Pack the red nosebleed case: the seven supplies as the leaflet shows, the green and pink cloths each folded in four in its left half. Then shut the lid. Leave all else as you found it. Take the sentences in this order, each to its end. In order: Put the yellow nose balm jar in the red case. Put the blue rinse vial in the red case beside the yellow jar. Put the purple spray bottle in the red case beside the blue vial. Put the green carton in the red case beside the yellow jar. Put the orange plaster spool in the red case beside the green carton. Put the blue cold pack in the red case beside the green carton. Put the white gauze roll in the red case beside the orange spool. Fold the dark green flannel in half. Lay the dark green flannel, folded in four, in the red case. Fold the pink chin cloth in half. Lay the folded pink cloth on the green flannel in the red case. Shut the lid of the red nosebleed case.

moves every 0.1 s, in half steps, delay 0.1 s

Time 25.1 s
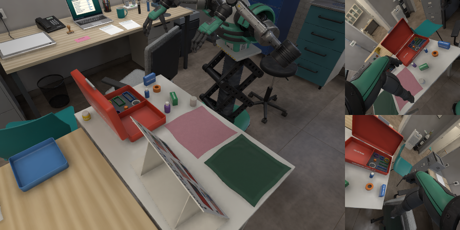C543 R479628552500600500408500461096t515488623i521606624m504606625r487607622l472604602e498612641 L539621497500600499592500539096t515512623i521394624m504394625r487393622l472396602e624618472

hold
E504510
E515535
E530569
E543600
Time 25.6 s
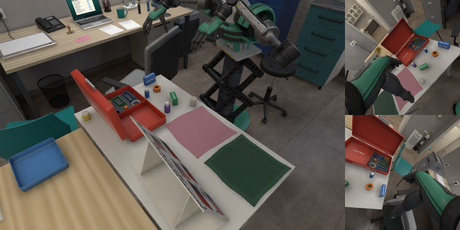C543 R479628552500600500408500461096t515488623i521606624m504606625r487607622l472604602e498612641 L539621497500600499592500539096t515512623i521394624m504394625r487393622l472396602e624618472

E551618
E551619
E543601
E529568
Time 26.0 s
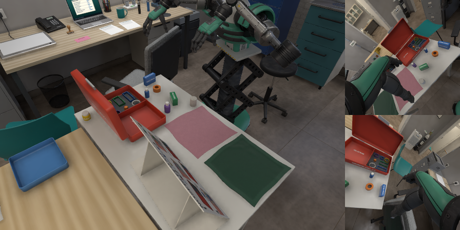C543 R479628552500600500408500461096t515488623i521606624m504606625r487607622l472604602e498612641 L539621497500600499592500539096t515512623i521394624m504394625r487393622l472396602e624618472

hold
hold
hold
hold
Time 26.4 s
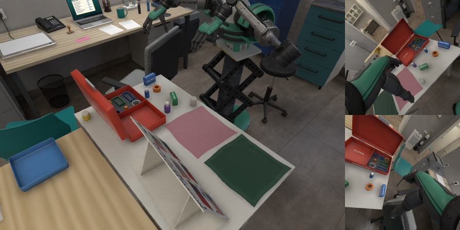C543 R479628552500600500408500461096t515488623i521606624m504606625r487607622l472604602e498612641 L539621497500600499592500539096t515512623i521394624m504394625r487393622l472396602e624618472

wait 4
Ri501500500r500487501l500497502
Ri502500500m501500500r500460494l502476507
Rm502500500r502439468l506444494
Rm502500500r503448451l507439465
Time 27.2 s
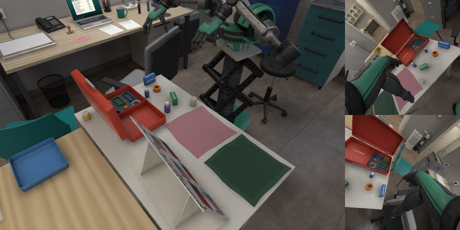C543 R479628552500600500408500461096t515488623i522605624m504606625r487579620l473590608e498612641 L539621497500600499592500539096t515512623i521394624m504394625r487393622l472396602e624618472

Ri501500500r502474452l505461454
Rr501495473l502489464
Rl500500487
Rr500500498l501500497
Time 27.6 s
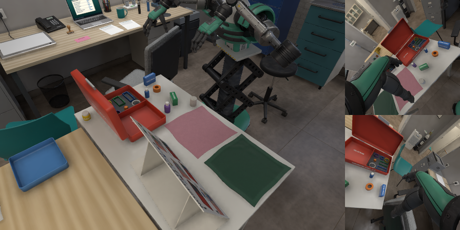C543 R479628552500600500408500461096t515488623i524605624m506606625r490540567l479538562e498612641 L539621497500600499592500539096t515512623i521394624m504394625r488393622l472396602e624618472

Rr500500499l501500498 B502502501
B506505504
B512510508
B517515512
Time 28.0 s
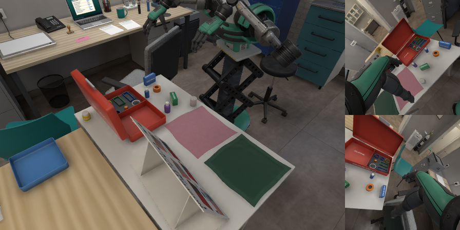C543 R478627550500600500408500461096t515488623i524605624m506606625r490540566l479538561e497612639 L539620495500600499592501540096t515512623i521394624m504394625r488393622l472396602e624618471

Rl500501499 B522519516
B527523519
R500500497 B531527521
B534530523
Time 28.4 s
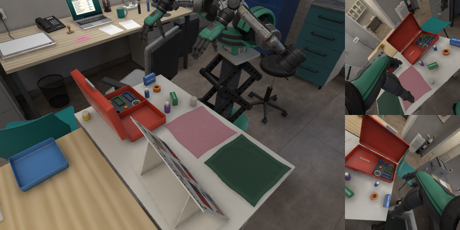C543 R475628528500600500411500455096t515488623i524605624m506606625r490540566l479539560e488612617 L538620477500600499589500545096t515512623i521394624m504394625r488393622l472396602e625618457

B536532526
B538533527
B539534527
B539535527
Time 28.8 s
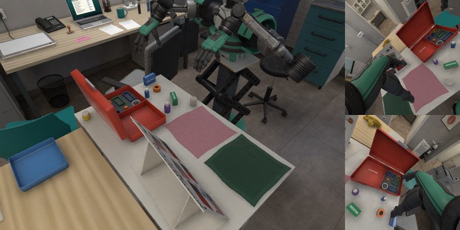C543 R471628497500600500414500448096t515488623i524605624m506606625r490540566l479539560e478612588 L539621451500600499585500552096t515512623i521394624m504394625r487393622l472396602e627618439

B538534527
B537532526
B534530525
B531528523
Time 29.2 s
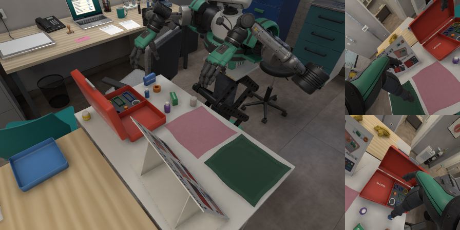C543 R471628471500600500418500442096t515488623i524605624m506606625r490540566l479539560e471612565 L541621429500600500582500558096t515512623i521394624m504394625r487393622l472396602e630618426

B528525520
B524521516
B519517513
B514512510
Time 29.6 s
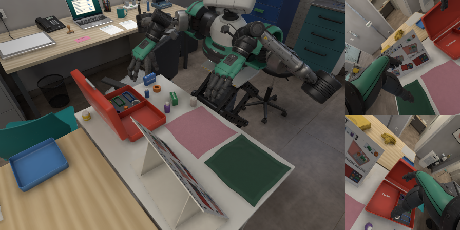C543 R472628449500600501422500438096t515488623i524605624m506606625r490540566l479539560e467612542 L545621412500600500578500562096t515512623i521394624m504394625r487393622l472396602e634618413

B509507506
hold
L501496506
hold
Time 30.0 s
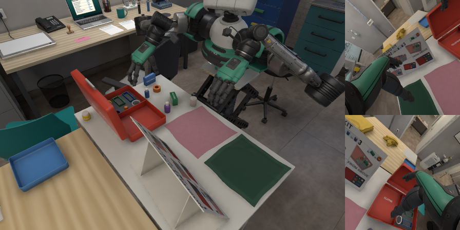C543 R473628444500600500423500437096t515488623i524605624m506606625r490540566l479539560e466612534 L546621408500600500577500564096t515512623i521394624m504394625r487393622l472396602e635618408

hold
hold
hold
hold
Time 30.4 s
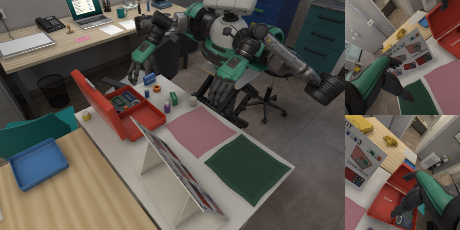C543 R473628444500600500423500437096t515488623i524605624m506606625r490540566l479539560e466612534 L546621408500600500577500564096t515512623i521394624m504394625r487393622l472396602e635618409

hold
hold
R500508500e497494504 L500506500e495512498
R499524498e494492510 L499522498e487536493
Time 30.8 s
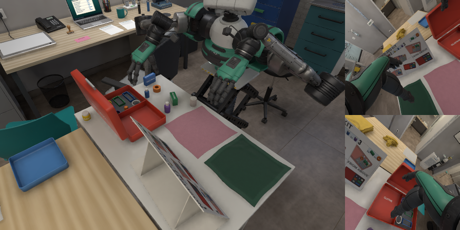C543 R473628444500600500423500437096t515488623i524605624m506606625r490540566l479539560e466611535 L546621408500600499577500564096t515512623i521394624m504394625r487393622l472396602e635619408

R497536499e489500510 L497536499e481554489
R497534499e489508505 L497536499e481556489
R500520500e493504504 L502522499e484544490
R504500503e498490505 L503502501e488520495
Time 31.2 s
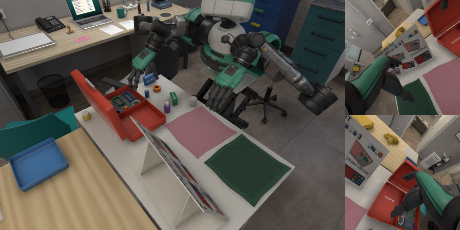C543 R472636444500600500423500437096t515488623i524605624m506606625r490540566l479539560e463612536 L545628408500600500577500564096t515512623i521394624m504394625r487393622l472396602e632630407

Le495506498
hold
hold
hold
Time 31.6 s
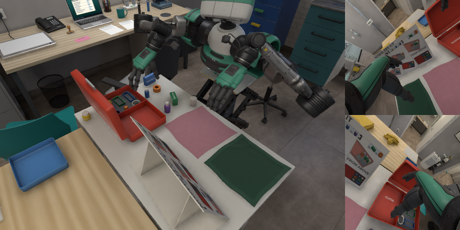C543 R473635444500600500423500437096t515488623i524605624m506606625r490540566l479539560e464611537 L546628408500600499577500564096t515512623i521394624m504394625r487393622l472396602e631630406

hold
R502504499497500495500
R512514501492502484500
R521528503486506467500e488522526
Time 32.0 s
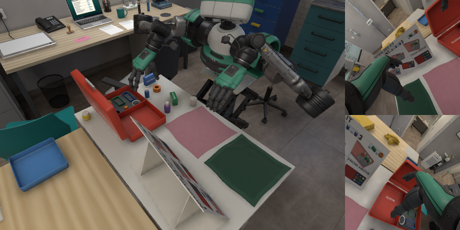C543 R473636444503600498423501437096t515488623i524605624m506606625r490540566l479539560e463611537 L546628408500600500577500564096t515512623i521394624m504394625r487393622l472396602e631630406

R529536504480510452500e486522543
R537536506475516437500e485530555
R548530512471522420500e485540568
R555522517473530406500e488550578
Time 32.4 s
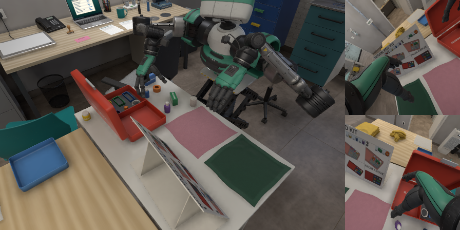C543 R484644444547585477422528443096t515488623i524605624m506606625r490540566l479539560e460619549 L546628408500600500577500564096t515512623i521394624m504394625r488393622l472396602e631630406

R551504521474540394500e494550586
R539484525478548384500e501546596
R522468531482554375500e509542603
R497458535486560370500e518534603
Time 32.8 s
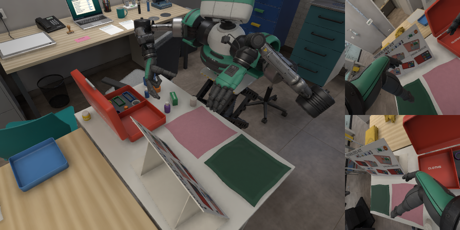C543 R494641447579531448444570456096t515488623i524605624m506606625r490540566l479539560e459627563 L546628408500600500577500564096t515512623i521394624m504394625r487393622l472396602e631630406

R472458538493562369500e526524601
R451464540497560374500e531514594
R435476544498558380500
R427492546498556389500
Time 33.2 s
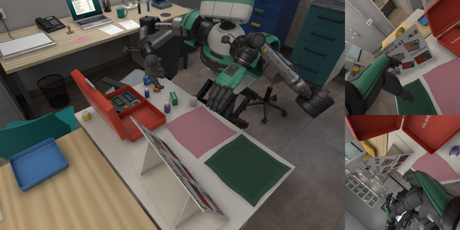C543 R485630454542464417508593464096t515488623i524605624m506606625r490540566l479539560e464632585 L546628408500600500577500564096t515512623i521394624m504394625r487393622l472396602e631631406

R427506546500552402500
R435514544501544417500
R445518539501536435500
R460516531499528453500
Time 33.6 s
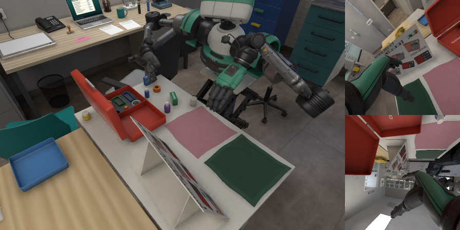C543 R468631464479456413552571452096t515488623i524605624m506606625r490540566l479539560e472631600 L546628408500600500577500564096t515512623i521394624m504394625r487393622l472396602e631631406

R476510519499518471500
R490504507
R498500501
R500500500500500500500
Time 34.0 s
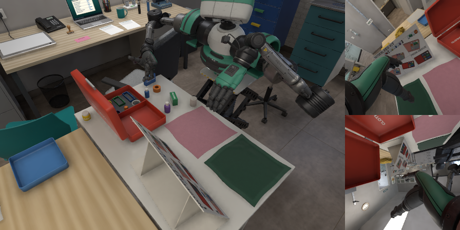C543 R463633468462461416558561446096t515488623i524605624m506606625r490540566l479539560e475629604 L546628408500600499577500564096t515512623i521394624m504394625r487393622l472396602e631631406

hold
hold
R500496500500500500500
R492488502497504495500
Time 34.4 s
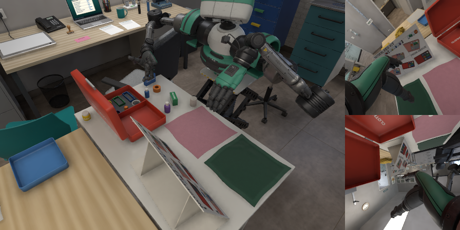C543 R463633468462461416558561446096t515488623i524605624m506606625r490540566l479539560e475629604 L546628408500600499577500564096t515512623i521394624m504394625r487393622l472396602e631631406

R480472505492512488500
R469454509487518484500
R456440515482524478500
R445430523479528471500
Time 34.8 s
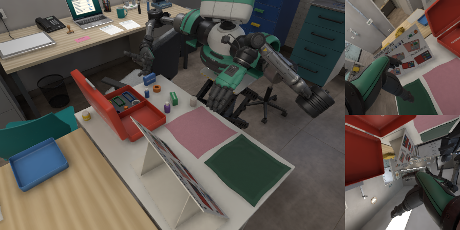C543 R457625469450460423558551436096t515488623i524605624m506606625r490540566l479539560e475628605 L546628408500600500577500564096t515512623i521394624m504394625r488393622l472396602e631631406

R437424531475534463500
R434420542472538458500
R435426553472540454500
R437434563472542449500
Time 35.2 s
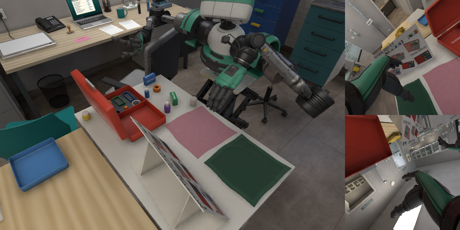C543 R440607480418469451546516413096t515488623i524605624m506606625r490540566l479539560e477624608 L546628408500600500577500564096t515512623i521394624m504394625r487393622l472396602e631631406

R446446570473542446500
R457462575476542443500
R474476578478540442500
R486496574479538437500
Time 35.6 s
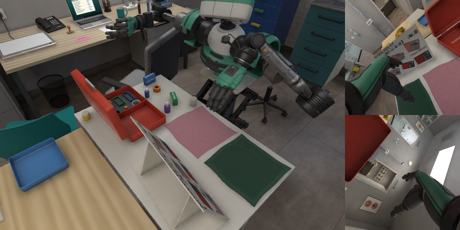C543 R430600495402497479521488403096t515488623i524605624m506606625r490540566l479539560e479622609 L546628408500600500577500564096t515512623i521394624m504394625r487393622l472396602e631631406

R488526562477534422500
R492552542473532411500e487504487
R497574521470532401500e469522469 Le497504499
R509582500470530396500
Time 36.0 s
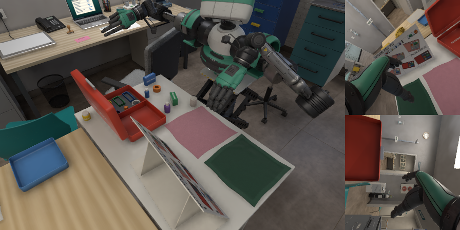C543 R429612508420560499476467409096t515488623i524605624m506606625r490540566l479539560e478622608 L546628408500600500577500564096t515512623i521394624m504394625r488393622l472396602e630631406

R523578488477528400500 L500498500
R539558485486524413500
R546544486495518427500e473510460
R544530489499514440500e480504470
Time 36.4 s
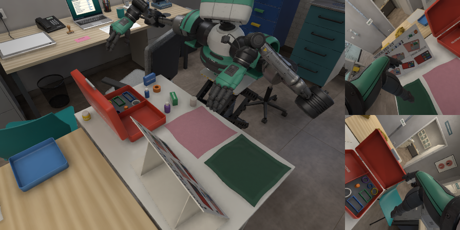C543 R438628505475597499443484420096t515488623i524605624m506606625r490540566l479539560e470627598 L546628408500600500577500564096t515512623i521394624m504394625r488393622l472396602e631630406

R537518493500512455500
R527514496503508470500
R513504496501504484500
hold
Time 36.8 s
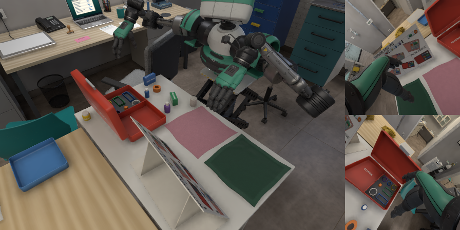C543 R445631504499600500436499423096t515488623i524605624m506606625r490540566l479539560e468627595 L546628408500600500577500564096t515512623i521394624m504394625r487393622l472396602e631630406

R501498502500500500500
hold
hold
R500498500t500503501i500494501m500497500 L463498507497500504500t500497501i500503501m500503500r500503500l500502501e454508485
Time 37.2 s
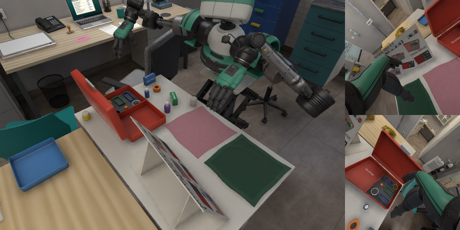C543 R445631504500600500436500424096t515488623i524605624m506606625r490540566l479539560e468627594 L546628408500600499577500564096t515512623i521394624m504394625r487393622l472396602e631630406

R500494500t500509501i500488501m500491500 L426496517496500506500t500492501i500508501m500509500r500509500l500506503e419504473
R497494499t500512501i500486501m500488500 L404494523493500508500t500488501i500511501m500512500r500512500l500508504e407494475
R497494499t500511500i500488500m500488500 L401496525491500509500t500489500i500512500m500512500r500512500e411488482
R500492500t500511500i500489500m500488500 L403496524493500508500t500489500i500511500m500512500r500512500l500504502e411486488
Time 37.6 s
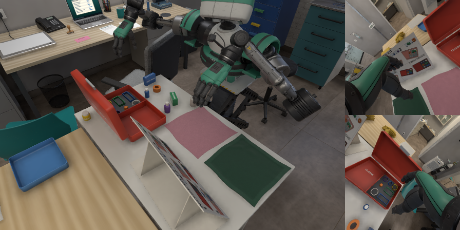C543 R445630504500600500436500424081t515498624i524592626m506596625r490540566l479539560e468627594 L530627411496600496577506564083t515502624i521404626m504404625r488403622l472402606e617631402

R503492501t500512500i500496500m500488500 L403496524494500510500t500496500i500502500m500502500r500506500l501506503e406496496
R503492501t500507500i500496500m500495500 L400496523492500511500t500481500i500509500m500506500r500506500l501509503e405500503
R501494502t500505500i500497500m500495500 L400496523494500510500t500496500i500504500
R501494502t500503500i500498500m500498500 L400496523494500510500t500489500i500506500l500504501
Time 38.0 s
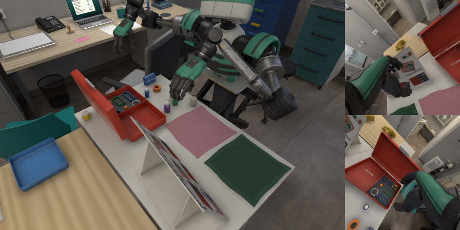C543 R445628504500600500436500423060t515509624i524585626m506585625r490540566l479539560e467627593 L508626416490599490576514563061t515489625i521414626m504412625r488413622l473411609e596629401

R501494502t500513499i500494499m500493499r500500498l500500498 L401498525492500511500t500505500i500499500
R501498502t500502500i500499500m500499500r501500500l500500499 L402498522492500511500i500499500
R501502502t500499500r500500501l500499500 L402496522494500510500i500499500
R502504499r500500501l500500501 L400496523495500512500
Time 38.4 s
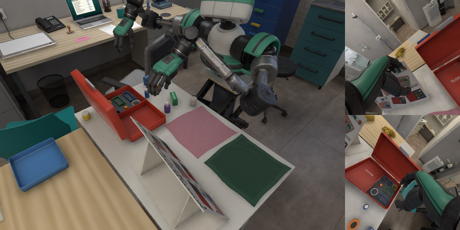C543 R445628504500600500436500424049t515516624i524581625m506581625r490540565l479539559e467626593 L486625421484598485575522562060t515490625i521415626m504415625r488414622l473413609e578627405

R502506499 L400498523495500512500e434488533
R500506500 L400498523494500510500e436484537
R501504502 L402498522492500511500
R501502502 L401498521492500511500
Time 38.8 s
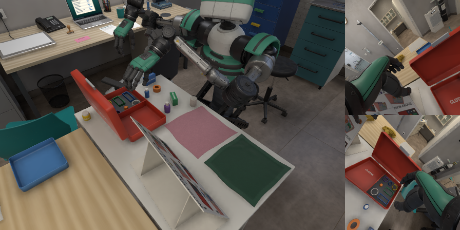C543 R445629504500600500436500424055t515512624i524582626m506582625r490540566l478539560e467627593 L464625426478596480573529561062t515491625i521415626m504415625r488414622l473413609e562624413

R500504500 L401500516495500512500
R500504500 L402512505495500512500
R500504500 L410524489493500513500
L428530478494500510500
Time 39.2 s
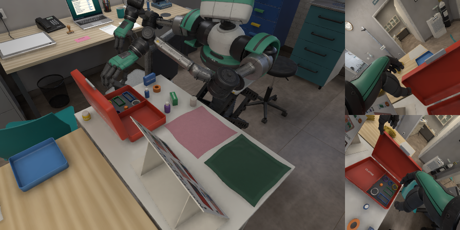C543 R445630504500600500436500423055t515512624i524582626m506582625r490540566l478539560e468627594 L440627428471592474571539559062t515491625i521415626m504415625r488414622l473413609e547622426

R502502499 L453530472496500506500
L477520480
hold
hold
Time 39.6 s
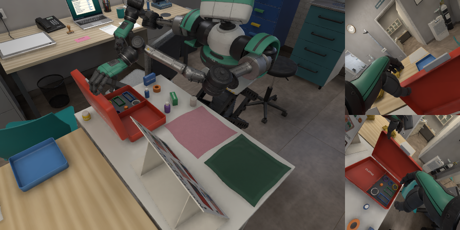C543 R445630504500600500436500423055t515512624i524582626m506582625r490540566l478539560e468627594 L433631424469591473570542558062t515491625i521415626m504415625r488414622l473413609e544624429

L502500499501500502500
hold
L501504497e504496496
L496524488
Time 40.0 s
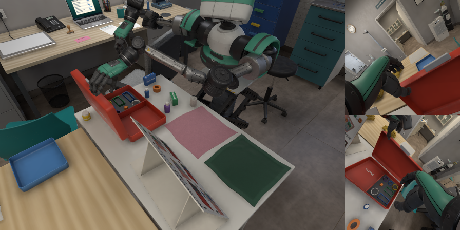C543 R445630504500600500436500423055t515512624i524582626m506582625r490540566l478539560e468627594 L433631424468591473569542559062t515491625i521415626m504415625r488414622l473413609e545624429

L493544481
L489560479501500502500
L488558481499500503500
L503548496497500504500
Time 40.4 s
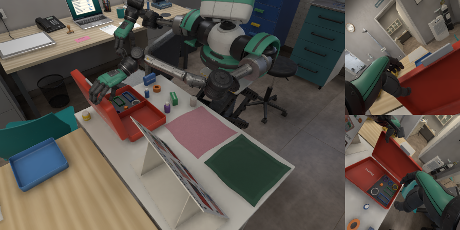C543 R445630504500600500436500423055t515512624i524582626m506582625r490540566l478539560e468627594 L432641420467591473569542559062t515491625i521415626m504415625r488414622l473413609e546627428

L521534516496502506500
L544514534493500508500e531522469
L561500550492500511500e537516466
L573502562488500513500e539522467
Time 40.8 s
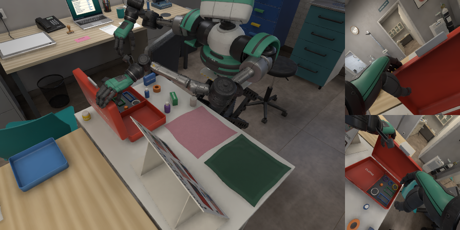C543 R445630504500600500436500423055t515512624i524582626m506582625r490540566l478539560e468627594 L437646424462587469567549556062t515491625i521414625m504415625r488414622l473411609e550633424

L580508565486500516500i500502500l500503501e538526472
L580520565487500518500e534530479
L577526564485500519500l499503501e527530487
L573538562483498520500e521534494
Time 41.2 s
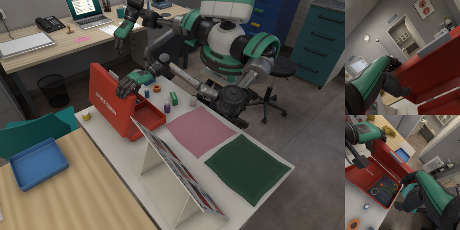C543 R445630504500600500436500423055t515512624i524582626m506582625r490540566l478539560e468627594 L454648438451578460559563550062t515491625i521415626m504415625r488414622l473412609e558639418

R496500497 L570546559482498522500l499502500e515536499
R482508487500498500500 L566556556482500522500e512538505
R464518473502496499500 L562566552481500521500l500499500e508542512
R445526458502494499500 L554572545483498520500e504542516
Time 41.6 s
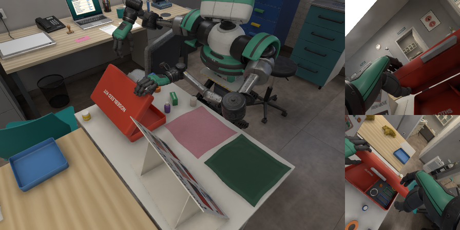C543 R443631502500600500436500423055t515512624i524582626m506582625r490540566l478539560e467628593 L468658450439562450547578540062t515491625i521416625m504415625r488414622l472414609e562646417

R429534448501494502500 L547576539487498518500e499542521
R423538445499494503500 L532566529492500511500t500499500
R422536443498494501500 L521550519e508536516
R424538442498494501500 L512526510e507524510
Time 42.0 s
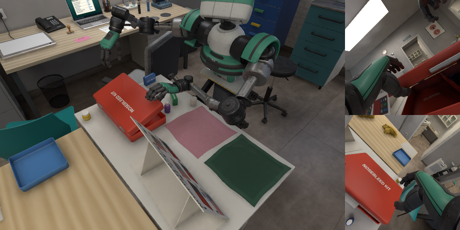C543 R427639491501600501440501420055t515512624i524582626m506582625r490540566l478539560e463632582 L477673458433551445538586533062t515492625i521416626m504415625r488414622l472413610e563655421

R424540442499494503500 Lt500498500e503510505
R425546444499492503500
R428552446499492503500 L500500500500500500500
R432558449499494503500
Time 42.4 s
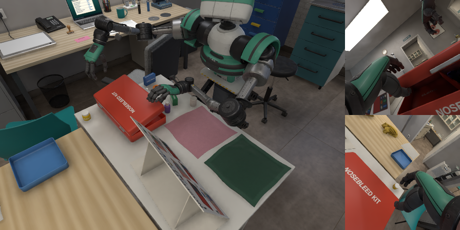C543 R409650478501600501445501416055t515512624i524582626m506582625r490540566l478539560e460635564 L477675458434551445538586533062t515492625i521416626m504415625r488414622l472413610e564658422

R436562449499494503500
R441568454499494503500 Lt500498499
R447570457498494501500 Lt500497499
R459562467498496501500
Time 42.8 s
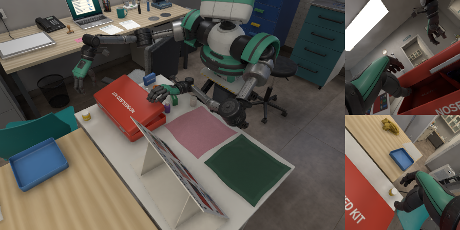C543 R397663469501600501449501414055t515512624i524582626m506582625r490540566l478539560e460636552 L477675458434551445538586533062t515492624i521416626m504415625r488414622l472413610e564658422

R472548476499496503500
R485526487
Lt500498501
hold
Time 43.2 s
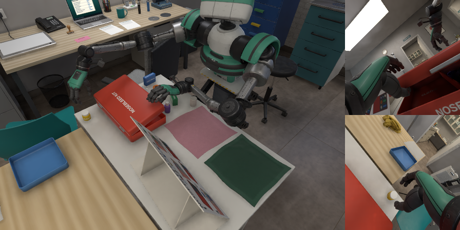C543 R392672464500600501451501413055t515512624i524582626m506582625r490540566l478539560e462636542 L477675458434551445538586533061t515491624i521416626m504415625r488414622l472413610e564658422

hold
R493522499
R487546496498502501500
R483558493
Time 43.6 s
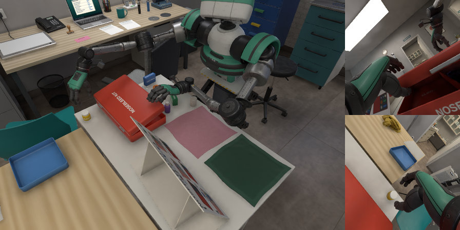C543 R391675464500600501451501413055t515512624i524582626m506582625r490540566l478539560e462637541 L478675459434551445538586533062t515492625i521416626m504415625r488414622l472413610e564658422

R482560496
R485560496
R487558497
R492550497
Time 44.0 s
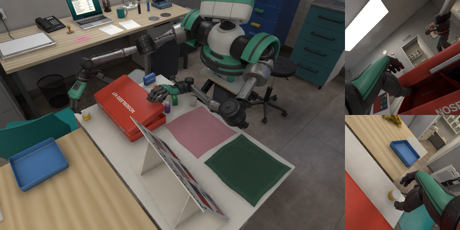C543 R387688463500600500450500413055t515512624i524582626m506582625r490540566l478539560e464639535 L477675458434551445538586533061t515491625i521416626m504415625r488414622l472413610e564658422

R497540499
R500522500
R500508500
hold
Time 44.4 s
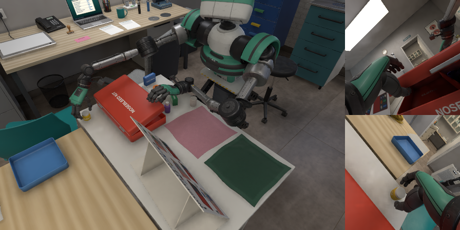C543 R386696463500600500450500413055t515512624i524582626m506582625r490540566l478539560e467638529 L477675458434551445538586533061t515491625i521416626m504415625r488414622l472413610e564658422

hold
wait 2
R500498500
R500496500
hold
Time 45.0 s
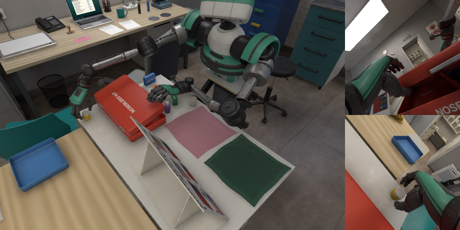C543 R386696463500600500450500413055t515512624i524582626m506582625r490540566l478539560e467638529 L477675458434551445538586533061t515491625i521416626m504415625r488414622l472413610e564658422

hold
hold
R501500502t500506500i500494500m500494500
R503500501t500512500i500489500m500489500 Lt500497499
Rt500512500i500488500m500488500
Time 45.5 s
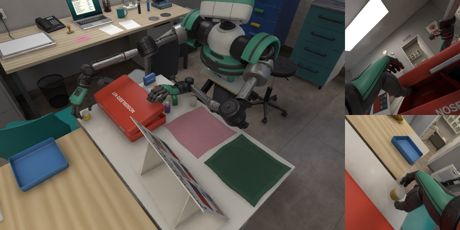C543 R386695463500600500450500413049t515515624i524579626m506579625r490540566l478539560e467638529 L477675458434551445538586533061t515491625i521416626m504415625r488414622l472413610e564658422

Rt500511500i500487500m500488500
Rt500508500i500494500m500495500
Rt500499500i500498500m500499500
Rt501505499i499497499m500498499r500500499l501500499 Lt499498501
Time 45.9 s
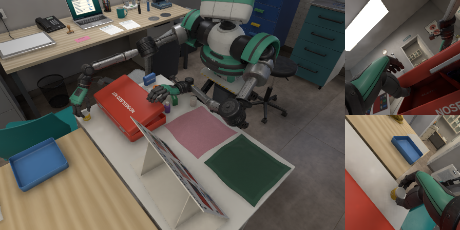C543 R386695463500600500450500413030t515524625i524568626m506569626r490540566l478539560e466639530 L477675458434551445538586533061t515491624i521416626m504415625r488414622l472413610e564658422

R500496500t501510497i499494498m500495498r500500497l501500497
R500474500t501515496i499493497m500494497
R500448500i499493498r500500497
R501428502t501515497i499491498m500493498r500500497l501500497
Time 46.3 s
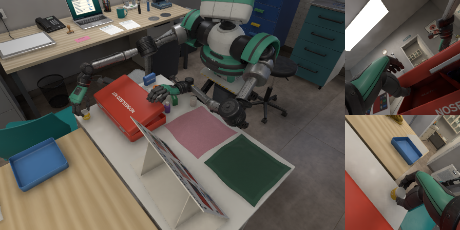C543 R386692463500600500450500413029t515524624i524568625m506568625r490540563l479539557e466639530 L477675458434551445538586533061t514491625i521416626m504415625r488414622l472413610e564658422

R504418504 Lt500497500
R512412510500502500500r500500497e482482545
R522414518r500500497l500500498
R537418529499504498500
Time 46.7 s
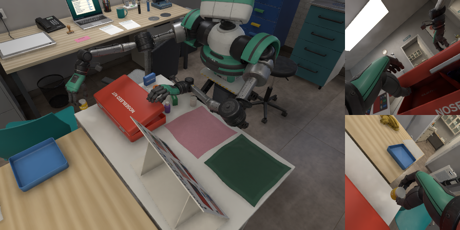C543 R389672465499600500449500414028t515524624i524568625m506568625r490540560l479539554e462635541 L477675458434551445538586533061t515491624i521416626m504415625r488414622l472413610e564658422

R549418536499506498500 Lt501497500
R556420541499506498500t502515496r500501498l500501498
R559424542499506498500
R561428546499506498500 Lt500498500
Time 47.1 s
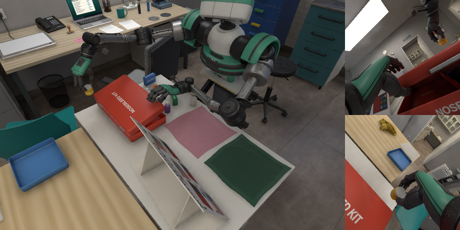C543 R399657472499600499446499416028t515524624i524568625m506568625r491540558l479540552e460635554 L477675458434551445538586533061t515491624i521416626m504415625r488414622l472413610e564658422

R564434548501506497500r499501499l500501499 Lt500498500
R570440550501506497500e504482565
R573446553e507482568
R577454555501504497500r500502499l500501500e511492562
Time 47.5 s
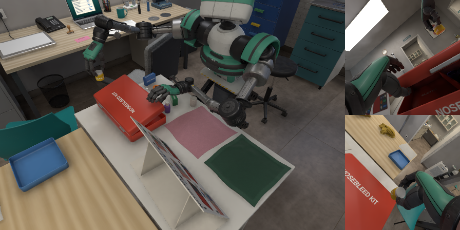C543 R413643482499600499442499419028t515524624i524568625m506568625r490541557l478541551e460633568 L477675458434551445538586533061t515491624i521416626m504415625r488414622l472413610e564658422

R578460557501506497500e514490564
R578464557499506498500e517486565
R581468558499506498500
R576472554501506497500
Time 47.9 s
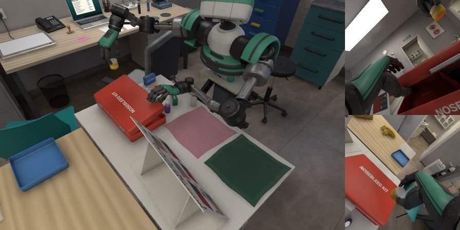C543 R430635494499600499439499421028t515524624i524568625m506568625r490543556l478542551e463630583 L477675458434551445538586533061t515491624i521416626m504415625r488414622l472413610e564658422

R567474549501504497500
R550480538
R532486524499502498500
R514492511
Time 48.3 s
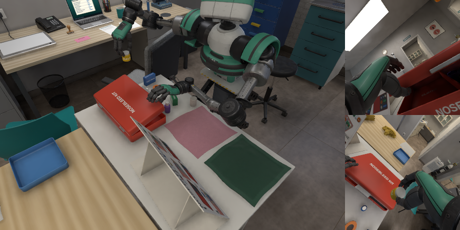C543 R444631504500600499436499423028t515524624i524568625m506568625r490543556l478542551e468627595 L478675458434551445538586533061t515491624i521416626m504415625r488414622l472413610e564658422

R504496503
R500498500502500499500
hold
hold
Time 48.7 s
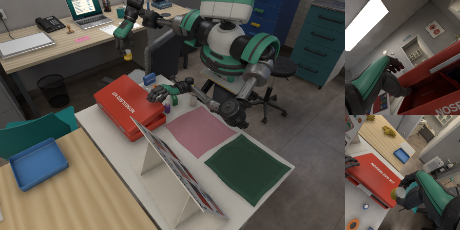C543 R445630505500600500436500423028t515524624i524568625m506568625r490543556l478542551e468627595 L477675458434551445538586533061t515491624i521416626m504415625r488414622l472413610e564659422

L492474493499498498500
L481448485502498495500
L470432475506500490500e495464485
L461428466511500486500e494456483
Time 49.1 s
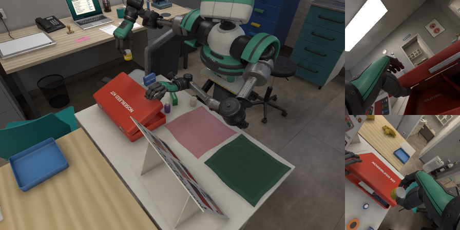C543 R445630505500600500436500423028t515524624i524568625m506568625r490543556l478542551e468627595 L475668456436553445541585534062t515492624i521416626m504415625r488414622l472413610e564657421

L453430459513500482500e493458486
L447436453517500480500e492462488
L441444449517500480500e487464493
L437452446517500480500e484466499
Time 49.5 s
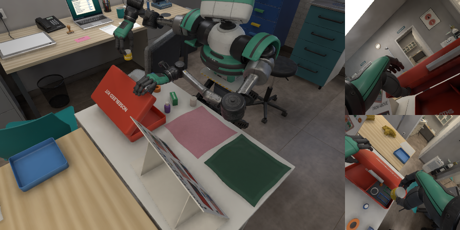C543 R445630505500600500436500423028t515524624i524568625m506568625r490543556l478542551e468627595 L464654447444567452551574544061t515491624i521416626m504415625r488414622l472413610e562648418

L435460445517500480500e479468504
L432468445517500480500e475468508
L430478441515500481500e473472513
L429486439514500484500e470472520
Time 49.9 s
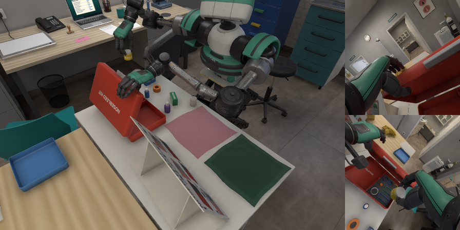C543 R445630505500600500436500423028t515524624i524568625m506568625r490543556l478542551e468627595 L450647436456581462562559552060t515490624i521416626m504415625r488414622l472413610e557640419

L429496439512500487500e468476525
L431504443510500488500t500500499e466478530
L438510448506500490500
L445514454505500493500t500501500
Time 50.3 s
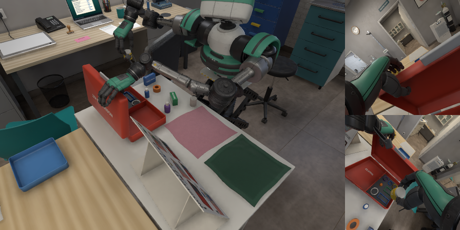C543 R445630505500600500436500423028t515524624i524568625m506568625r490543556l478542551e468627595 L434647422466589470568545558060t515490624i521416626m504415625r488414622l472413610e548633426

L456514462504500496500
R502498499 L469508473t500501501
L492490493500500500500
L515470513
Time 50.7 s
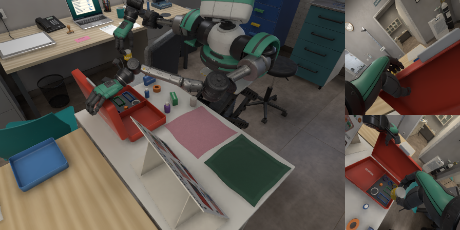C543 R445630504500600500436500423028t515524624i524568625m506568625r490543556l478542551e468627595 L427648416468591473569542559061t515491624i521416626m504415625r488414622l472413610e544631431

L529450521
L536442522
L558456513501500497500e530488462
L583478505504502494500e550498444
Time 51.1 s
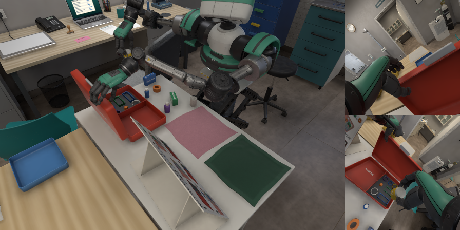C543 R445630505500600500436500423028t515524624i524568625m506568625r490543556l478542551e468627595 L436637421468591473569542559061t515491625i521416626m504415625r488414622l472413610e548629425

L598502495506502490500
L602520489508504489500
L601528487508504489500
L601528487506502490500
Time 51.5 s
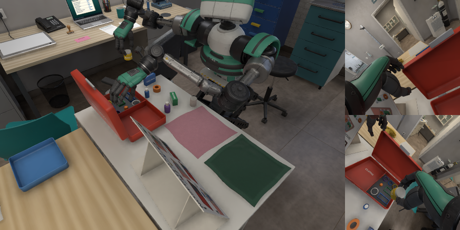C543 R445630504500600500436500423028t515524624i524568625m506568625r490543556l478542551e468627595 L455639419472593477573536559061t515491625i521416626m504415625r488414622l472413610e559632416

L601528487506502490500
L602528489507504487500
L604528488507504487500e587510468
L603528486508502489500e592506474
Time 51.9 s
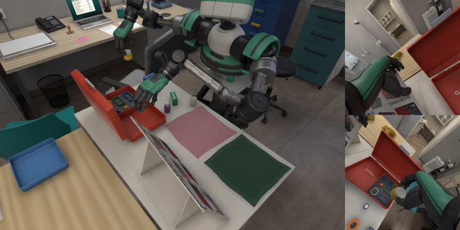C543 R445630504500600500436500423028t515524624i524568625m506568625r490543556l478542551e468627595 L480645417478596483577528558061t515491625i521416626m504415625r488414622l472413610e581638405

L601528487508502489500e595506479
L601528487508504489500
L599528488508504489500
L595526488506502490500
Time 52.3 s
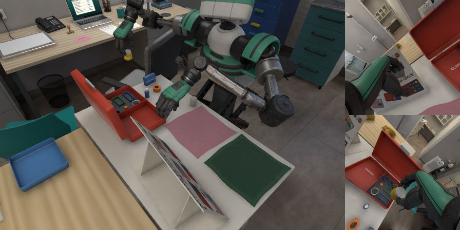C543 R445630504500600500436500423028t515524624i524568625m506568625r490543556l478542551e468627595 L499650415483598488579521558061t515491625i521416626m504415625r488414622l472413610e597638402

L580522491506502490500
L562518494505502493500
L534510496
hold
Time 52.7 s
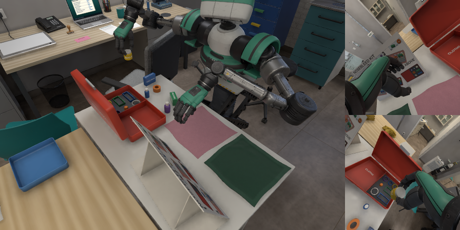C543 R445630504500600500436500423028t515524624i524568625m506568625r490543556l478542551e468627595 L515654413488599491581515557061t515491625i521416626m504415625r488414622l472413610e618636403

hold
hold
hold
R500500500 L500498500
Re505492506 L500492500e499496503
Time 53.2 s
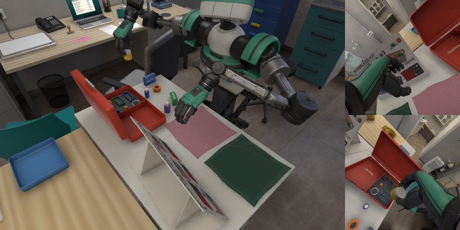C543 R445630504500600500436500423028t515524624i524568625m506568625r490543556l478542551e468627595 L515655413489599491581514557061t515491625i521416626m504415625r488414622l472413610e617636403

L500488500
Re508484512 L501484502e500492504
Re508484512 L503484501e500492504
Re511478513 L502476499e501484506
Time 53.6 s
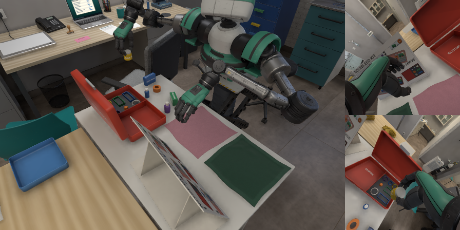C543 R444630504500600500436500423028t515524624i524568625m506568625r490543556l478542551e470624596 L515652413489599491581514557061t515491625i521416626m504415625r488414622l472413610e617634404

Re512478514 L500476500e500484504
Re513472516 L500470500e499478507
Re514472515 L501470502e501476506
R500502500e514468515 L501466502e502472508
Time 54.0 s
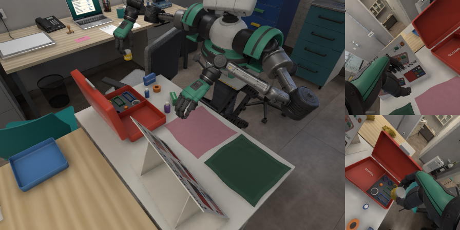C543 R445630504500600500436500423028t515524624i524568625m506568625r490543556l478542551e471620598 L515647413489599491581514557061t515491625i521416626m504415625r488414622l472413610e617631405

Re514466515 L500464500e501470506
Re514464515 L500462500e501468506
Re513464513 L500462500e499468507
Re513462513 L500458500e500466509
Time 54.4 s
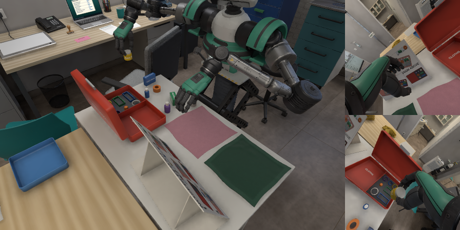C543 R445630504500600500436500423028t515524624i524568625m506568625r490543556l478542551e474612601 L515639413489599491581514557061t515491625i521416626m504415625r488414622l472413610e617625406

R501500502e513460513 L500456500e502462508
Re512460512 L500456500e502460508
Re512460510 L500456500e501462506
Re509462509 L500456500e499464507
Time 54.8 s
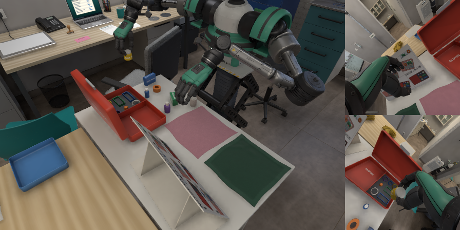C543 R445630505500600500436500423028t515524624i524568625m506568625r490543556l478542551e477602604 L515628413489599492581514557061t515491625i521416626m504415625r488414622l472413610e617614408

Re508464507 L500456500e499464507
Re508462507 L500456500e499462507
Re507462505 L500458500e501462506
R500498500498500501500e507462505 L500458500e501462506
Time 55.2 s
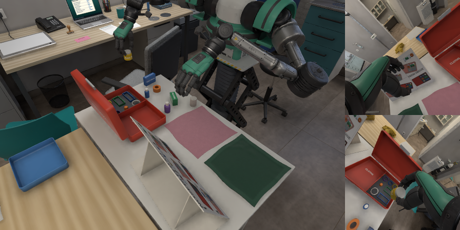C543 R445630505500600500436500423028t515524624i524568625m506568625r490543556l478542551e479596605 L515619413489599491581514557061t515491625i521416626m504415625r488414622l472413610e617608409

Re506462504 L500458500e501462506
Re505462502 L500462500e501464506
Re503466501 L500464500e500466504
Re503470501 L500466500e500470504
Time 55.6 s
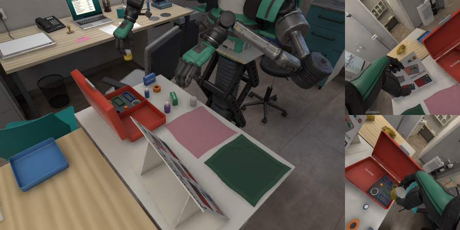C543 R445630504500600499436499423028t515524624i524568625m506568625r490543556l478542551e480587606 L515610413489599491581514557061t515491625i521416626m504415625r488414622l472413610e617600411

Re502476499 L500470500e497476504
Re502476499 L500470500e497476504
Re502480499 L500474500e497482504
Re502482499 L500476500e497484504
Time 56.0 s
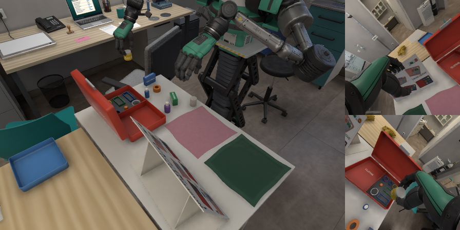C543 R444630504500600499436500423028t515524624i524568625m506568625r490543556l478542551e480582606 L515604413489599492581514557061t515491625i521416626m504415625r488414622l472413610e616594412

R502498499e502486499 L500482500e497488504
Re500490500 L500484500e496492502
R500496500 L500488500e496496502
L500494500e496500502
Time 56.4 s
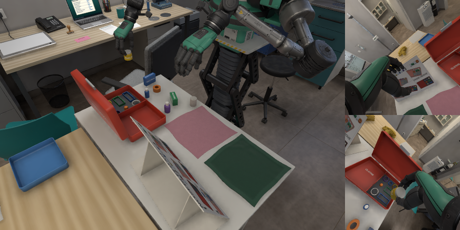C543 R445630504500600499436499423028t515524624i524568625m506568625r490543556l478542551e481578606 L515599413489599491581514557061t515491625i521416626m504415625r488414622l472413610e616591412

L500494500e496502502
hold
hold
hold
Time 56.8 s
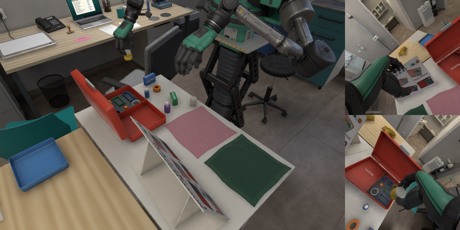C543 R445630504500600499436499423028t515524624i524568625m506568625r490543556l478542551e481578606 L515599413489599492581514557061t515491625i521416626m504415625r488414622l472413610e615592413

R474496488500508500500
R446498476500516500500
R427512465500520500500
R421530461500522500500
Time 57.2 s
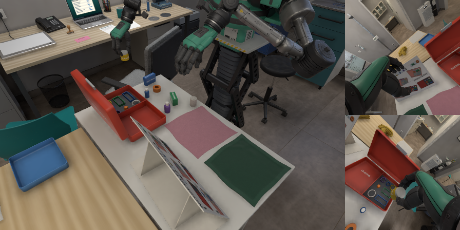C543 R439630502500600499432500427028t515524624i524568625m506568625r490543556l478542551e479580602 L515598413489599491581514557061t515491625i521416626m504415625r488414622l472413610e615592413

R429554464501526502500
R441574471501530502500
R454586478501532502500
R457592481501530502500
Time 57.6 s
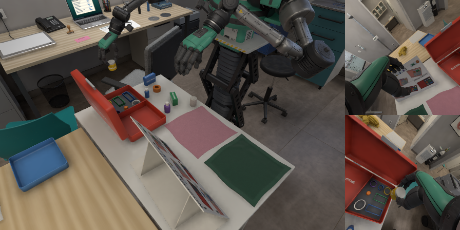C543 R422644494501600500417501444028t515524624i524568626m506568625r490543556l478542551e475591585 L515598413489599491581514557061t515491625i521416626m504415625r488414622l472413610e615592413

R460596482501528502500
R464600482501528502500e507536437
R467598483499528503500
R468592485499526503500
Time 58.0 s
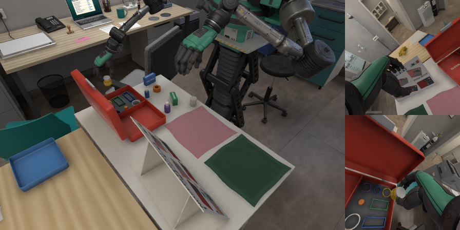C543 R414665490501600500407501462028t515524624i524568626m506568625r490543556l478542551e476600571 L515598413489599491581514557061t515491625i521416626m504415625r488414622l472413610e615592413

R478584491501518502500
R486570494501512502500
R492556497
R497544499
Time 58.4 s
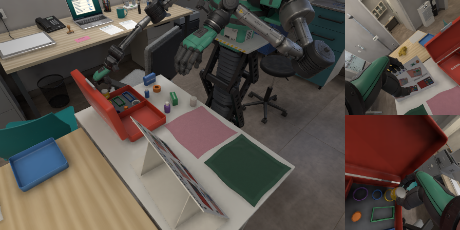C543 R409681488501600500404501474028t515524624i524568626m506568625r490543556l478542551e479605560 L515598413489599491581514557061t515491625i521416626m504415625r488414622l472413610e615592413

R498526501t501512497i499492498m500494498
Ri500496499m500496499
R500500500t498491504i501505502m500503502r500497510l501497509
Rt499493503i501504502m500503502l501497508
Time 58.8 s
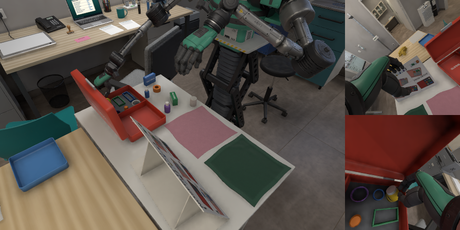C543 R409687488501600500403501474005t517539621i523558623m506560623r490543556l478542551e481606556 L515598413489599491581514557061t515491625i521416626m504415625r488414622l472413610e615592413

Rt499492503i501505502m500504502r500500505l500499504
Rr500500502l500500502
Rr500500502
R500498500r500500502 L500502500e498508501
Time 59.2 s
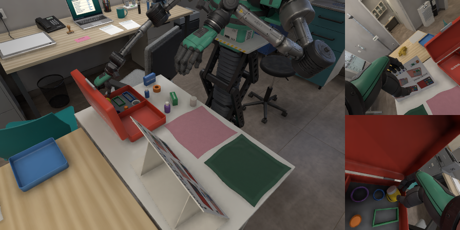C543 R409687488500600500403500474018t515530624i524563625m506564625r490541564l479539558e481607556 L515598413489599491581514557061t515491625i521416626m504415625r488414622l472413610e615592413

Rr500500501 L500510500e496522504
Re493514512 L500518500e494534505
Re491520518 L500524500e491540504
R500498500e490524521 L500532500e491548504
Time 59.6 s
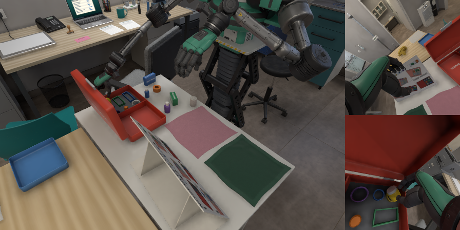C543 R409687488500600500403500474019t515530625i524563625m506564625r490540566l479539559e481608558 L515602413489599492581514557061t515491625i521416626m504415625r488414622l472413610e615595413

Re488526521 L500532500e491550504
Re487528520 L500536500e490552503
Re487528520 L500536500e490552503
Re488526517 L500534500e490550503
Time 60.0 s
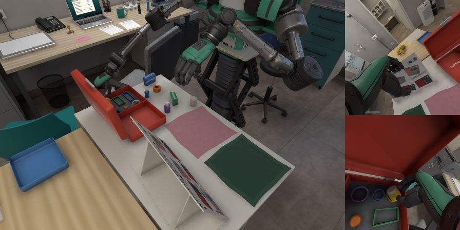C543 R409687488500600500403500474019t515530625i524563625m506564625r490540566l479539559e478614562 L515610413489599492581514557061t515491625i521416626m504415625r488414622l472413610e613606414

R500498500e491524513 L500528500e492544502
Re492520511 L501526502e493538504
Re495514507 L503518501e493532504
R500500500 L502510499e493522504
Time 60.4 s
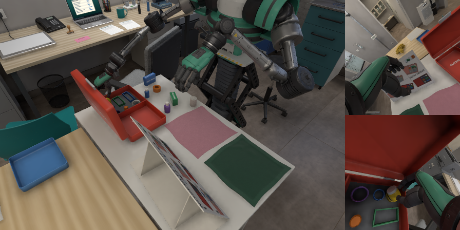C543 R409687488500600500403500474019t515530625i524563625m506564625r490540566l479539559e476619565 L515616413489599492581514557061t515491625i521416626m504415625r488414622l472413610e611616415

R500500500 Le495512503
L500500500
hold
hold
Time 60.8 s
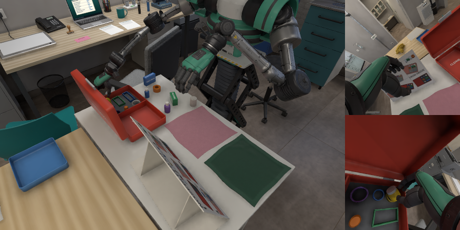C543 R408687488500600500403500474019t515530625i524563625m506564625r490540566l479539559e476620566 L515617413489599491581514557061t515491625i521416626m504415625r488414622l472413610e610620415

R502500499501502502500
R504494498503512510500t500494500i500506500m500506500
R505488497504522518500t500489500i500512500m500511500
R508490494505528524500t500488500i500512500m500512500
R509494491505530524500
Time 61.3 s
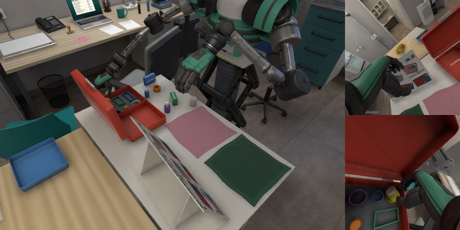C543 R409685488493600502402494483029t515525625i524569626m506569625r490540566l479539559e476621565 L515617413489599491581514557061t515491625i521416626m504415625r488414622l472413610e610620415

R513502485505528524500m500503500
R512508483507528523500t500499500
R513510482507528523500
R513508482507528523500
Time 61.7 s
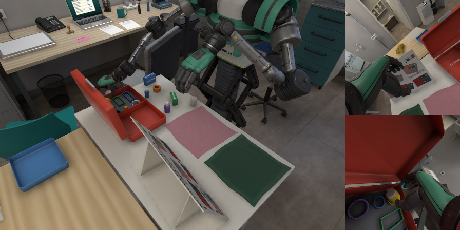C543 R410685485477597509403477504044t515517625i524576626m506576625r490540566l479539559e479625557 L515617413489599491581514557061t515491625i521416626m504415625r488414622l472413610e610620415

R508504489505518515500
R503500496
R501500502500500500500
hold
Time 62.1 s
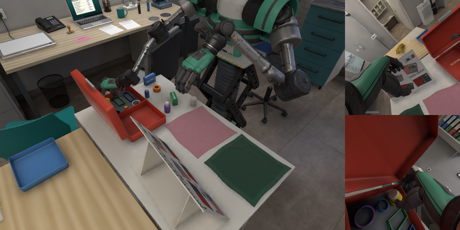C543 R412686483468593516407465515044t515517625i524576626m506576625r490540566l479539559e482627548 L515617413489599492581514557061t515491625i521416626m504415625r488414622l472413610e610620415

R498504501
R496516500
R496528500500502500500
R496530502
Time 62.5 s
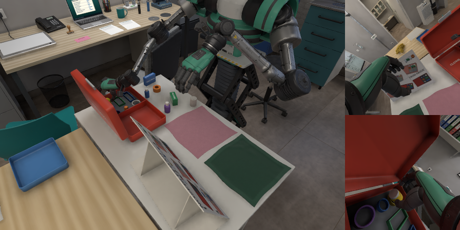C543 R411689483468593516407466515044t515517625i524576626m506576625r490540566l479539559e483627546 L515617413489599491581514557061t515491625i521416626m504415625r488414622l472413610e610620415

R496526502
R495524503
R496520502
R499512503
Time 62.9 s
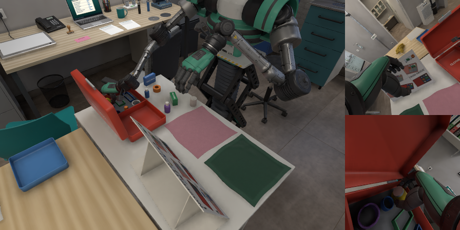C543 R410694483468594516407466516044t515517625i524576626m506576625r490540566l479539559e484628544 L515617413489599492581514557061t515491625i521416626m504415625r488414622l472413610e610620415

R499510503
R497510504500500500500
Rt501498500
Rt501502500i500497500m500497500
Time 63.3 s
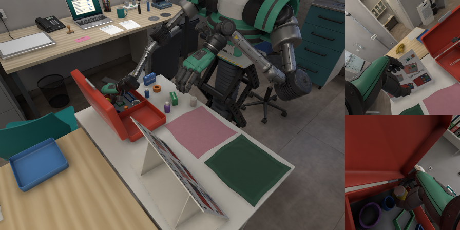C543 R411694483469594516407466516043t514519624i524576626m506576625r490540566l479539559e485628544 L516617413489599491581514557061t515491625i521416626m504415625r488414622l472413610e610620415

R496510504500500496500t501508500i500491500m500492500
R494510505502498490500t501501500i500497500m500497500
R492510506502498490500t502505499i499499499r500500499
R492510506502498490500t502511498i499498499m500497499r500500497l500500498
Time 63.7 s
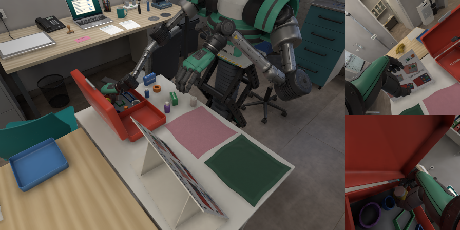C543 R410695483472595515406470515037t514519624i524571626m506573625r490540566l479539559e484628544 L516617413489599492581514557061t515491625i521416626m504415625r488414622l472413610e610620415

R494510505501498493500t502518497i499494499m500494498l501500497
Rt502512498i500497499m500496498r500500497
Rt501505500i500501500m500499500r500500497l501501497
R499502503t500502500i500499500m500499500
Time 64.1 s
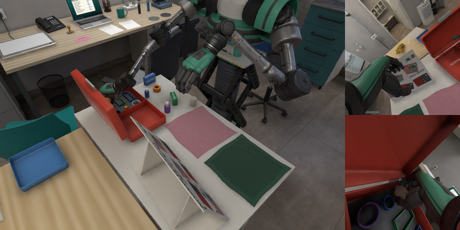C543 R410695483477596515404475514031t515525623i523570625m506572624r490540563l479539557e484627544 L515617413489599492581514557061t515491625i521416626m504415625r488414622l472413610e610620415

R500488504t500506499i500496500m500496500r500501498
R501472506t500508498i500495499m500494499r500501498l500501499e487488518
R502460504t500510498i499494499m500493499l500501499
R503456501t500511498i499494499r499501498l500501498
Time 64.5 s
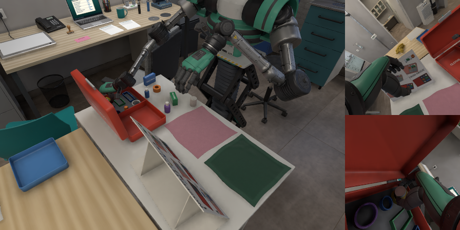C543 R410692484477596515404474514031t515524624i524570625m506572625r490541560l479541554e482625547 L515617413489599492581514557061t515491625i521416626m504415625r488414622l472413610e610619416

R504462503t500513497m500493498
R501468502t501514497i499493499m500493498r499501498
R500482500t501516496i499492498m500492497r500501498l500500499
R500494500m500491497l500500499
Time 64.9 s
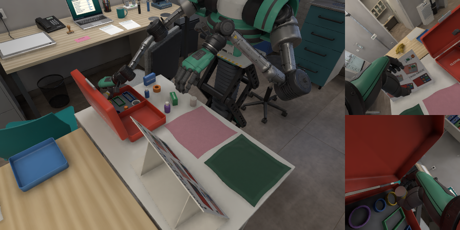C543 R410685485477596515404475514031t515524624i523569625m506571625r490542558l479541553e480624549 L515617413489599492581514557061t515491625i521416626m504415625r488414622l472413610e610619416

hold
hold
hold
hold
R520494486489500501500
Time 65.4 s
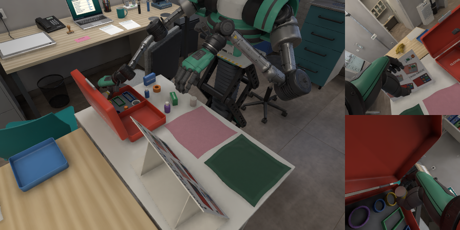C543 R410684484477596515404475514030t515524624i523569625m507571625r490542557l478541552e480624550 L515617413489599492581514557061t515491625i521416626m504415625r488414622l472413610e610619416

R541488471478502500500
R556486464470502499500
R562488458467502501500
R564490457465502502500e508518521
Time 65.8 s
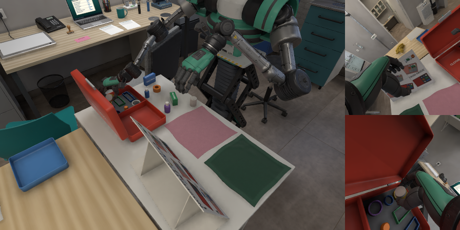C543 R419682477477597499405477519030t515524624i523569625m507571625r490542557l478541552e481626553 L515617413489599492581514557061t515491625i521416626m504415625r488414622l472413610e610619416

R565494456464502500500e509518518
R566496458464502500500e514522515
R566498458464502500500e520524513
R566500458464500500500e521524507
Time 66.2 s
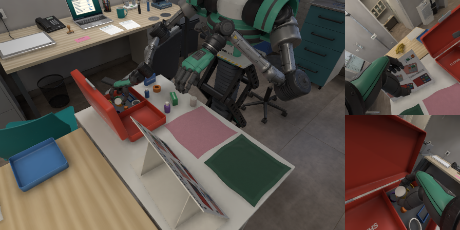C543 R433680467475593473405482526030t515524624i523569625m507571625r490542557l478541552e483631557 L515617413489599492581514557061t515491625i521416626m504415625r488414622l472413610e610620415

R566500458464500500500e524526504
R565504459465502502500e525526501
R559512462465502502500
R547524468467502501500
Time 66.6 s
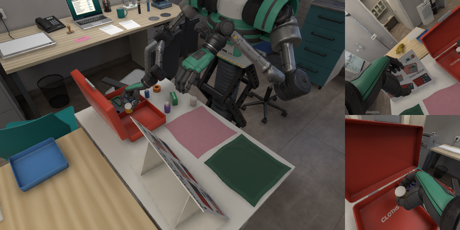C543 R448681457474583450405489531030t515524624i523569625m507571625r490542557l478541552e488636558 L515617413489599492581514557061t515491625i521416626m504415625r488414622l472413610e610620416

R532534475471502501500
R524540481476502501500
R520544486476500501500
R514542488478500500500
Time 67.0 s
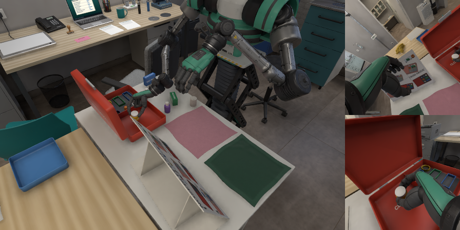C543 R455688451473570434406496534030t515524624i523569625m507571625r490542557l478541552e495642557 L515617413489599492581514557061t515491625i521416626m504415625r488414622l472413610e610620416

R511536490482500500500
R506520495
hold
hold
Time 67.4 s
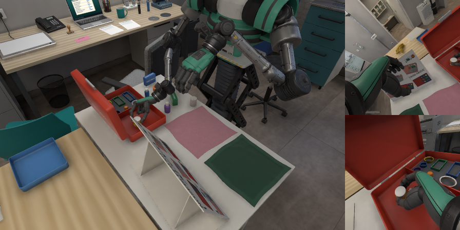C543 R457694449474563427406499533030t515524624i523569625m507571625r490542557l478541552e499645557 L515617413489599492581514557061t515491625i521416626m504415625r488414622l472413610e610620416

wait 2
R500506500e496496497
R500510500
R498510501
R500510500
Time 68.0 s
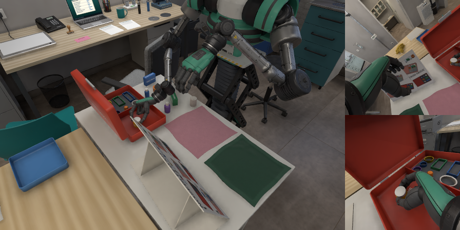C543 R456695449473563427406499533030t515525624i523569625m507571625r490542557l478541552e498644556 L515617413489599492581514557061t515491625i521416626m504415625r488414622l472413610e610619416

R501510502
R501512502
hold
Rt498516496m499492498r500501499l500501499
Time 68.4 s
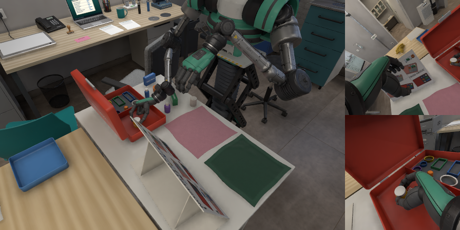C543 R456696449473562427406499533030t517525624i524569625m507571625r490543556l478542551e499645556 L515617413489599491581514557061t515491625i521416626m504415625r488414622l472413610e610620416

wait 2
R502516499t498508498i500496499m500496499
R504522500t501500500i500499500m501500500r500499501l500499501
Rt500499500i500501500m500501500
R502508499504500498500t500499500i499501500m500501500
R499498498514494497500t499499500i499502500m500502500
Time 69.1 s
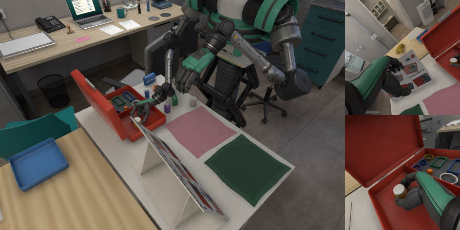C543 R457698449473563427406499533034t518522624i524571625m507572625r490542557l478542552e500645556 L515617413489599491581514557061t515491625i521416626m504415625r488414622l472413610e610620416

R498492496527486496500t499498500i500502500m500503500
R498492496534480497500t498491500i500509500m500509500r500499502l501500501
R497492495534480497500t498490500i500509500r500499504l501497503
R498492496534482497500l501498504
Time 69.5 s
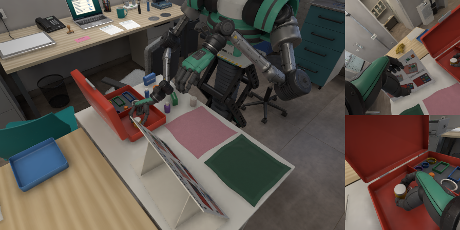C543 R457698449482577439403496523045t516517624i524577625m507578625r490541558l478541552e495642554 L515617413489599491581514557061t515491625i521416626m504415625r488414622l472413610e610620416

R500492496534482497500i500503500m499502500l500499502e476476478
R499494494534480497500r500498503l500500502
R497494495534480497500r500498503
R498494496534482497500r500499503
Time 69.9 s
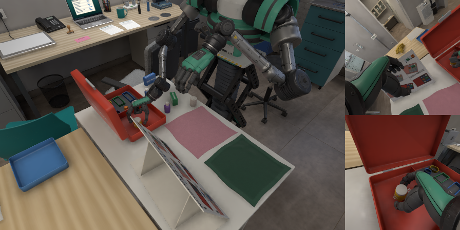C543 R457697448490589456401494510055t515512624i523581625m506582625r490541561l478539555e492638550 L515617413489599492581514557061t515491625i521416626m504415625r488414622l472413610e610620416

R497494495534482497500r500500502l501500502
R499494494534482497500
R499494494532482497500r500501502
R501496493532482497500l500500502
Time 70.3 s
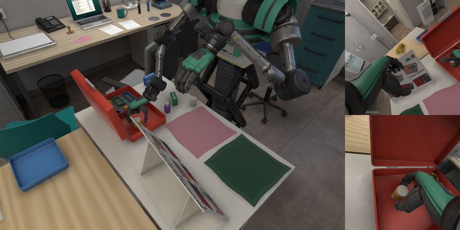C543 R457696448498598479400496495055t515511624i524581625m506582625r490539565l479539558e490634543 L515617413489599491581514557061t515491625i521416626m504415625r488414622l472413610e610620416

R501496493532482497500
R500496496520488499500
R499498498
hold
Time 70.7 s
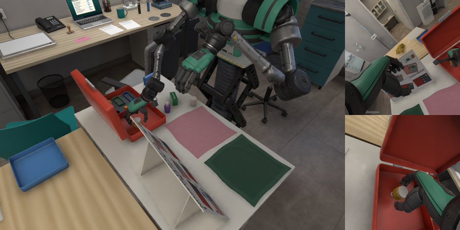C543 R457696448500600500402500482055t515511624i524581625m506582625r490540566l479539560e490630536 L515617413489599492581514557061t515491625i521416626m504415625r488414622l472413610e610620416

R500498500500500500500
hold
R500498500t500503500i500497500m500498500
R500490500t500509500i500492500m500492500
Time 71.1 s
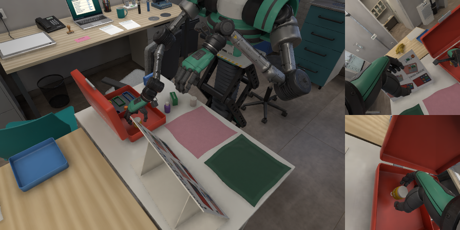C543 R457696448500600500402500482055t515511624i524581625m506582625r490540566l479539560e490630535 L515617413489599491581514557061t515491625i521416626m504415625r488414622l472413610e610620416

R498484501t500512500i500488500m500489500
R498488501t500511500i500488500m500489500
Rt500510500i500489500m500489500
R500498500t500508500i500495500m500496500
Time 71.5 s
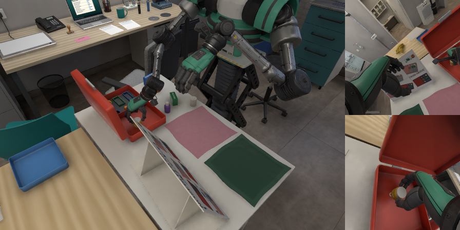C543 R456694448500600500402500482034t515522624i524570625m506572625r490540566l479539560e489629536 L515617413489599492581514557061t515491625i521416626m504415625r488414622l472413610e610620416

Rt500500499i500499500m501500500
Rt501506499i499498499m500499499r500500498l500500499
R500496500t501511497i499494498m500495498r500500497l501500497
R498472501t501513497m499494498
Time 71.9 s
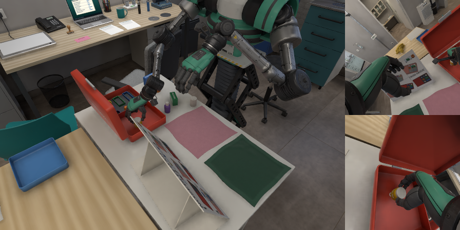C543 R456693448500600500402500482031t515523624i524568626m507570625r490540566l479539559e489629536 L515617413489599492581514557061t515491625i521416626m504415625r488414622l472413610e610620416

R495446503t501514497i499491498m500492498r500500497l501501497e480482510
R479434517r500500497l501500497e469478522
R461438535500498500500e465480537
R439462553500496500500r500500497l500500498e466484553
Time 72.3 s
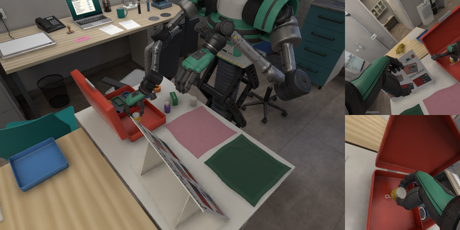C543 R455684449500600500402500482028t515524624i524567625m506568625r490540562l479540556e486626538 L515617413489599492581514557061t515491625i521416626m504415625r488414622l472413610e610620416

R424484562502496499500
R417498568502496499500i499493498r500500497l500500498
R418500569499496498500
R418500569500496500500r499501498l500501498
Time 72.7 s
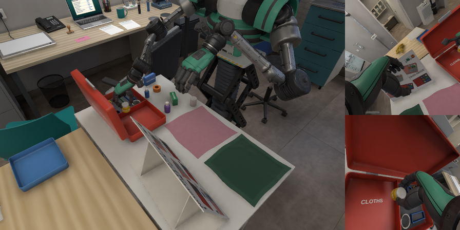C543 R439679462500600501402500479028t515524624i524567625m506568625r491540559l479540553e479623550 L515617413489599492581514557061t515491625i521416626m504415625r488414622l472413610e610620416

R417500568500496500500e483482551
R417500568498496501500e484480548
R419502567498496501500t502514497r500501499l500501499e489482541
R433514558500496500500
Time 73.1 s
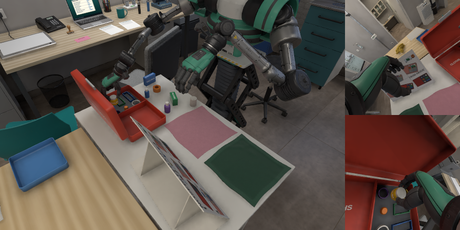C543 R421679477500600500403500476028t515524624i524567625m506568625r490541557l479541552e475620562 L515617413489599492581514557061t515491625i521416626m504415625r488414622l472413610e610620416

R448526544
R470538526500498500500r500502499l500501500
R489540510
R498526501
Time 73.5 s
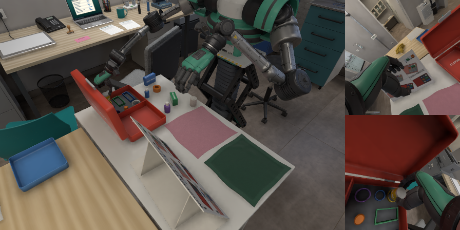C543 R410684487501600500404501474028t516524624i524567625m506568625r490542556l478541551e475619565 L515617413489599491581514557061t515491625i521416626m504415625r488414622l472413610e610619416

hold
hold
hold
R501500502504500503500
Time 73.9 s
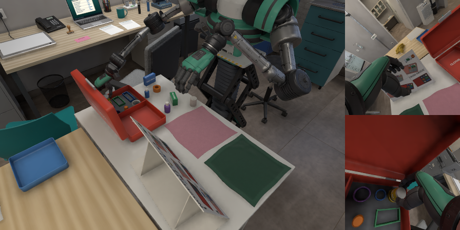C543 R409688487500600500404500474028t516524624i524567625m506568625r490543556l478542551e476620565 L515617413489599492581514557061t515491625i521416626m504415625r488414622l472413610e610619416

R500504500505500506500
R500508500
R500514500
R500516500
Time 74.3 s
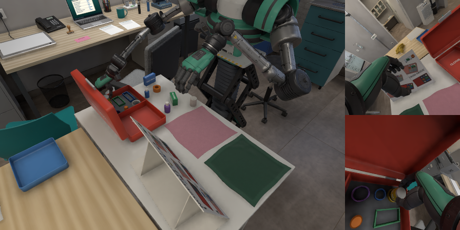C543 R409690487498600503404499473028t516524624i524567625m506568625r490543556l478542551e476621564 L515617413489599492581514557061t515491625i521416626m504415625r488414622l472413610e610619416

R500516500
R500514500
R502512499
R501508502
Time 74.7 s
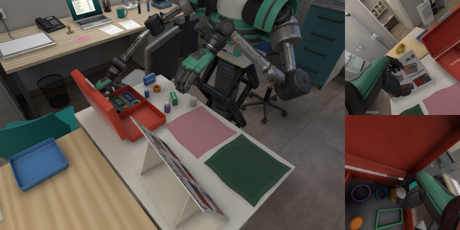C543 R409693487498600503404499473028t516524624i524567625m506568625r490543556l478542551e477622562 L515617413489599492581514557061t515491625i521416626m504415625r488414622l472413610e610619416

R501502502
hold
hold
hold
R500500500
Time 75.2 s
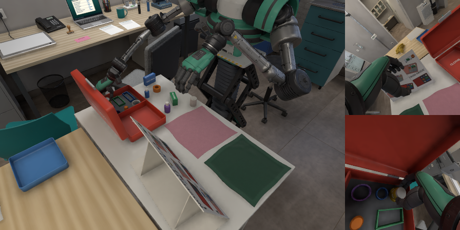C543 R409693487498600503404498474029t516524624i524567625m506568625r490543556l478542551e477622563 L515617413489599492581514557061t515491625i521416626m504415625r488414622l472413610e610619416

hold
R500502500
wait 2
Rt501511498i499495499m500495498
Rt500504499i500498499m500498499
R503502501t500499500i500501500m500501500
Rt500499500i500501500m500501500
Rt500498500i500502500m500502500
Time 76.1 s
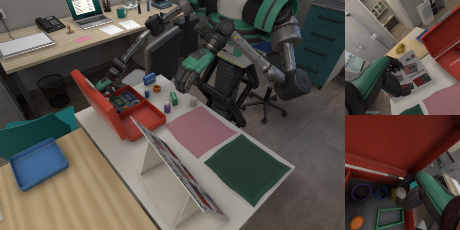C543 R409693487498600503404499474031t516523624i524568625m506569625r490543556l478542551e477623563 L515617413489599492581514557061t515491625i521416626m504415625r488414622l472413610e610619416

Rt500497500i500502500m500502500
Rt500496500i500503500m500503500
Rt500498500
Rt500500501i500503500r500499502l500499501
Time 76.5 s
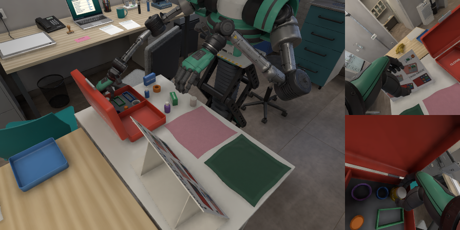C543 R409694487498600503404499474038t515519624i524571626m506573625r490543556l478542551e477623563 L515617413489599492581514557061t515491625i521416626m504415625r488414622l472413610e610619416

Rt500501500r500498506l501498505
R500492500r500499504l500499503
R508464503r500497504l501498505
R520438508500502500500r500498504l500499504
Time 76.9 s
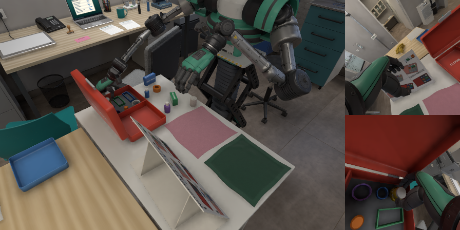C543 R410692487498600503404499474038t516520624i524573625m506573625r490542560l478540555e477623563 L515617413489599492581514557061t515491625i521416626m504415625r488414622l472413610e610619416

R545438518500508500500e490482547
R569454526499514498500e495486554
R583468533501518497500r500500502l501500501
R588474534501518497500l501500501
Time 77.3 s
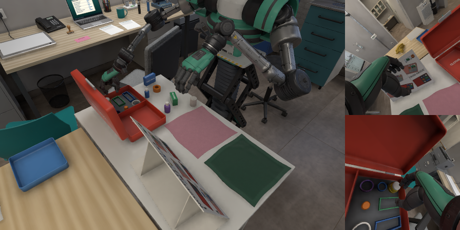C543 R421680491498600502402498481038t516520624i524573625m506573625r490539564l478539558e476619573 L515617413489599492581514557061t515491625i521416626m504415625r488414622l472413610e610620416

R590482533499516498500r500501501
R591486535499516498500r500501501
R591490535499518498500
R591494535498518496500e509500527
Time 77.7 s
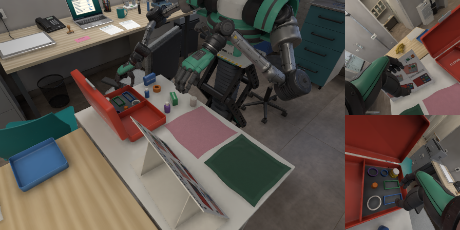C543 R440676499498600501400498493038t516520624i524573625m506573625r490540566l479539559e478619583 L515617413489599492581514557061t515491625i521416626m504415625r488414622l472413610e610620416

R588498534500518496500e507500523
R586504533501516497500
R569514526501512497500
R548520516499508498500
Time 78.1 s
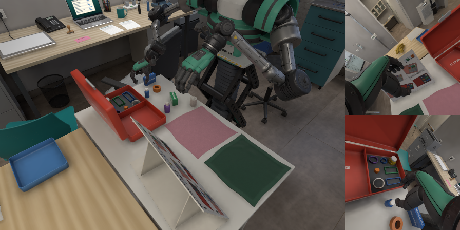C543 R459676506500600500400500505038t516520624i524573625m506573625r490540566l479539559e480620589 L515617413489599492581514557061t515491625i521416626m504415625r488414622l472413610e610620416

R526514507
R508506503502502499500
hold
R500500500
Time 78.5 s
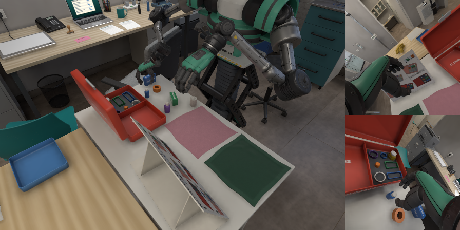C543 R464679507500600500400500508038t516520624i524573625m506573625r490540566l479539559e481622590 L515617413489599492581514557061t515491625i521416626m504415625r488414622l472413610e610620416

R500498500 L500498500
R500488500e511504504 L501488502e497496504
R500472500e526504507 L501472502e495484509
R500458500e534498505 L501456502e495470512
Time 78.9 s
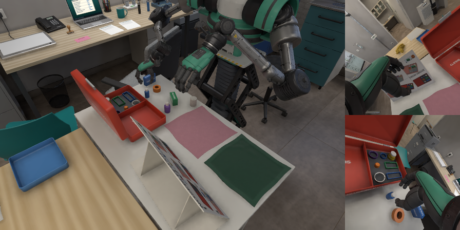C543 R464677507501600501400500508038t516520624i524573625m506573625r490540566l479539559e482622590 L515615413489599492581514557061t515491625i521416626m504415625r488414622l472413610e610619416

R501450502e536492505 L502448499e494462510
R503450501e535492503 L502450499e493462508
R502456499e533492499 L500456500e495464507
R500462500e535492498 L498462501e497466508
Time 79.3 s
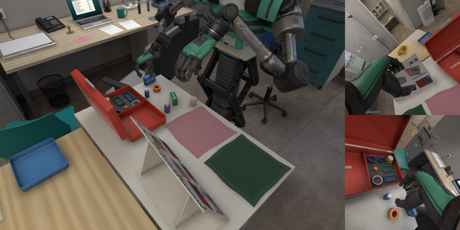C543 R464666507500600500400500508038t516520624i524573625m506573625r490540566l479539559e490621590 L516604413489599492581514557061t515491625i521416626m504415625r488414622l472413610e608612418

R500468500e539494498 L497466499e500468509
R500480500e545502496 L499478498e505478511
Re536512496 Le504494507
L501502502
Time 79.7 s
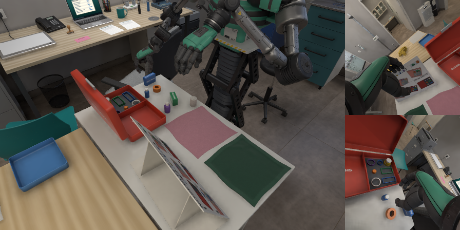C543 R464660507501600501400500508038t516520624i524573625m506573625r490540566l479539559e498620590 L515598413489599492581514557061t515491625i521416626m504415625r488414622l472413610e607605420

hold
hold
hold
R500518500
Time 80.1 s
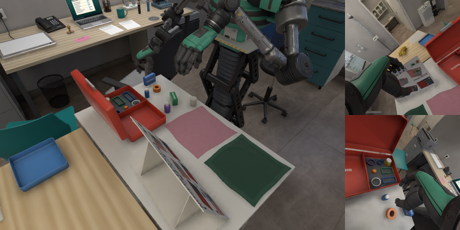C543 R463660507500600501400500508038t516520624i524573625m506573625r490540566l479539559e500621589 L515599413489599492581514557061t515491625i521416626m504415625r488414622l472413610e607606420

R501542502
R501562502498498501500
R500572500
R500566500
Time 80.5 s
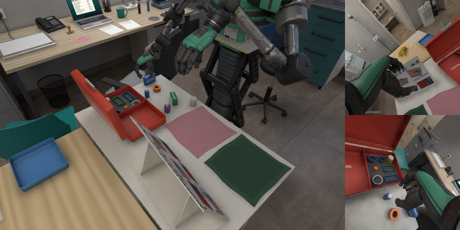C543 R463671508500600500400500508038t516520624i524573625m506573625r490540566l479539559e502623590 L515598413489599492581514557061t515491625i521416626m504415625r488414622l472413610e607605420

R500550500
R500528500
hold
hold
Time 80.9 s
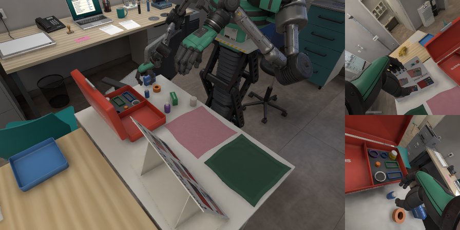C543 R463680507500600500400500507038t516520624i524573625m506573625r490540566l479539559e505624589 L515598413489599492581514557061t515491625i521416626m504415625r488414622l472413610e607605420

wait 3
R500498500
hold
hold
R497520499
R496540497499502498500
R499546498
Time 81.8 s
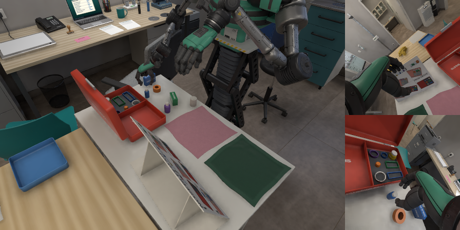C543 R463681507500600500400500507038t516520624i524573625m506573625r490540566l479539559e505625589 L515598413489599492581514557061t515491625i521416626m504415625r488414622l472413610e607605420

R500538500
R500522500
hold
hold
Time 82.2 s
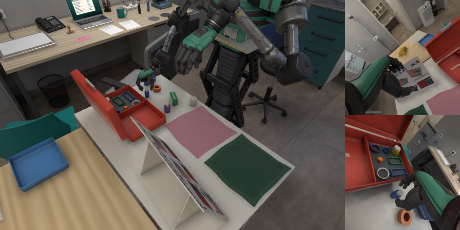C543 R463690507501600500400501508038t516520624i524573625m506573625r490540566l479539559e507626587 L515598413489599492581514557061t515491625i521416626m504415625r488414622l472413610e607605420

hold
R501502502t499505500i500495500m500495500
R499504503
Ri500494500m500495500
R500500500t500504500i500494500m500495500
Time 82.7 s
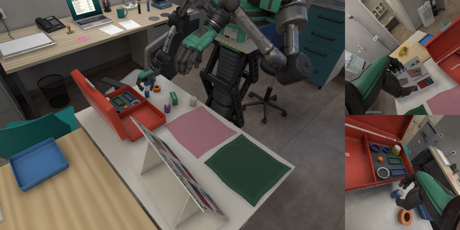C543 R463690507501600500400501508030t515524624i524569626m506569625r490540566l479539559e507626588 L515598413489599492581514557061t515491625i521416626m504415625r488414622l472413610e607605420

Rt500504500i500494500m500495500
Rt500504500i500494500m500495500
Rt500504500i500494500m500495500
Rt500504500i500494500m500495500
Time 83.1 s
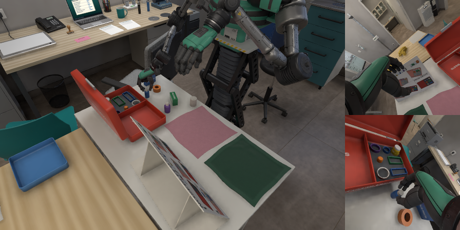C543 R463690507501600500400501508021t515528624i524563626m506564625r490540566l479539559e507626588 L515598413489599492581514557061t515491625i521416626m504415625r488414622l472413610e607605420

Rt500504500i500494500m500495500
Rt500505500i499494500m500494500
Rt500500499i499493500m500499500
R500496500t500504499i499498499m500498499
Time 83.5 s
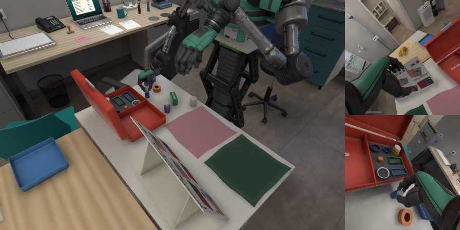C543 R463690507501600500400501508012t515531625i524557626m506559626r490540566l479539559e507626588 L515598413489599492581514557061t515491625i521416626m504415625r488414622l472413610e607605420

R500474500t501509498i499497498m500497498r500500498l500500499e490492507
R497448499t502513497m500496498r500500497l500500497e483488511
R488434493500496500500t501510497e479486503
R473434482500492500500i499495498r500500497
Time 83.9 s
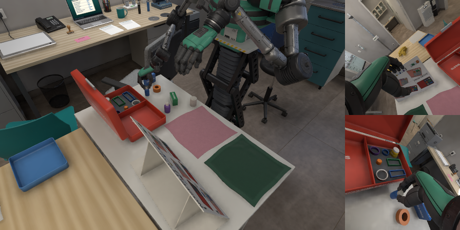C543 R462683507500600499400500508010t515532624i524556626m507559626r490540564l479539557e504624589 L515598413489599492581514557061t515491625i521416626m504415625r488414622l472413610e607606420

R449452465500482500500r500500497l501501498
R427476451500474500500l501501498
R416490443500470500500m499495497r500500497l501501498
R415496442498472501500t501511497m499494497l500500498
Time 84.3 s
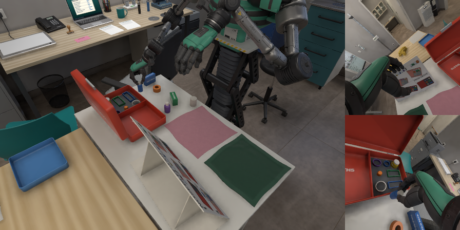C543 R452674500500600500400500496010t515532624i524556626m507559626r490540561l479540555e499622584 L515598413489599492581514557061t515491625i521416626m504415625r488414622l472413610e607605420

R415500442499472503500i499495498r500500497l500500498e465482448
R417500441499470503500l500500498e464478444
R416498443498470501500r499501498l500501498
R420502446498472501500
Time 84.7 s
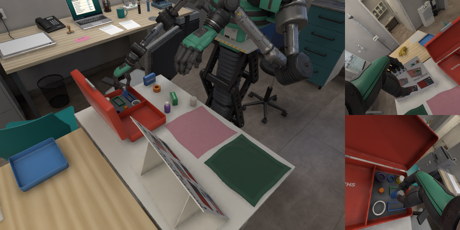C543 R434674488500600500403500474009t515532624i524555625m506558625r491540558l479540553e491619572 L515598413489599491581514557061t515491625i521416626m504415625r488414622l472413610e607605420

R432514453499478503500
R451528464499482503500r500502499l500501499
R472538480
R490540494
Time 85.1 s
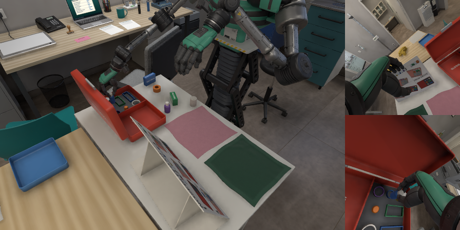C543 R419677478500600501409500458009t515532624i524555625m506558625r490541557l478541551e487614558 L515598413489599491581514557061t515491625i521416626m504415625r488414622l472413610e607605420

R498526501498500501500
hold
R501502502
hold
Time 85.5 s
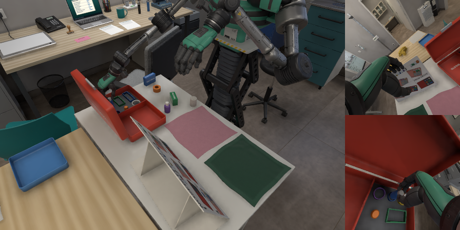C543 R417683477500600500410500457009t515532624i524555625m506558625r490543556l478542551e488615555 L515598413489599492581514557061t515491625i521416626m504415625r488414622l472413610e607605420

hold
hold
R496502502
R495506503
R496512502
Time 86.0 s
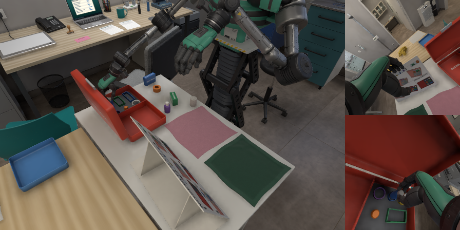C543 R417683477500600500410500457009t515532624i524555625m506558625r490543556l478542551e488615555 L515598413489599492581514557061t515491625i521416626m504415625r488414622l472413610e607605420

R498516501
R500516500
R502516499
R500516500
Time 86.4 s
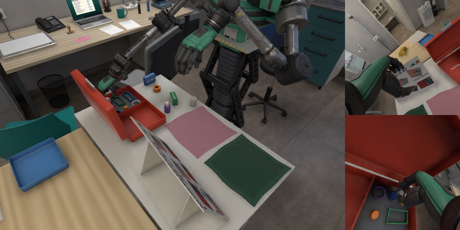C543 R417687477500600500410500457009t515532624i524555625m506558625r490543556l478542551e489615553 L515598413489599492581514557061t515491625i521416626m504415625r488414622l472413610e607605420

R500514500
hold
R501504502
hold
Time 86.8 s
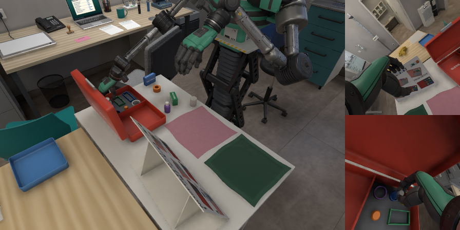C543 R417689477499600500410499457009t515532624i524555625m506558625r490543556l478542551e489615552 L515598413489599492581514557061t515491625i521416626m504415625r488414622l472413610e607605420

hold
Rt500506498i499498499m500498499
Rt500501500i500500501m500499500
R501504502t500499500i500501500m500501500
Rt500498500i500502500m500502500
Rt500498500i500502499m500503500
Rt500497500i500503500m500503500
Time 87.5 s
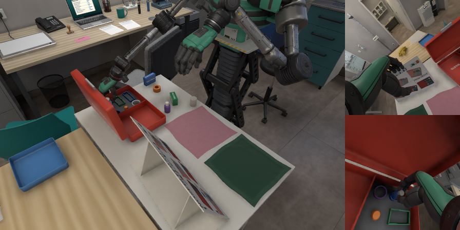C543 R417689477500600500410499457013t515530624i524557625m506560625r490543556l478542551e489615552 L515598413489599492581514557061t515491625i521416626m504415625r488414622l472413610e607606420

hold
Rt500499500i500505500m500503500r500499502l500499501
Rt500501500i500505500r500497503l501497503
Rr500498506l500499504
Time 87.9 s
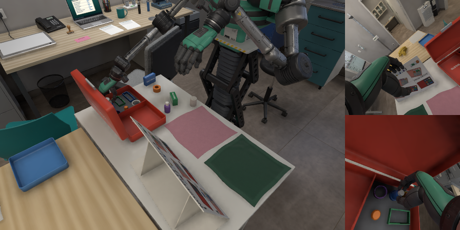C543 R417689477500600500410500457019t515528624i524561625m506563625r490542557l478542551e489615552 L515598413489599492581514557061t515491625i521416626m504415625r488414622l472413610e607605420

Rr500499504l500499503
R500498500r500500503l500499506
R503484501r500500502
R505460502r500500502
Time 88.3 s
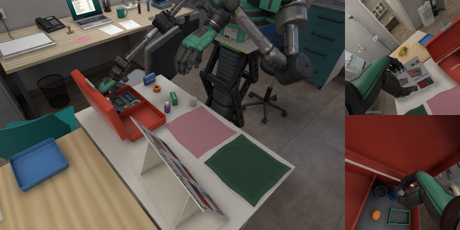C543 R417689477500600500410500457020t515529624i524564625m506564625r490540562l478539557e489615552 L515598413489599492581514557061t515491625i521416626m504415625r488414622l472413610e607605420

R522450500r500500502
R549456500r500500502
R576470500r500500502e509514549
R597486499r500500502
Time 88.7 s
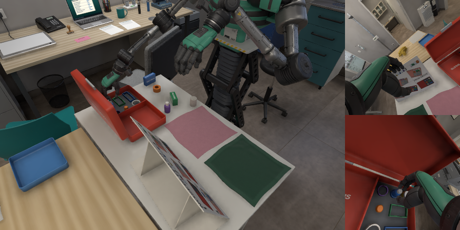C543 R424679477499600499410499457020t515529624i524564625m506564625r490540565l478539559e489616559 L515598413489599492581514557061t515491625i521416626m504415625r488414622l472413610e607605420

R608496498
R612502496
R610502497
R611500499
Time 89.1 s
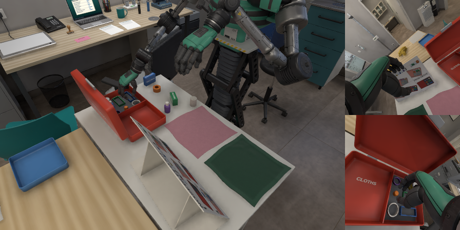C543 R451678476499600499410499457020t515529624i524564625m506564625r490540566l478539559e496623570 L515598413489599492581514557061t515491625i521416626m504415625r488414622l472413610e607605420

R611500499
R610502497e526518507
R610500497502500499500
R610500497
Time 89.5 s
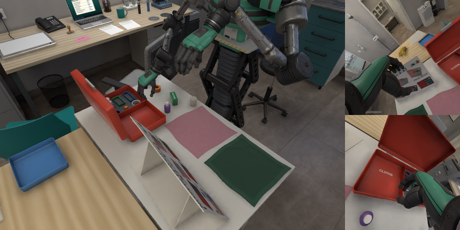C543 R472678476499600499410499457020t515529624i524564625m506564625r490540566l478539559e501626572 L515598413489599492581514557061t515491625i521416626m504415625r488414622l472413610e607605420

R599500498
R584502499
R557504498
R524502499
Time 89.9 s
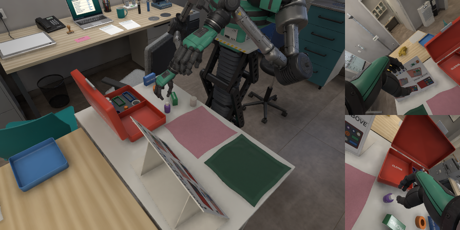C543 R492679475499600500410499457020t515529624i524564625m506564625r490540566l478539559e508630572 L515598413489599492581514557061t515491625i521416626m504415625r488414622l472413610e607605420

R504500500501500497500
hold
hold
R498514501t500494500i499506500m500506500
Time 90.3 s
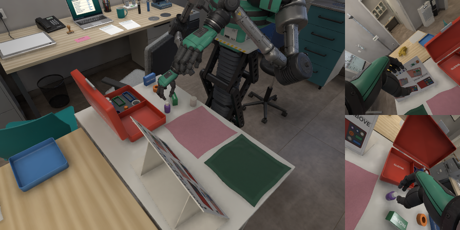C543 R493679475500600500410500457020t515529624i524564625m506564625r490540566l478539559e509631572 L515598413489599492581514557061t515491625i521416626m504415625r488414622l472413610e607605420

R496526500t500491500i499510500m500510500
R496534500
R498536501i500505500
R498536501
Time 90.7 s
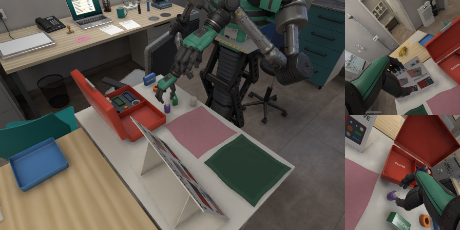C543 R493685476501600500410501457037t515521624i523573625m506573625r490540566l478539559e510631572 L515598413489599492581514557061t515491625i521416626m504415625r488414622l472413610e607605420

R500532500e501500497
R502520499e496500497
hold
hold
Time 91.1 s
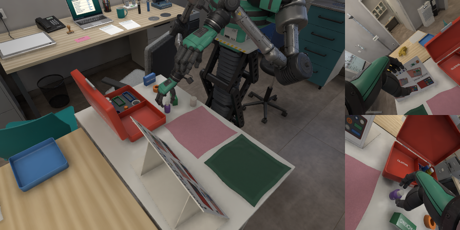C543 R493690475500600500410500457039t515520624i523574625m506574625r490540566l478539559e510632571 L515598413489599492581514557061t515491625i521416626m504415625r488414622l472413610e607605420

hold
R499496503t500503500i500497500m500498500
Rt500505500i500495500m500495500
Ri500495500
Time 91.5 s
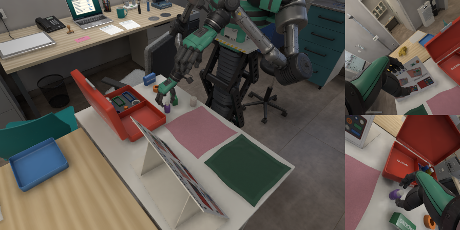C543 R493690476500600500410500457037t515521624i523572625m506573625r490540566l478539559e510632571 L515598413489599492581514557061t515491625i521416626m504415625r488414622l472413610e607606420

Rt500504500i500495500m500495500
Rt500504500i500495500m500495500
Ri500495500
Rt500504500i500495500m500495500
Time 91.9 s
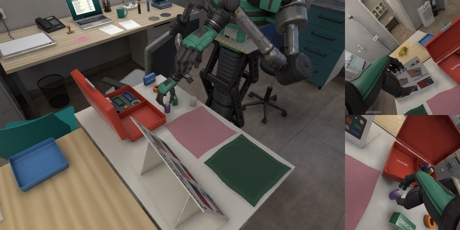C543 R493690476500600500410500457025t515526624i523566625m506567625r490540566l478539559e510632571 L515598413489599492581514557061t515491625i521416626m504415625r488414622l472413610e607606420

Rt500504500i500495500m500495500
Rt500504500i500495500m500495500
R500500500t500504500i500495500m500495500
Rt500504500i500495500m500495500
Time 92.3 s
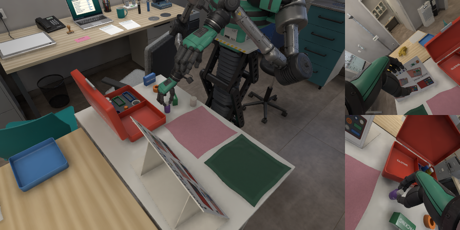C543 R493690476500600500410500457015t515531624i524560626m506561625r490540566l478539559e510632571 L515598413489599492581514557061t515491625i521416626m504415625r488414622l472413610e607606420

R500496500t500499500i500499500m500495500
R500474500m500495500
R498448501t501504499i500497499m500499499
R488430499t501511498i499494499m500499499r500500498l501500499
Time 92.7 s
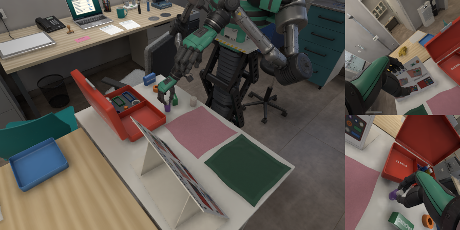C543 R493684476500600500410500457013t515529625i524558626m506556626r490540566l478539559e510631572 L515598413489599492581514557061t515491625i521416626m504415625r488414622l472413610e607606420

R471428496t501510498i499495499m500500499r500500497l501500497
R440448492t501509498i499495498m500498499
R411472488t501509497i499493497m500497498r500500497e462478487
R398488488t501510497m500496498r500500497l501501497e462476486
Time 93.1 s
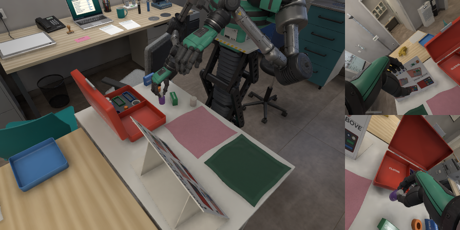C543 R480673474500600500410500457010t515532624i524558626m506557625r490540563l479539557e504628570 L515598413489599492581514557061t515491625i521416626m504415625r488414622l472413610e607606420

R395496487t501511497m500496498e465478484
R395500487t502512497i498493498r500500497e468480480
R395498487r500500497l500500498e471480477
R398498488l500500498e473478473
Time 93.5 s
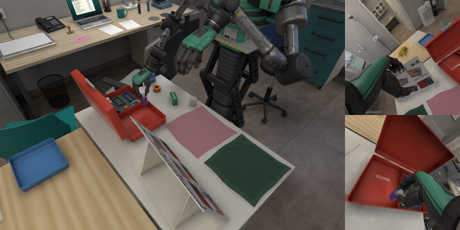C543 R460673472501600501410501457010t514533624i524558626m506557625r490540560l479540554e498625567 L515598413489599492581514557061t515491625i521416626m504415625r488414622l472413610e607606420

R397498486499500503500e473476469
R395498487r500501498l500501499
R398502488
R414514489
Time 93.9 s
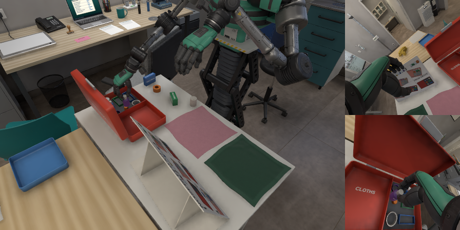C543 R437673469500600501410500457010t515533624i524558626m506557625r491540558l479540552e492619560 L515598413489599491581514557061t515491625i521416626m504415625r488414622l472413610e607605420

R436528492i498492497r499501499l500501499
R464536495
R486538498
R498526501i499492497r500502499
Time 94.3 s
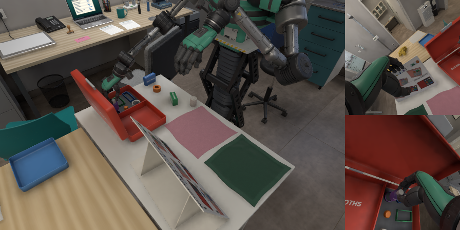C543 R425680468500600500410500457010t515533624i524558626m506557625r490541556l478542551e490616550 L515598413489599492581514557061t515491625i521416626m504415625r488414622l472413610e607605420

hold
hold
R502500499
R502502499498500501500
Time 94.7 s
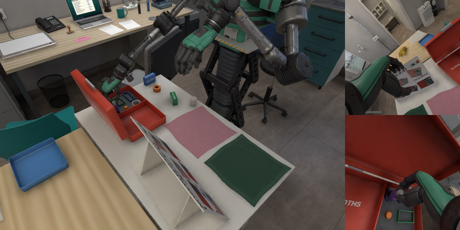C543 R425681468500600500410500457010t515533624i524558626m506557625r490543556l478542551e490616550 L515598413489599492581514557061t515491625i521416626m504415625r488414622l472413610e607605420

R501506502491500500500
R502510504484500499500
R502514504487500497500
R499516503
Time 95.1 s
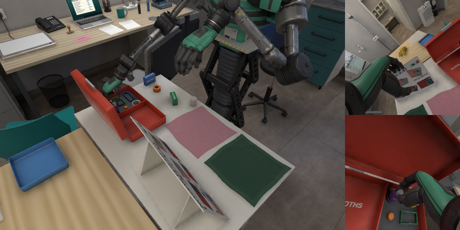C543 R425683468500600492410497457010t515533624i524558626m506557625r490543556l478542551e491618553 L515598413489599492581514557061t515491625i521416626m504415625r488414622l472413610e607605420

R500516500
R499516498
R502516499
R502514499
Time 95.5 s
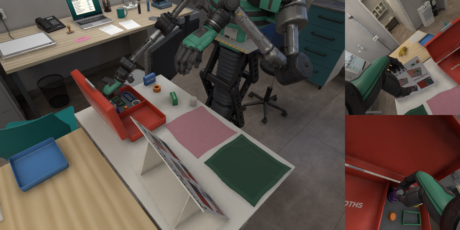C543 R425687468501600492410497457010t515533624i524558626m506557625r490543556l478542551e492618551 L515598413489599492581514557061t515491625i521416626m504415625r488414622l472413610e607605420

hold
hold
R499504503
hold
Rt502509497i498494498m500498499
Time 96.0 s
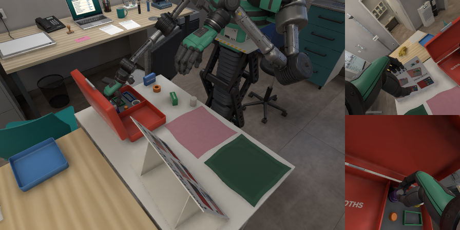C543 R425688468501600492410497457010t515533624i524558625m506557625r490543556l478542551e492618551 L515598413489599492581514557061t515491625i521416626m504415625r488414622l472413610e607605420

R501504502t501503500i499498500m500499500
Rt500499500i500501500m500501500
Rt500499500i500501500m500501500
Rt500498500i500502500m500502500
Rt500498500i500502500m500503500
Rt500496500i500506500m500506500r500499501l500499501
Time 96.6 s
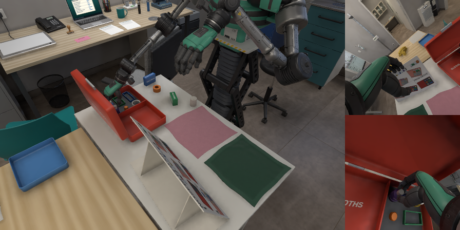C543 R425688468501600492410497457014t514530625i524560626m506558625r490543556l478542551e492618551 L515598413489599492581514557061t515491625i521416626m504415625r488414622l472413610e607605420

Rt500497499i500505499r500499502l501498503
Rt501500500r500498506l500498505
Rr500499504l500499503
Rm500501500r500497504l500500502
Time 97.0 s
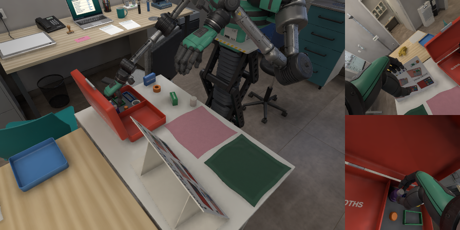C543 R426689468501600492410497457022t514527624i524565625m506564625r490541558l479540554e492618551 L515598413489599492581514557061t515491625i521416626m504415625r488414622l472413610e607605420

R500498500r500498503l501500502
R502494499r500499503
R505474502r500500502l500500502
R514456506l500500502
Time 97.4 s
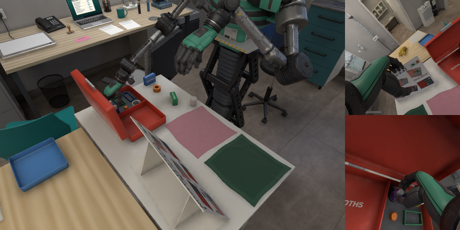C543 R426688468501600492410497457021t515529625i524565625m506565625r490539563l479539557e492618551 L515598413489599492581514557061t515491625i521416626m504415625r488414622l472413610e607605420

R537458515500504500500r500501501
R562472525502506499500r500501501l500500502e508516556
R582486531504506500500r500501501e516520559
R595496533504506500500r500500501e526522556
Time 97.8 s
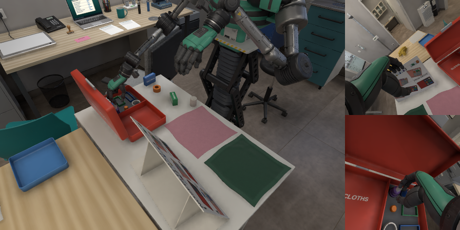C543 R435679471500600493408497460021t515529625i524565625m506565625r490540565l478539559e494621564 L515598413489599492581514557061t515491625i521416626m504415625r488414622l472413610e607605420

R598500536504508498500r500500501e531522554
R598500536504508498500e531520549
R598502536504508498500e530518543
R598502536504508498500
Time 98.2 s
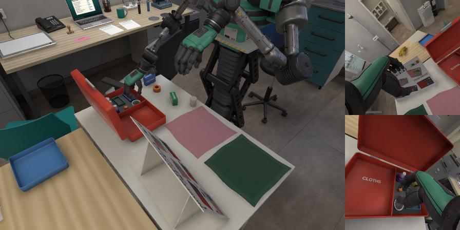C543 R457679479500600495406498465021t515529625i524565625m506565625r490540566l478539560e501626575 L515598413489599492581514557061t515491625i521416626m504415625r488414622l472413610e607606420

R598502536504506500500
R600502535504506500500
R598502536504508498500
R598502536504508498500
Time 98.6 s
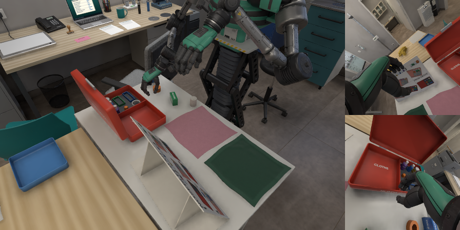C543 R475679486499600497405498469021t515529625i524565625m506565625r490540566l478539560e507628581 L515598413489599492581514557061t515491625i521416626m504415625r488414622l472413610e607605420

R597504534504508500500e535510521
R594506532504506500500
R571518525504504498500
R546530515502504499500
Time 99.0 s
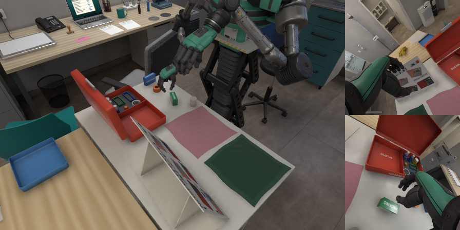C543 R496680494499600499403499474021t515529625i524565625m506565625r490540566l478539560e515631586 L515598413489599492581514557061t515491625i521416626m504415625r488414622l472413610e607605420

R521524507502502499500
hold
hold
hold
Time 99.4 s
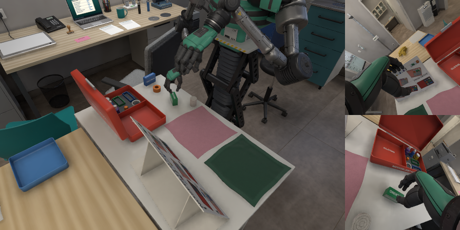C543 R502684496500600500403500476021t515529625i524565625m506565625r490540566l478539560e518632587 L515598413489599492581514557061t515491625i521416626m504415625r488414622l472413610e607605420

R501506497500498500500t500497500i500502501m500503501
R500514496t500492500i499508501m500509501
R500516496500498500500t500486499i499513500m500514500
R502518495t500487500i500512500m500512500
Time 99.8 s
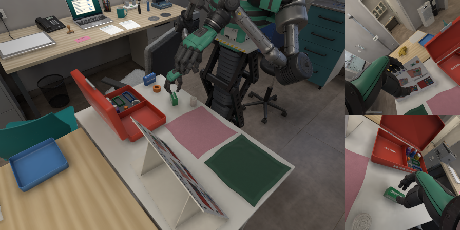C543 R502686495500600500403500475027t515526625i524568626m506568626r490540566l478539560e518632586 L515598413489599492581514557061t515491625i521416626m504415625r488414622l472413610e607605420

R502524495
R500530496500498500500m500503500
R499532498t500499500
R500530500
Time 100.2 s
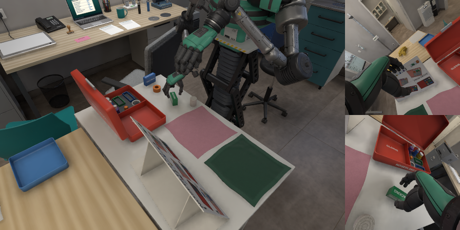C543 R502691494500600500403500474051t515513625i524579626m506580625r490540566l478539560e519633585 L515598413489599492581514557061t515491625i521416626m504415625r488414622l472413610e607605420

R501518502
hold
hold
hold
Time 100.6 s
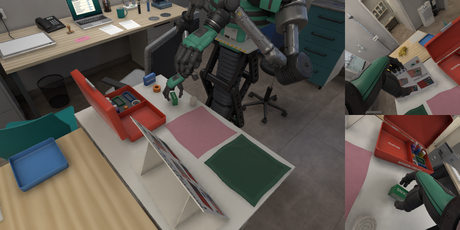C543 R502695494500600500404500474051t515513625i524580626m506580625r490540566l478539560e520633585 L515598413489599492581514557061t515491625i521416626m504415625r488414622l472413610e607605420

R502498499t500506500i500494500m500494500
Rt500512500i500488500m500489500
Rt500512500i500487500m500488500
Rt500511500i500488500m500488500
Rt500504500m500495500
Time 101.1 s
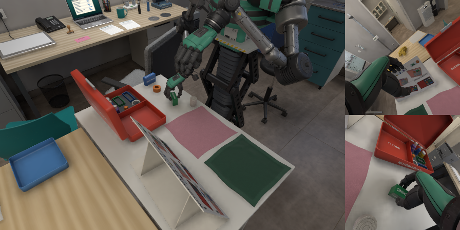C543 R503695494500600500404500474029t515524625i524568626m506569625r490540566l478539560e520633585 L515598413489599492581514557061t515491625i521416626m504415625r488414622l472413610e607605420

Rt500500499i499497499m500499499
Rt501505498i499497498m500499498r500500499l501500499
R500496500t501511497i499495498m500497498r500500497l501500498
R500474500t501514497i499494499m500495499l501500497e490496503
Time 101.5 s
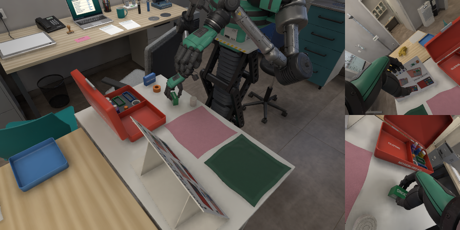C543 R503695494500600500404500474026t515525624i524566625m507567625r490540565l479539559e520633585 L515598413489599492581514557061t515491625i521416626m504415625r488414622l472413610e607605420

R497448499t501512498i499494499r500500497e485494505
R485434501r500500497l501500497e481492507
R467432501500496500500i499493498r500500497
R437452498500490500500m499495498r500500497l500500498
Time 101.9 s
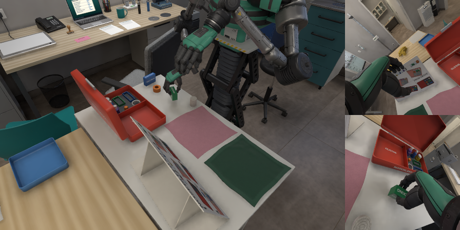C543 R500684494500600500404500473025t515526624i524566626m507567625r491540562l479539556e517632586 L515598413489599492581514557061t515491625i521416626m504415625r488414622l472413610e607605420

R411476497500484500500r500500497l500500498
R398492497500482500500
R396498498500484500500r499501498l500501498
R396498498499484498500e452468506
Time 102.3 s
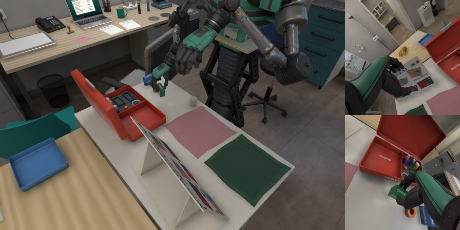C543 R481679493500600500407500462025t515525624i524565626m506566625r491540559l479540553e508627588 L515598413489599492581514557061t515491625i521416626m504415625r488414622l472413610e607605420

R396498498497484499500e453468503
R396498498498484501500r500501499l500501499e457470499
R399500499498482501500
R396500498498484501500
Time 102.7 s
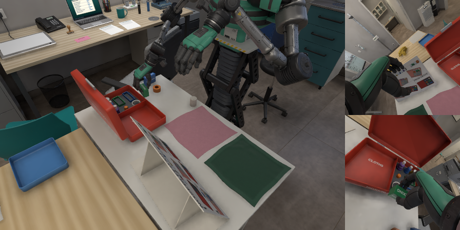C543 R459679493500600500413500451025t515525624i524565626m506566625r490541557l478541552e498620588 L515598413489599492581514557061t515491625i521416626m504415625r488414622l472413610e607605420

R396500498500484500500r500501499l500501499
R398500497500484500500
R403502497498484501500
R420516497498486501500r500502499
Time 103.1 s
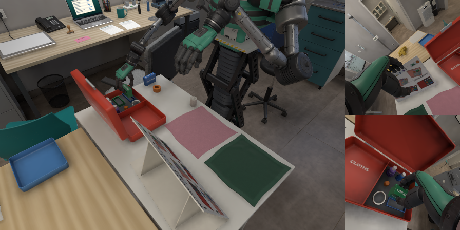C543 R433679492501600500420500439025t515525624i524565626m506566625r490542556l478542551e489615582 L515598413489599492581514557061t515491625i521416626m504415625r488414622l472413610e607605420

R441528498499488503500
R466538499
R488540499
R500526500500500500500
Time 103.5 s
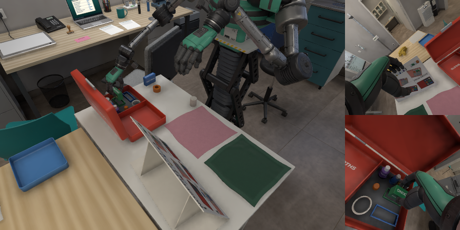C543 R424687492500600499424500435025t515525624i524565626m506566625r490543555l478542551e488615576 L515598413489599492581514557061t515491625i521416626m504415625r488414622l472413610e607605420

hold
hold
hold
R502502499503502501500
R503504496504504503500
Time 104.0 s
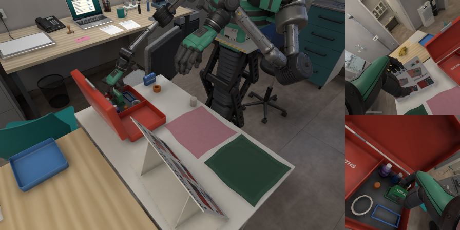C543 R425688492500600499424500435025t515525624i524565626m506566625r490543555l478542551e488615576 L515598413489599492581514557061t515491625i521416626m504415625r488414622l472413610e607605420

R503510496
R502514499
R502516499
R500516500
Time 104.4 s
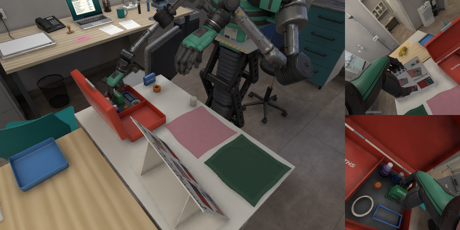C543 R425690492499600501423500437025t515525624i524565626m506566625r490543555l478542551e489616574 L515598413489599492581514557061t515491625i521416626m504415625r488414622l472413610e607605420

R500516500
R500512500
R500506500
hold
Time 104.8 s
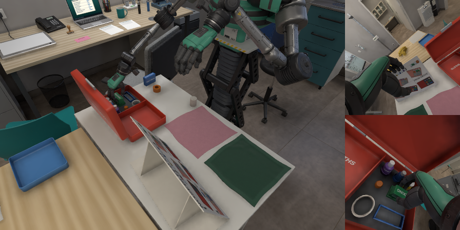C543 R425693492499600501423500437025t515525624i524565626m506566625r490543555l478542551e489617573 L515598413489599492581514557061t515491625i521416626m504415625r488414622l472413610e607605420

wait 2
R501502502t500506499i500497499m500498499
Rt500501500i500500501m500500501
Rt500499500i500501500m500501500
Rt500498500i500501500m500502500
Rt500498500i500502499m500502499
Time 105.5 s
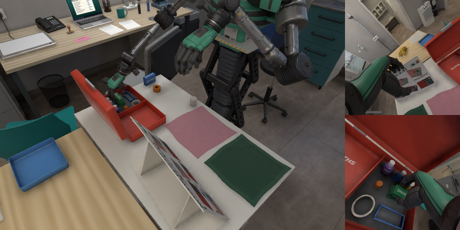C543 R425693492499600501423500437028t514524625i524567626m506567625r490543555l478542551e490617573 L515598413489599492581514557061t515491625i521416626m504415625r488414622l472413610e607605420

Rt500497500i500503500m500503500
Rt500496500i500507500m500504500r500498504l501498502
Rt501497500i500505500l500499503
Rt501499500m500503501r500498507l501498506
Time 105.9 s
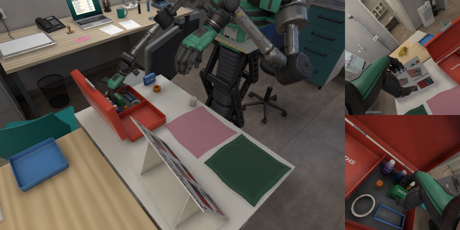C543 R425693492499600501423500437036t514521625i524572626m506571625r490542557l478541552e490617573 L515598413489599492581514557061t515491625i521416626m504415625r488414622l472413610e607605420

Rl500499503
Rm500501500
R500498500r500500502l500500502
R504484503r500500502
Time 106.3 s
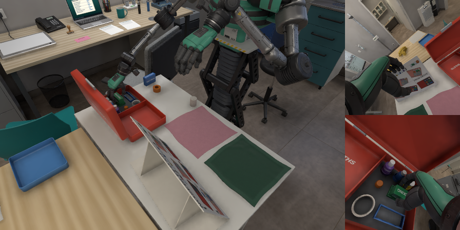C543 R425693492499600501423500437038t515520625i524573626m506573625r490541563l478540556e490617573 L515598413489599492581514557061t515491625i521416626m504415625r488414622l472413610e607605420

R507464505
R523458515500506500500r500500502l500500502
R548466530500518500500e511496557
R569478544500526500500
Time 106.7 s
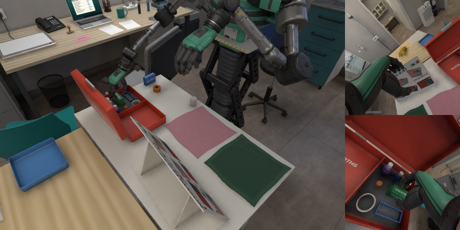C543 R429686494499600501420499439038t515520625i524573626m506573625r490541565l478540559e490616578 L515598413489599492581514557061t515491625i521416626m504415625r488414622l472413610e607605420

R584490552500528500500l501499501
R590498556501530497500
R591500558501530497500
R591502558500530500500
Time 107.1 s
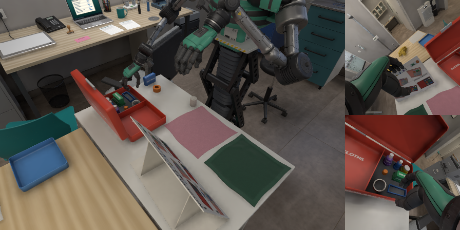C543 R447684505499600500409499458038t515520625i524573626m506573625r490541566l479539560e496617592 L515598413489599492581514557061t515491625i521416626m504415625r488414622l472413610e607605420

R591502558500532500500
R591502558501532497500e537500542
R590504556501532497500e537498538
R577514547502526499500e537504526
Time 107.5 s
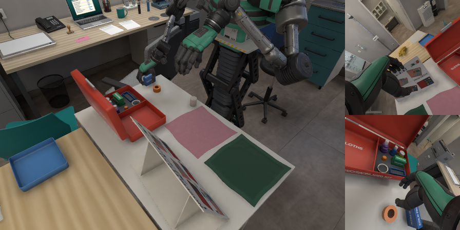C543 R466684517499600500402499479038t515520625i524573626m506573625r490541566l479539560e505617604 L515598413489599492581514557061t515491625i521416626m504415625r488414622l472413610e607605420

R554526533502518499500e531506514
R532528520
R512516507
hold
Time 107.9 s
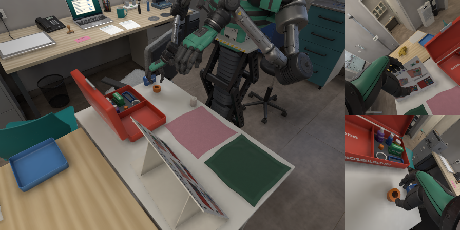C543 R477689523500600500400500490038t515520625i524573626m506573625r490541566l479539560e511618608 L515598413489599492581514557061t515491625i521416626m504415625r488414622l472413610e607605420

R500500500
hold
R500504500500502500500t500495500i500505500m500505500
R500510500t500489500i500511500m500511500
R497516499t500486500i500514500m500514500
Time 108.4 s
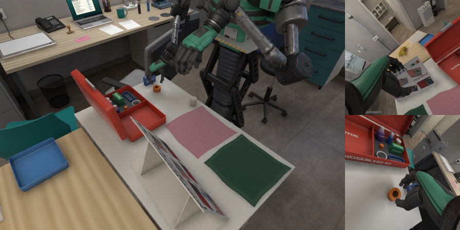C543 R477689523500600500400500491040t515519625i524574626m506574625r490541566l479539560e512618608 L515598413489599492581514557061t515491625i521416626m504415625r488414622l472413610e607605420

R497516499
R499520498
R499526498m500502500
R500528500
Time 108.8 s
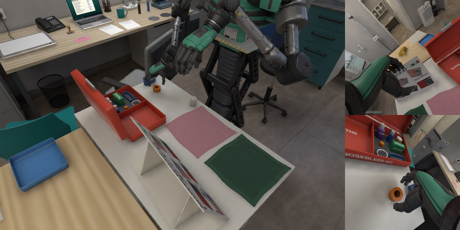C543 R476693523500600500400500491066t515506625i524588626m506588625r490541566l479539560e513619606 L515598413489599492581514557061t515491625i521416626m504415625r488414622l472413610e607605420

R500530500
R500524500
R500512500
hold
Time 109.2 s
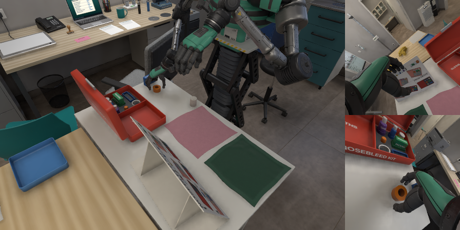C543 R476699523500600500400500491068t515505625i524588626m506588625r490541566l479539560e514621605 L515598413489599492581514557061t515491625i521416626m504415625r488414622l472413610e607605420

hold
R500498500
Rt500505500i500496500m500494500
R498496501t500511500i500490500m500489500
Rt500511500i500489500m500488500
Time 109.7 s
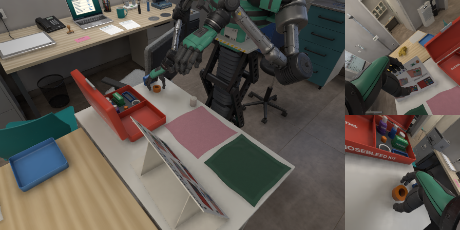C543 R476700523500600500400500491063t515508625i524586626m506585625r490541566l479539560e514622605 L515598413489599492581514557061t515491625i521416626m504415625r488414622l472413610e607605420

Rt500511500i500489500m500488500
Rt500509500i500495500m500495500
Rt500498500i500494500m501500500
Rt500502499i499498499m500498499l500500499
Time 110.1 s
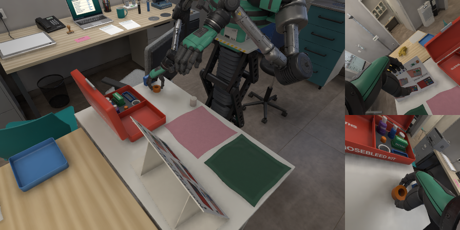C543 R476699523500600500400500491043t515517625i524575626m506575626r490541566l479539560e514621605 L515598413489599492581514557061t515491625i521416626m504415625r488414622l472413610e607605420

Rt500507499i499495499m500495499r500500498l500500498
R500486500t501515497i499495498m499493498r500500497l500500497
R500458500i500494499l501500497
R496436496t501515497i500493499m500492498r500500497
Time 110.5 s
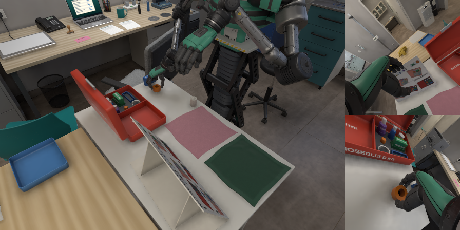C543 R476697523500600500400500491041t515517624i524574625m506574625r491541564l479539558e514621605 L515598413489599492581514557061t515491625i521416626m504415625r488414622l472413610e607605420

R486426485t501514498i499492499r499500497l501501497e475486503
R466436463e470500479
R445462438r500500497l500500498e473520446
R431484420r500501497l500500498e476532425
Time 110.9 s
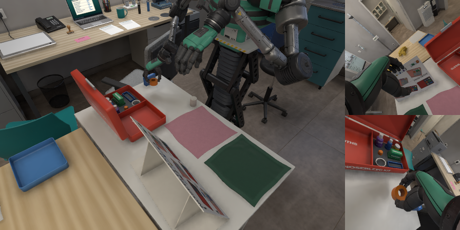C543 R471683518500600500400500491041t515517624i524573625m506573625r490541561l479540554e509619605 L515598414489599491581514557061t515491625i521416626m504415625r488414622l472413610e607606420

R427494416e475530414
R430498417500498500500e474522412
R428498417498498501500r500501498l500501499e474512410
R428498417e474506406
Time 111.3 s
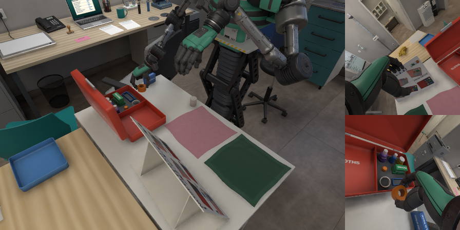C543 R455682500500600501400500491041t515517624i524573625m506573625r490541558l479540553e504625586 L515598413489599492581514557061t515491625i521416626m504415625r488414622l472413610e607605420

R428498417e474498403
R433506424r499501499l500501499
R444520436
R463534458
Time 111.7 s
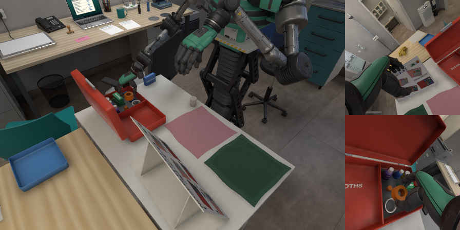C543 R440683483501600500400501491041t515517624i523573625m506573625r490542557l478541552e498625566 L515598413489599491581514557061t515491625i521416626m504415625r488414622l472413610e607605420

R481542480
R495536494
hold
R501504502
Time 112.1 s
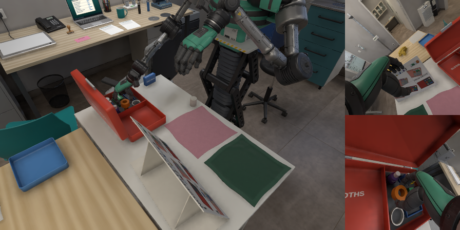C543 R436690478500600500400500491041t515517624i523573625m506573625r489543556l478541551e498624556 L515598413489599492581514557061t515491625i521416626m504415625r488414622l472413610e607605420

hold
hold
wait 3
Rt500515497i500493499
hold
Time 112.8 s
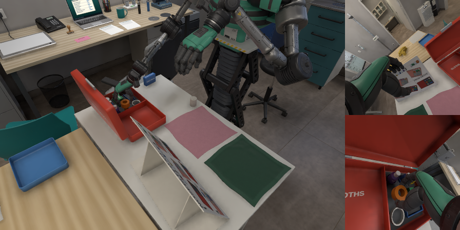C543 R436691479500600500400500491041t515517624i523573625m506573625r489543556l478541551e498624556 L515598413489599492581514557061t515491625i521416626m504415625r488414622l472413610e607605420

hold
R500504500502500499500
R500510500504500500500
R500514500
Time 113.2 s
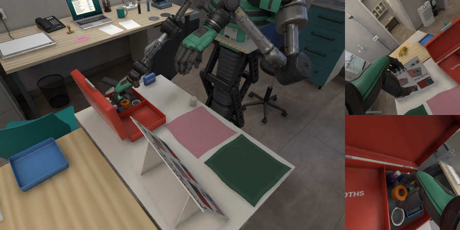C543 R436691479500600500400500491041t515517624i524573625m506573625r489543556l478541551e498624556 L515598413489599492581514557061t515491625i521416626m504415625r488414622l472413610e607605420

R500516500
R502518499
R500518500
R500518500
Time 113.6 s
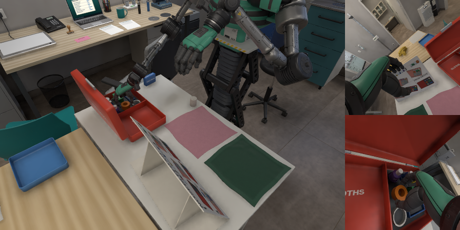C543 R436696479500600502400500491041t515517624i524573625m506573625r489543556l478541551e499624553 L515598413489599492581514557061t515491625i521416626m504415625r488414622l472413610e607605420

R500516500
hold
R500504500
hold
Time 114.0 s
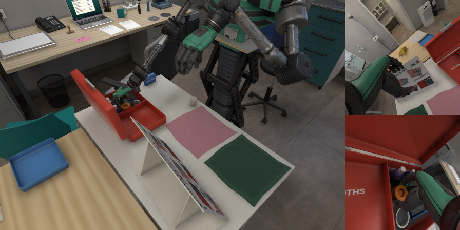C543 R436698479500600502400500491041t515517624i524573625m506573625r489543556l478541551e500624552 L515598413489599492581514557061t515491625i521416626m504415625r488414622l472413610e607605420

hold
Rt501511499i499495500m500495499
Rt500504500i500498500m500498500
R503502501t500499500i500501500m500501500
Rt500499500
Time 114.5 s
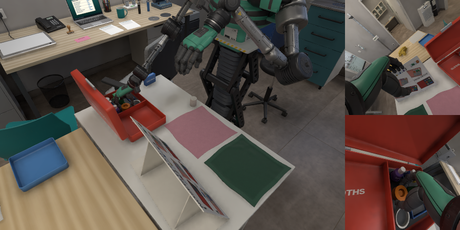C543 R436698479500600502400500491042t514516624i524573626m506573625r489543556l478541551e500624552 L515598413489599492581514557061t515491625i521416626m504415625r488414622l472413610e607605420

Rt500499500i500502500m500502500
Rt500498500i500503500m500503500
Rt500497500i500504500m500504500
Ri500504500m500504500r500500501l500500501
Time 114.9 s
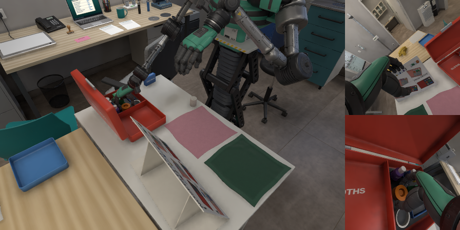C543 R436698479500600502400500491047t514514624i524576626m507576625r489543556l478541551e500624552 L515598413489599492581514557061t515491625i521416626m504415625r488414622l472413610e607605420

Rt501500500r500499502
R500500500r500498506l501498505
Rr500499504l500499503
R500498500i499501500l501497504
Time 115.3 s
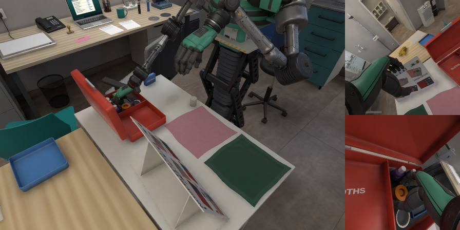C543 R437698479500600502400500491051t515513624i524579626m507579625r490541560l478540554e500624552 L515598413489599492581514557061t515491625i521416626m504415625r488414622l472413610e607605420

R500492500r500500502l501498503
R500464500l501499503
R500434500r500500502
R500414500r500500502e479490526
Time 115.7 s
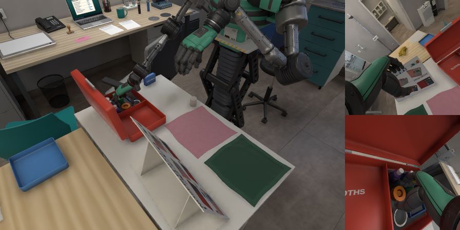C543 R437693478500600502400500491051t515514624i523580626m507579625r490541563l479538558e499624554 L515598413489599492581514557061t515491625i521416626m504415625r488414622l472413610e607605420

R500414500r500500502l500501501
R498446501
R498482501r500500501l500500501
Rr500499501
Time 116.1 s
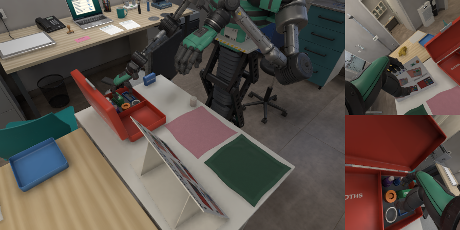C543 R436679479500600502400500491051t515514624i523580626m507579625r490541565l478539559e496622558 L515598413489599492581514557061t515491625i521416626m504415625r488414622l472413610e607605420

hold
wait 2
B498504500
B495512501
B492521501
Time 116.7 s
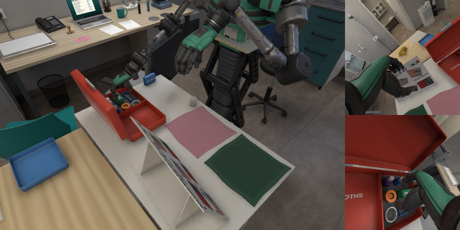C543 R437679478500600502400500491051t515514624i523580626m507579625r490540566l478539560e497622558 L515598413489599491581514557061t515491625i521416626m504415625r488414622l472413610e608605420

B490529501
B487535501
L508500494 B485539502
R502498499 B484542502
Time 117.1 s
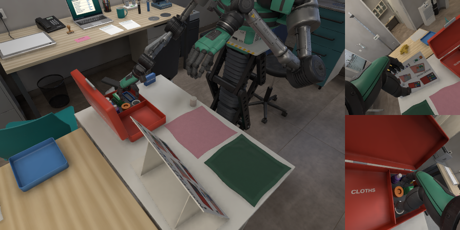C543 R450679470500600502400500490051t515514624i523580626m507579625r490540566l478539560e511622549 L529598405489599492581514557061t515491625i521416626m504415625r488414622l472413610e623605411

B484542502
B484541502
B485538502
B487534502
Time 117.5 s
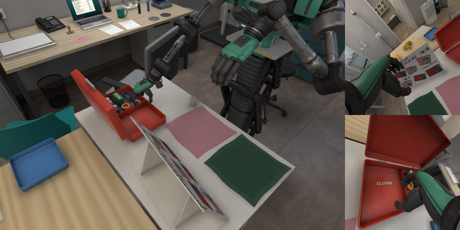C543 R465679461500600502401500490051t515514624i523580626m507579625r490540566l478539560e524622541 L545598397489599491580514558061t515491625i521416626m504415625r488414622l472413610e637605404

B490527501
B493520501
B496512501
hold
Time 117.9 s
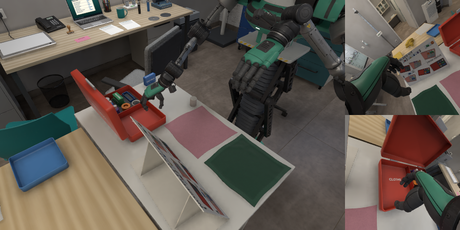C543 R478679454499600502401500490051t515514624i523580626m507579625r490540566l478539560e536622534 L558598389489599492580514558061t515491625i521416626m504415625r488414622l472413610e649605398

hold
hold
hold
hold
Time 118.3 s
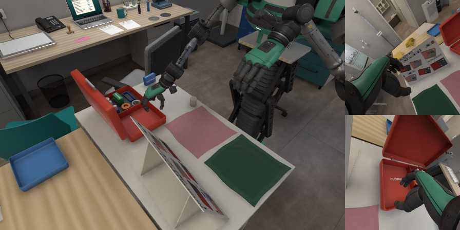C543 R478679454500600502401500489051t515514624i523580626m507579625r490540566l478539560e536622534 L557598390489599491580514558061t515491625i521416626m504415625r488414622l472413610e650605397

hold
hold
hold
hold
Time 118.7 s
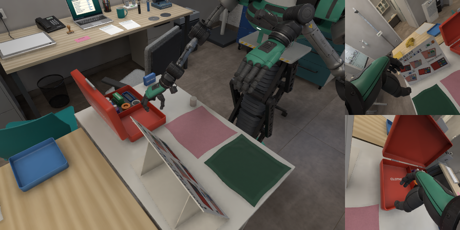C543 R478679453500600502401500489051t515514624i523580626m507579625r490540566l478539560e536622534 L558598389489599491580514558061t515491625i521416626m504415625r488414622l472413610e650605397

R495498527500508500500t500501500
R492498557500516500500t500506500i500497500m500498500r500500499l501500499
R488500581500524500500t500502500i500498500r501500500l501500500
R486500595500528500500t500504500i500498500
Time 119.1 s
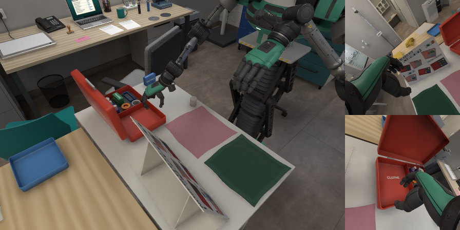C543 R477679461500600502400500497047t515516624i523579626m507579625r490540565l479539559e537624541 L558598389489599491580514558061t515491625i521416626m504415625r488414622l472413610e650605397

R484500601500530500500t500499500r500500501
R484500601500530500500
R484500601500530500500e505494562
R486500600500530500500e504490560
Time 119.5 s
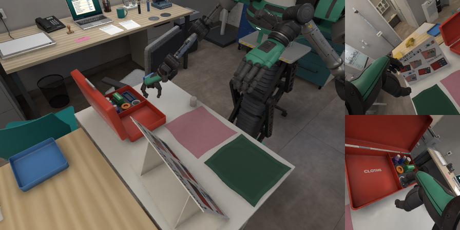C543 R474679480500600501401500517046t515517624i523578626m507578625r490540566l479539559e538624551 L558598389489599491580514558061t515491625i521416626m504415625r488414622l472413610e650605397

R486500600500530500500e507490556
R484502601502530499500e508488554
R485502603502530499500
R484500601500530500500
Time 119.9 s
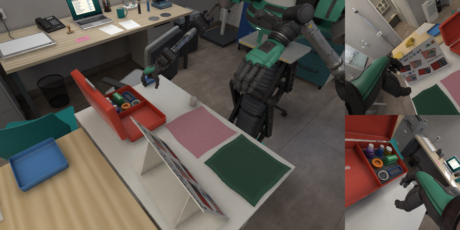C543 R471679502500600501408500539046t515516624i523578626m507578625r490540566l479539560e540622564 L558598389489599491580514558061t515491625i521416626m504415625r488414622l472413610e650605397

R486500600500530500500
R486500600500530500500
R486500600500530500500
R484502596502528499500
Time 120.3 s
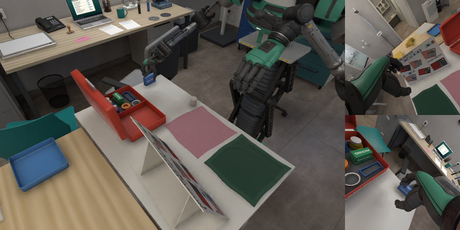C543 R467679524500600500419500558046t515516624i523578626m507578625r490540566l479539560e543619575 L558598389489599491580514558061t515491625i521416626m504415625r488414622l472413610e650605397

R487506579502524499500
R492510557500516500500e504488518
R497508530500508500500
hold
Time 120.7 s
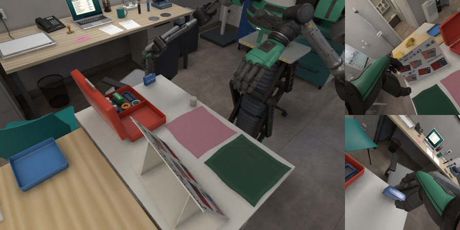C543 R464680543500600500431500572046t515516624i523578626m507578625r490540566l479539560e545615581 L558598389489599491580514558061t515491625i521416626m504415625r488414622l472413610e650605397

hold
hold
hold
hold
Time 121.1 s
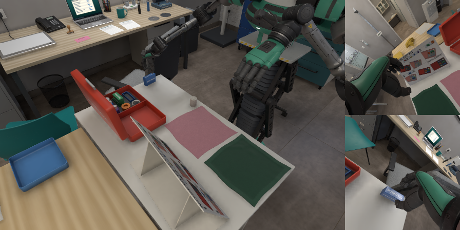C543 R464680543500600500431500572046t515516624i523578626m507578625r490540566l479539560e545615581 L558598389489599491580514558061t515491625i521416626m504415625r488414622l472413610e650605397

R497518499500498500500
R497534499500496500500
R499540498
R499538498
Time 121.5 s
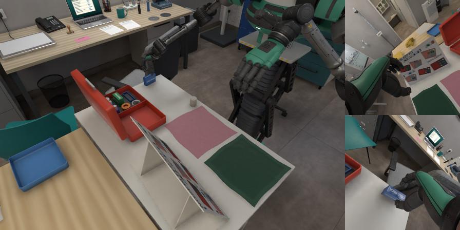C543 R464685543500600500430500571046t515516624i523578626m507578625r490540566l479539560e545617580 L558598389489599491580514558061t515491625i521416626m504415625r488414622l472413610e650605397

R500534500
R502530499
R500518500
hold
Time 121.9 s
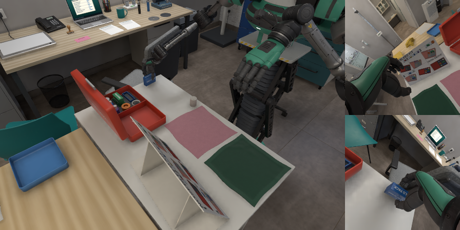C543 R464692543500600500430500571046t515516624i523578626m507578625r490540566l479539560e545619577 L558598389489599491580514558061t515491625i521416626m504415625r488414622l472413610e650605397

hold
hold
R503498501t500505500i500494500m500495500
R503496501t500511500i500489500m500489500
Rt500511500i500488500m500488500
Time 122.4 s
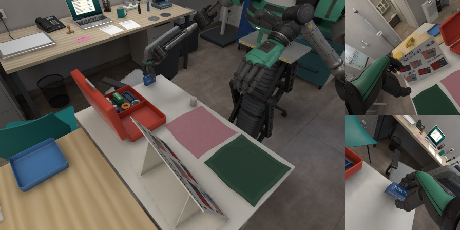C543 R464692543500600500430500571042t515518624i523575626m507575625r490540566l479539560e546619577 L558598389489599491580514558061t515491625i521416626m504415625r488414622l472413610e650605397

Rt500511500i500487500m500488500
Rt500510500i500494500m500495500
Rt500499500i500496500m500495500
Rt500502499i500498499m500499499
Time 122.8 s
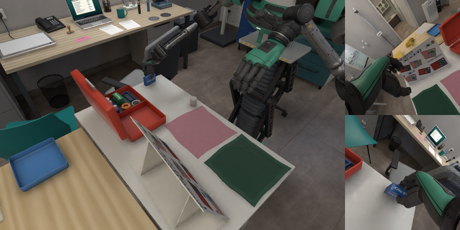C543 R464692543500600500430500571021t515528625i524564626m507564626r490540566l479539560e546619577 L558598389489599491580514558061t515491625i521416626m504415625r488414622l472413610e650605397

R500496500t501506498i499495498m499496498r500501498l500501498
R500472500t501513497i499495498m499496498r500500497l501500497
R498446501t501512497
R496428497t501512497i500494499m500495499r500500497l501500497e488478521
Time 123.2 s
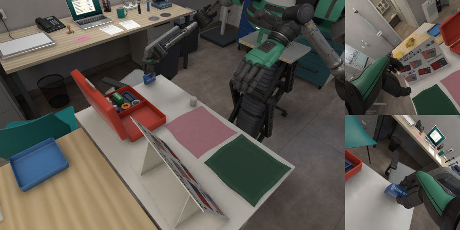C543 R464688543500600500430500571020t515528624i523563625m506563625r490540564l479539557e546619578 L558598389489599491580514558061t515491625i521416626m504415625r488414622l472413610e650605397

R494426492500498500500i499493498m500494498r500500497e484476518
R490442485500490500500l500500498
R486462480500482500500i499493498r500500497l500500498
R484478476500474500500
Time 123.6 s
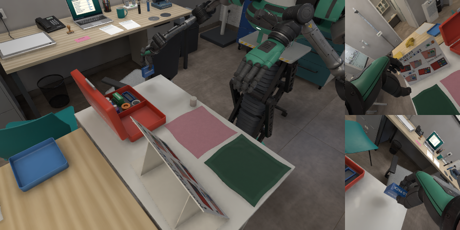C543 R462675540500600500426500568019t515528624i523563626m506563625r490540561l479539555e543614582 L558598389489599491580514558061t515491625i521416626m504415625r488414622l472413610e650605397

R482486475500466500500r500501497l500501498
R480492472499462498500
R479496470500462500500
R478498468500464500500r500501498l500501499
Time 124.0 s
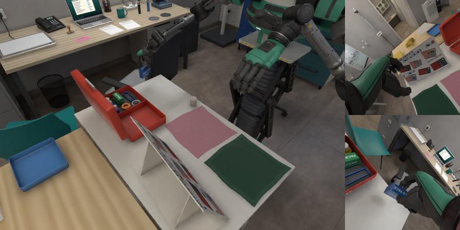C543 R458672535500600501412500547019t515528624i524563626m506563625r490541558l479540553e541611583 L558598389489599491580514558061t515491625i521416626m504415625r488414622l472413610e650605397

R476500467498464501500
R475498466498462501500
R477498465498462501500r499501499l500501499
R477498466498464501500
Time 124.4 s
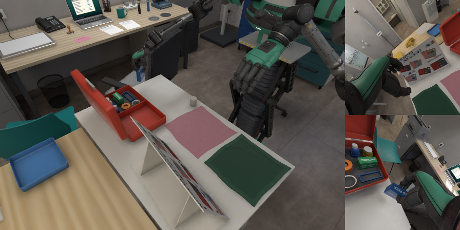C543 R453672527500600501402500520019t515528624i524563626m506563625r490541557l478541552e538610582 L558598389489599491580514558061t515491625i521416626m504415625r488414622l472413610e650605397

R477498466498464501500
R475498466498462501500
R477500465500462500500
R477498466500464500500
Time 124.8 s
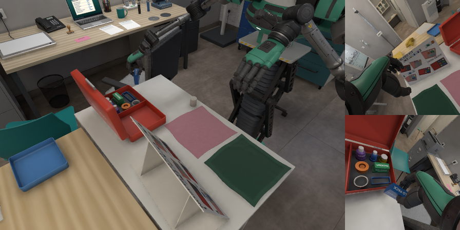C543 R448672520500600501400500492019t515528624i524563626m506563625r490542556l478542551e535609579 L558598389489599491580514558061t515491625i521416626m504415625r488414622l472413610e650605397

R477498466498464501500
R477498465498462501500
R477498466498462501500
R478500468498462501500
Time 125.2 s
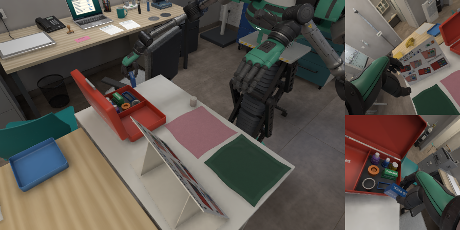C543 R443672512500600501406500465019t515528624i524563626m506563625r490542556l478542551e531608574 L558598389489599491580514558061t515491625i521416626m504415625r488414622l472413610e650605397

R481504469500462500500
R483508473500462500500
R484514476498466501500
R486528480498478501500
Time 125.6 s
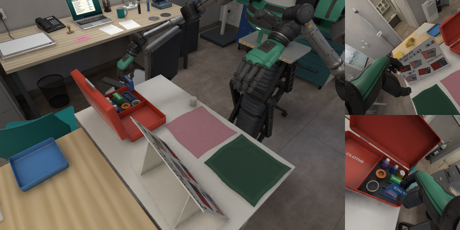C543 R438675506501600500422501438019t515528624i524563626m506563625r490542556l478542551e525607564 L558598389489599491580514558061t515491625i521416626m504415625r488414622l472413610e650605397

R488538484501490502500
R495544489
R500542496
R500524500
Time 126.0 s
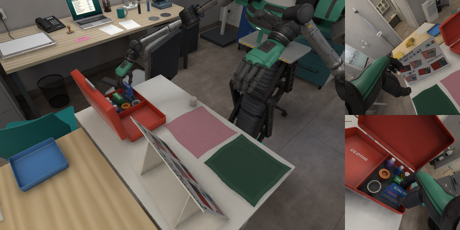C543 R436683503500600501424501435019t515528624i524563626m506563625r490542556l478542551e525609557 L558598389489599491580514558061t515491625i521416626m504415625r488414622l472413610e650605397

hold
hold
hold
R500502504500502500500
R499504507500504500500
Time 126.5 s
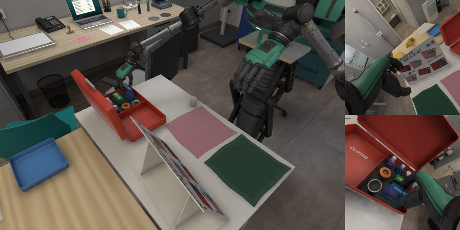C543 R436685503500600501424500435019t515528624i524563626m506563625r490542556l478542551e525610555 L558598389489599491580514558061t515491625i521416626m504415625r488414622l472413610e650605397

R501508506
R501512502
R500516500
R500514500
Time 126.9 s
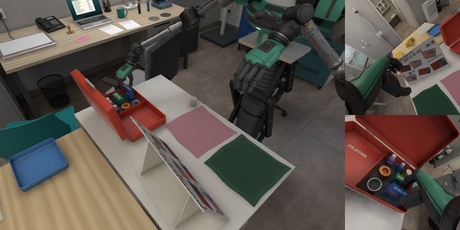C543 R436687504500600501423500436019t515528624i524563626m506563625r490542556l478542551e525611553 L558598389489599491580514558061t515491625i521416626m504415625r488414622l472413610e650605397

R500514500
R500512500
hold
R500502500
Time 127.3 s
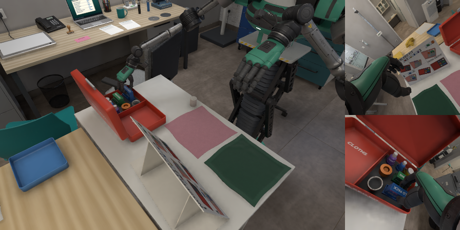C543 R436690504500600501423500436019t515528624i524563626m506563625r490542556l478542551e525611552 L558598389489599491580514558061t515491625i521416626m504415625r488414622l472413610e650605397

hold
hold
Rt501509498i499495499m500496499r500501500
Rt500503499i500498499m500499499
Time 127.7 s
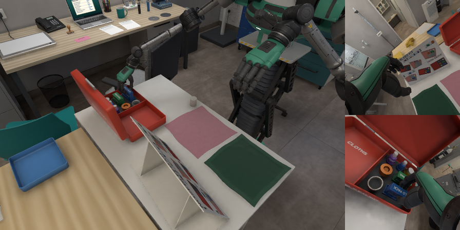C543 R436690504500600501423500436019t515528624i524563626m506563625r490542556l478542551e525611551 L558598389489599491580514558061t515491625i521416626m504415625r488414622l472413610e650605397

Rt500499500i500501500m500501500r500499500
Rt500499500i500501500m500501500r500499500
Rt500498500i500502500m500502500
Rt500498500i500503500m500502500
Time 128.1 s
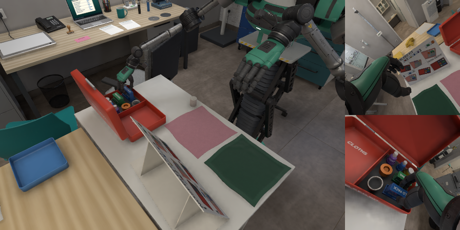C543 R436690504500600501423500436022t515527624i524564626m506564625r490542556l478542551e525611551 L558598389489599491580514558061t515491625i521416626m504415625r488414622l472413610e650605397

Rt500495500i500507500m500506500r500500501l500499501
Rt500497500i500506500m500505500r500498503
Ri500503500r500499506l501498505
Rr500499504l501499504
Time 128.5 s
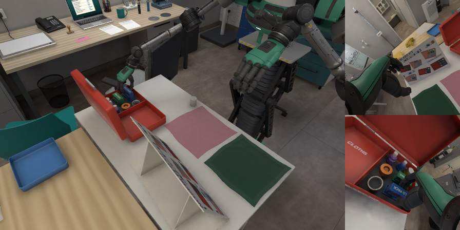C543 R436690504500600501423500436032t515523624i524570626m506569626r490541557l478541552e525611551 L558598389489599491580514558061t515491625i521416626m504415625r488414622l472413610e650605397

Rr500500503l501498504
R500498500r500500502l501499503
R500494500r500500502
R503472501t500501500r500500502l500500502
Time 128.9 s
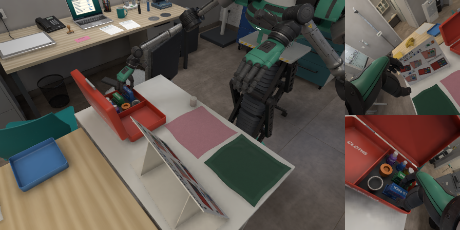C543 R436690504500600501423500436033t515523624i524570626m506570625r490540562l479539557e525611551 L558598389489599491580514558061t515491625i521416626m504415625r488414622l472413610e650605397

R509452500r500500502
R525446497500504500500r500500502l500500501
R547452496500508500500r500500502l500500501e513486574
R575468491499510498500e522490578
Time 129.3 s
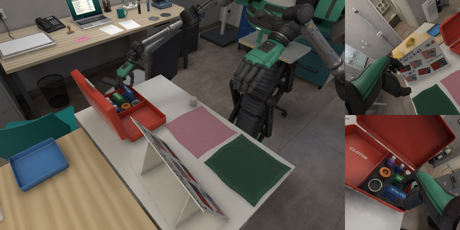C543 R438682504500600501422500437032t515523624i524570626m506570625r490540565l479539558e526610560 L558598389489599491580514558061t515491625i521416626m504415625r488414622l472413610e650605397

R600486486499514498500
R609498483499516498500
R609498481499516498500
R607500482500516500500
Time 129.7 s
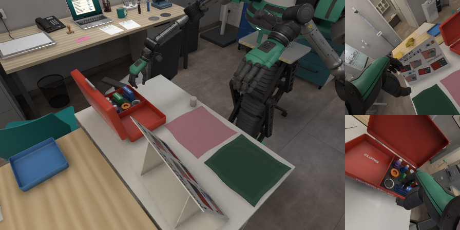C543 R458678501500600500417500445032t515524624i524570626m506570625r490540566l478539559e533609576 L558598389489599491580514558061t515491625i521416626m504415625r488414622l472413610e650606397

R608502484500518500500
R609500483501518497500
R609500482501516497500
R609500482499516498500
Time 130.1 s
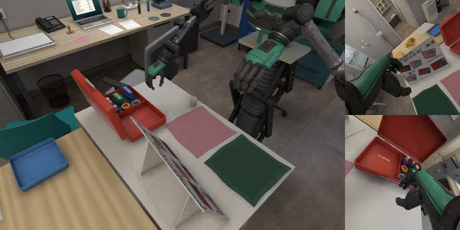C543 R484677497500600500410500457032t515524624i524570626m506570625r490540566l478539559e544613583 L558598389489599491580514558061t515491625i521416626m504415625r488414622l472413610e650605397

R609500482500516500500
R607500482502516499500
R607500482502514499500
R609502482500516500500
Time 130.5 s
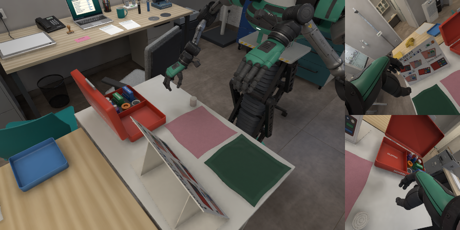C543 R505677493499600500406499467032t515524624i524570626m506570625r490540566l478539559e552619583 L558598389489599491580514558061t515491625i521416626m504415625r488414622l472413610e650605397

R604506481500516500500
R582516485501512497500
R554526492501506497500
R527522496
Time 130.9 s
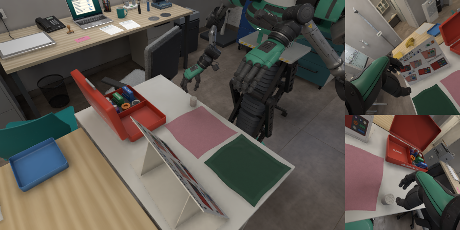C543 R526679490500600500403500478032t515524624i524570626m506570625r490540566l478539559e564626580 L558598389489599491580514558061t515491625i521416626m504415625r488414622l472413610e650605397

R508508498500500500500
hold
R500500500
R500502500t500498500i500502500m500502500
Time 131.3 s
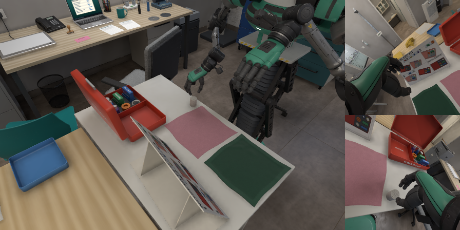C543 R530682489500600500402500479032t515524624i524570626m506570625r490540566l478539559e566627579 L558598389489599491580514558061t515491625i521416626m504415625r488414622l472413610e650605397

R500508500t500492500i500508500m500508500
R497516499t500487500i500513500m500513500
R497520499
R497522499e496500495
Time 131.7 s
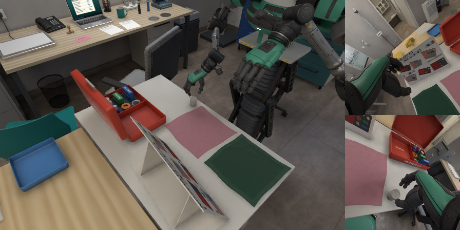C543 R530684489500600500402500478045t515517624i524577626m506577626r490540566l478539559e566627579 L558598389489599491580514558061t515491625i521416626m504415625r488414622l472413610e650605397

R497526499
R498530501
R500534500
R500532500
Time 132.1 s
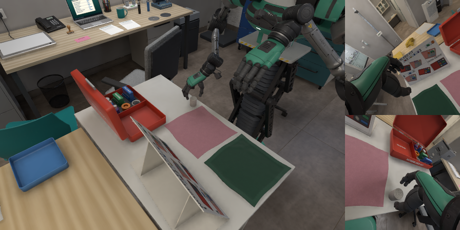C543 R529690489500600500402500478058t515511624i524583626m506584625r490540566l478539559e566627578 L558598389489599491580514558061t515491625i521416626m504415625r488414622l472413610e650605397

R500520500
hold
hold
hold
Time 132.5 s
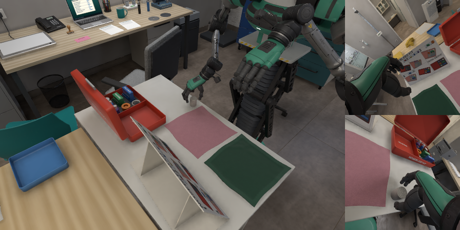C543 R529694489500600500402500478058t515511624i524583626m506584625r490540566l478539559e567628577 L558598389489599491580514558061t515491625i521416626m504415625r488414622l472413610e650605397

R501498502t500507500i500495500m500494500
R503496501t500513500i500489500m500489500
Rt500513500i500489500m500488500
Rt500511500i500487500m500487500
Rt500501499i500497499m500498499
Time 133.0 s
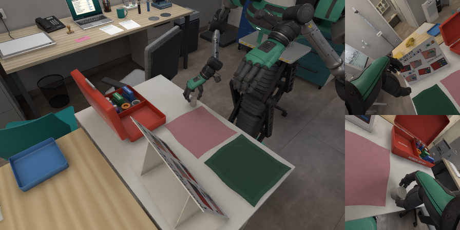C543 R529694489500600500402500478035t515522624i524573626m506573626r490540566l478539559e567628577 L558598389489599491580514558061t515491625i521416626m504415625r488414622l472413610e650605397

Rt501505499i499497499m500498499r500500498l501501499
Rt501510498i499497499m500497498r500500497l501501497
R498496501t501511498i499496499
R489476501t500511498i499494499m500494499r500500497
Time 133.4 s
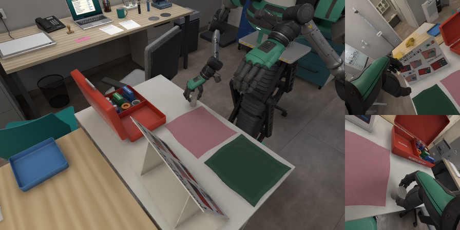C543 R529694489500600500402500478032t515524624i524571625m506571625r490540564l479540557e567628577 L558598389489599491580514558061t515491625i521416626m504415625r488414622l472413610e650605397

R476454500i499493499r500500497l500500498
R443450501l500500498
R413460499i500494499r500500497l500501498e451488495
R398468500l500501498e446488488
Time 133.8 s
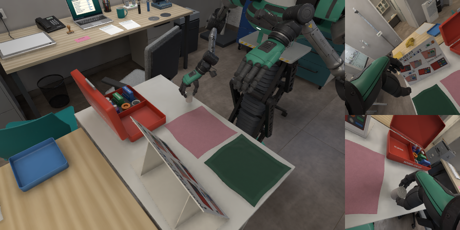C543 R521685489500600500402500478031t515524624i523570626m506571625r490540561l479540555e564627578 L558598389489599491580514558061t515491625i521416626m504415625r488414622l472413610e650605397

R392474501r500501497l500501498e448488485
R392478501e451488481
R394480500500500500500t501511498r500501498l500501498
R392484501
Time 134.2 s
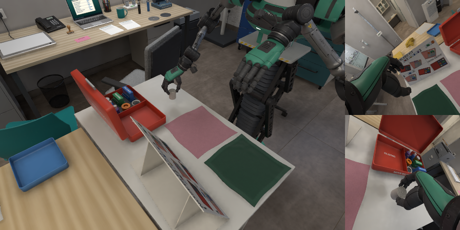C543 R497680489500600500402500479031t515524624i524570626m507571626r490541558l478541553e552624575 L558598389489599491580514558061t515491625i521416626m504415625r488414622l472413610e650605397

R392488501
R391490499r500501499
R391494499
R394498500
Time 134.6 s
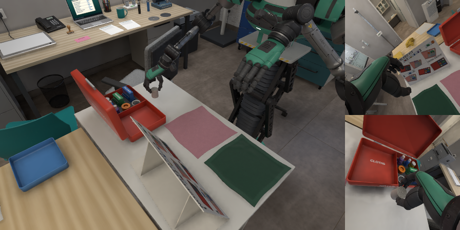C543 R473677489501600500402501479031t515524624i524570626m507571626r490542557l478542551e543622568 L558598389489599491580514558061t515491625i521416626m504415625r488414622l472413610e650605397

R396502501r499501499
R411514500
R433526499
R462538498
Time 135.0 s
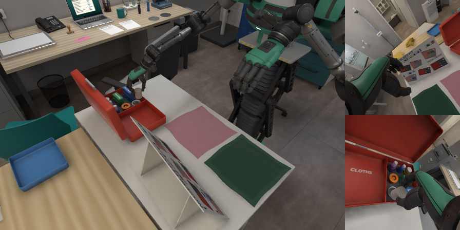C543 R452679489501600500402501479031t515524624i524570626m507571626r490542556l478542551e535620558 L558598389489599491580514558061t515491625i521416626m504415625r488414622l472413610e650605397

R484542499
R498528501
hold
hold
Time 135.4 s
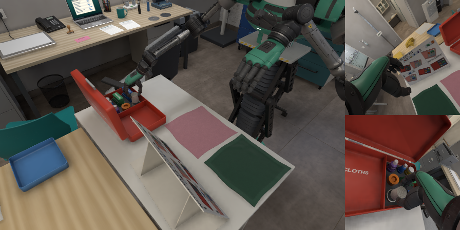C543 R449686489501600500402501479031t515524624i524570626m507571626r490543556l478542551e533620551 L558598389489599491580514558061t515491625i521416626m504415625r488414622l472413610e650605397

hold
R501504497
R502508495
R503512496
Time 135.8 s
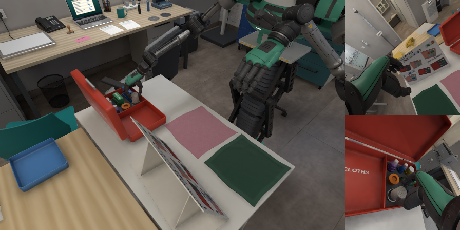C543 R449687489500600500402500479031t515524624i524570626m507571626r490543556l478542551e533620551 L558598389489599491580514558061t515491625i521416626m504415625r488414622l472413610e650605397

R502514499
R501516502
R500516500
R500516500
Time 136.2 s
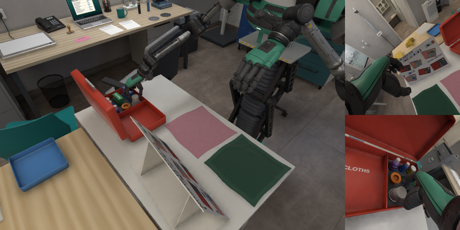C543 R449690489500600500402500479031t515524624i524570626m507571626r490543556l478542551e534620550 L558598389489599491580514558061t515491625i521416626m504415625r488414622l472413610e650605397

R500516500
hold
R501504502
hold
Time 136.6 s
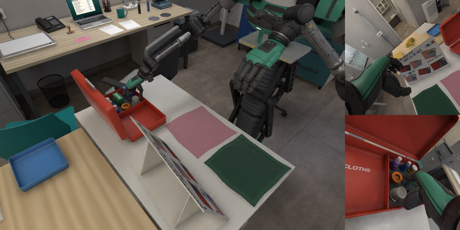C543 R449692489500600500402500479031t515524624i524569625m507570625r490543556l478542551e534621549 L558598389489599491580514558061t515491625i521416626m504415625r488414622l472413610e650605397

hold
Lt500501500i500498500
Lt500505501i501493501m500497501r500507499l501501500
Lt500513500i501490501m501490501r500527489l503518500
Lt500518499i502483499m502483500r502544465l506542485
Lt500516498i502485498m502483499r503536450l506546462
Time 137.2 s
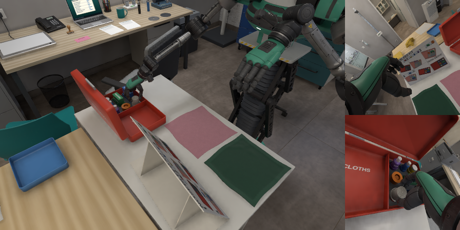C543 R449692489500600500402500479031t515523624i524569625m507570625r490543556l478542551e534621549 L558598389489599491580514558071t515496625i522409626m504411626r487424619l473417610e650605397

Lm501488499r502517458l504528452
Ll501507466
Ll500499487
Rt502511498i499495499m499494498r500501500 Lr500500498l500499496
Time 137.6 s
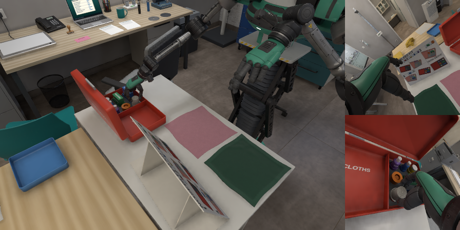C543 R449692489500600500402500479031t515523624i524569625m507570625r490543556l478542551e534621549 L558598389489599491580514558096t515512623i524394624m506394625r490460569l479462564e650605397

Rt501506499i499498499m500497499
Rt499500500i501500500m501500500r500499500 Lr500500499
Rt500499500i500501500m500501500r500499500 Ll500500499
Rt500498500i500502500m500502500
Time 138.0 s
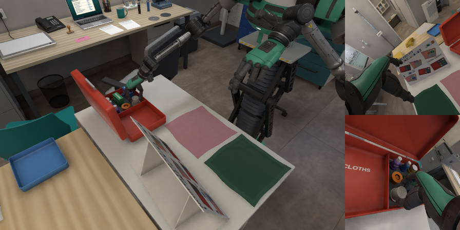C543 R449692489500600500402500479032t515523624i524570625m507571625r490543556l478542551e534621549 L558598389489599491580514558096t515512623i524395624m506394625r490460567l479461560e650605397

Rt500498500i500502500m500502500
Rt500497500i500503500m500503500
Rt500496500i500505500m500504500r500500503l501498502
Rr500499504l501498503
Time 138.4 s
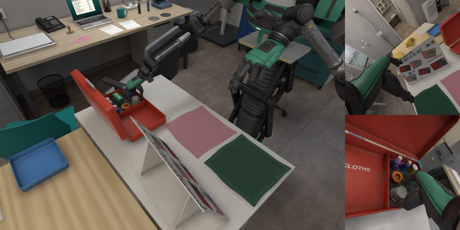C543 R449692489500600500402500479038t515520624i524573625m507574625r490542556l478542551e534621549 L558598389489599491580514558096t515512623i524395624m506394625r490460566l478461560e650605397

Rr500497505l500498505
Rr500499506l500499504
hold
Rr500501503l501500502
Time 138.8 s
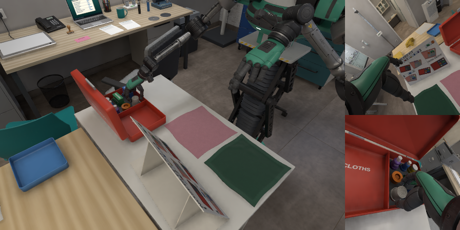C543 R449692489500600500402500479044t515517624i524577625m507576625r490540562l478539556e534621549 L558598389489599491580514558096t515512623i524395624m506394625r490460566l478461560e650605397

R505478497r500500502l501500502
R512444492r500500502e495492527
R528428480500498500500l500500502
R551432462500492500500
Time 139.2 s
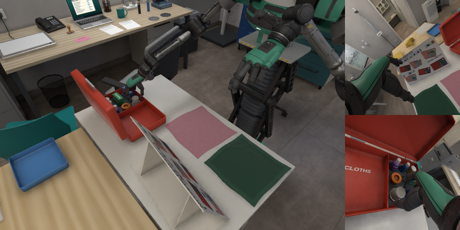C543 R451685487500600500402500479044t515517624i524577625m507576625r490540566l479539559e534620553 L558598389489599491580514558096t515512623i524395624m506394625r490460566l478461560e650605397

R569442449499488498500
R575450444501488497500
R577454443502490499500
R576454442500490500500
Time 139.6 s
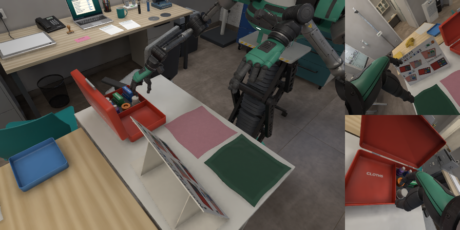C543 R463674478500600500404500472044t515517624i524577625m507576625r490540566l478539560e536621555 L558598389489599491580514558096t515512623i524395624m506394625r490460566l478461560e650605397

R576454442499488498500
R577456443501488497500
R577458443501488497500e502504477
R578460441500488500500e501506471
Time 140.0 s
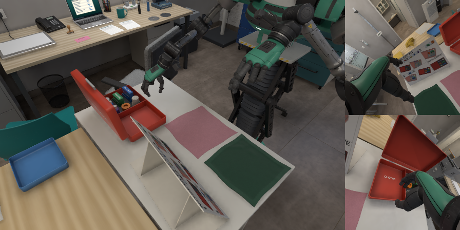C543 R480664466500600500407500465044t515517624i524577625m507576625r490540566l478539560e538623552 L558598389489599491580514558096t515512623i524395624m506394625r490460566l478461560e650605397

R578462441500488500500e505508464
R582468439499488498500e509510458
R582468439500488500500
R583474441502488499500
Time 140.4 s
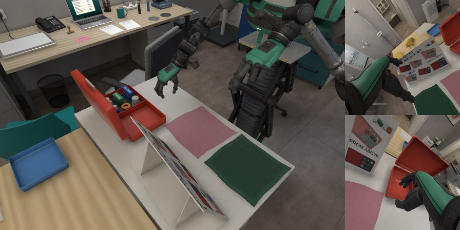C543 R498656452500600500410500456044t515517624i524577625m507576625r490540566l478539560e539625545 L558598389489599491580514558096t515512623i524395624m506394625r490460566l478461560e650605397

R582476439500488500500
R583480438499488498500
R583484438499488498500
R583490438500490500500e515498444
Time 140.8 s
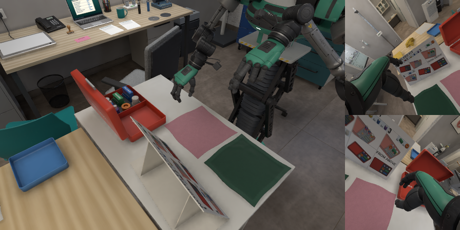C543 R516651439501600501414501448044t515517624i524577625m507576625r490540566l478539560e542627533 L558598389489599491580514558096t515512623i524395624m506394625r490460566l478461560e650605397

R583492438500490500500e500486445
R583496438500488500500e506486444
R583498438500488500500e521492441
R586498439499488498500e532494441
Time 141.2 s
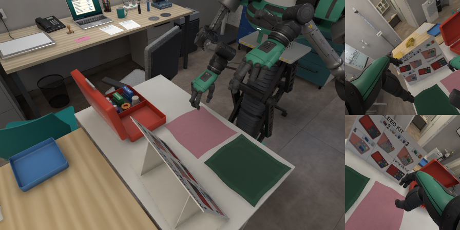C543 R534650425500600501419501442044t515517624i524577625m507576625r490540566l478539560e545625521 L558598389489599491580514558096t515512623i524395624m506394625r490460566l478461560e650605397

R586500439499490498500e537492443
R583498438500490500500e527480441
R574504445500490500500e510472447
R556516460500492500500e500474462
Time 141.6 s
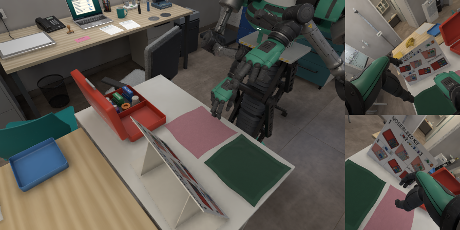C543 R553650411501600501424501435044t515517624i524577625m507576625r490540566l478539560e551622507 L558598389489599491580514558096t515512623i524395624m506394625r490460566l478461560e650605397

R534518477e499484479
R513508490499498498500e499492494
R502502499
hold
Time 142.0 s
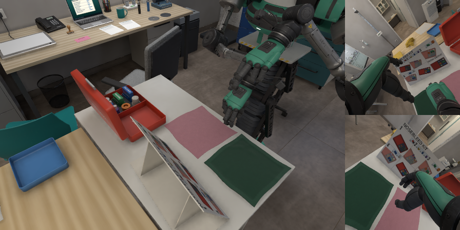C543 R561652405501600502426502432044t515517624i524577625m507576625r490540566l478539560e552618501 L558598389489599491580514558096t515512623i524395624m506394625r490460566l478461560e650605397

hold
R500502500e490498498 L500504500
R500514500e473496495 L500514500e496520502
R500532500e465506492 L500530500e495538503
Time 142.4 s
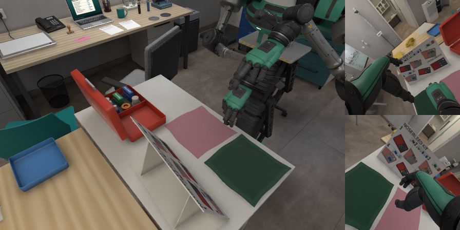C543 R561653405501600501426502432044t515517624i524577625m507576625r490540566l478539560e551618501 L558599389489599491580514558096t515512623i524395624m506394625r490460566l478461560e650606397

R498546501e478528495 L500544500e495550503
R498554501e493546499 L499554498e497556504
R500550500e498548501 L499552498e497554504
R500542500e497546499 L500544500e496548502
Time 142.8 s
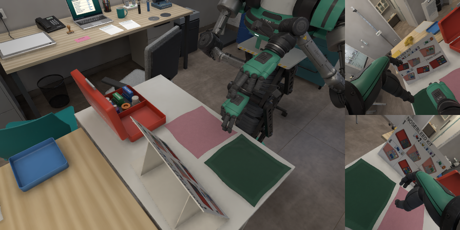C543 R561663405501600501427502432044t515517624i524577625m507576625r490540566l478539560e546623501 L558608389489599491580514558096t515512623i524395624m506394625r490460566l478461560e650616398

R500538500e497544499 L501538502e493546499
R500538500e496544497 L500538500e493546499
R500538500e496544497 L500538500e493546499
R500536500e496544497 L500536500e492544497
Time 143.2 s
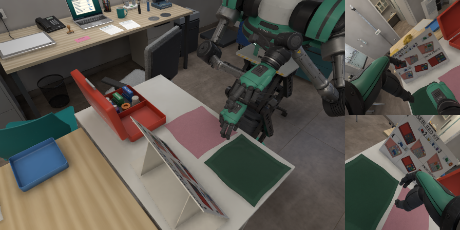C543 R561672405501600501427502432044t515517624i524577625m507576625r490540566l478539560e546633500 L558618389489599491580514558096t515512623i524395624m506394625r490460566l478461560e649626399

R500530500e494544496 L500530500e489542496
R500518500e493534494 L501518502e485534496
L501504502e488516499
hold
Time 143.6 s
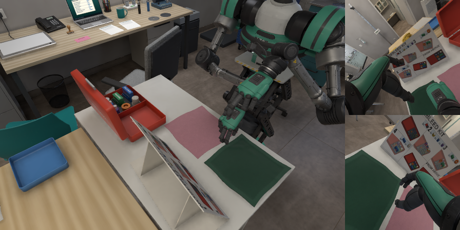C543 R561679405501600501427502432044t515517624i524577625m507576625r490540566l478539560e545642499 L558625389489599492580514558096t515512623i524395624m506394625r490460566l478461560e647636398

hold
hold
hold
R504504503t500501500i499499500m500499500 L534502479502500499500t500491501i500505501m500505500
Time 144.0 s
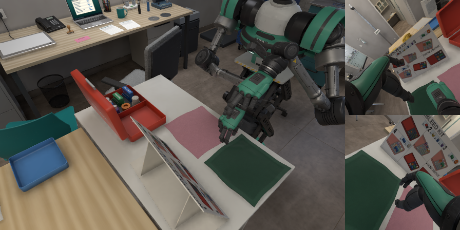C543 R561678405501600501427502432044t515517624i524577625m507576625r490540566l478539560e545642499 L558624389489599491580514558096t515512623i524395624m506394625r490460566l478461560e646636398

R507508505 L569504458503500496500t500486501i500510501m500510500
R509514505 L585522451503500496500t500485501i500512501m500512500
R508520503498498501500i500499500 L580546455503500496500t500487500m500512500
R504524503 L567572464504500494500t500487500i500508499m500512500
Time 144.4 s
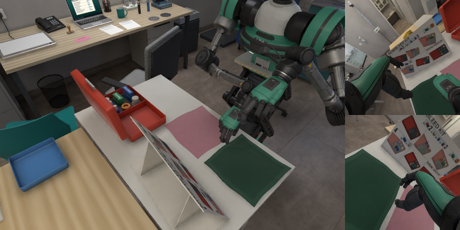C543 R562681406501600501427502432043t515518624i523576625m507575625r490540566l478539560e545643500 L572628381491599493580512559077t515498624i523407626m506404625r490460566l478461560e665637400

R502524504 L552588471504500494500t500486500i500509499m500512500
R501526502 L541598474504500494500t500492500i500510500m500512500
R501526502 L537602476504500494500t500496500i500511500m500511500e552526553
R503524501500498500500 L534604479504500494500t500498500i500505500m500505500e542524551
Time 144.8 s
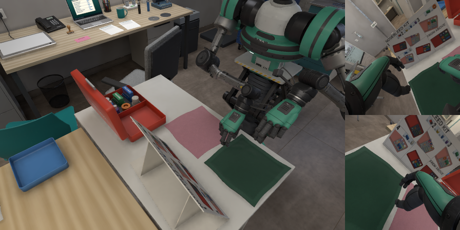C543 R563685406501600501427501431042t515518624i523575625m507575625r490540566l478539560e546644501 L582644375494600496581507558053t515485624i523416625m506417625r490460566l478461560e677640408

R501522502 L532606483t500498500i500505500m500504500
R501518502 L530606484503500496500t500498500i500502500
R501516502 L530606484503498496500t501489498i500506499m500507498r500500498l501499498
R501516502 L529604482502500495500t500498500i500502500m500502500r500500499l501500500
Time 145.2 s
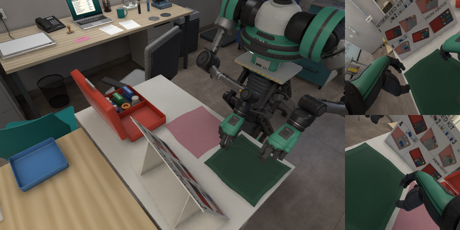C543 R563690407501600501428501431042t515518624i523575625m507575625r490540566l478539560e547646502 L591670370498600499581502558043t515482624i523423626m506424625r490460566l478461560e686645420

R500516500 L528602484502500495500t500501500m500499500r500500501
R500514500 L521588488503500496500t499505501r500500501
R502510499 L514570493
L507540497
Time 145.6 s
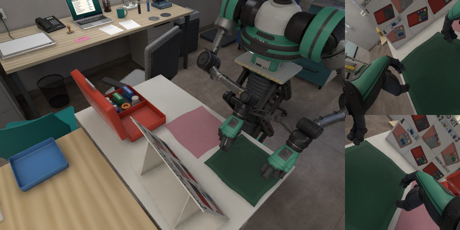C543 R563693407501600501428501431042t515518624i523575625m507575625r490540566l478539560e547646503 L596689368501600501581499558041t515481624i523425626m506425625r490460566l479461560e688646424

hold
hold
hold
hold
hold
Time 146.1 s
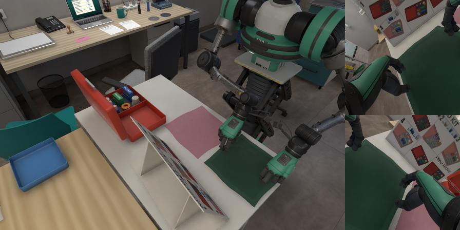C543 R563694407501600501428501431042t515518624i523575625m507575625r490540566l478539560e548646503 L597694367501600501581499558042t515482624i523425626m506425625r490460566l479461560e688647425

R496516502 L503514496
R495530503501502502500 L504528494
R496530502 L504530494500502500500
R500524500 L503524496
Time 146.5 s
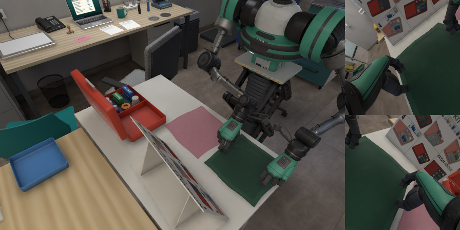C543 R563698407500600501427501431042t515518624i523575625m507575625r490540566l478539560e548647503 L597698366501600501581499558042t515482624i523425626m506425625r490460566l479461560e688647425

R501522502 L501522497
R501518502 L500520500
R498510501
R500506500 L501508502
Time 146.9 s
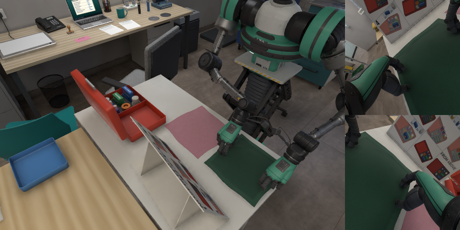C543 R563702407500600501427501431042t515518624i524575625m507575625r490540566l478539560e549648503 L597702366500600500582499558042t515482624i523426625m506425625r490460566l479461560e687648426

Li501499500
Lm501499501
Rt500503500i500498500m500497500 Lt500496500i500502500m501502501
Rt500505500i500495500m500495500 L501506502t500494500i500505500m500504501
L502506499m500505500
R502506499t500505500i500495500m500495500 L502506499t500495500i500505500m500505500
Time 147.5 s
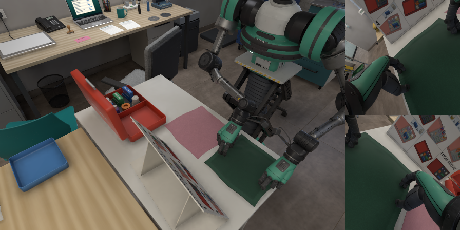C543 R563702407500600501427500431039t515519624i523574625m507573625r490540566l478539560e550648503 L597702366500600500582500558038t515480624i524427625m507427625r490460566l479461560e687648426

Rt501505500i500495500m500495500 Lt500495500i500505500m500505500
R500506500t501505500i500495500 Li500505500m500505500
Rt501505500i500495500m500495500 Lt500495500i500505500m500505500
Rt501506500i500495500m500496500 Lt500495500i500505500m500505500
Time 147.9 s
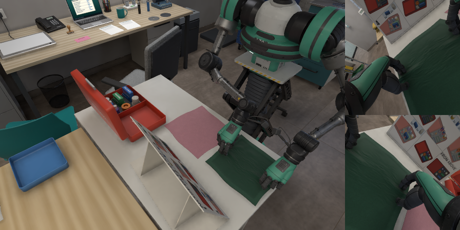C543 R563702407500600501427501431028t514524625i523567625m507567625r490540566l478539560e550648503 L597702366500600500582499558026t515475625i524434625m506434625r490460566l479461560e687648426

Ri500495500m500496500 Lt500495500i500505500m500505500
R500506500t500506500i500495500m500496500 Lt500495500i500505500m500505500
Rt500506499i500495500m500496500 Lt500494500i500505500m500505500
Rt500506499i500495500m500496500 Lt500494500i500506500m500504501
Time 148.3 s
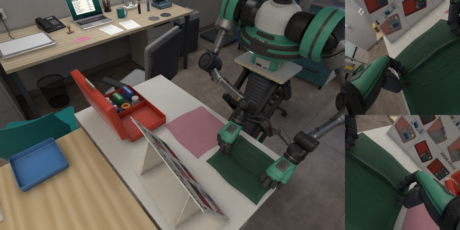C543 R563702407500600501427501431019t515528625i524562625m507562625r490540566l478539560e550648503 L597702366501600500582499558017t515471625i524439626m506439625r490460566l479461560e687648426

Rt500506500i500495500m500496500 Lt500493500i500506500m500505501
Ri500495500m500495500 Lt500493499i500506500m500505500
Rt500505500i500494500m500495500 Lt500492499i500507499m500506499
Rt500507500i500494500m500495500 Lt500496499i500507499m500507499
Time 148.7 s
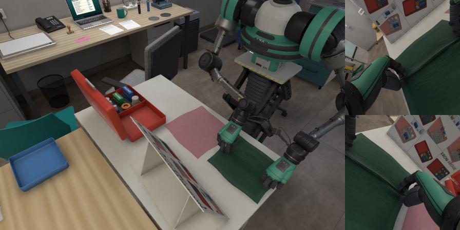C543 R563702407500600501427501431009t515533625i524556626m507558625r490540566l478539560e550648503 L597702365500600500582499558008t515467626i524444626m507443626r490460566l479461560e687648426

Rt500507499i500494499m500495500 L503508501i499507499
Ri500493499m500495500 Lt500494499i499503499m499503499
Rt500503499m499494500 Lt500488497i498504498m499504497r500500499l500500499
Ri499498500m499493499 L504508500t501483495i498505498m499506496r500500497l500500497
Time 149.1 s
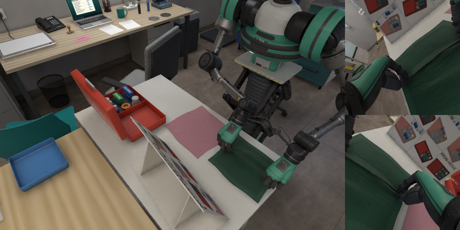C543 R563702407500600501427501431003t515535626i524552626m507554626r490540566l478539560e550648503 L597701365500600500582500558004t515467626i524450626m507446627r490460566l479461560e687648426

R500506500t500508498i498497499m499497498 L504506500t501481494i498506497m499507496
R499496503t501514496i498495498m500496497r500500498l501500498e493496499 L502494499r500500497l501500497
R497482504t502518495i498493497m499494496r500500497e488494499 L500482500r500500497l501499497
R493470499l501500497e488492499 L497470499m500506498
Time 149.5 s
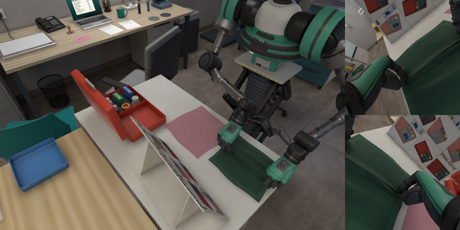C543 R563701407500600501427501431001t515535625i524551626m507552626r490540565l479539559e549647503 L597701366501600501582499558001t515465625i524450625m506448625r490460563l479461557e687648425

R492462497r500500497l501500497e489490496 L494460496r500500497l500500498
R488456494r500500497 L489454492r500500497l500500498
R487458491l501500498 L489458492l500500498
R492474493r500500497l500500498 L492474493r500499497l500499498
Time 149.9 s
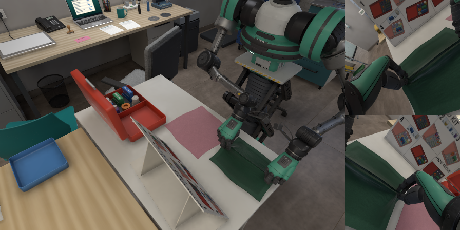C543 R561694406500600501427501431000t515536625i525552626m506552626r490540562l479539556e547646502 L596693365501600501582499558000t515465625i524450625m506449625r490460560l479460554e687646423

R497490499l500500498 Ll500499498
Rr500501497l500500498
Rr500501497l500501498 Lr499499499l500499499
R500500500
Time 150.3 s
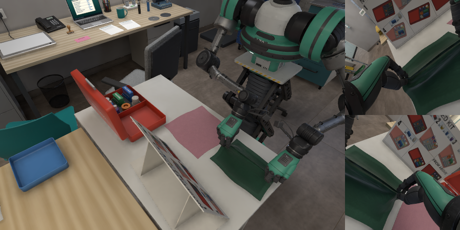C543 R560690405500600501427501431000t515536625i525552626m506552626r490541559l479539553e546645501 L595690364501600501582499558000t515465625i524450625m507449625r490459557l478459551e686646422

R497496499r500501498 L499494498r500498499
R486470489l500501499 L489470490
R474442479r499501499e482474482 L474442479
R467424473r499501499l500501499e468452471 L467424473499500498500
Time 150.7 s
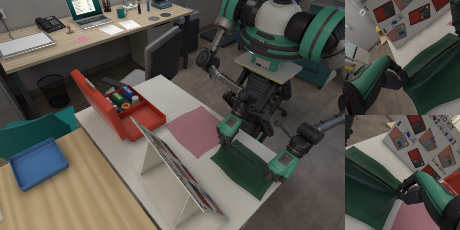C543 R559688404500600501427501432000t515536625i525552626m506552626r490541557l479540552e546644501 L594687363501600501582499558000t515465625i524450625m507449625r490457556l478459551e685646420

R465418473r499502499e460438468 L464420471
R469426477l500501500e466442474 L470426474
R480446485e479462484 L482446484
R504484503495500504500 L506484504496500506500
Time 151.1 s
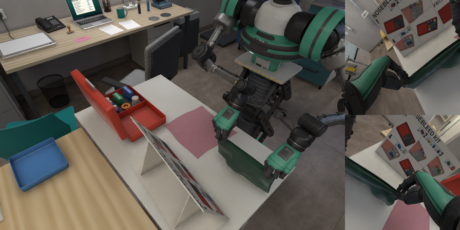C543 R552671398500600501427501432000t515536625i525552626m506552626r489543556l478541551e539632494 L587671357502600500581498558000t515465625i524450625m507449625r490457556l478459551e678643411

R526522523491500509500 L528524522492502511500
R542548537490500511500 L546550536490502511500
R553560546491500513500 L555558545491500513500
R556560548491500513500 L557558546489500514500
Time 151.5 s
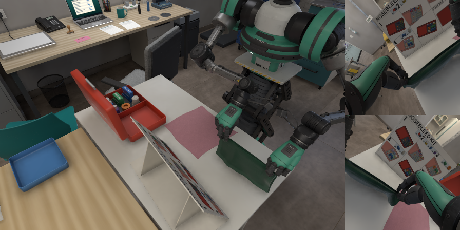C543 R556674402495600496427494432000t516537625i525552626m506552626r489543556l478542551e538635497 L591674361495600496582506557000t515465625i524450625m507449625r490457556l478459551e685644417

R555558547488500512500 L557556546488500512500
R555556547488500512500 L557556546490500511500
R555556547491500513500 L557556546490500511500
R555556547491500513500 L556554544490500511500
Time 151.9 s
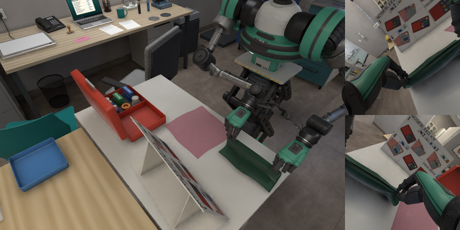C543 R568687412485598487429481433000t516537625i525552626m506552626r489543556l478542551e542643503 L603686371485598488580519556000t515465625i524450625m507449625r490457556l478459551e699645438

R554552543490500511500 L555552540490500511500
R541542536493500508500 L543542535494500510500
R527530525496500506500 L529530524496500506500
R512516512 L514516511497500504500
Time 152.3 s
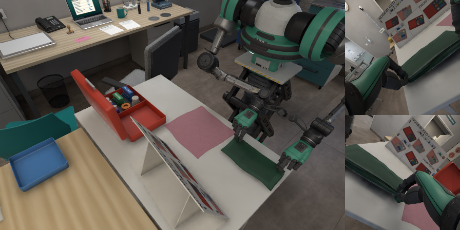C543 R579697420477595481431470434000t516537625i525552626m506552626r489543556l478542551e548650507 L614697379477596481578530555000t515465625i524450625m507449626r490457556l478459551e707639454

hold
R498500501
hold
Rt500514495 Lt501483495r499500500
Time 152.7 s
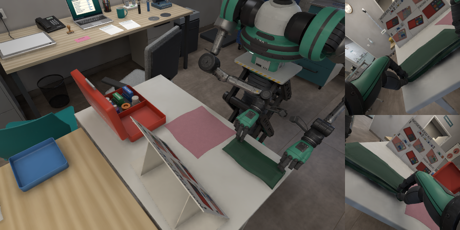C543 R581699422476595480431469435000t516537625i525553626m506552626r489543556l478542551e549651507 L616699381476595480578532554000t515465625i524450626m507449626r490457556l478459551e709638456

R498498501t500505497i499499499m501502498r500499502l500499501 L500498500t501491497i500498500m500498499r499501502l500500501
R502496504t499489500i500514501m501516500r501498505l501498505 L504496503t500506499i501483502m500485500r500501504l500501503
R503492507t499478500i500521500m501524500r501496507 L504492505t500517499i501477500m500481499r500502508l500501505
R506486508t499475500i499522499m500522500r500498507 L505486506t500520500i500476499m500478500l500501504
R508474507t500485500i499516499m500514500l500500502 L507474505t500514500i499485498m500487500
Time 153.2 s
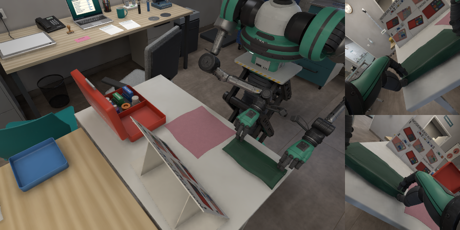C543 R582699423476595480431469435020t515529625i525563627m507565626r490541560l478540555e549651508 L617698381476595480578532554017t515469624i524438627m507437625r490459560l478460554e709637456

R509462505t500494499r500501503l500500502 L507464505i499494499r500500502l500500502
R506454495r500500502e495488485 L504466505r500500502
R504454485500498500500l500500502e495484480 L500470500
R503468483503488501500e488484488 L498470492l501500501
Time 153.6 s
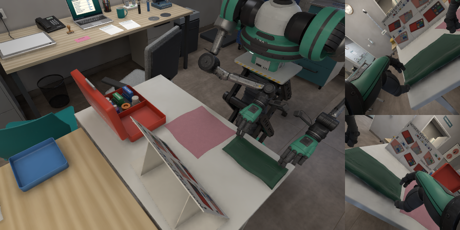C543 R583691424476595480431469435050t515514624i524579626m507579626r490540565l478540557e549650506 L618692383476595480578531554044t515483624i523424625m507424625r490460565l478460557e712633457

R502484486506476499500 L496470487
R502492486508468498500 L495470480501504497500
R501494484508464498500l501499501 L492472475503508496500l500501501
R502496481508462498500 L493474470503508496500e505486449
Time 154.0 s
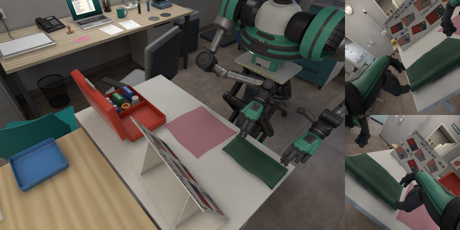C543 R584687420479596480442472424050t515514624i524579626m507579626r490540566l478540559e544646505 L618685380476595480579531553044t515483624i523424625m507424625r490460566l479460558e713632454

R501498479510462498500 L493476468503508496500e501488451
R503498479510462498500 L493480468503508496500l501500501e500484449
R503498479508464498500 L493480466503508496500
R503498479508464498500e474470492 L493482466503508496500
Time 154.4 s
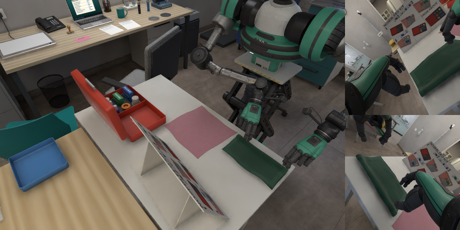C543 R585686416486597482466478408050t515514624i524579626m507579626r490540566l479539560e538642506 L616680373478596484583527549044t515483624i523424625m507424625r490460566l478461559e713628443

R502498477510464498500 L493482466503508496500
R504500476510462498500 L493484466503508496500
R504500476508462498500 L492488464503508496500
R504498476508464498500 L493490461503506496500
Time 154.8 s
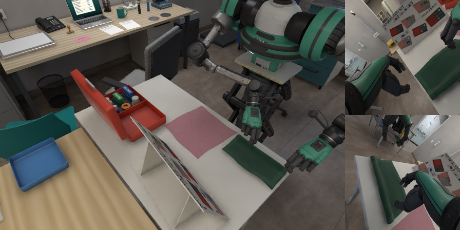C543 R586686411491599486493485401050t515514624i524579626m507579626r490540566l479539560e533636503 L615676366479597488586524544044t515483624i523424625m507424625r490460566l479461559e712623432

R504498476510464498500 L494490463501506497500
R504500476510464498500e491460476 L492494464501508497500
R503500479508464498500 L491496462503508496500
R503500479508462498500 L491498462503508496500
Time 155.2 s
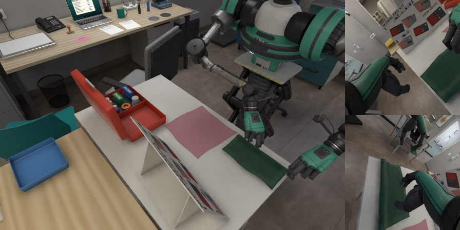C543 R587686406495599491520492402050t515514624i524579626m507579626r490540566l479539560e531628499 L613674358481598490589521540044t515483624i523424625m507424625r490460566l479461559e709620422

R504502480510462498500 L492502464503508496500
R502502481510464498500 L493502466503508496500
R503502483510464498500 L493502468503508496500
R504504485508466498500 L494506474
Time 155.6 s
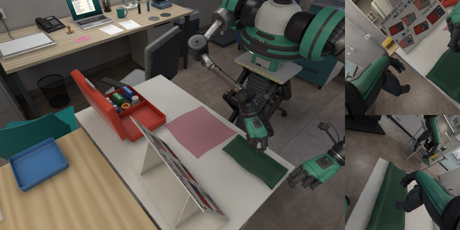C543 R588686401498600497546498411050t515514624i524579626m507579626r490540566l479539560e532621493 L611675350483598494592518535044t515483624i523424625m507424625r490460566l479461559e705616413

R506506484505472497500e528516484 L496508478500502500500
R507520486504484498500e531528490 L498510486
R505532487502494499500e529522491 L499510494e495492489
R503524492 L499508498e497492495
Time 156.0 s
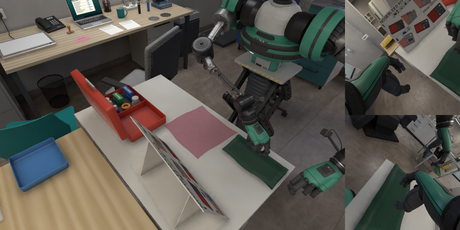C543 R589689398499600501563502422050t515514624i524579626m507579626r490540566l479539560e538623489 L610676345484599495593517532044t515483624i523424625m507424625r490460566l479461559e701615408

hold
hold
R498500501
R498502501
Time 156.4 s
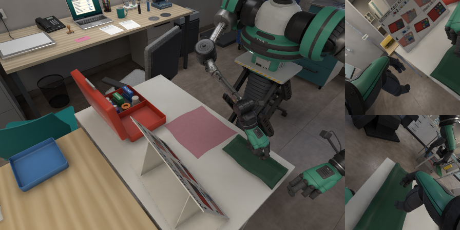C543 R589692397499600502563502422050t515514624i524579626m507579626r490540566l479539560e540625488 L610677344484599495593517533044t515483624i523424625m507424625r490460566l479461559e701614407

R499518498498498501500
R500534496498494501500
R502536495
R501530497500498500500
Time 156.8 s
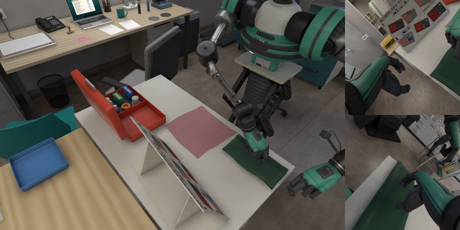C543 R589697396499600501565501424050t515514624i524579626m507579626r490540566l479539560e542626488 L610677344484599495593517533044t515483624i523424625m507424625r490460566l479461559e701614407

R502524499
R500520500
R500512500
R498510501500500500500
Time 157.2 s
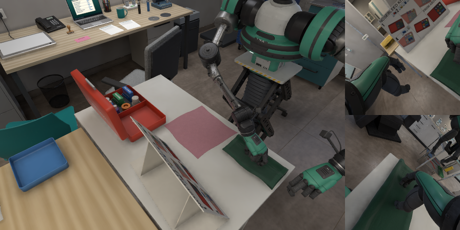C543 R589701396499600501565501424050t515514624i524578626m507578625r490540566l479539560e545629487 L610677344484599495593517533044t515483624i523424625m507424625r490460566l479461559e701614407

Rm499502500
Rt500501500
R499508503t500503501i500497500m500498501
Rt500505501i500495500m500496501
R499506503t500505500
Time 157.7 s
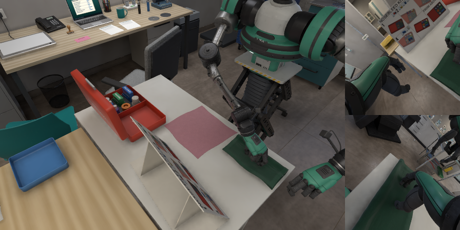C543 R589701396500600500565500424050t515514624i524578626m506578625r490540566l479539560e545629487 L610677344484599495593517533044t515483624i523424625m507424625r490460566l479461559e701614407

Rt500505500i500495500m500495500e504512505
Rt500505500i500494500m500495500
Rt500505500i500494500m500495500
Rt500505500i500494500m500495500
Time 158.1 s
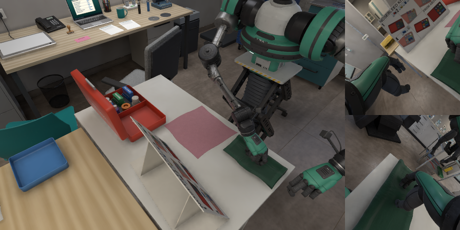C543 R590701396500600500565500424041t515518625i524573626m506573625r490540566l479539560e545631488 L610677344484599495593517533044t515483624i523424625m507424625r490460566l479461559e701614407

R499508503t500506500i500494500m500495500
Rt500506500i500494500m500495500
Rt501506500i500494500m500495500
Rt501507499i500494499m500495500
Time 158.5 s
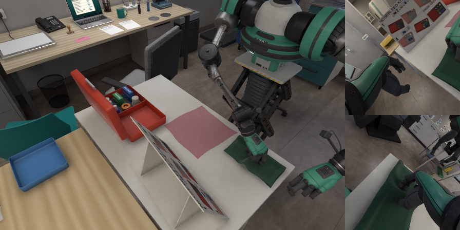C543 R590701396499600500565500424030t514522625i524567626m506567625r490540566l479539560e546631488 L610677344484599495593517533044t515483624i523424625m507424625r490460566l479461559e701614407

Rt501507499i500493499m500495500
Rt500507500i500494500m500495500
R499506503t500505500m500495500
Rt500505500i500495500m500495500
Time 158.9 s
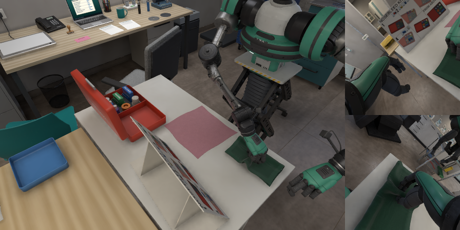C543 R590701396499600500565501424018t515528625i524560625m506561625r490540566l479539560e546630488 L610677344484599495593517533044t515483624i523424625m507424625r490460566l479461559e701614407

Rt500507499i500494500m500495500
Rt500508500i500494500m500494500
Rt500503499i499493499m500494499
Ri499493498m500494499
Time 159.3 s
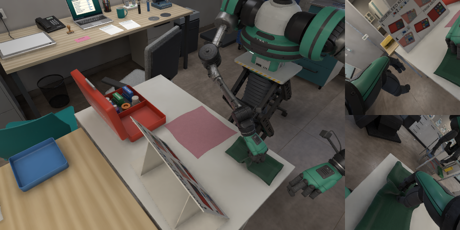C543 R590701396499600500565501424011t515530625i524555626m507557626r490540566l479539560e545630488 L610677344484599495593517533044t515483624i523424625m507424625r490460566l479461559e701614407

Ri499494499m500493499
Ri500498499
Rt500506499i499498499m499498499
Rt501511498i499496499m499497498r500501499l500500499
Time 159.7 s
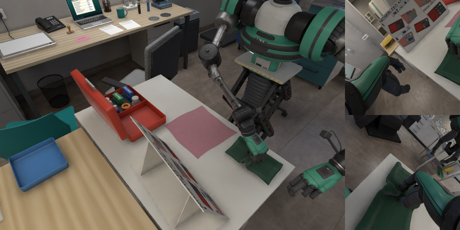C543 R590701396499600500565501424010t515527625i524551626m507553626r490540566l479539560e546630488 L610677344484599495593517533044t515483624i523424625m507424625r490460566l479461559e701614407

Rt501516497i498494498m499495497r500500497l500500497
R497506504t501517496i498493498m499493497l501500497
R496494502r500500497
R496478500i498492497r500500497l501501498
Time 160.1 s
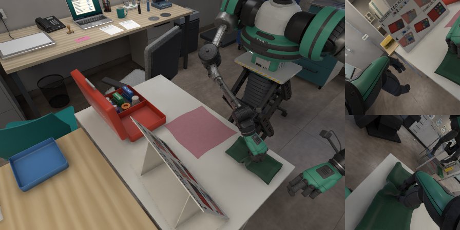C543 R590701396499600500565501424008t515530625i524551626m506554626r490540564l479539557e545630488 L610677344484599495593517533044t515483624i523424625m507424625r490460566l479461559e701614407

R496460500t501516496m500492497l501500498
R498446501r500500497l500500498
R500442500r500500497l500500498
R500444500i498492497m499492496l500500498
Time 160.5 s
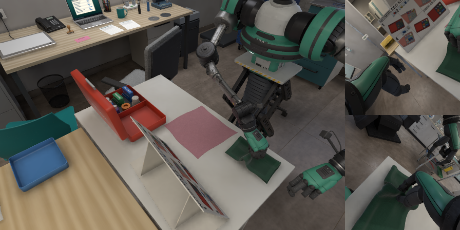C543 R589694396499600501565501424007t515530625i524551626m507553626r490540561l479539555e542628488 L610677344484599495593517533044t515483624i523424625m507424625r490460566l479461559e701614407

R501466502t501517495r500501497l500501498
R500488500l500501498
hold
Rr500501499l500501499
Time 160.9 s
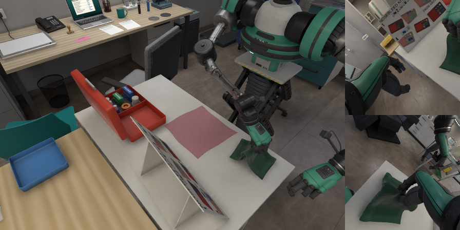C543 R589686396499600501565501424007t515530625i525551626m507553626r490540557l479540552e540625488 L610677344484599495593517533044t515483624i523424625m507424625r490460566l479461559e701614407

hold
R501494502r499501499l500501499
R501460502r499501499
R498424501r499502499
R493408508e471456499
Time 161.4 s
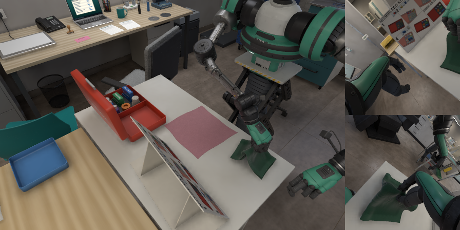C543 R589683396499600501565501424007t515530625i525551626m507553626r490542556l478542551e539624488 L610677344484599495593517533044t515483624i523424625m507424625r490460566l479461559e701614407

R484410517500502500500e460448508
R469432533500514500500
R454460547500528500500
R441482562500534500500
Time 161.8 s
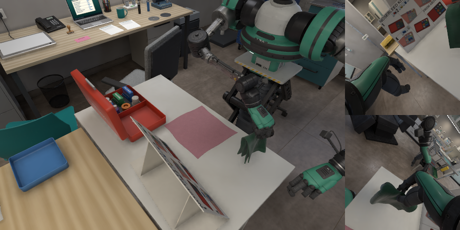C543 R586664399499600500562500421007t515530625i525551626m507553626r490543556l478542551e530615491 L610677344484599495593517533044t515483624i523424625m507424625r490460566l479461559e701614407

R433494569500536500500
R430502571500538500500
R430502571500538500500
R429502574502538499500e462496587
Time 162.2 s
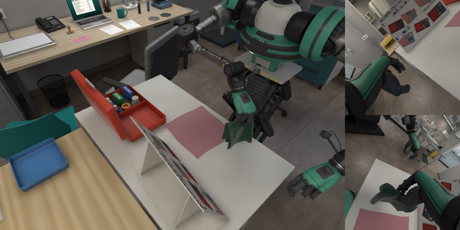C543 R572662414499600499538500408006t514531625i525551626m507553626r490543556l478542551e517614508 L610677344484599495593517533044t515483624i523424625m507424625r490460566l479461559e701614407

R429502574502538499500e467494589
R428502572500536500500e474496590
R428504572501536502500e482496588
R429502574501538502500e489494589
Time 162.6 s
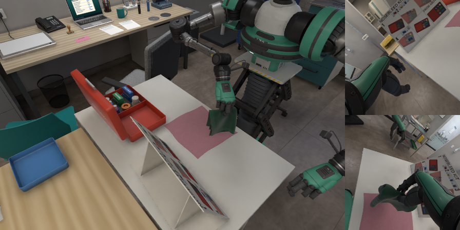C543 R556662430499600499511499401006t513531625i525551626m507553626r490543556l478542551e510614528 L610677344484599495593517533044t515483624i523424625m507424625r490460566l479461559e701614407

R431500573500538500500e495492591
R431502573500538500500e500490589
R430502571500538500500e506486586
R428502572500536500500e511480583
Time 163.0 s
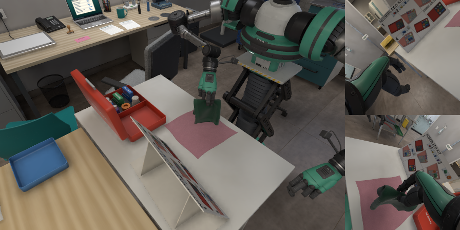C543 R539663448499600498479498402006t511531625i525550626m507553626r490543556l478542551e509611553 L610677344484599495593517533044t515483624i523424625m507424625r490460566l479461559e701614407

R428502572500536500500
R429502574500538500500
R430500571500538500500
R432502566501538502500
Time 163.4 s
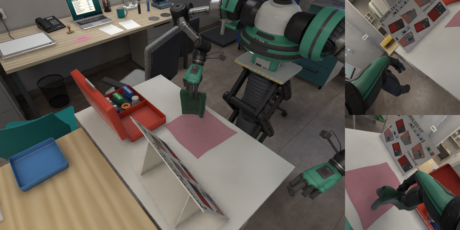C543 R525663462499600498456497410006t511531625i525550626m507553627r490543556l478542551e512607567 L610677344484599495593517533044t515483624i523424625m507424625r490460566l479461559e701614407

R431502560501536502500
R428504548500536500500
R423506534500534500500
R414510510500534500500
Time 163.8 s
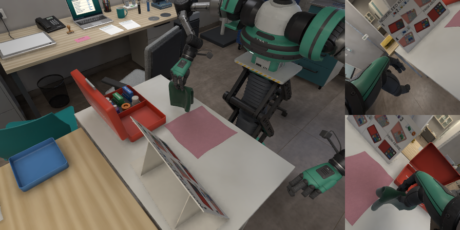C543 R510664475498600498433497426005t510531625i524550626m507553627r490543556l478542551e517603578 L610677344484599495593517533044t515483624i523424625m507424625r490460566l479461559e701614407

R408514488500534500500
R413516471501522502500e478514453
R421518460501508502500
R427520455
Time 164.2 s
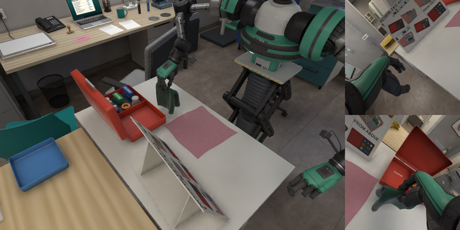C543 R491667474498600498418497443005t509531625i524550625m507553627r490543556l478542551e515605573 L610677344484599495593517533044t515483624i523424625m507424625r490460566l479461559e701614407

R433528452
R436536453
R438542454
R440544453
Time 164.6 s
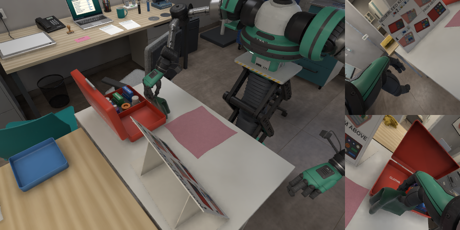C543 R473674463498600499418498443005t509531625i524549625m507553627r490543556l478542551e510611559 L610677344484599495593517533044t515483624i523424625m507424625r490460566l479461559e701614407

R441546455e492520437
R442548457e496518436
R444546458
R451546462
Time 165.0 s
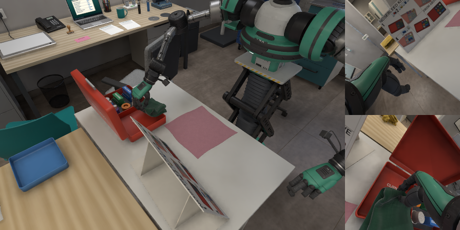C543 R462683455498600499418498443005t509531625i524549625m507554627r490543556l478542551e509614548 L610677344484599495593517533044t515483624i523424625m507424625r490460566l479461559e701614407

R455542466
R461536470
R470528474
R484516485
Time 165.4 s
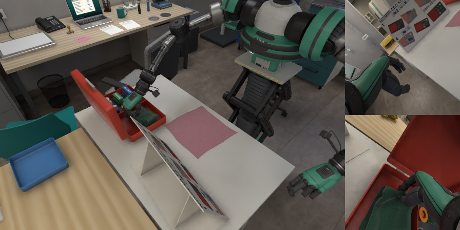C543 R451692448498600499418498443005t509531625i524549625m507554627r490543556l478542551e511619534 L610677344484599495593517533044t515483624i523424625m507424625r490460566l479461559e701614407

hold
R500500500
hold
hold
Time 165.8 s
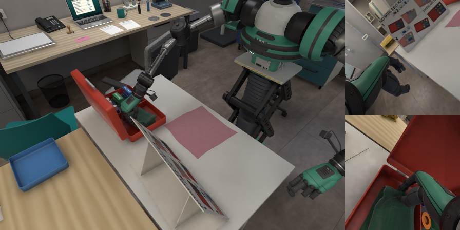C543 R449694446497600499418497443005t509531625i524550625m507554627r490543556l478542551e512620530 L610677344484599495593517533044t515483624i523424625m507424625r490460566l479461559e701614407

hold
hold
R501500497
hold
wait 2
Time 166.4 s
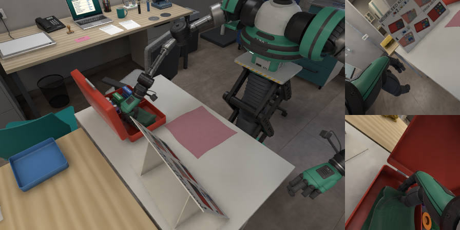C543 R449695446497600499418497443005t509531625i524550625m507554627r490543556l478542551e512620530 L610677344484599495593517533044t515483624i523424625m507424625r490460566l479461559e701614407

R500498500t506513497i498496499m499494497r500500501l500500501 L480498527501498497500t500501500i500499500m500499500
R500494500t506502499i500509501m500506499r500499502l500500503 L456498556502496495500
R498490501t506489500i502522501m500519499r500498505l501498507 L444498573502494495500
R498486501t505485500i501525501m499519499r500498508l501498504 L441498577503494496500
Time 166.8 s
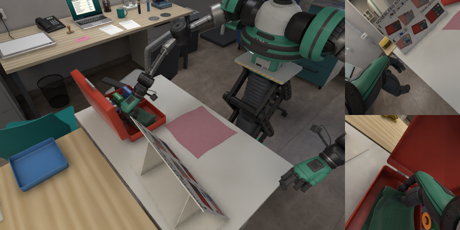C543 R450694446497600499418497443009t511531624i524553626m507557626r490542557l478542552e512620530 L604677352487599495593514535046t515483624i523423625m507423625r490460566l479461559e701611406

R500478500t503484500i500521499m499519499l500499503 L443498571503494496500
R500470500t500492500i498511498m499509500r500499505l500500502 L451498563503494496500
R516464506m500504500r500500502 L452500563503494496500e483526493
R545460512500498500500r500500502 L445504571503494496500e481584511
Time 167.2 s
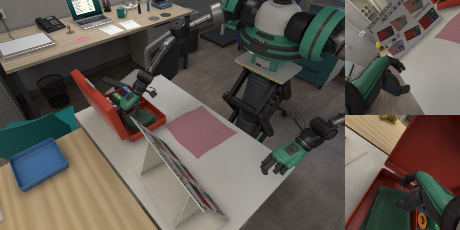C543 R450689446497600499418497443046t515516625i524577626m506578625r490540565l478540557e511618532 L592677367490599496592511539046t515484624i523423625m507423625r490460566l479461559e697605401

R573466518500496500500t500501500r500500501l501500501e491480560 L439506576501494497500
R593482524501496497500 L437508577501494497500
R603496526503496496500 L439510576503494496500
R608506526503496496500l500499501 L440514575502494495500
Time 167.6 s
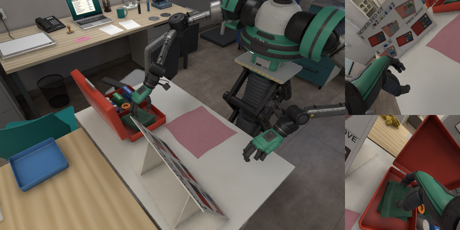C543 R466683450497600498419497441046t515516625i523577625m506578626r490540566l479540558e509615543 L580679383493600497590507543046t515484624i523423625m507423625r490460566l479461559e691625405

R610506525501494497500 L440516573502492495500
R610506527501494497500 L442520574503492496500
R609508528503496496500e506502531 L442524574503494496500
R609512528503496496500e504502522 L444524573500494496500
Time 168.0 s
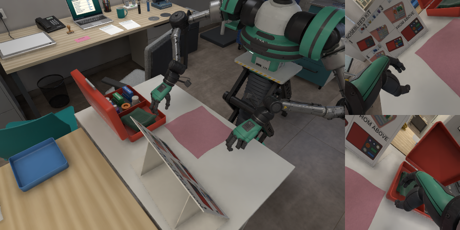C543 R490684456498600499421498438046t515516625i523577625m506578626r490540566l478539559e511616554 L567684400497600499587503549046t515484624i523423625m507423625r490460566l479461559e677642410

R608516526503494496500 L443526571500494496500
R607520524503494496500 L443526571503494496500
R587528520 L451530561503494496500
R555544514501498497500 L466532545501496497500
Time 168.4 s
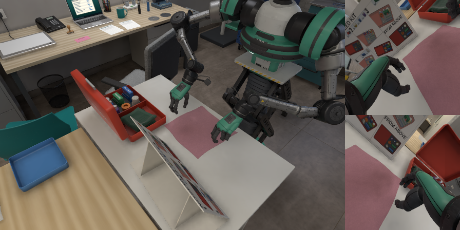C543 R513687461500600500423500436046t515516625i523577625m506578626r490540566l478539559e513618558 L554690415500600500585499553046t515484624i523423625m507423625r490460566l479461559e661654418

R529542506 L480526527
hold
R502504499
L502500499
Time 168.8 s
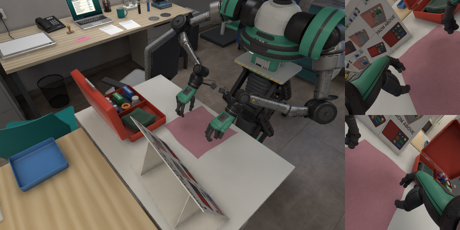C543 R518694462501600500424501435046t515516625i523577625m506578626r490540566l478539559e514622558 L551694420501600500584499554046t515484624i523423625m507423625r490460566l479461559e655657423

hold
hold
hold
R498498501
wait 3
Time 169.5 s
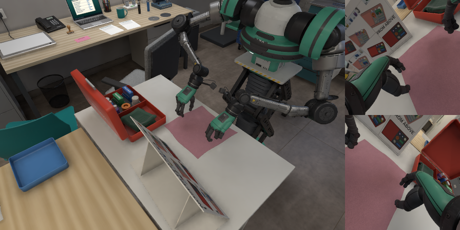C543 R518694462501600501424501435046t515516625i523577625m506578626r490540566l478539559e514622558 L551694420501600500584499554046t515484624i523423625m507423625r490460566l479461559e655657423

R503516501 L499516498
R505532502 L499532498
R505534502 L499532498
R503526501 L500526500
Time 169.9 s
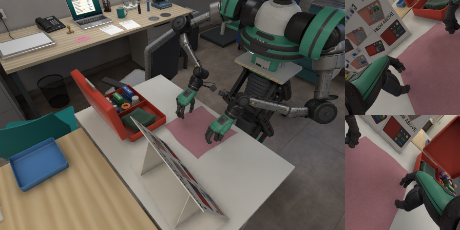C543 R519699463501600501424501435046t515516625i523577625m506578626r490540566l478539559e515624557 L551699420501600500584499554046t515484624i523423625m507423625r490460566l479461559e656657423

R501522502e501502493 L499522503
R500518500 L501520502
R499510498 L500512500
R501508502
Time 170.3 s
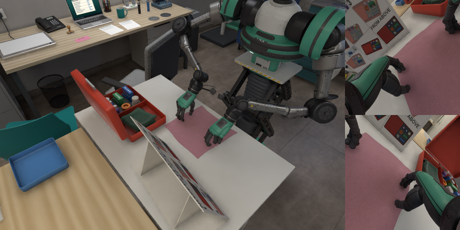C543 R519702462500600500424500435045t515516625i523577625m506576625r490540566l478539559e515625556 L550703420501600500585499553046t515484624i523423625m507423625r490460566l479461559e656658424

L502504499502500499500
Ri501501500 Lm499500501
Rm500502501
Rt500503500i501498500m500498501 Lt500497500i500502500m500502501
R503506501t500505500i500496500m500496500 Lt500495500i500505500m500505500
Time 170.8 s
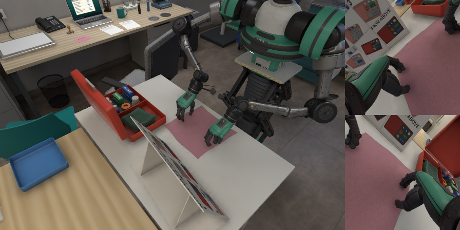C543 R519702463500600500424500435045t515517625i524577625m506576625r490540566l478539559e515625556 L551703420500600501585499553045t515483624i523423625m506423625r490460566l479461559e656658424

L501506497t500495500
R502506499t500505500i500496500m500495500 Lt500495500i500505500m500505500
Rt500505500i500496500m500496500 Lt500496500i500504500m500504500
Rt500505500m500496501 Lt500495500i500504500m500504500
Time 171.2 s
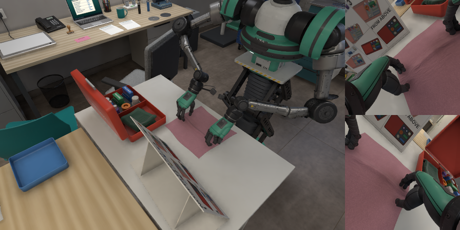C543 R519702462501600500424500435035t515521625i524572625m506571625r490540566l478539559e515625556 L551703420501600501585499553035t515479625i523429625m506429625r490460566l479461559e656658424

Rt500505499i500496500m500496500 Lt500495500i500504500m500504500
R501506502t500505499i500496500m500496500 Li500504500m500504500
Rt500505500i500496500m500495500 Lt500495499i500504500m500504500
Ri500496500 Lt500494499i500504500m500504500
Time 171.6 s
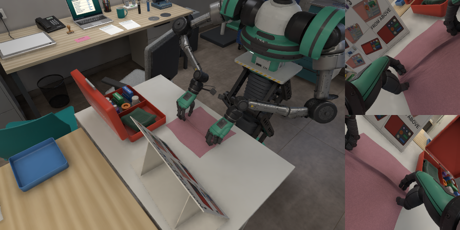C543 R519702462500600500424500435026t515526624i524568625m506567625r490540566l478539559e515625556 L551703420501600501585499553028t515476625i523433625m506433625r490460566l479461559e656658424

Rt500503500i500496500m500496500 Lt500495500i500504500m500504500
Rt501504500i500496500m500496500 L504506498i500504500m500504500
R501506502t501505500i500496500m500496500 Lt500497500i500504500m500504500
Ri500496500m500496500 Lt500496500i500504500m500504500
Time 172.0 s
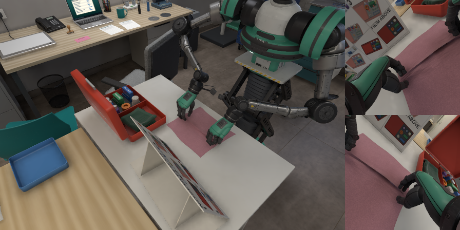C543 R519702462501600500424501435018t515529624i524563625m506562625r490540566l478539559e515625556 L551703420501600501585499553018t515470624i523438625m506438625r490460566l479461559e656658424

Rt500505500i500496500m500496500 Lt500496500i500504500m500504500
Rt500505500i500496500m500496500 Lt500496500i500504500m500504500
Rt500505500i500496500m500496500 Lt500495500i500504500m500504500
Rt500505500i500496500m500496500 Li500505500m500504500
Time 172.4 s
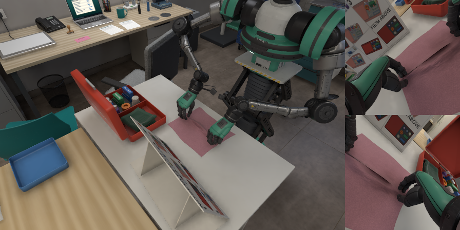C543 R519702462501600500424501435009t515534625i524558625m506557625r490540566l478539559e515625556 L551703420501600501585499553009t515466624i524443625m507443625r490460566l479461559e656657424

Rt500506500i500496500m500495500 Lt500495500i500505500m500504500
Rt500506500i500496500m500495500 L501506497t500495500i500505500m500504500
Rt500507499i500495500m500495500 Lt500495500i500505500m500505501
Rt500501499i500495500m500494499 Lt500493499i500506499m500505500
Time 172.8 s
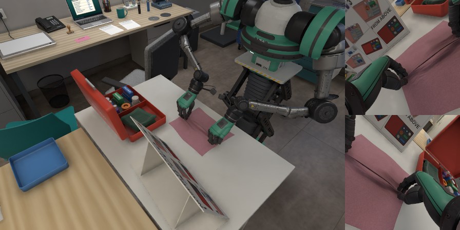C543 R519702462501600500424501435002t515537625i524554626m507554626r490540566l478539559e515625556 L551703420501600501585499553001t515463625i524447626m507447625r490460566l479461559e656657424

R501506502i500494499m500499499 L502504499t500499499i499506498m500505500
R501496502t500503499m500498499 L502494499t500493498m499502499
R500482504t501509498i499497499m499496498r500500499 L500482500t500488496i498506498m499504497r500500498l500500499
R494468501t501514496i498497498m499494497r500500497l501501498 L495468498t501483495i498506498m499506496r500500497l500500497
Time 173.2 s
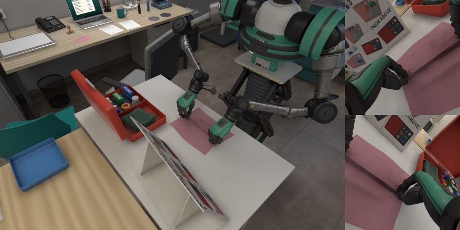C543 R519701462501600501424501435000t515537625i525550626m507553626r490540566l478539559e515625556 L551702419501600501585498553000t515464625i524450625m506449626r490460566l479461559e656657424

R492462497t501516495i497495497m499493496 L492460497t501483495
R488458494r500500497l501501497 L490458494t501484495i497507497r500500497l501500497
R488458493i498494498r500500497 L489458490r500500497l501499498e483494484
R493472495l501500498 L492474493l501499498
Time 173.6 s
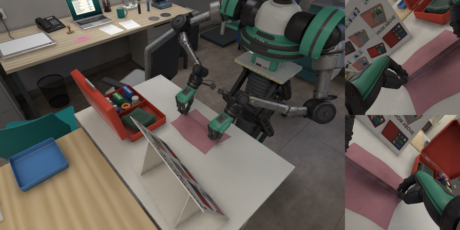C543 R517692461501600500424501435000t515539625i524553626m506553626r490540563l479540556e514621557 L548692419501600501585499553000t515462625i524449626m507449626r490460562l479460556e653657422

Rr500500497l500500498 L498490496i498508497r500500497l500500498
Rl500500498 Ll500500498
Rr500501497l500500498 Lr500499497l500500498
Rr500501497l500501498 Lr500499497l500499498
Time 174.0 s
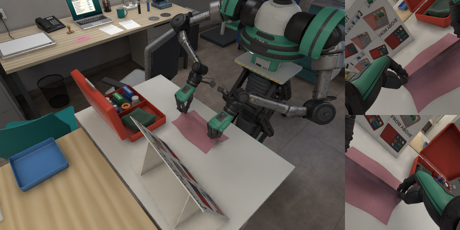C543 R517690461501600500424501435000t515539625i524553626m506553626r490540560l479540554e513621557 L548691418501600501585499553000t515462625i524449626m507449626r490460559l479460553e652656421

R497496499l500501498 L498496496l500499498
R484472490r500501498l500501498 L488472488r500499498
R472442482 L475442481l500499499
R464422475r500501499l500501499e485466487 L466422474r500499499
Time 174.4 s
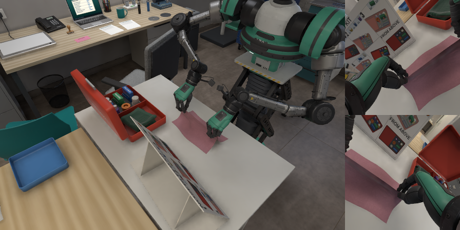C543 R515686459501600500424501435000t515539625i524553626m506553626r490541557l478541552e513620557 L546687417501600501584499554000t515462625i524449626m507449626r490459557l478459551e651656420

R463418473r500501499e483464484 L463416473r499498499
R466424476 L468426475498500501500
R477444484r499501499 L481444483
R502484504498500505500 L505482502495500504500
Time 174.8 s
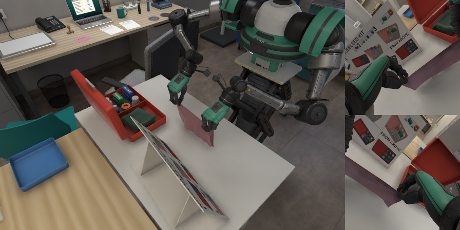C543 R507670454501600500424501435000t515539625i524553626m506553626r490542556l478542551e510613554 L539670411501600501584499554000t515462625i524449626m507449626r490457556l478458551e640653416

R526524523494500510500 L530524521492500511500
R546550536491500513500 L548550535491500513500
R556558542489500514500 L557558541491500513500
R560562547489500514500 L561562544491500513500
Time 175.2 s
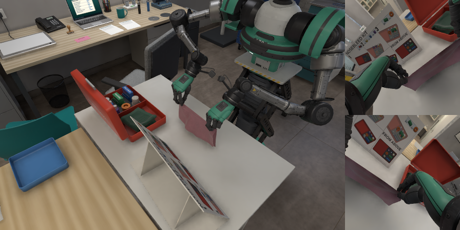C543 R513675459494600496424492435000t516539625i524553626m506552625r489543556l478542551e511615557 L545676416493600495584508554000t515462625i524449626m507449626r489457556l478458551e648655418

R562560546491500513500 L561560544491500513500e593500522
R559560545491500513500 L561558544491500513500e589494524
R559558545491500513500 L561558544491500513500e584490528
R560558547491500513500 L561558544491500513500e576488530
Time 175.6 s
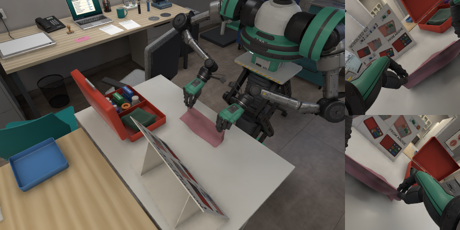C543 R526688468484598488426480436000t516540625i524553626m506552625r489543556l478542551e516622563 L558688425484598488583520553000t515462625i524449626m507449626r489457556l478458551e667656423

R556554544491500513500 L558554543490500511500e567488530
R545544534492500511500 L548544535491500509500
R534532524495500507500 L533532522495500507500
R518518514 L517518512
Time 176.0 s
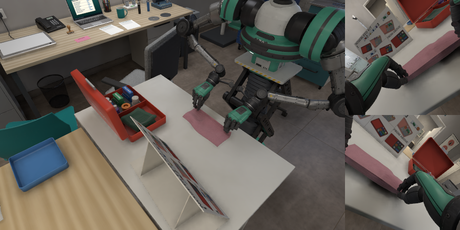C543 R536698476475595482428470438000t516540625i524553626m506552625r489543556l478542551e521629566 L568699433476595481581530551000t515462625i524449626m507449626r489457556l478458551e681653430

hold
hold
hold
R484480490501500497500e488482497 L486480489501500497500
R469458477502500495500 L469458477503500496500
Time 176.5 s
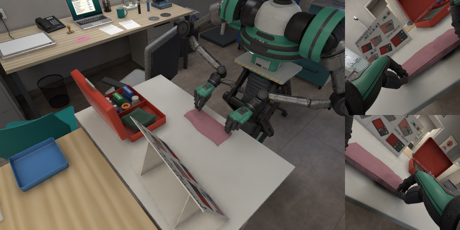C543 R537699477475595482428469438000t516540625i524553626m506552625r489543556l478542551e521630566 L569700434475595481580531551000t515462625i524449626m507449626r489457556l478458551e682653430

R457444470505500493500 L458444467505500493500
R452438465507500492500 L451438463505500491500
R449434462505500493500 L448434461505502493500
R446436461505498493500 L448436461505502493500
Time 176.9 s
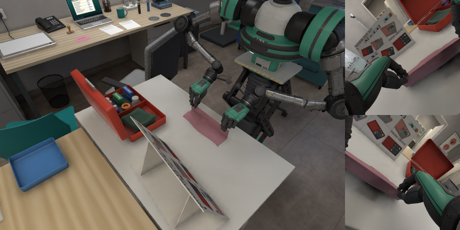C543 R528687470479597485426475437000t516540625i524553626m506552625r489543556l478542551e517623565 L560688427480597484582526552000t515462625i524449626m507449626r489457556l478458551e671655425

R446444461505498493500 L449446462505500493500e430502469
R448454461504500494500 L449456462504500494500
R448462461504500494500e483476477 L448462461504500494500
R446466461504500494500e483476475 L448466461504500494500
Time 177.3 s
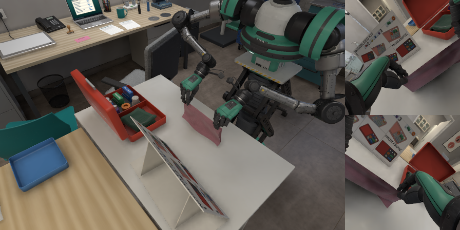C543 R519677463484598488426480436000t516540625i524553626m506552625r489543556l478542551e514619563 L550678420484598488583520553000t515462625i524449626m507449626r489457556l478458551e660655421

R446468461504500494500 L445468460504502494500
R448470461504500494500 L448470461504502494500
R455472466505500496500 L455472466505500496500
R463478473503500496500 L466478474
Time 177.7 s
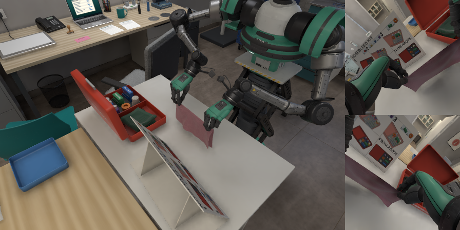C543 R507671454488599491425486436000t516540625i524553626m506552625r489543556l478542551e511615557 L539671411489599491584515553000t515462625i524449626m507449626r489457556l478458551e646654417

R480488485 L480488485
L493494495500500500500
hold
hold
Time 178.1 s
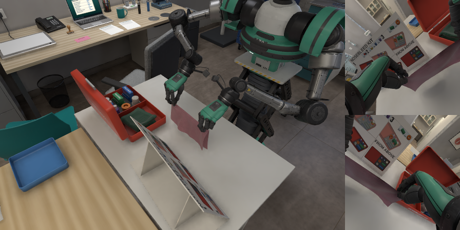C543 R502668451490599493424488436000t516540625i524553626m506552625r489543556l478542551e510614554 L534668408490599492584513553000t515462625i524449626m507449626r489457556l478458551e640652416

R500498500
hold
hold
hold
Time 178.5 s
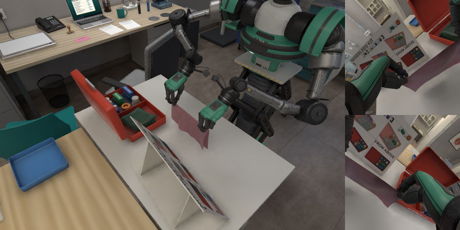C543 R503668451490599492424487436000t516540625i524553626m506552625r489543556l478542551e510614554 L534668408490599492584513553000t515462625i524449626m507449626r489457556l478458551e640652416

hold
hold
hold
hold
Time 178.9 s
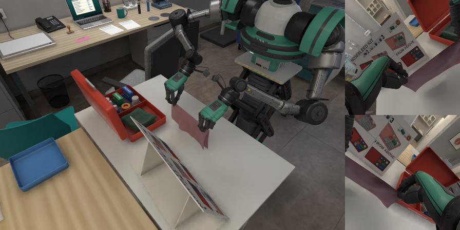C543 R503668451490599492425487436000t516540625i524553626m506552625r489543556l478542551e510614554 L534668408490599492584513553000t515462625i524449626m507449626r489457556l478458551e640652416

hold
hold
hold
hold
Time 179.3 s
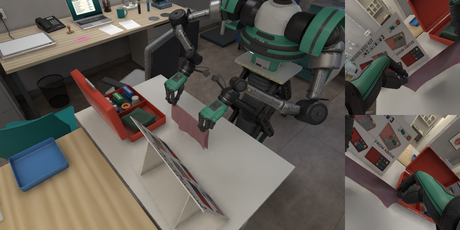C543 R503668451490599492425487436000t516540625i524553626m506552625r489543556l478542551e510614554 L534668408490599492584513553000t515462625i524449626m507449626r489457556l478458551e640652416

R504520503498500501500 L506520504498500501500
R510538506497500504500 L512538507497500504500
R521540516497500504500 L522540514497500504500
R534530524495500504500 L531532523497500504500
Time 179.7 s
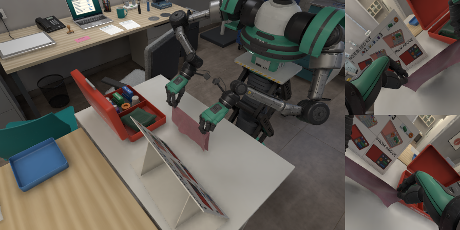C543 R504673452489599491425486436000t516540625i524553626m506552625r489543556l478542551e511616555 L536673409488599491583515553000t515462625i524449626m507449626r489457556l478458551e643654417

R541518531496500506500e506504522 L541520531496500506500
R549510537496500506500 L549510534
R549508538498500505500 L551508538497500504500
R549512538497500504500 L551510538495500504500
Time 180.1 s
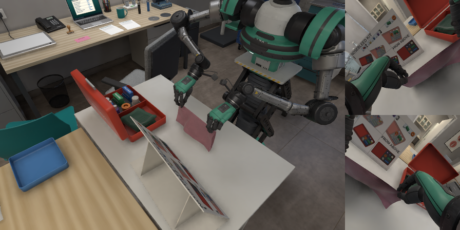C543 R513677458485598488425481436000t516540625i524553626m506552625r489543556l478542551e513617559 L545677416485598489583519553000t515462625i524449626m507449626r489457556l478458551e653656420

R549518538497500504500 L551516538495500504500
R549522538498500505500 L550522536497500504500e560492509
R549530537496500506500 L549528534498500505500e560490509
R545536534495500504500 L548536535498500505500
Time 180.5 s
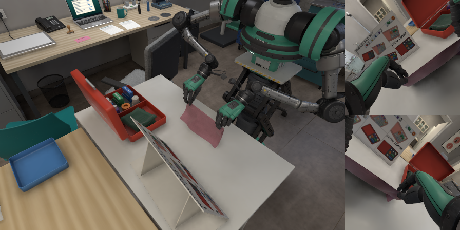C543 R525682467480597486426476437000t516540625i524553626m506552625r489543556l478542551e516621565 L557682425481597486582524552000t515462625i524449626m507449626r489457556l478458551e669655424

R544544532495500504500 L544544532495500504500
R541546529496500506500 L541548529495500504500
R535550527498500505500e513524498 L536550525497500504500
R531548523497500504500e512522497 L532548520497500504500
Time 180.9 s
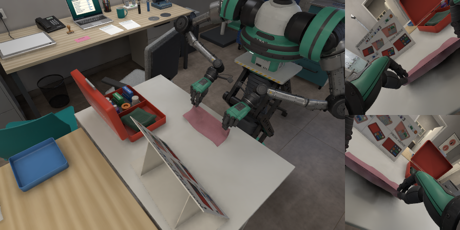C543 R534692474477596483427471437000t516540625i524553626m506552625r489543556l478542551e520627566 L566692431477596483581528551000t515462625i524449626m507449626r489457556l478458551e680653429

R524544517497500504500e512522497 L524544517497500504500
R518536514497500504500e512518497 L518536514497500504500
R509522509 L511522508
hold
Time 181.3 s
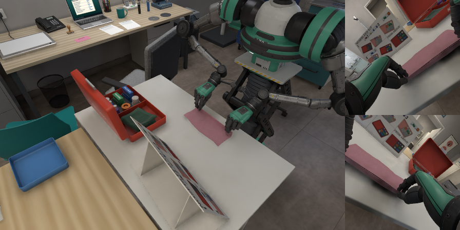C543 R538699477475595481428468438000t516540625i524553626m506552625r489543556l478542551e522630566 L570700434475595481580531551000t515462625i524449626m507449626r489457556l478458551e684653431

hold
hold
hold
R501498502t500509497i499496498m500497498r500500501 L503496501t501488496i498505498m499504497r500500501l500500501
R504496505t499494500i501510501m500511501r501498503l501498503 L505494502t500501499i500493501m500492500r501502503
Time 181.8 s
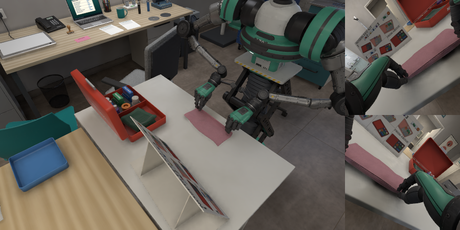C543 R538699477475595481428468438000t516540625i524553626m506552625r489543556l478542551e522630566 L570700434475595481580531551000t515462625i524449626m507449626r489457556l478458551e684653432

R507492505t499476501i501522501m500524501r501498505l501498506 L508492503t500516500i501481501m500481500r501503505l501501504
R508486507t499469500i500525500m500528500r500498508l501498507 L509486505t500521500i500477500m500481500r500502509l501502505
R508474507i499519499m500522499 L510474506t500520500i500481499m500482500r500501507
R509462505i499513499r500500504l500499503 L510464506t500510500
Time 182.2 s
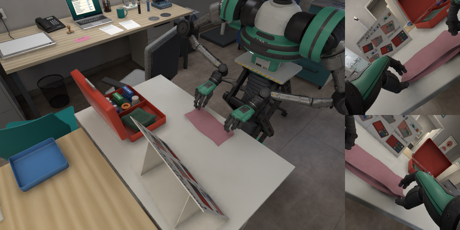C543 R540697478475595481428468438044t515517625i525575627m507577626r490540563l479540557e522630567 L572698435475595481580531551031t515477625i525430627m506431626r490460563l479460555e686652431

R507454497r500500502 L506464504t500503499i499496499r500500502l500500502
R503454488502498499500t500499500 L502468499
R500466482504488500500r500500501 L499470494l500500502
R500482482506476499500 L497468488
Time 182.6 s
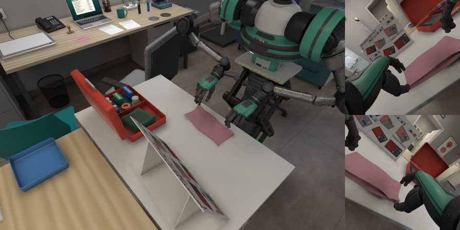C543 R541687476475595482430470435060t515509624i524584626m507584625r490540566l478539559e521627568 L573689435475595481580531551044t515482624i523424625m506424625r490460566l478460558e687650430

R500492482506468499500 L493466481502504499500e493490472
R500494482508464498500 L493468477501508497500l500501501e491486462
R501496479509464496500 L493472470501508497500e492484464
R500496478509464496500 L492476469503508496500
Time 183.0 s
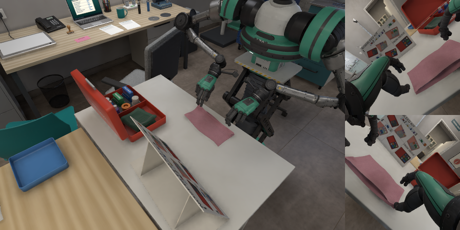C543 R541686473480596482446474420060t515509625i524584626m507584625r490540566l478539559e519622570 L572683431476595483583530548044t515482624i523424625m506424625r490460566l478461559e686649425

R500496478508462498500 L491478467503508496500l501500500
R500498478508462498500e486472493 L491480467503508496500
R501500475508464498500 L490480465503508496500
R501500473508464498500 L489482463501508497500
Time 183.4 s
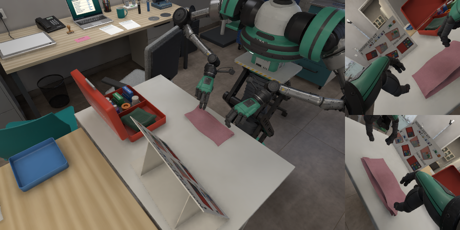C543 R542686468486598484471481406060t515509625i524584626m507584625r490540566l478539559e516616570 L570679424477596486586527544044t515482624i523424625m506424625r490460566l479461559e684645418

R502498472510464498500 L489484463501508497500
R502498472509462496500 L489486463503508496500
R501500473509462496500 L489488463503508496500
R501500473508464498500 L489490463503508496500
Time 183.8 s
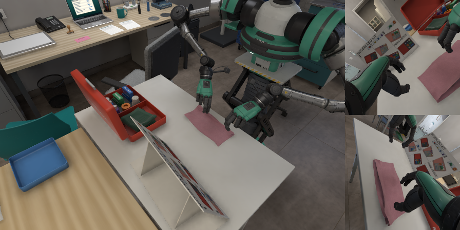C543 R542686462492599488498488401060t515509625i524584626m507584625r490540566l478539559e513612565 L567675416479597489589524539044t515482624i523424625m506424625r490460566l479461559e683640411

R501500475508464498500e479466452 L488494461503508496500
R503500474510462498500 L488496461501506497500
R502500477510462498500 L490498460501508497500
R503500479510464498500 L491500462503508496500
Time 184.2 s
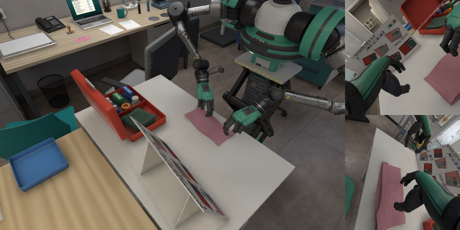C543 R543686456496600493525494403060t515509625i524584626m507584625r490540566l478539559e508605555 L565674408481598492592521534044t515482624i523424625m506424625r490460566l479461559e681636406

R501502479510464498500 L489500463503508496500
R500502482510464498500e494466441 L491502467503508496500
R500504482508466498500e499498461 L493504470501506497500
R503506483506470499500e502512466 L493506477
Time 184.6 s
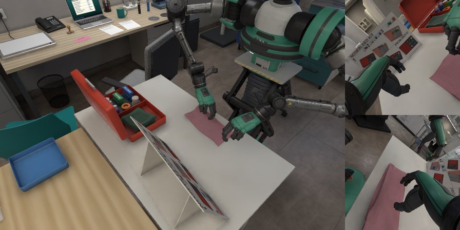C543 R543687452499600499550500413060t515509625i524584626m507584625r490540566l478539559e506596541 L563674400483598495594518529044t515482624i523424625m506424625r490460566l479461559e679632402

R506518484504482498500 L496510487500502500500
R504530485 L497514495
R502522490 L499508498
hold
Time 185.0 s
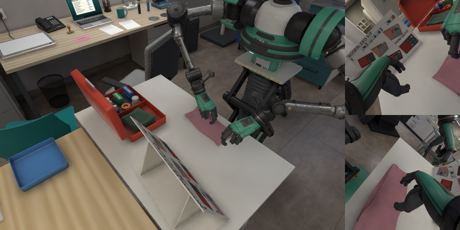C543 R544691448499600501559502419060t515509625i524584626m507584625r490540566l478539559e506600535 L562677397483599495595517527044t515482624i523424625m506424625r490460566l479461559e678632401

R501500502
hold
R503504501 L500500500
R507520501500498500500
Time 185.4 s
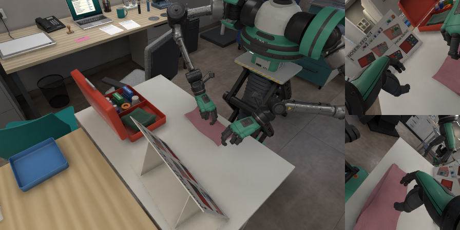C543 R544692448499600501559501419060t515509625i524584626m507584625r490540566l478539559e506600534 L562677397483598495595517527044t515482624i523424625m506424625r490460566l479461559e678632401

R513536500500494500500
R513540500
R508534498500498500500
R504528500500498500500
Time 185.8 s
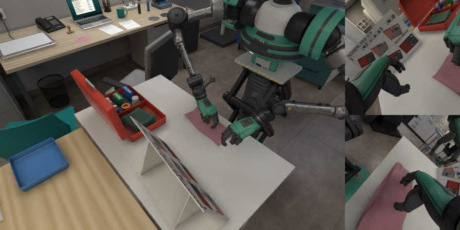C543 R546699448499600501561501421060t515509625i524584626m507584625r490540566l478539559e507604532 L562677397483598495595517527044t515482624i523424625m506424625r490460566l479461559e678632402

R500522500e503510492
R501514502e502504495
Re501502497
Ri500502500
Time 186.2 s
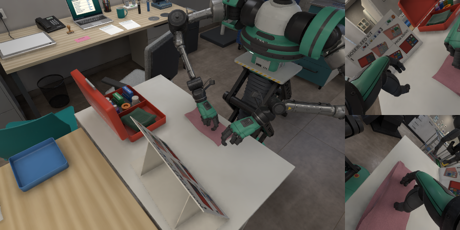C543 R546702448500600500562500422059t515509625i524583626m506583625r490540566l478539559e508607531 L562677397483598495595517527044t515482624i523424625m506424625r490460566l479461559e678632402

Rm500501501
Rt500503500i500498500m500498501
Rt500505500i500495500m500496501
R499506503m500495500
Rt500504500i500495500m500495500
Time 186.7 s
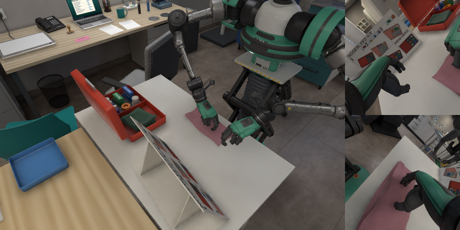C543 R547702448500600500562500422056t515511625i524582626m506582625r490540566l478539559e508607531 L562677397483598495595517527044t515482624i523424625m506424625r490460566l479461559e678632402

R498506505t500504500i500495500m500495500
Rt500504500i500495500m500495500
Rt500504500i500495500m500495500
Rt500504500i500495500m500496500
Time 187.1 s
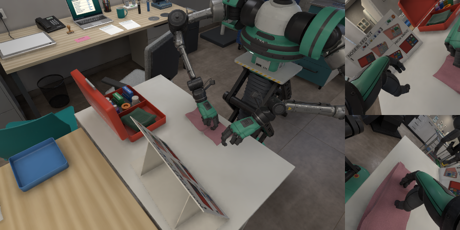C543 R547702448500600500562500422046t515516625i524578626m506577625r490540566l478539559e508607531 L562677397483598495595517527044t515482624i523424625m506424625r490460566l479461559e678632402

Rt500504500i500495500m500496500
Rt500504500i500495500m500496500
Rt500505500i500495500m500496501
Rt500505500i500495500m500496501
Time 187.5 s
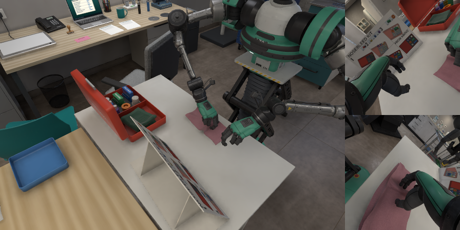C543 R547702448500600500562500421038t515520625i524573625m506572625r490540566l478539559e508607531 L562677397483598495595517527044t515482624i523424625m506424625r490460566l479461559e678632402

Rt500505500i500495500m500495500
Rt500505500i500495500m500495500
Rt500505500i500495500m500495500
Rt500506500i500495500m500495500
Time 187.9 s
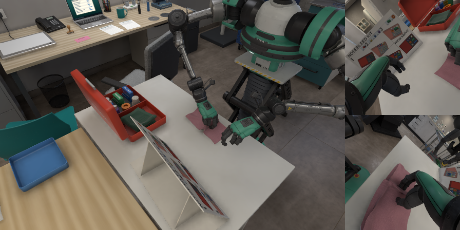C543 R547702448500600501562501422028t515525625i524568625m506566625r490540566l478539559e508606531 L562677397483598495595517527044t515482624i523424625m506424625r490460566l479461559e678632402

Rt500506500i500495500m500495500
Rt500506499i500495500m500495500
Rt500507499i500495500m500495500
Ri500495500m500495500
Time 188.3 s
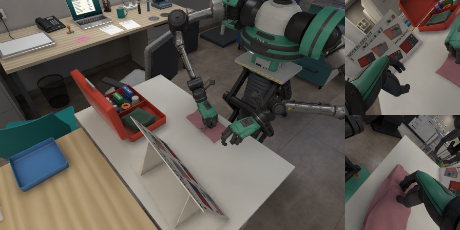C543 R547702448499600501562501422016t515530625i524562625m507561625r490540566l478539559e508606531 L562677397483598495595517527044t515482624i523424625m506424625r490460566l479461559e678632402

Rt500505500i500495500m500495500
R500506504t500504500i500495500m500495500
Rt500504500i500495500m500495500
Rt500505500i500495500m500495500
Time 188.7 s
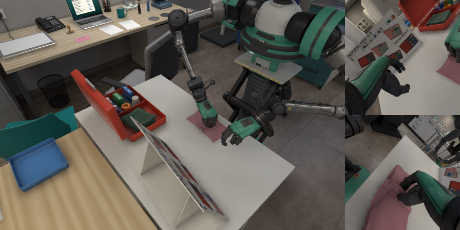C543 R547702448499600501562501422005t515535625i524555625m507554625r490540566l478539559e508606530 L562677397483598495595517527044t515482624i523424625m506424625r490460566l479461559e678632402

Rt500506500i500494500m500495500
Rt500502499i500494499m500494499
Rt500505499i500496499m499497499
Rt501511497i499495498m499495498r500500499
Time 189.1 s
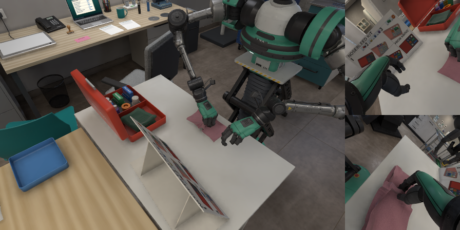C543 R547702448499600501562501422001t515535625i524551626m507551626r490540566l478539559e508606530 L562677397483598495595517527044t515482624i523424625m506424625r490460566l479461559e678632402

R499506503t501516496i498494498m499494497r500500497l501501498
R497492504t502518495i498493498m499493497
R496478502r500500497l501501497
R497460499r500500497
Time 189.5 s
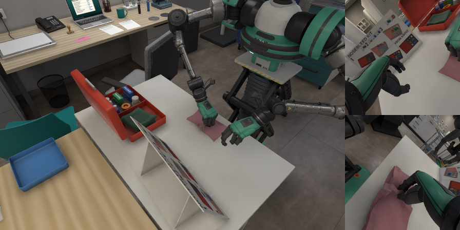C543 R547701449499600501562502422000t515537625i525551626m507551626r490540564l479540558e508606531 L562677397483598495595517527044t515482624i523424625m506424625r490460566l479461559e678632402

R499446498i497493497m499492496l500500498
R499440498t502517495r500500497l500500498e494464512
R500444500l500500498
R500466500r500501497l500501498
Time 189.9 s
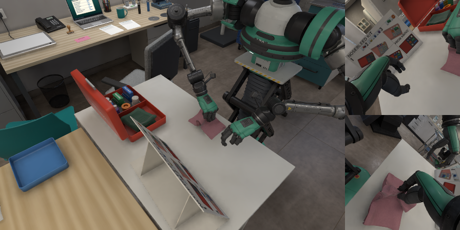C543 R546691448499600501562501422000t514537626i524549625m506550626r490540561l479540555e506600534 L562677397483598495595517527044t515482624i523424625m506424625r490460566l479461559e678632402

Rr500501497l500501498
Rl500501498
Rt502517494r500501498l500501498
hold
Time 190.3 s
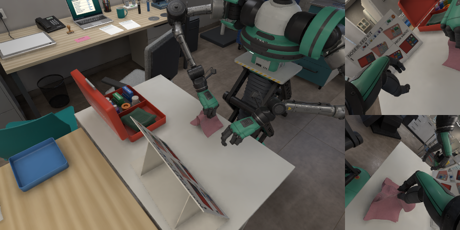C543 R546686448499600501562501422000t514537626i523549625m506550626r490541557l478541552e506598535 L562677397483598495595517527044t515482624i523424625m506424625r490460566l479461559e678632402

R501498502r499501499
R500488500r499502499
R500478500
R500474500
R500476500
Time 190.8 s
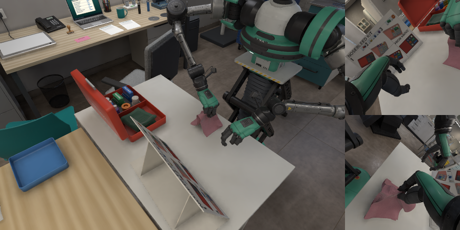C543 R546683448499600501562501422000t514537626i523549625m506550626r490543556l478542551e506596536 L562677397483598495595517527044t515482624i523424625m506424625r490460566l479461559e678632402

R500486500
hold
hold
hold
R500460500
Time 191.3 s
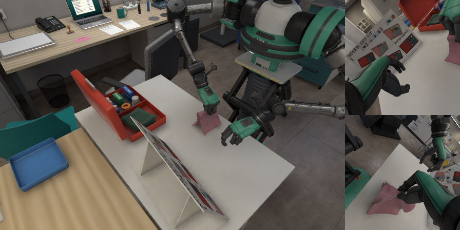C543 R546681448499600501562501422000t514537626i523549625m506550626r490543556l478542551e506595536 L562677397483598495595517527044t515482624i523424625m506424625r490460566l479461559e678632402

R497422504e499462521
R489420510500502500500e499460531
R482440518500508500500e501472539
R475460521500520500500
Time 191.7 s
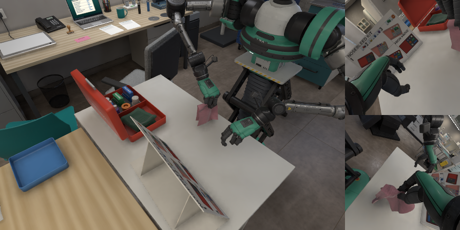C543 R545669449499600501562501421000t514537626i523549625m506550626r490543556l478542551e506590541 L562677397483598495595517527044t515482624i523424625m506424625r490460566l479461559e678632402

R470478525500532500500
R465486530500538500500
R463494533500538500500
R459498535498538501500
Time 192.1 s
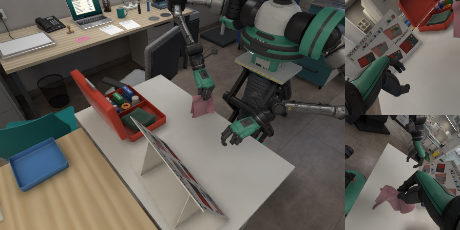C543 R537662456499600500540501408000t514537626i523549625m506550626r490543556l478542551e507586555 L562677397483598495595517527044t515482624i523424625m506424625r490460566l479461559e678632401

R455502537498538501500
R455502537500538500500
R455502537500538500500
R455502537498538501500
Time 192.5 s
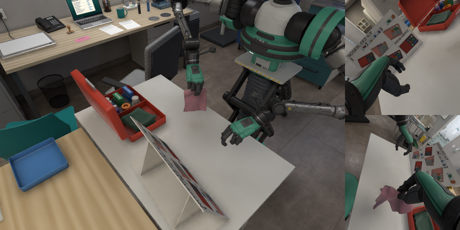C543 R529663463500600500516500401000t514537626i523549625m506550626r490543556l478542551e510587565 L562677397483598495595517527044t515482624i523424625m506424625r490460566l479461559e678632401

R455502537500538500500
R457500536500538500500
R457500536499538503500
R458502533499538503500
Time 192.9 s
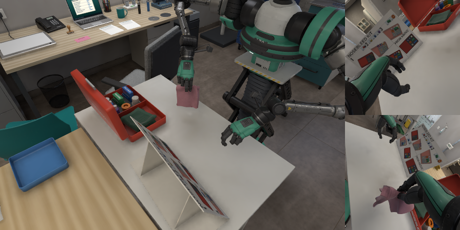C543 R518663472499600499484499401000t514537626i523549625m506550626r490543556l478542551e516591578 L562677397483598495595517527044t515482624i523424625m506424625r490460566l479461559e678632401

R459502531500540500500
R459502526500540500500
R459502522500538500500
R453504518500536500500
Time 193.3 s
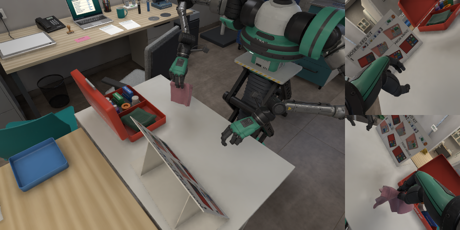C543 R510663477499600498459498409000t514536626i523549625m506550626r490543556l478542551e519592582 L562677397483598495595517527044t515482624i523424625m506424625r490460566l479461559e678632401

R446504512499536503500e496494495
R443506505499536503500
R442506494498536501500
R445508486500534500500
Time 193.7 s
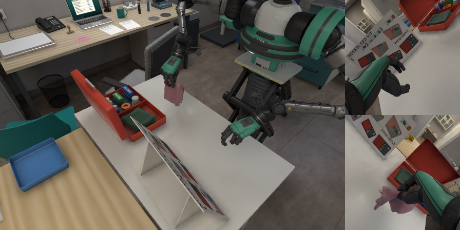C543 R497665480498600498433497426000t513536626i523549625m506550626r490543556l478542551e517592580 L562677397483598495595517527044t515482624i523424625m506424625r490460566l479461559e678632402

R443510478501526502500
R439514465501514502500
R434518454e472492440
R431524449e473492433
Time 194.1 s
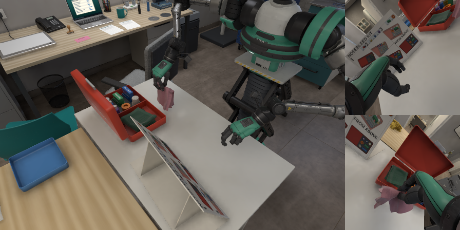C543 R486667475498600498422497437000t513536626i523549625m506550626r490543556l478542551e513591572 L562677397483598495595517527044t515482624i523424625m506424625r490460566l479461559e678632402

R433530448e476500432
R436534449498500501500e480506425
R438538450e484512425
R438542450
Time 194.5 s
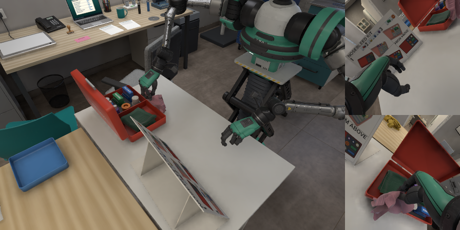C543 R471674464498600498422498438000t513536626i523549625m506550626r490543556l478542551e507591556 L562677397483598495595517527044t515482624i523424625m506424625r490460566l479461559e678632401

R439546451
R443542454
R450540460
R460536468
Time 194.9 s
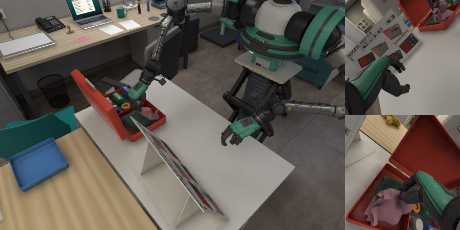C543 R457684453498600498422498438000t513536626i523549625m506550626r490543556l478542551e506598536 L562677397483598495595517527044t515482624i523424625m506424625r490460566l479461559e678632402

R470528474
R482516486
hold
R498500501
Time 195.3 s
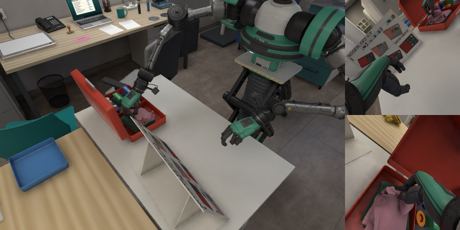C543 R451690448498600498422497438000t513536626i523549625m506550626r490543556l478542551e507602530 L562677397483598495595517527044t515482624i523424625m506424625r490460566l479461559e678632402

hold
hold
R500498500t502510497i500501500m501499498r500499502l500499501
R500496500t502498498i501511501m501510499r500499503l501498503
R500490500t502489499i501517500m501518499r500498508l501498505
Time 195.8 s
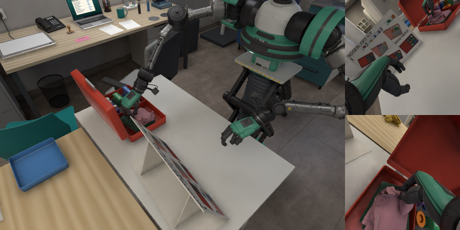C543 R451690448498600498422497438000t513536626i523549625m506551626r490543556l478542551e507602530 L562677397483598495595517527044t515482624i523424625m506424625r490460566l479461559e678632402

R501486502t501486499i500518500m500518500r500499505e496486502
R501474502i500514499m500511500
R500460500t500495500i500506500r500500502l500500502
R498438501497500504500t500499500r500500502
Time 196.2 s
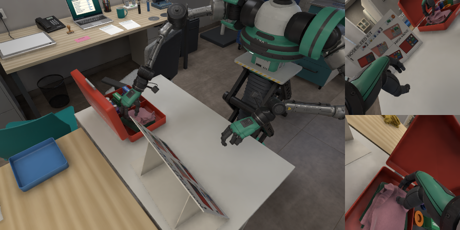C543 R451687448498600498422497438029t515525624i524568626m507569625r490541562l479540556e507599531 L562677397483598495595517527044t515482624i523424625m506424625r490460566l479461559e678632401

R498424505493500508500r500500502l500500502
R490412511492500511500r500500502l500500502
R481406516490498511500e499460545
R474406519490498511500r500499501
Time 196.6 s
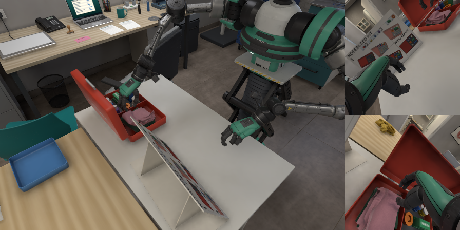C543 R450671449492599494422490438031t515524624i524569626m507570625r490541565l478539558e506593539 L562677397483598495595517527044t515482624i523424625m506424625r490460566l479461559e678632401

R468410522492498511500r500499501l501500501
R465414523492500511500
R462412523490500511500
R455414517488498512500e505478524
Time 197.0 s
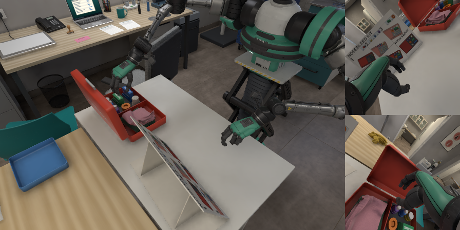C543 R442648454482597486424477439031t515524624i524569626m507570625r490540566l479539560e507585550 L562677397483598495595517527044t515482624i523424625m506424625r490460566l479461559e678632402

R446420508489498514500e503480505
R434436492489498514500e498490481
R426456475489498514500e495502456
R423474464489500514500e494510436
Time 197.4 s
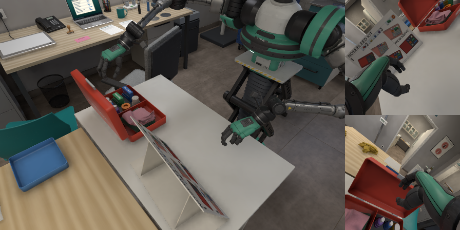C543 R431633455474594478428466440031t515524624i524569626m507570625r490540566l479539560e507582550 L562677397483598495595517527044t515482624i523424625m506424625r490460566l479461559e678632402

R428488457490500511500e498520426
R447496463492500511500e499520434
R464500475495500507500
R481500489
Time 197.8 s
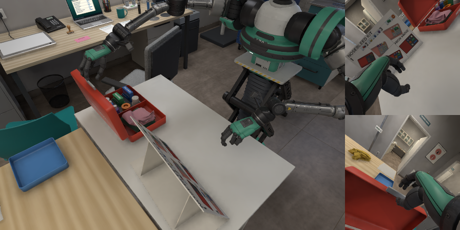C543 R415630446466590471432456442031t515524624i524569626m507570625r490540566l479539560e506587533 L562677397483598495595517527044t515482624i523424625m506424625r490460566l479461559e678632401

hold
hold
hold
R502520499
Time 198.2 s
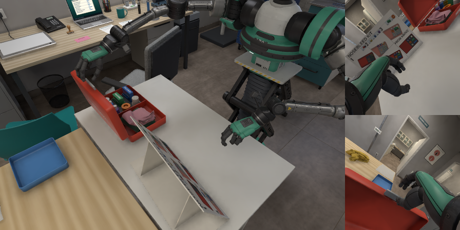C543 R414630445465589471432455443031t515524624i524569626m507570625r490540566l479539560e506587532 L562677397483598495595517527044t515482624i523424625m506424625r490460566l479461559e678632402

R504538500
R505544502501498502500
R506538504
R505524502
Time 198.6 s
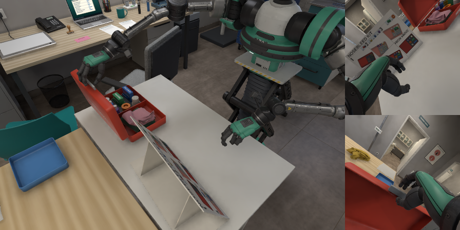C543 R414636445465589471432455442031t515524624i524569626m507570625r490540566l479539560e506590532 L562677397483598495595517527044t515482624i523424625m506424625r490460566l479461559e678632402

hold
hold
hold
hold
R513494514497502499500t500502500i500496500m500498500
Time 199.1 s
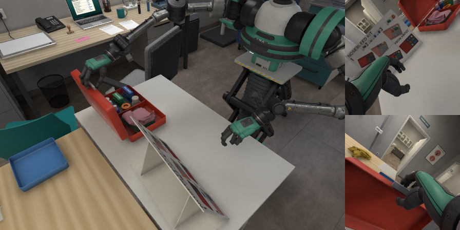C543 R415640446465589471433454442031t515524624i524569626m507570625r490540566l479539560e506591532 L562677397483598495595517527044t515482624i523424625m506424625r490460566l479461559e678632402

R529490528t500504500i500494500m500495500
R545490543i500494500
R557492550498500501500t500504500i499500499m500495500
R565500558497500504500t500503500m500495500
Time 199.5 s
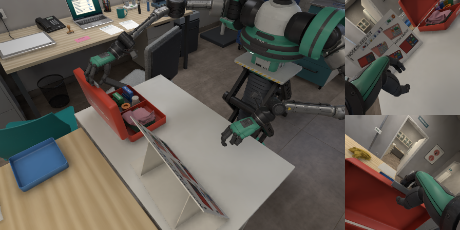C543 R421638450465589470432454443024t515527624i524566626m507566625r490540566l479539560e506589543 L562677397483598495595517527044t515482624i523424625m506424625r490460566l479461559e678632402

R572510563495500507500t500503500m499500500
R575522564491500509500t500499500i500500501m500499499
R575532564489498510500t500503499i500497500m500497499r500500499l500500499
R571544561486498513500t501509498i500494499m500494498r500500497l500500497e540524583
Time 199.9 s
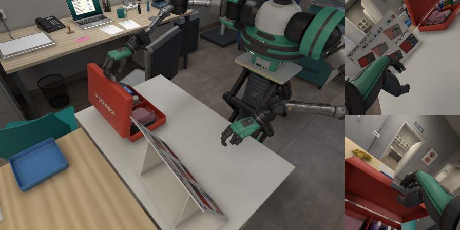C543 R436639463460585466435447446022t515530624i523567625m506566625r490540566l479539560e510594566 L562677397483598495595517527044t515482624i523424625m506424625r490460566l479461559e678632401

R568552559486500518500t501516495i499491497m499491497
R560558551483500519500r500500497l501500497
R552560544481500520500t501509497i499495499m500495498r500500497l501501498
R548564541482500522500m500495498l501501498
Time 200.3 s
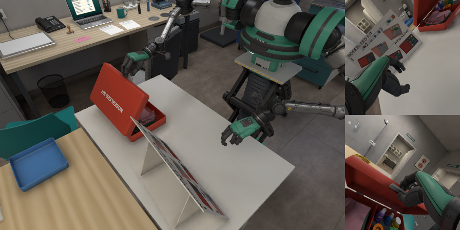C543 R450648476449575457443434452005t516540621i523560623m506559623r490540563l479539557e518599581 L562677397483598495595517527044t515482624i523424625m506424625r490460566l479461559e678632401

R548572541482500522500r500500497l500500498
R545578538482498522500t501508498i500497500m500494499l500500498
R540580532483498519500t500507498m500495499r500501497l500500498
R535578527487500515500i500498500r500501497l500501498
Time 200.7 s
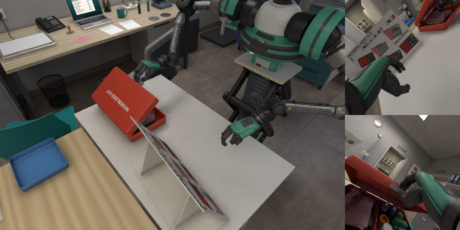C543 R460661484438558448455419463005t516539622i523559624m506558623r490540560l479540554e521605584 L562677397483598495595517527044t515482624i523424625m506424625r490460566l479461559e678632401

R530572521t500505499i500499500m500497499l500501498
R524564517499500503500t500503500i501501501m500498500r500501498e493528477
R520558515t500501500i501502501m500499500r500502499
R516550510t501500500r500501501l500500501
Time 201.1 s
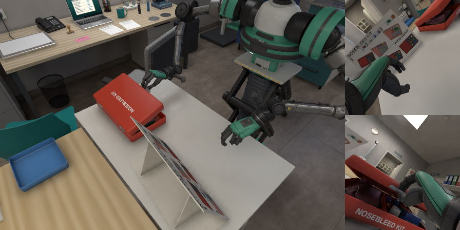C543 R466677489434550444461414468006t515537623i523559625m507558624r490541557l478541552e520613579 L562677397483598495595517527044t515482624i523424625m506424625r490460566l479461559e678632401

R511546508503500496500t501500500m499500500r500500502l501499502
R507538505505500493500t501500500r500499503l501499503
R504530505509500491500i500501500r500499503l501499503
R504524503509500491500t500501500i500499500m500499500r500499503l500499503
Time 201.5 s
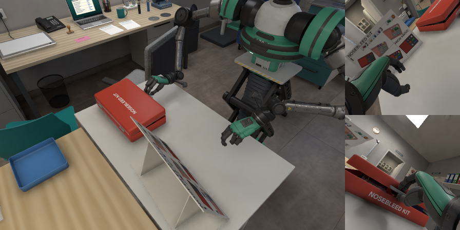C543 R469688491436553445459415466010t516535624i524560625m506559625r490541559l479540554e519617576 L562677397483598495595517527044t515482624i523424625m506424625r490460566l479461559e678632401

R504522503507500492500i500499500r500500503
R501524502505500493500t499497500i500501500m501500500r500500503l500500502
R500528500505500493500i500499499l500500502
R500524500m500498499r500500502
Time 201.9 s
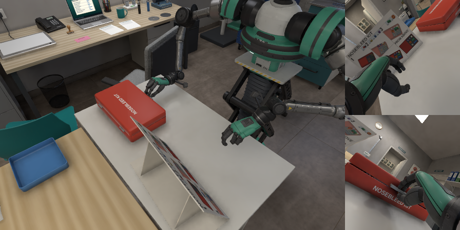C543 R469691492438557447456418463013t516535624i524562626m506563626r490541563l479539557e520617576 L562677397483598495595518527044t515482624i523424625m506424625r490460566l479461559e678632401

Ri499497499m500495498r500500502l500500502
Ri499495499m499493498
Rm499491497r500500502
Ri499493499m499490497r500499501
R507508505503500496500t500492501i499501499m500498498
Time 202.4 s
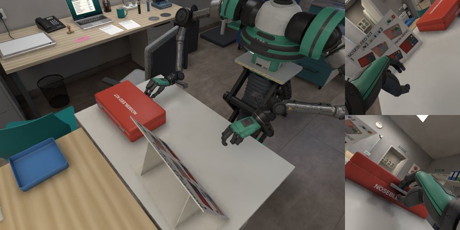C543 R470692492438558447455419463018t515532624i524565626m506567626r490541566l478539559e520618575 L562677397483598495595518527044t515482624i523424625m506424625r490460566l479461559e678632401

R521496516501500497500t500487500i499509499m500504498
R532478525503500496500t500483500i499515498m500511497
R532452529504500494500i499515499m500513499
R527432525510500489500i500507500m500509501
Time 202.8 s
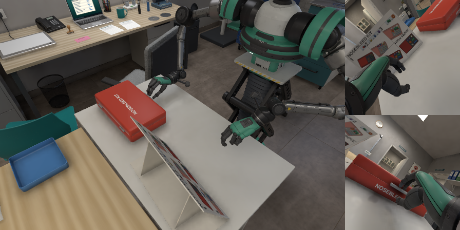C543 R474689495439560448454420462041t515519624i523576625m506573624r491540566l478539559e522612582 L562677397483599495595517527044t515482624i523424625m506424625r490460566l479461559e678632401

R521422521516500483500
R516426515516500482500i501499501
R513444509511498486500
R507464505506498490500
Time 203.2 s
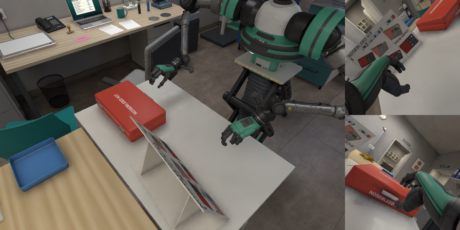C543 R479675500446571455446429455050t515514624i523580625m506580625r491540566l478539559e527600592 L562677397483598495595517527044t515482624i523424625m506424625r490460566l479461559e678632401

R504484503
hold
hold
hold
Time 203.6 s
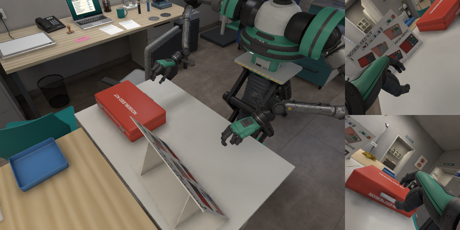C543 R480671500449574456443433452050t515514624i524580625m506580625r491540566l478539559e530596595 L562677397483598495595517527044t515482624i523424625m506424625r490460566l479461559e678632401

hold
hold
hold
hold
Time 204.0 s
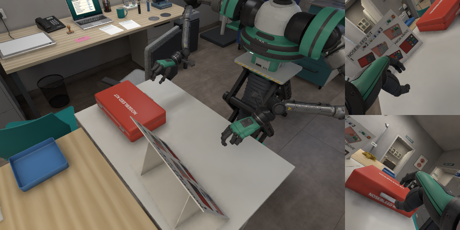C543 R480671500449574456443433452050t515514624i524580625m506579625r491540566l478539559e530596595 L562677397483598495595517527044t515482624i523424625m506424625r490460566l479461559e678632401

hold
hold
hold
hold
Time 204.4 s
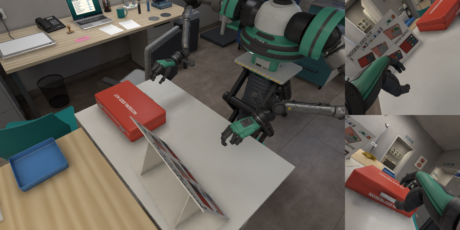C543 R480671500449574456443433452050t515514624i524580625m506579625r491540566l478539559e530596595 L562677397483598495595517527044t515482624i523424625m506424625r490460566l479461559e678632401

done
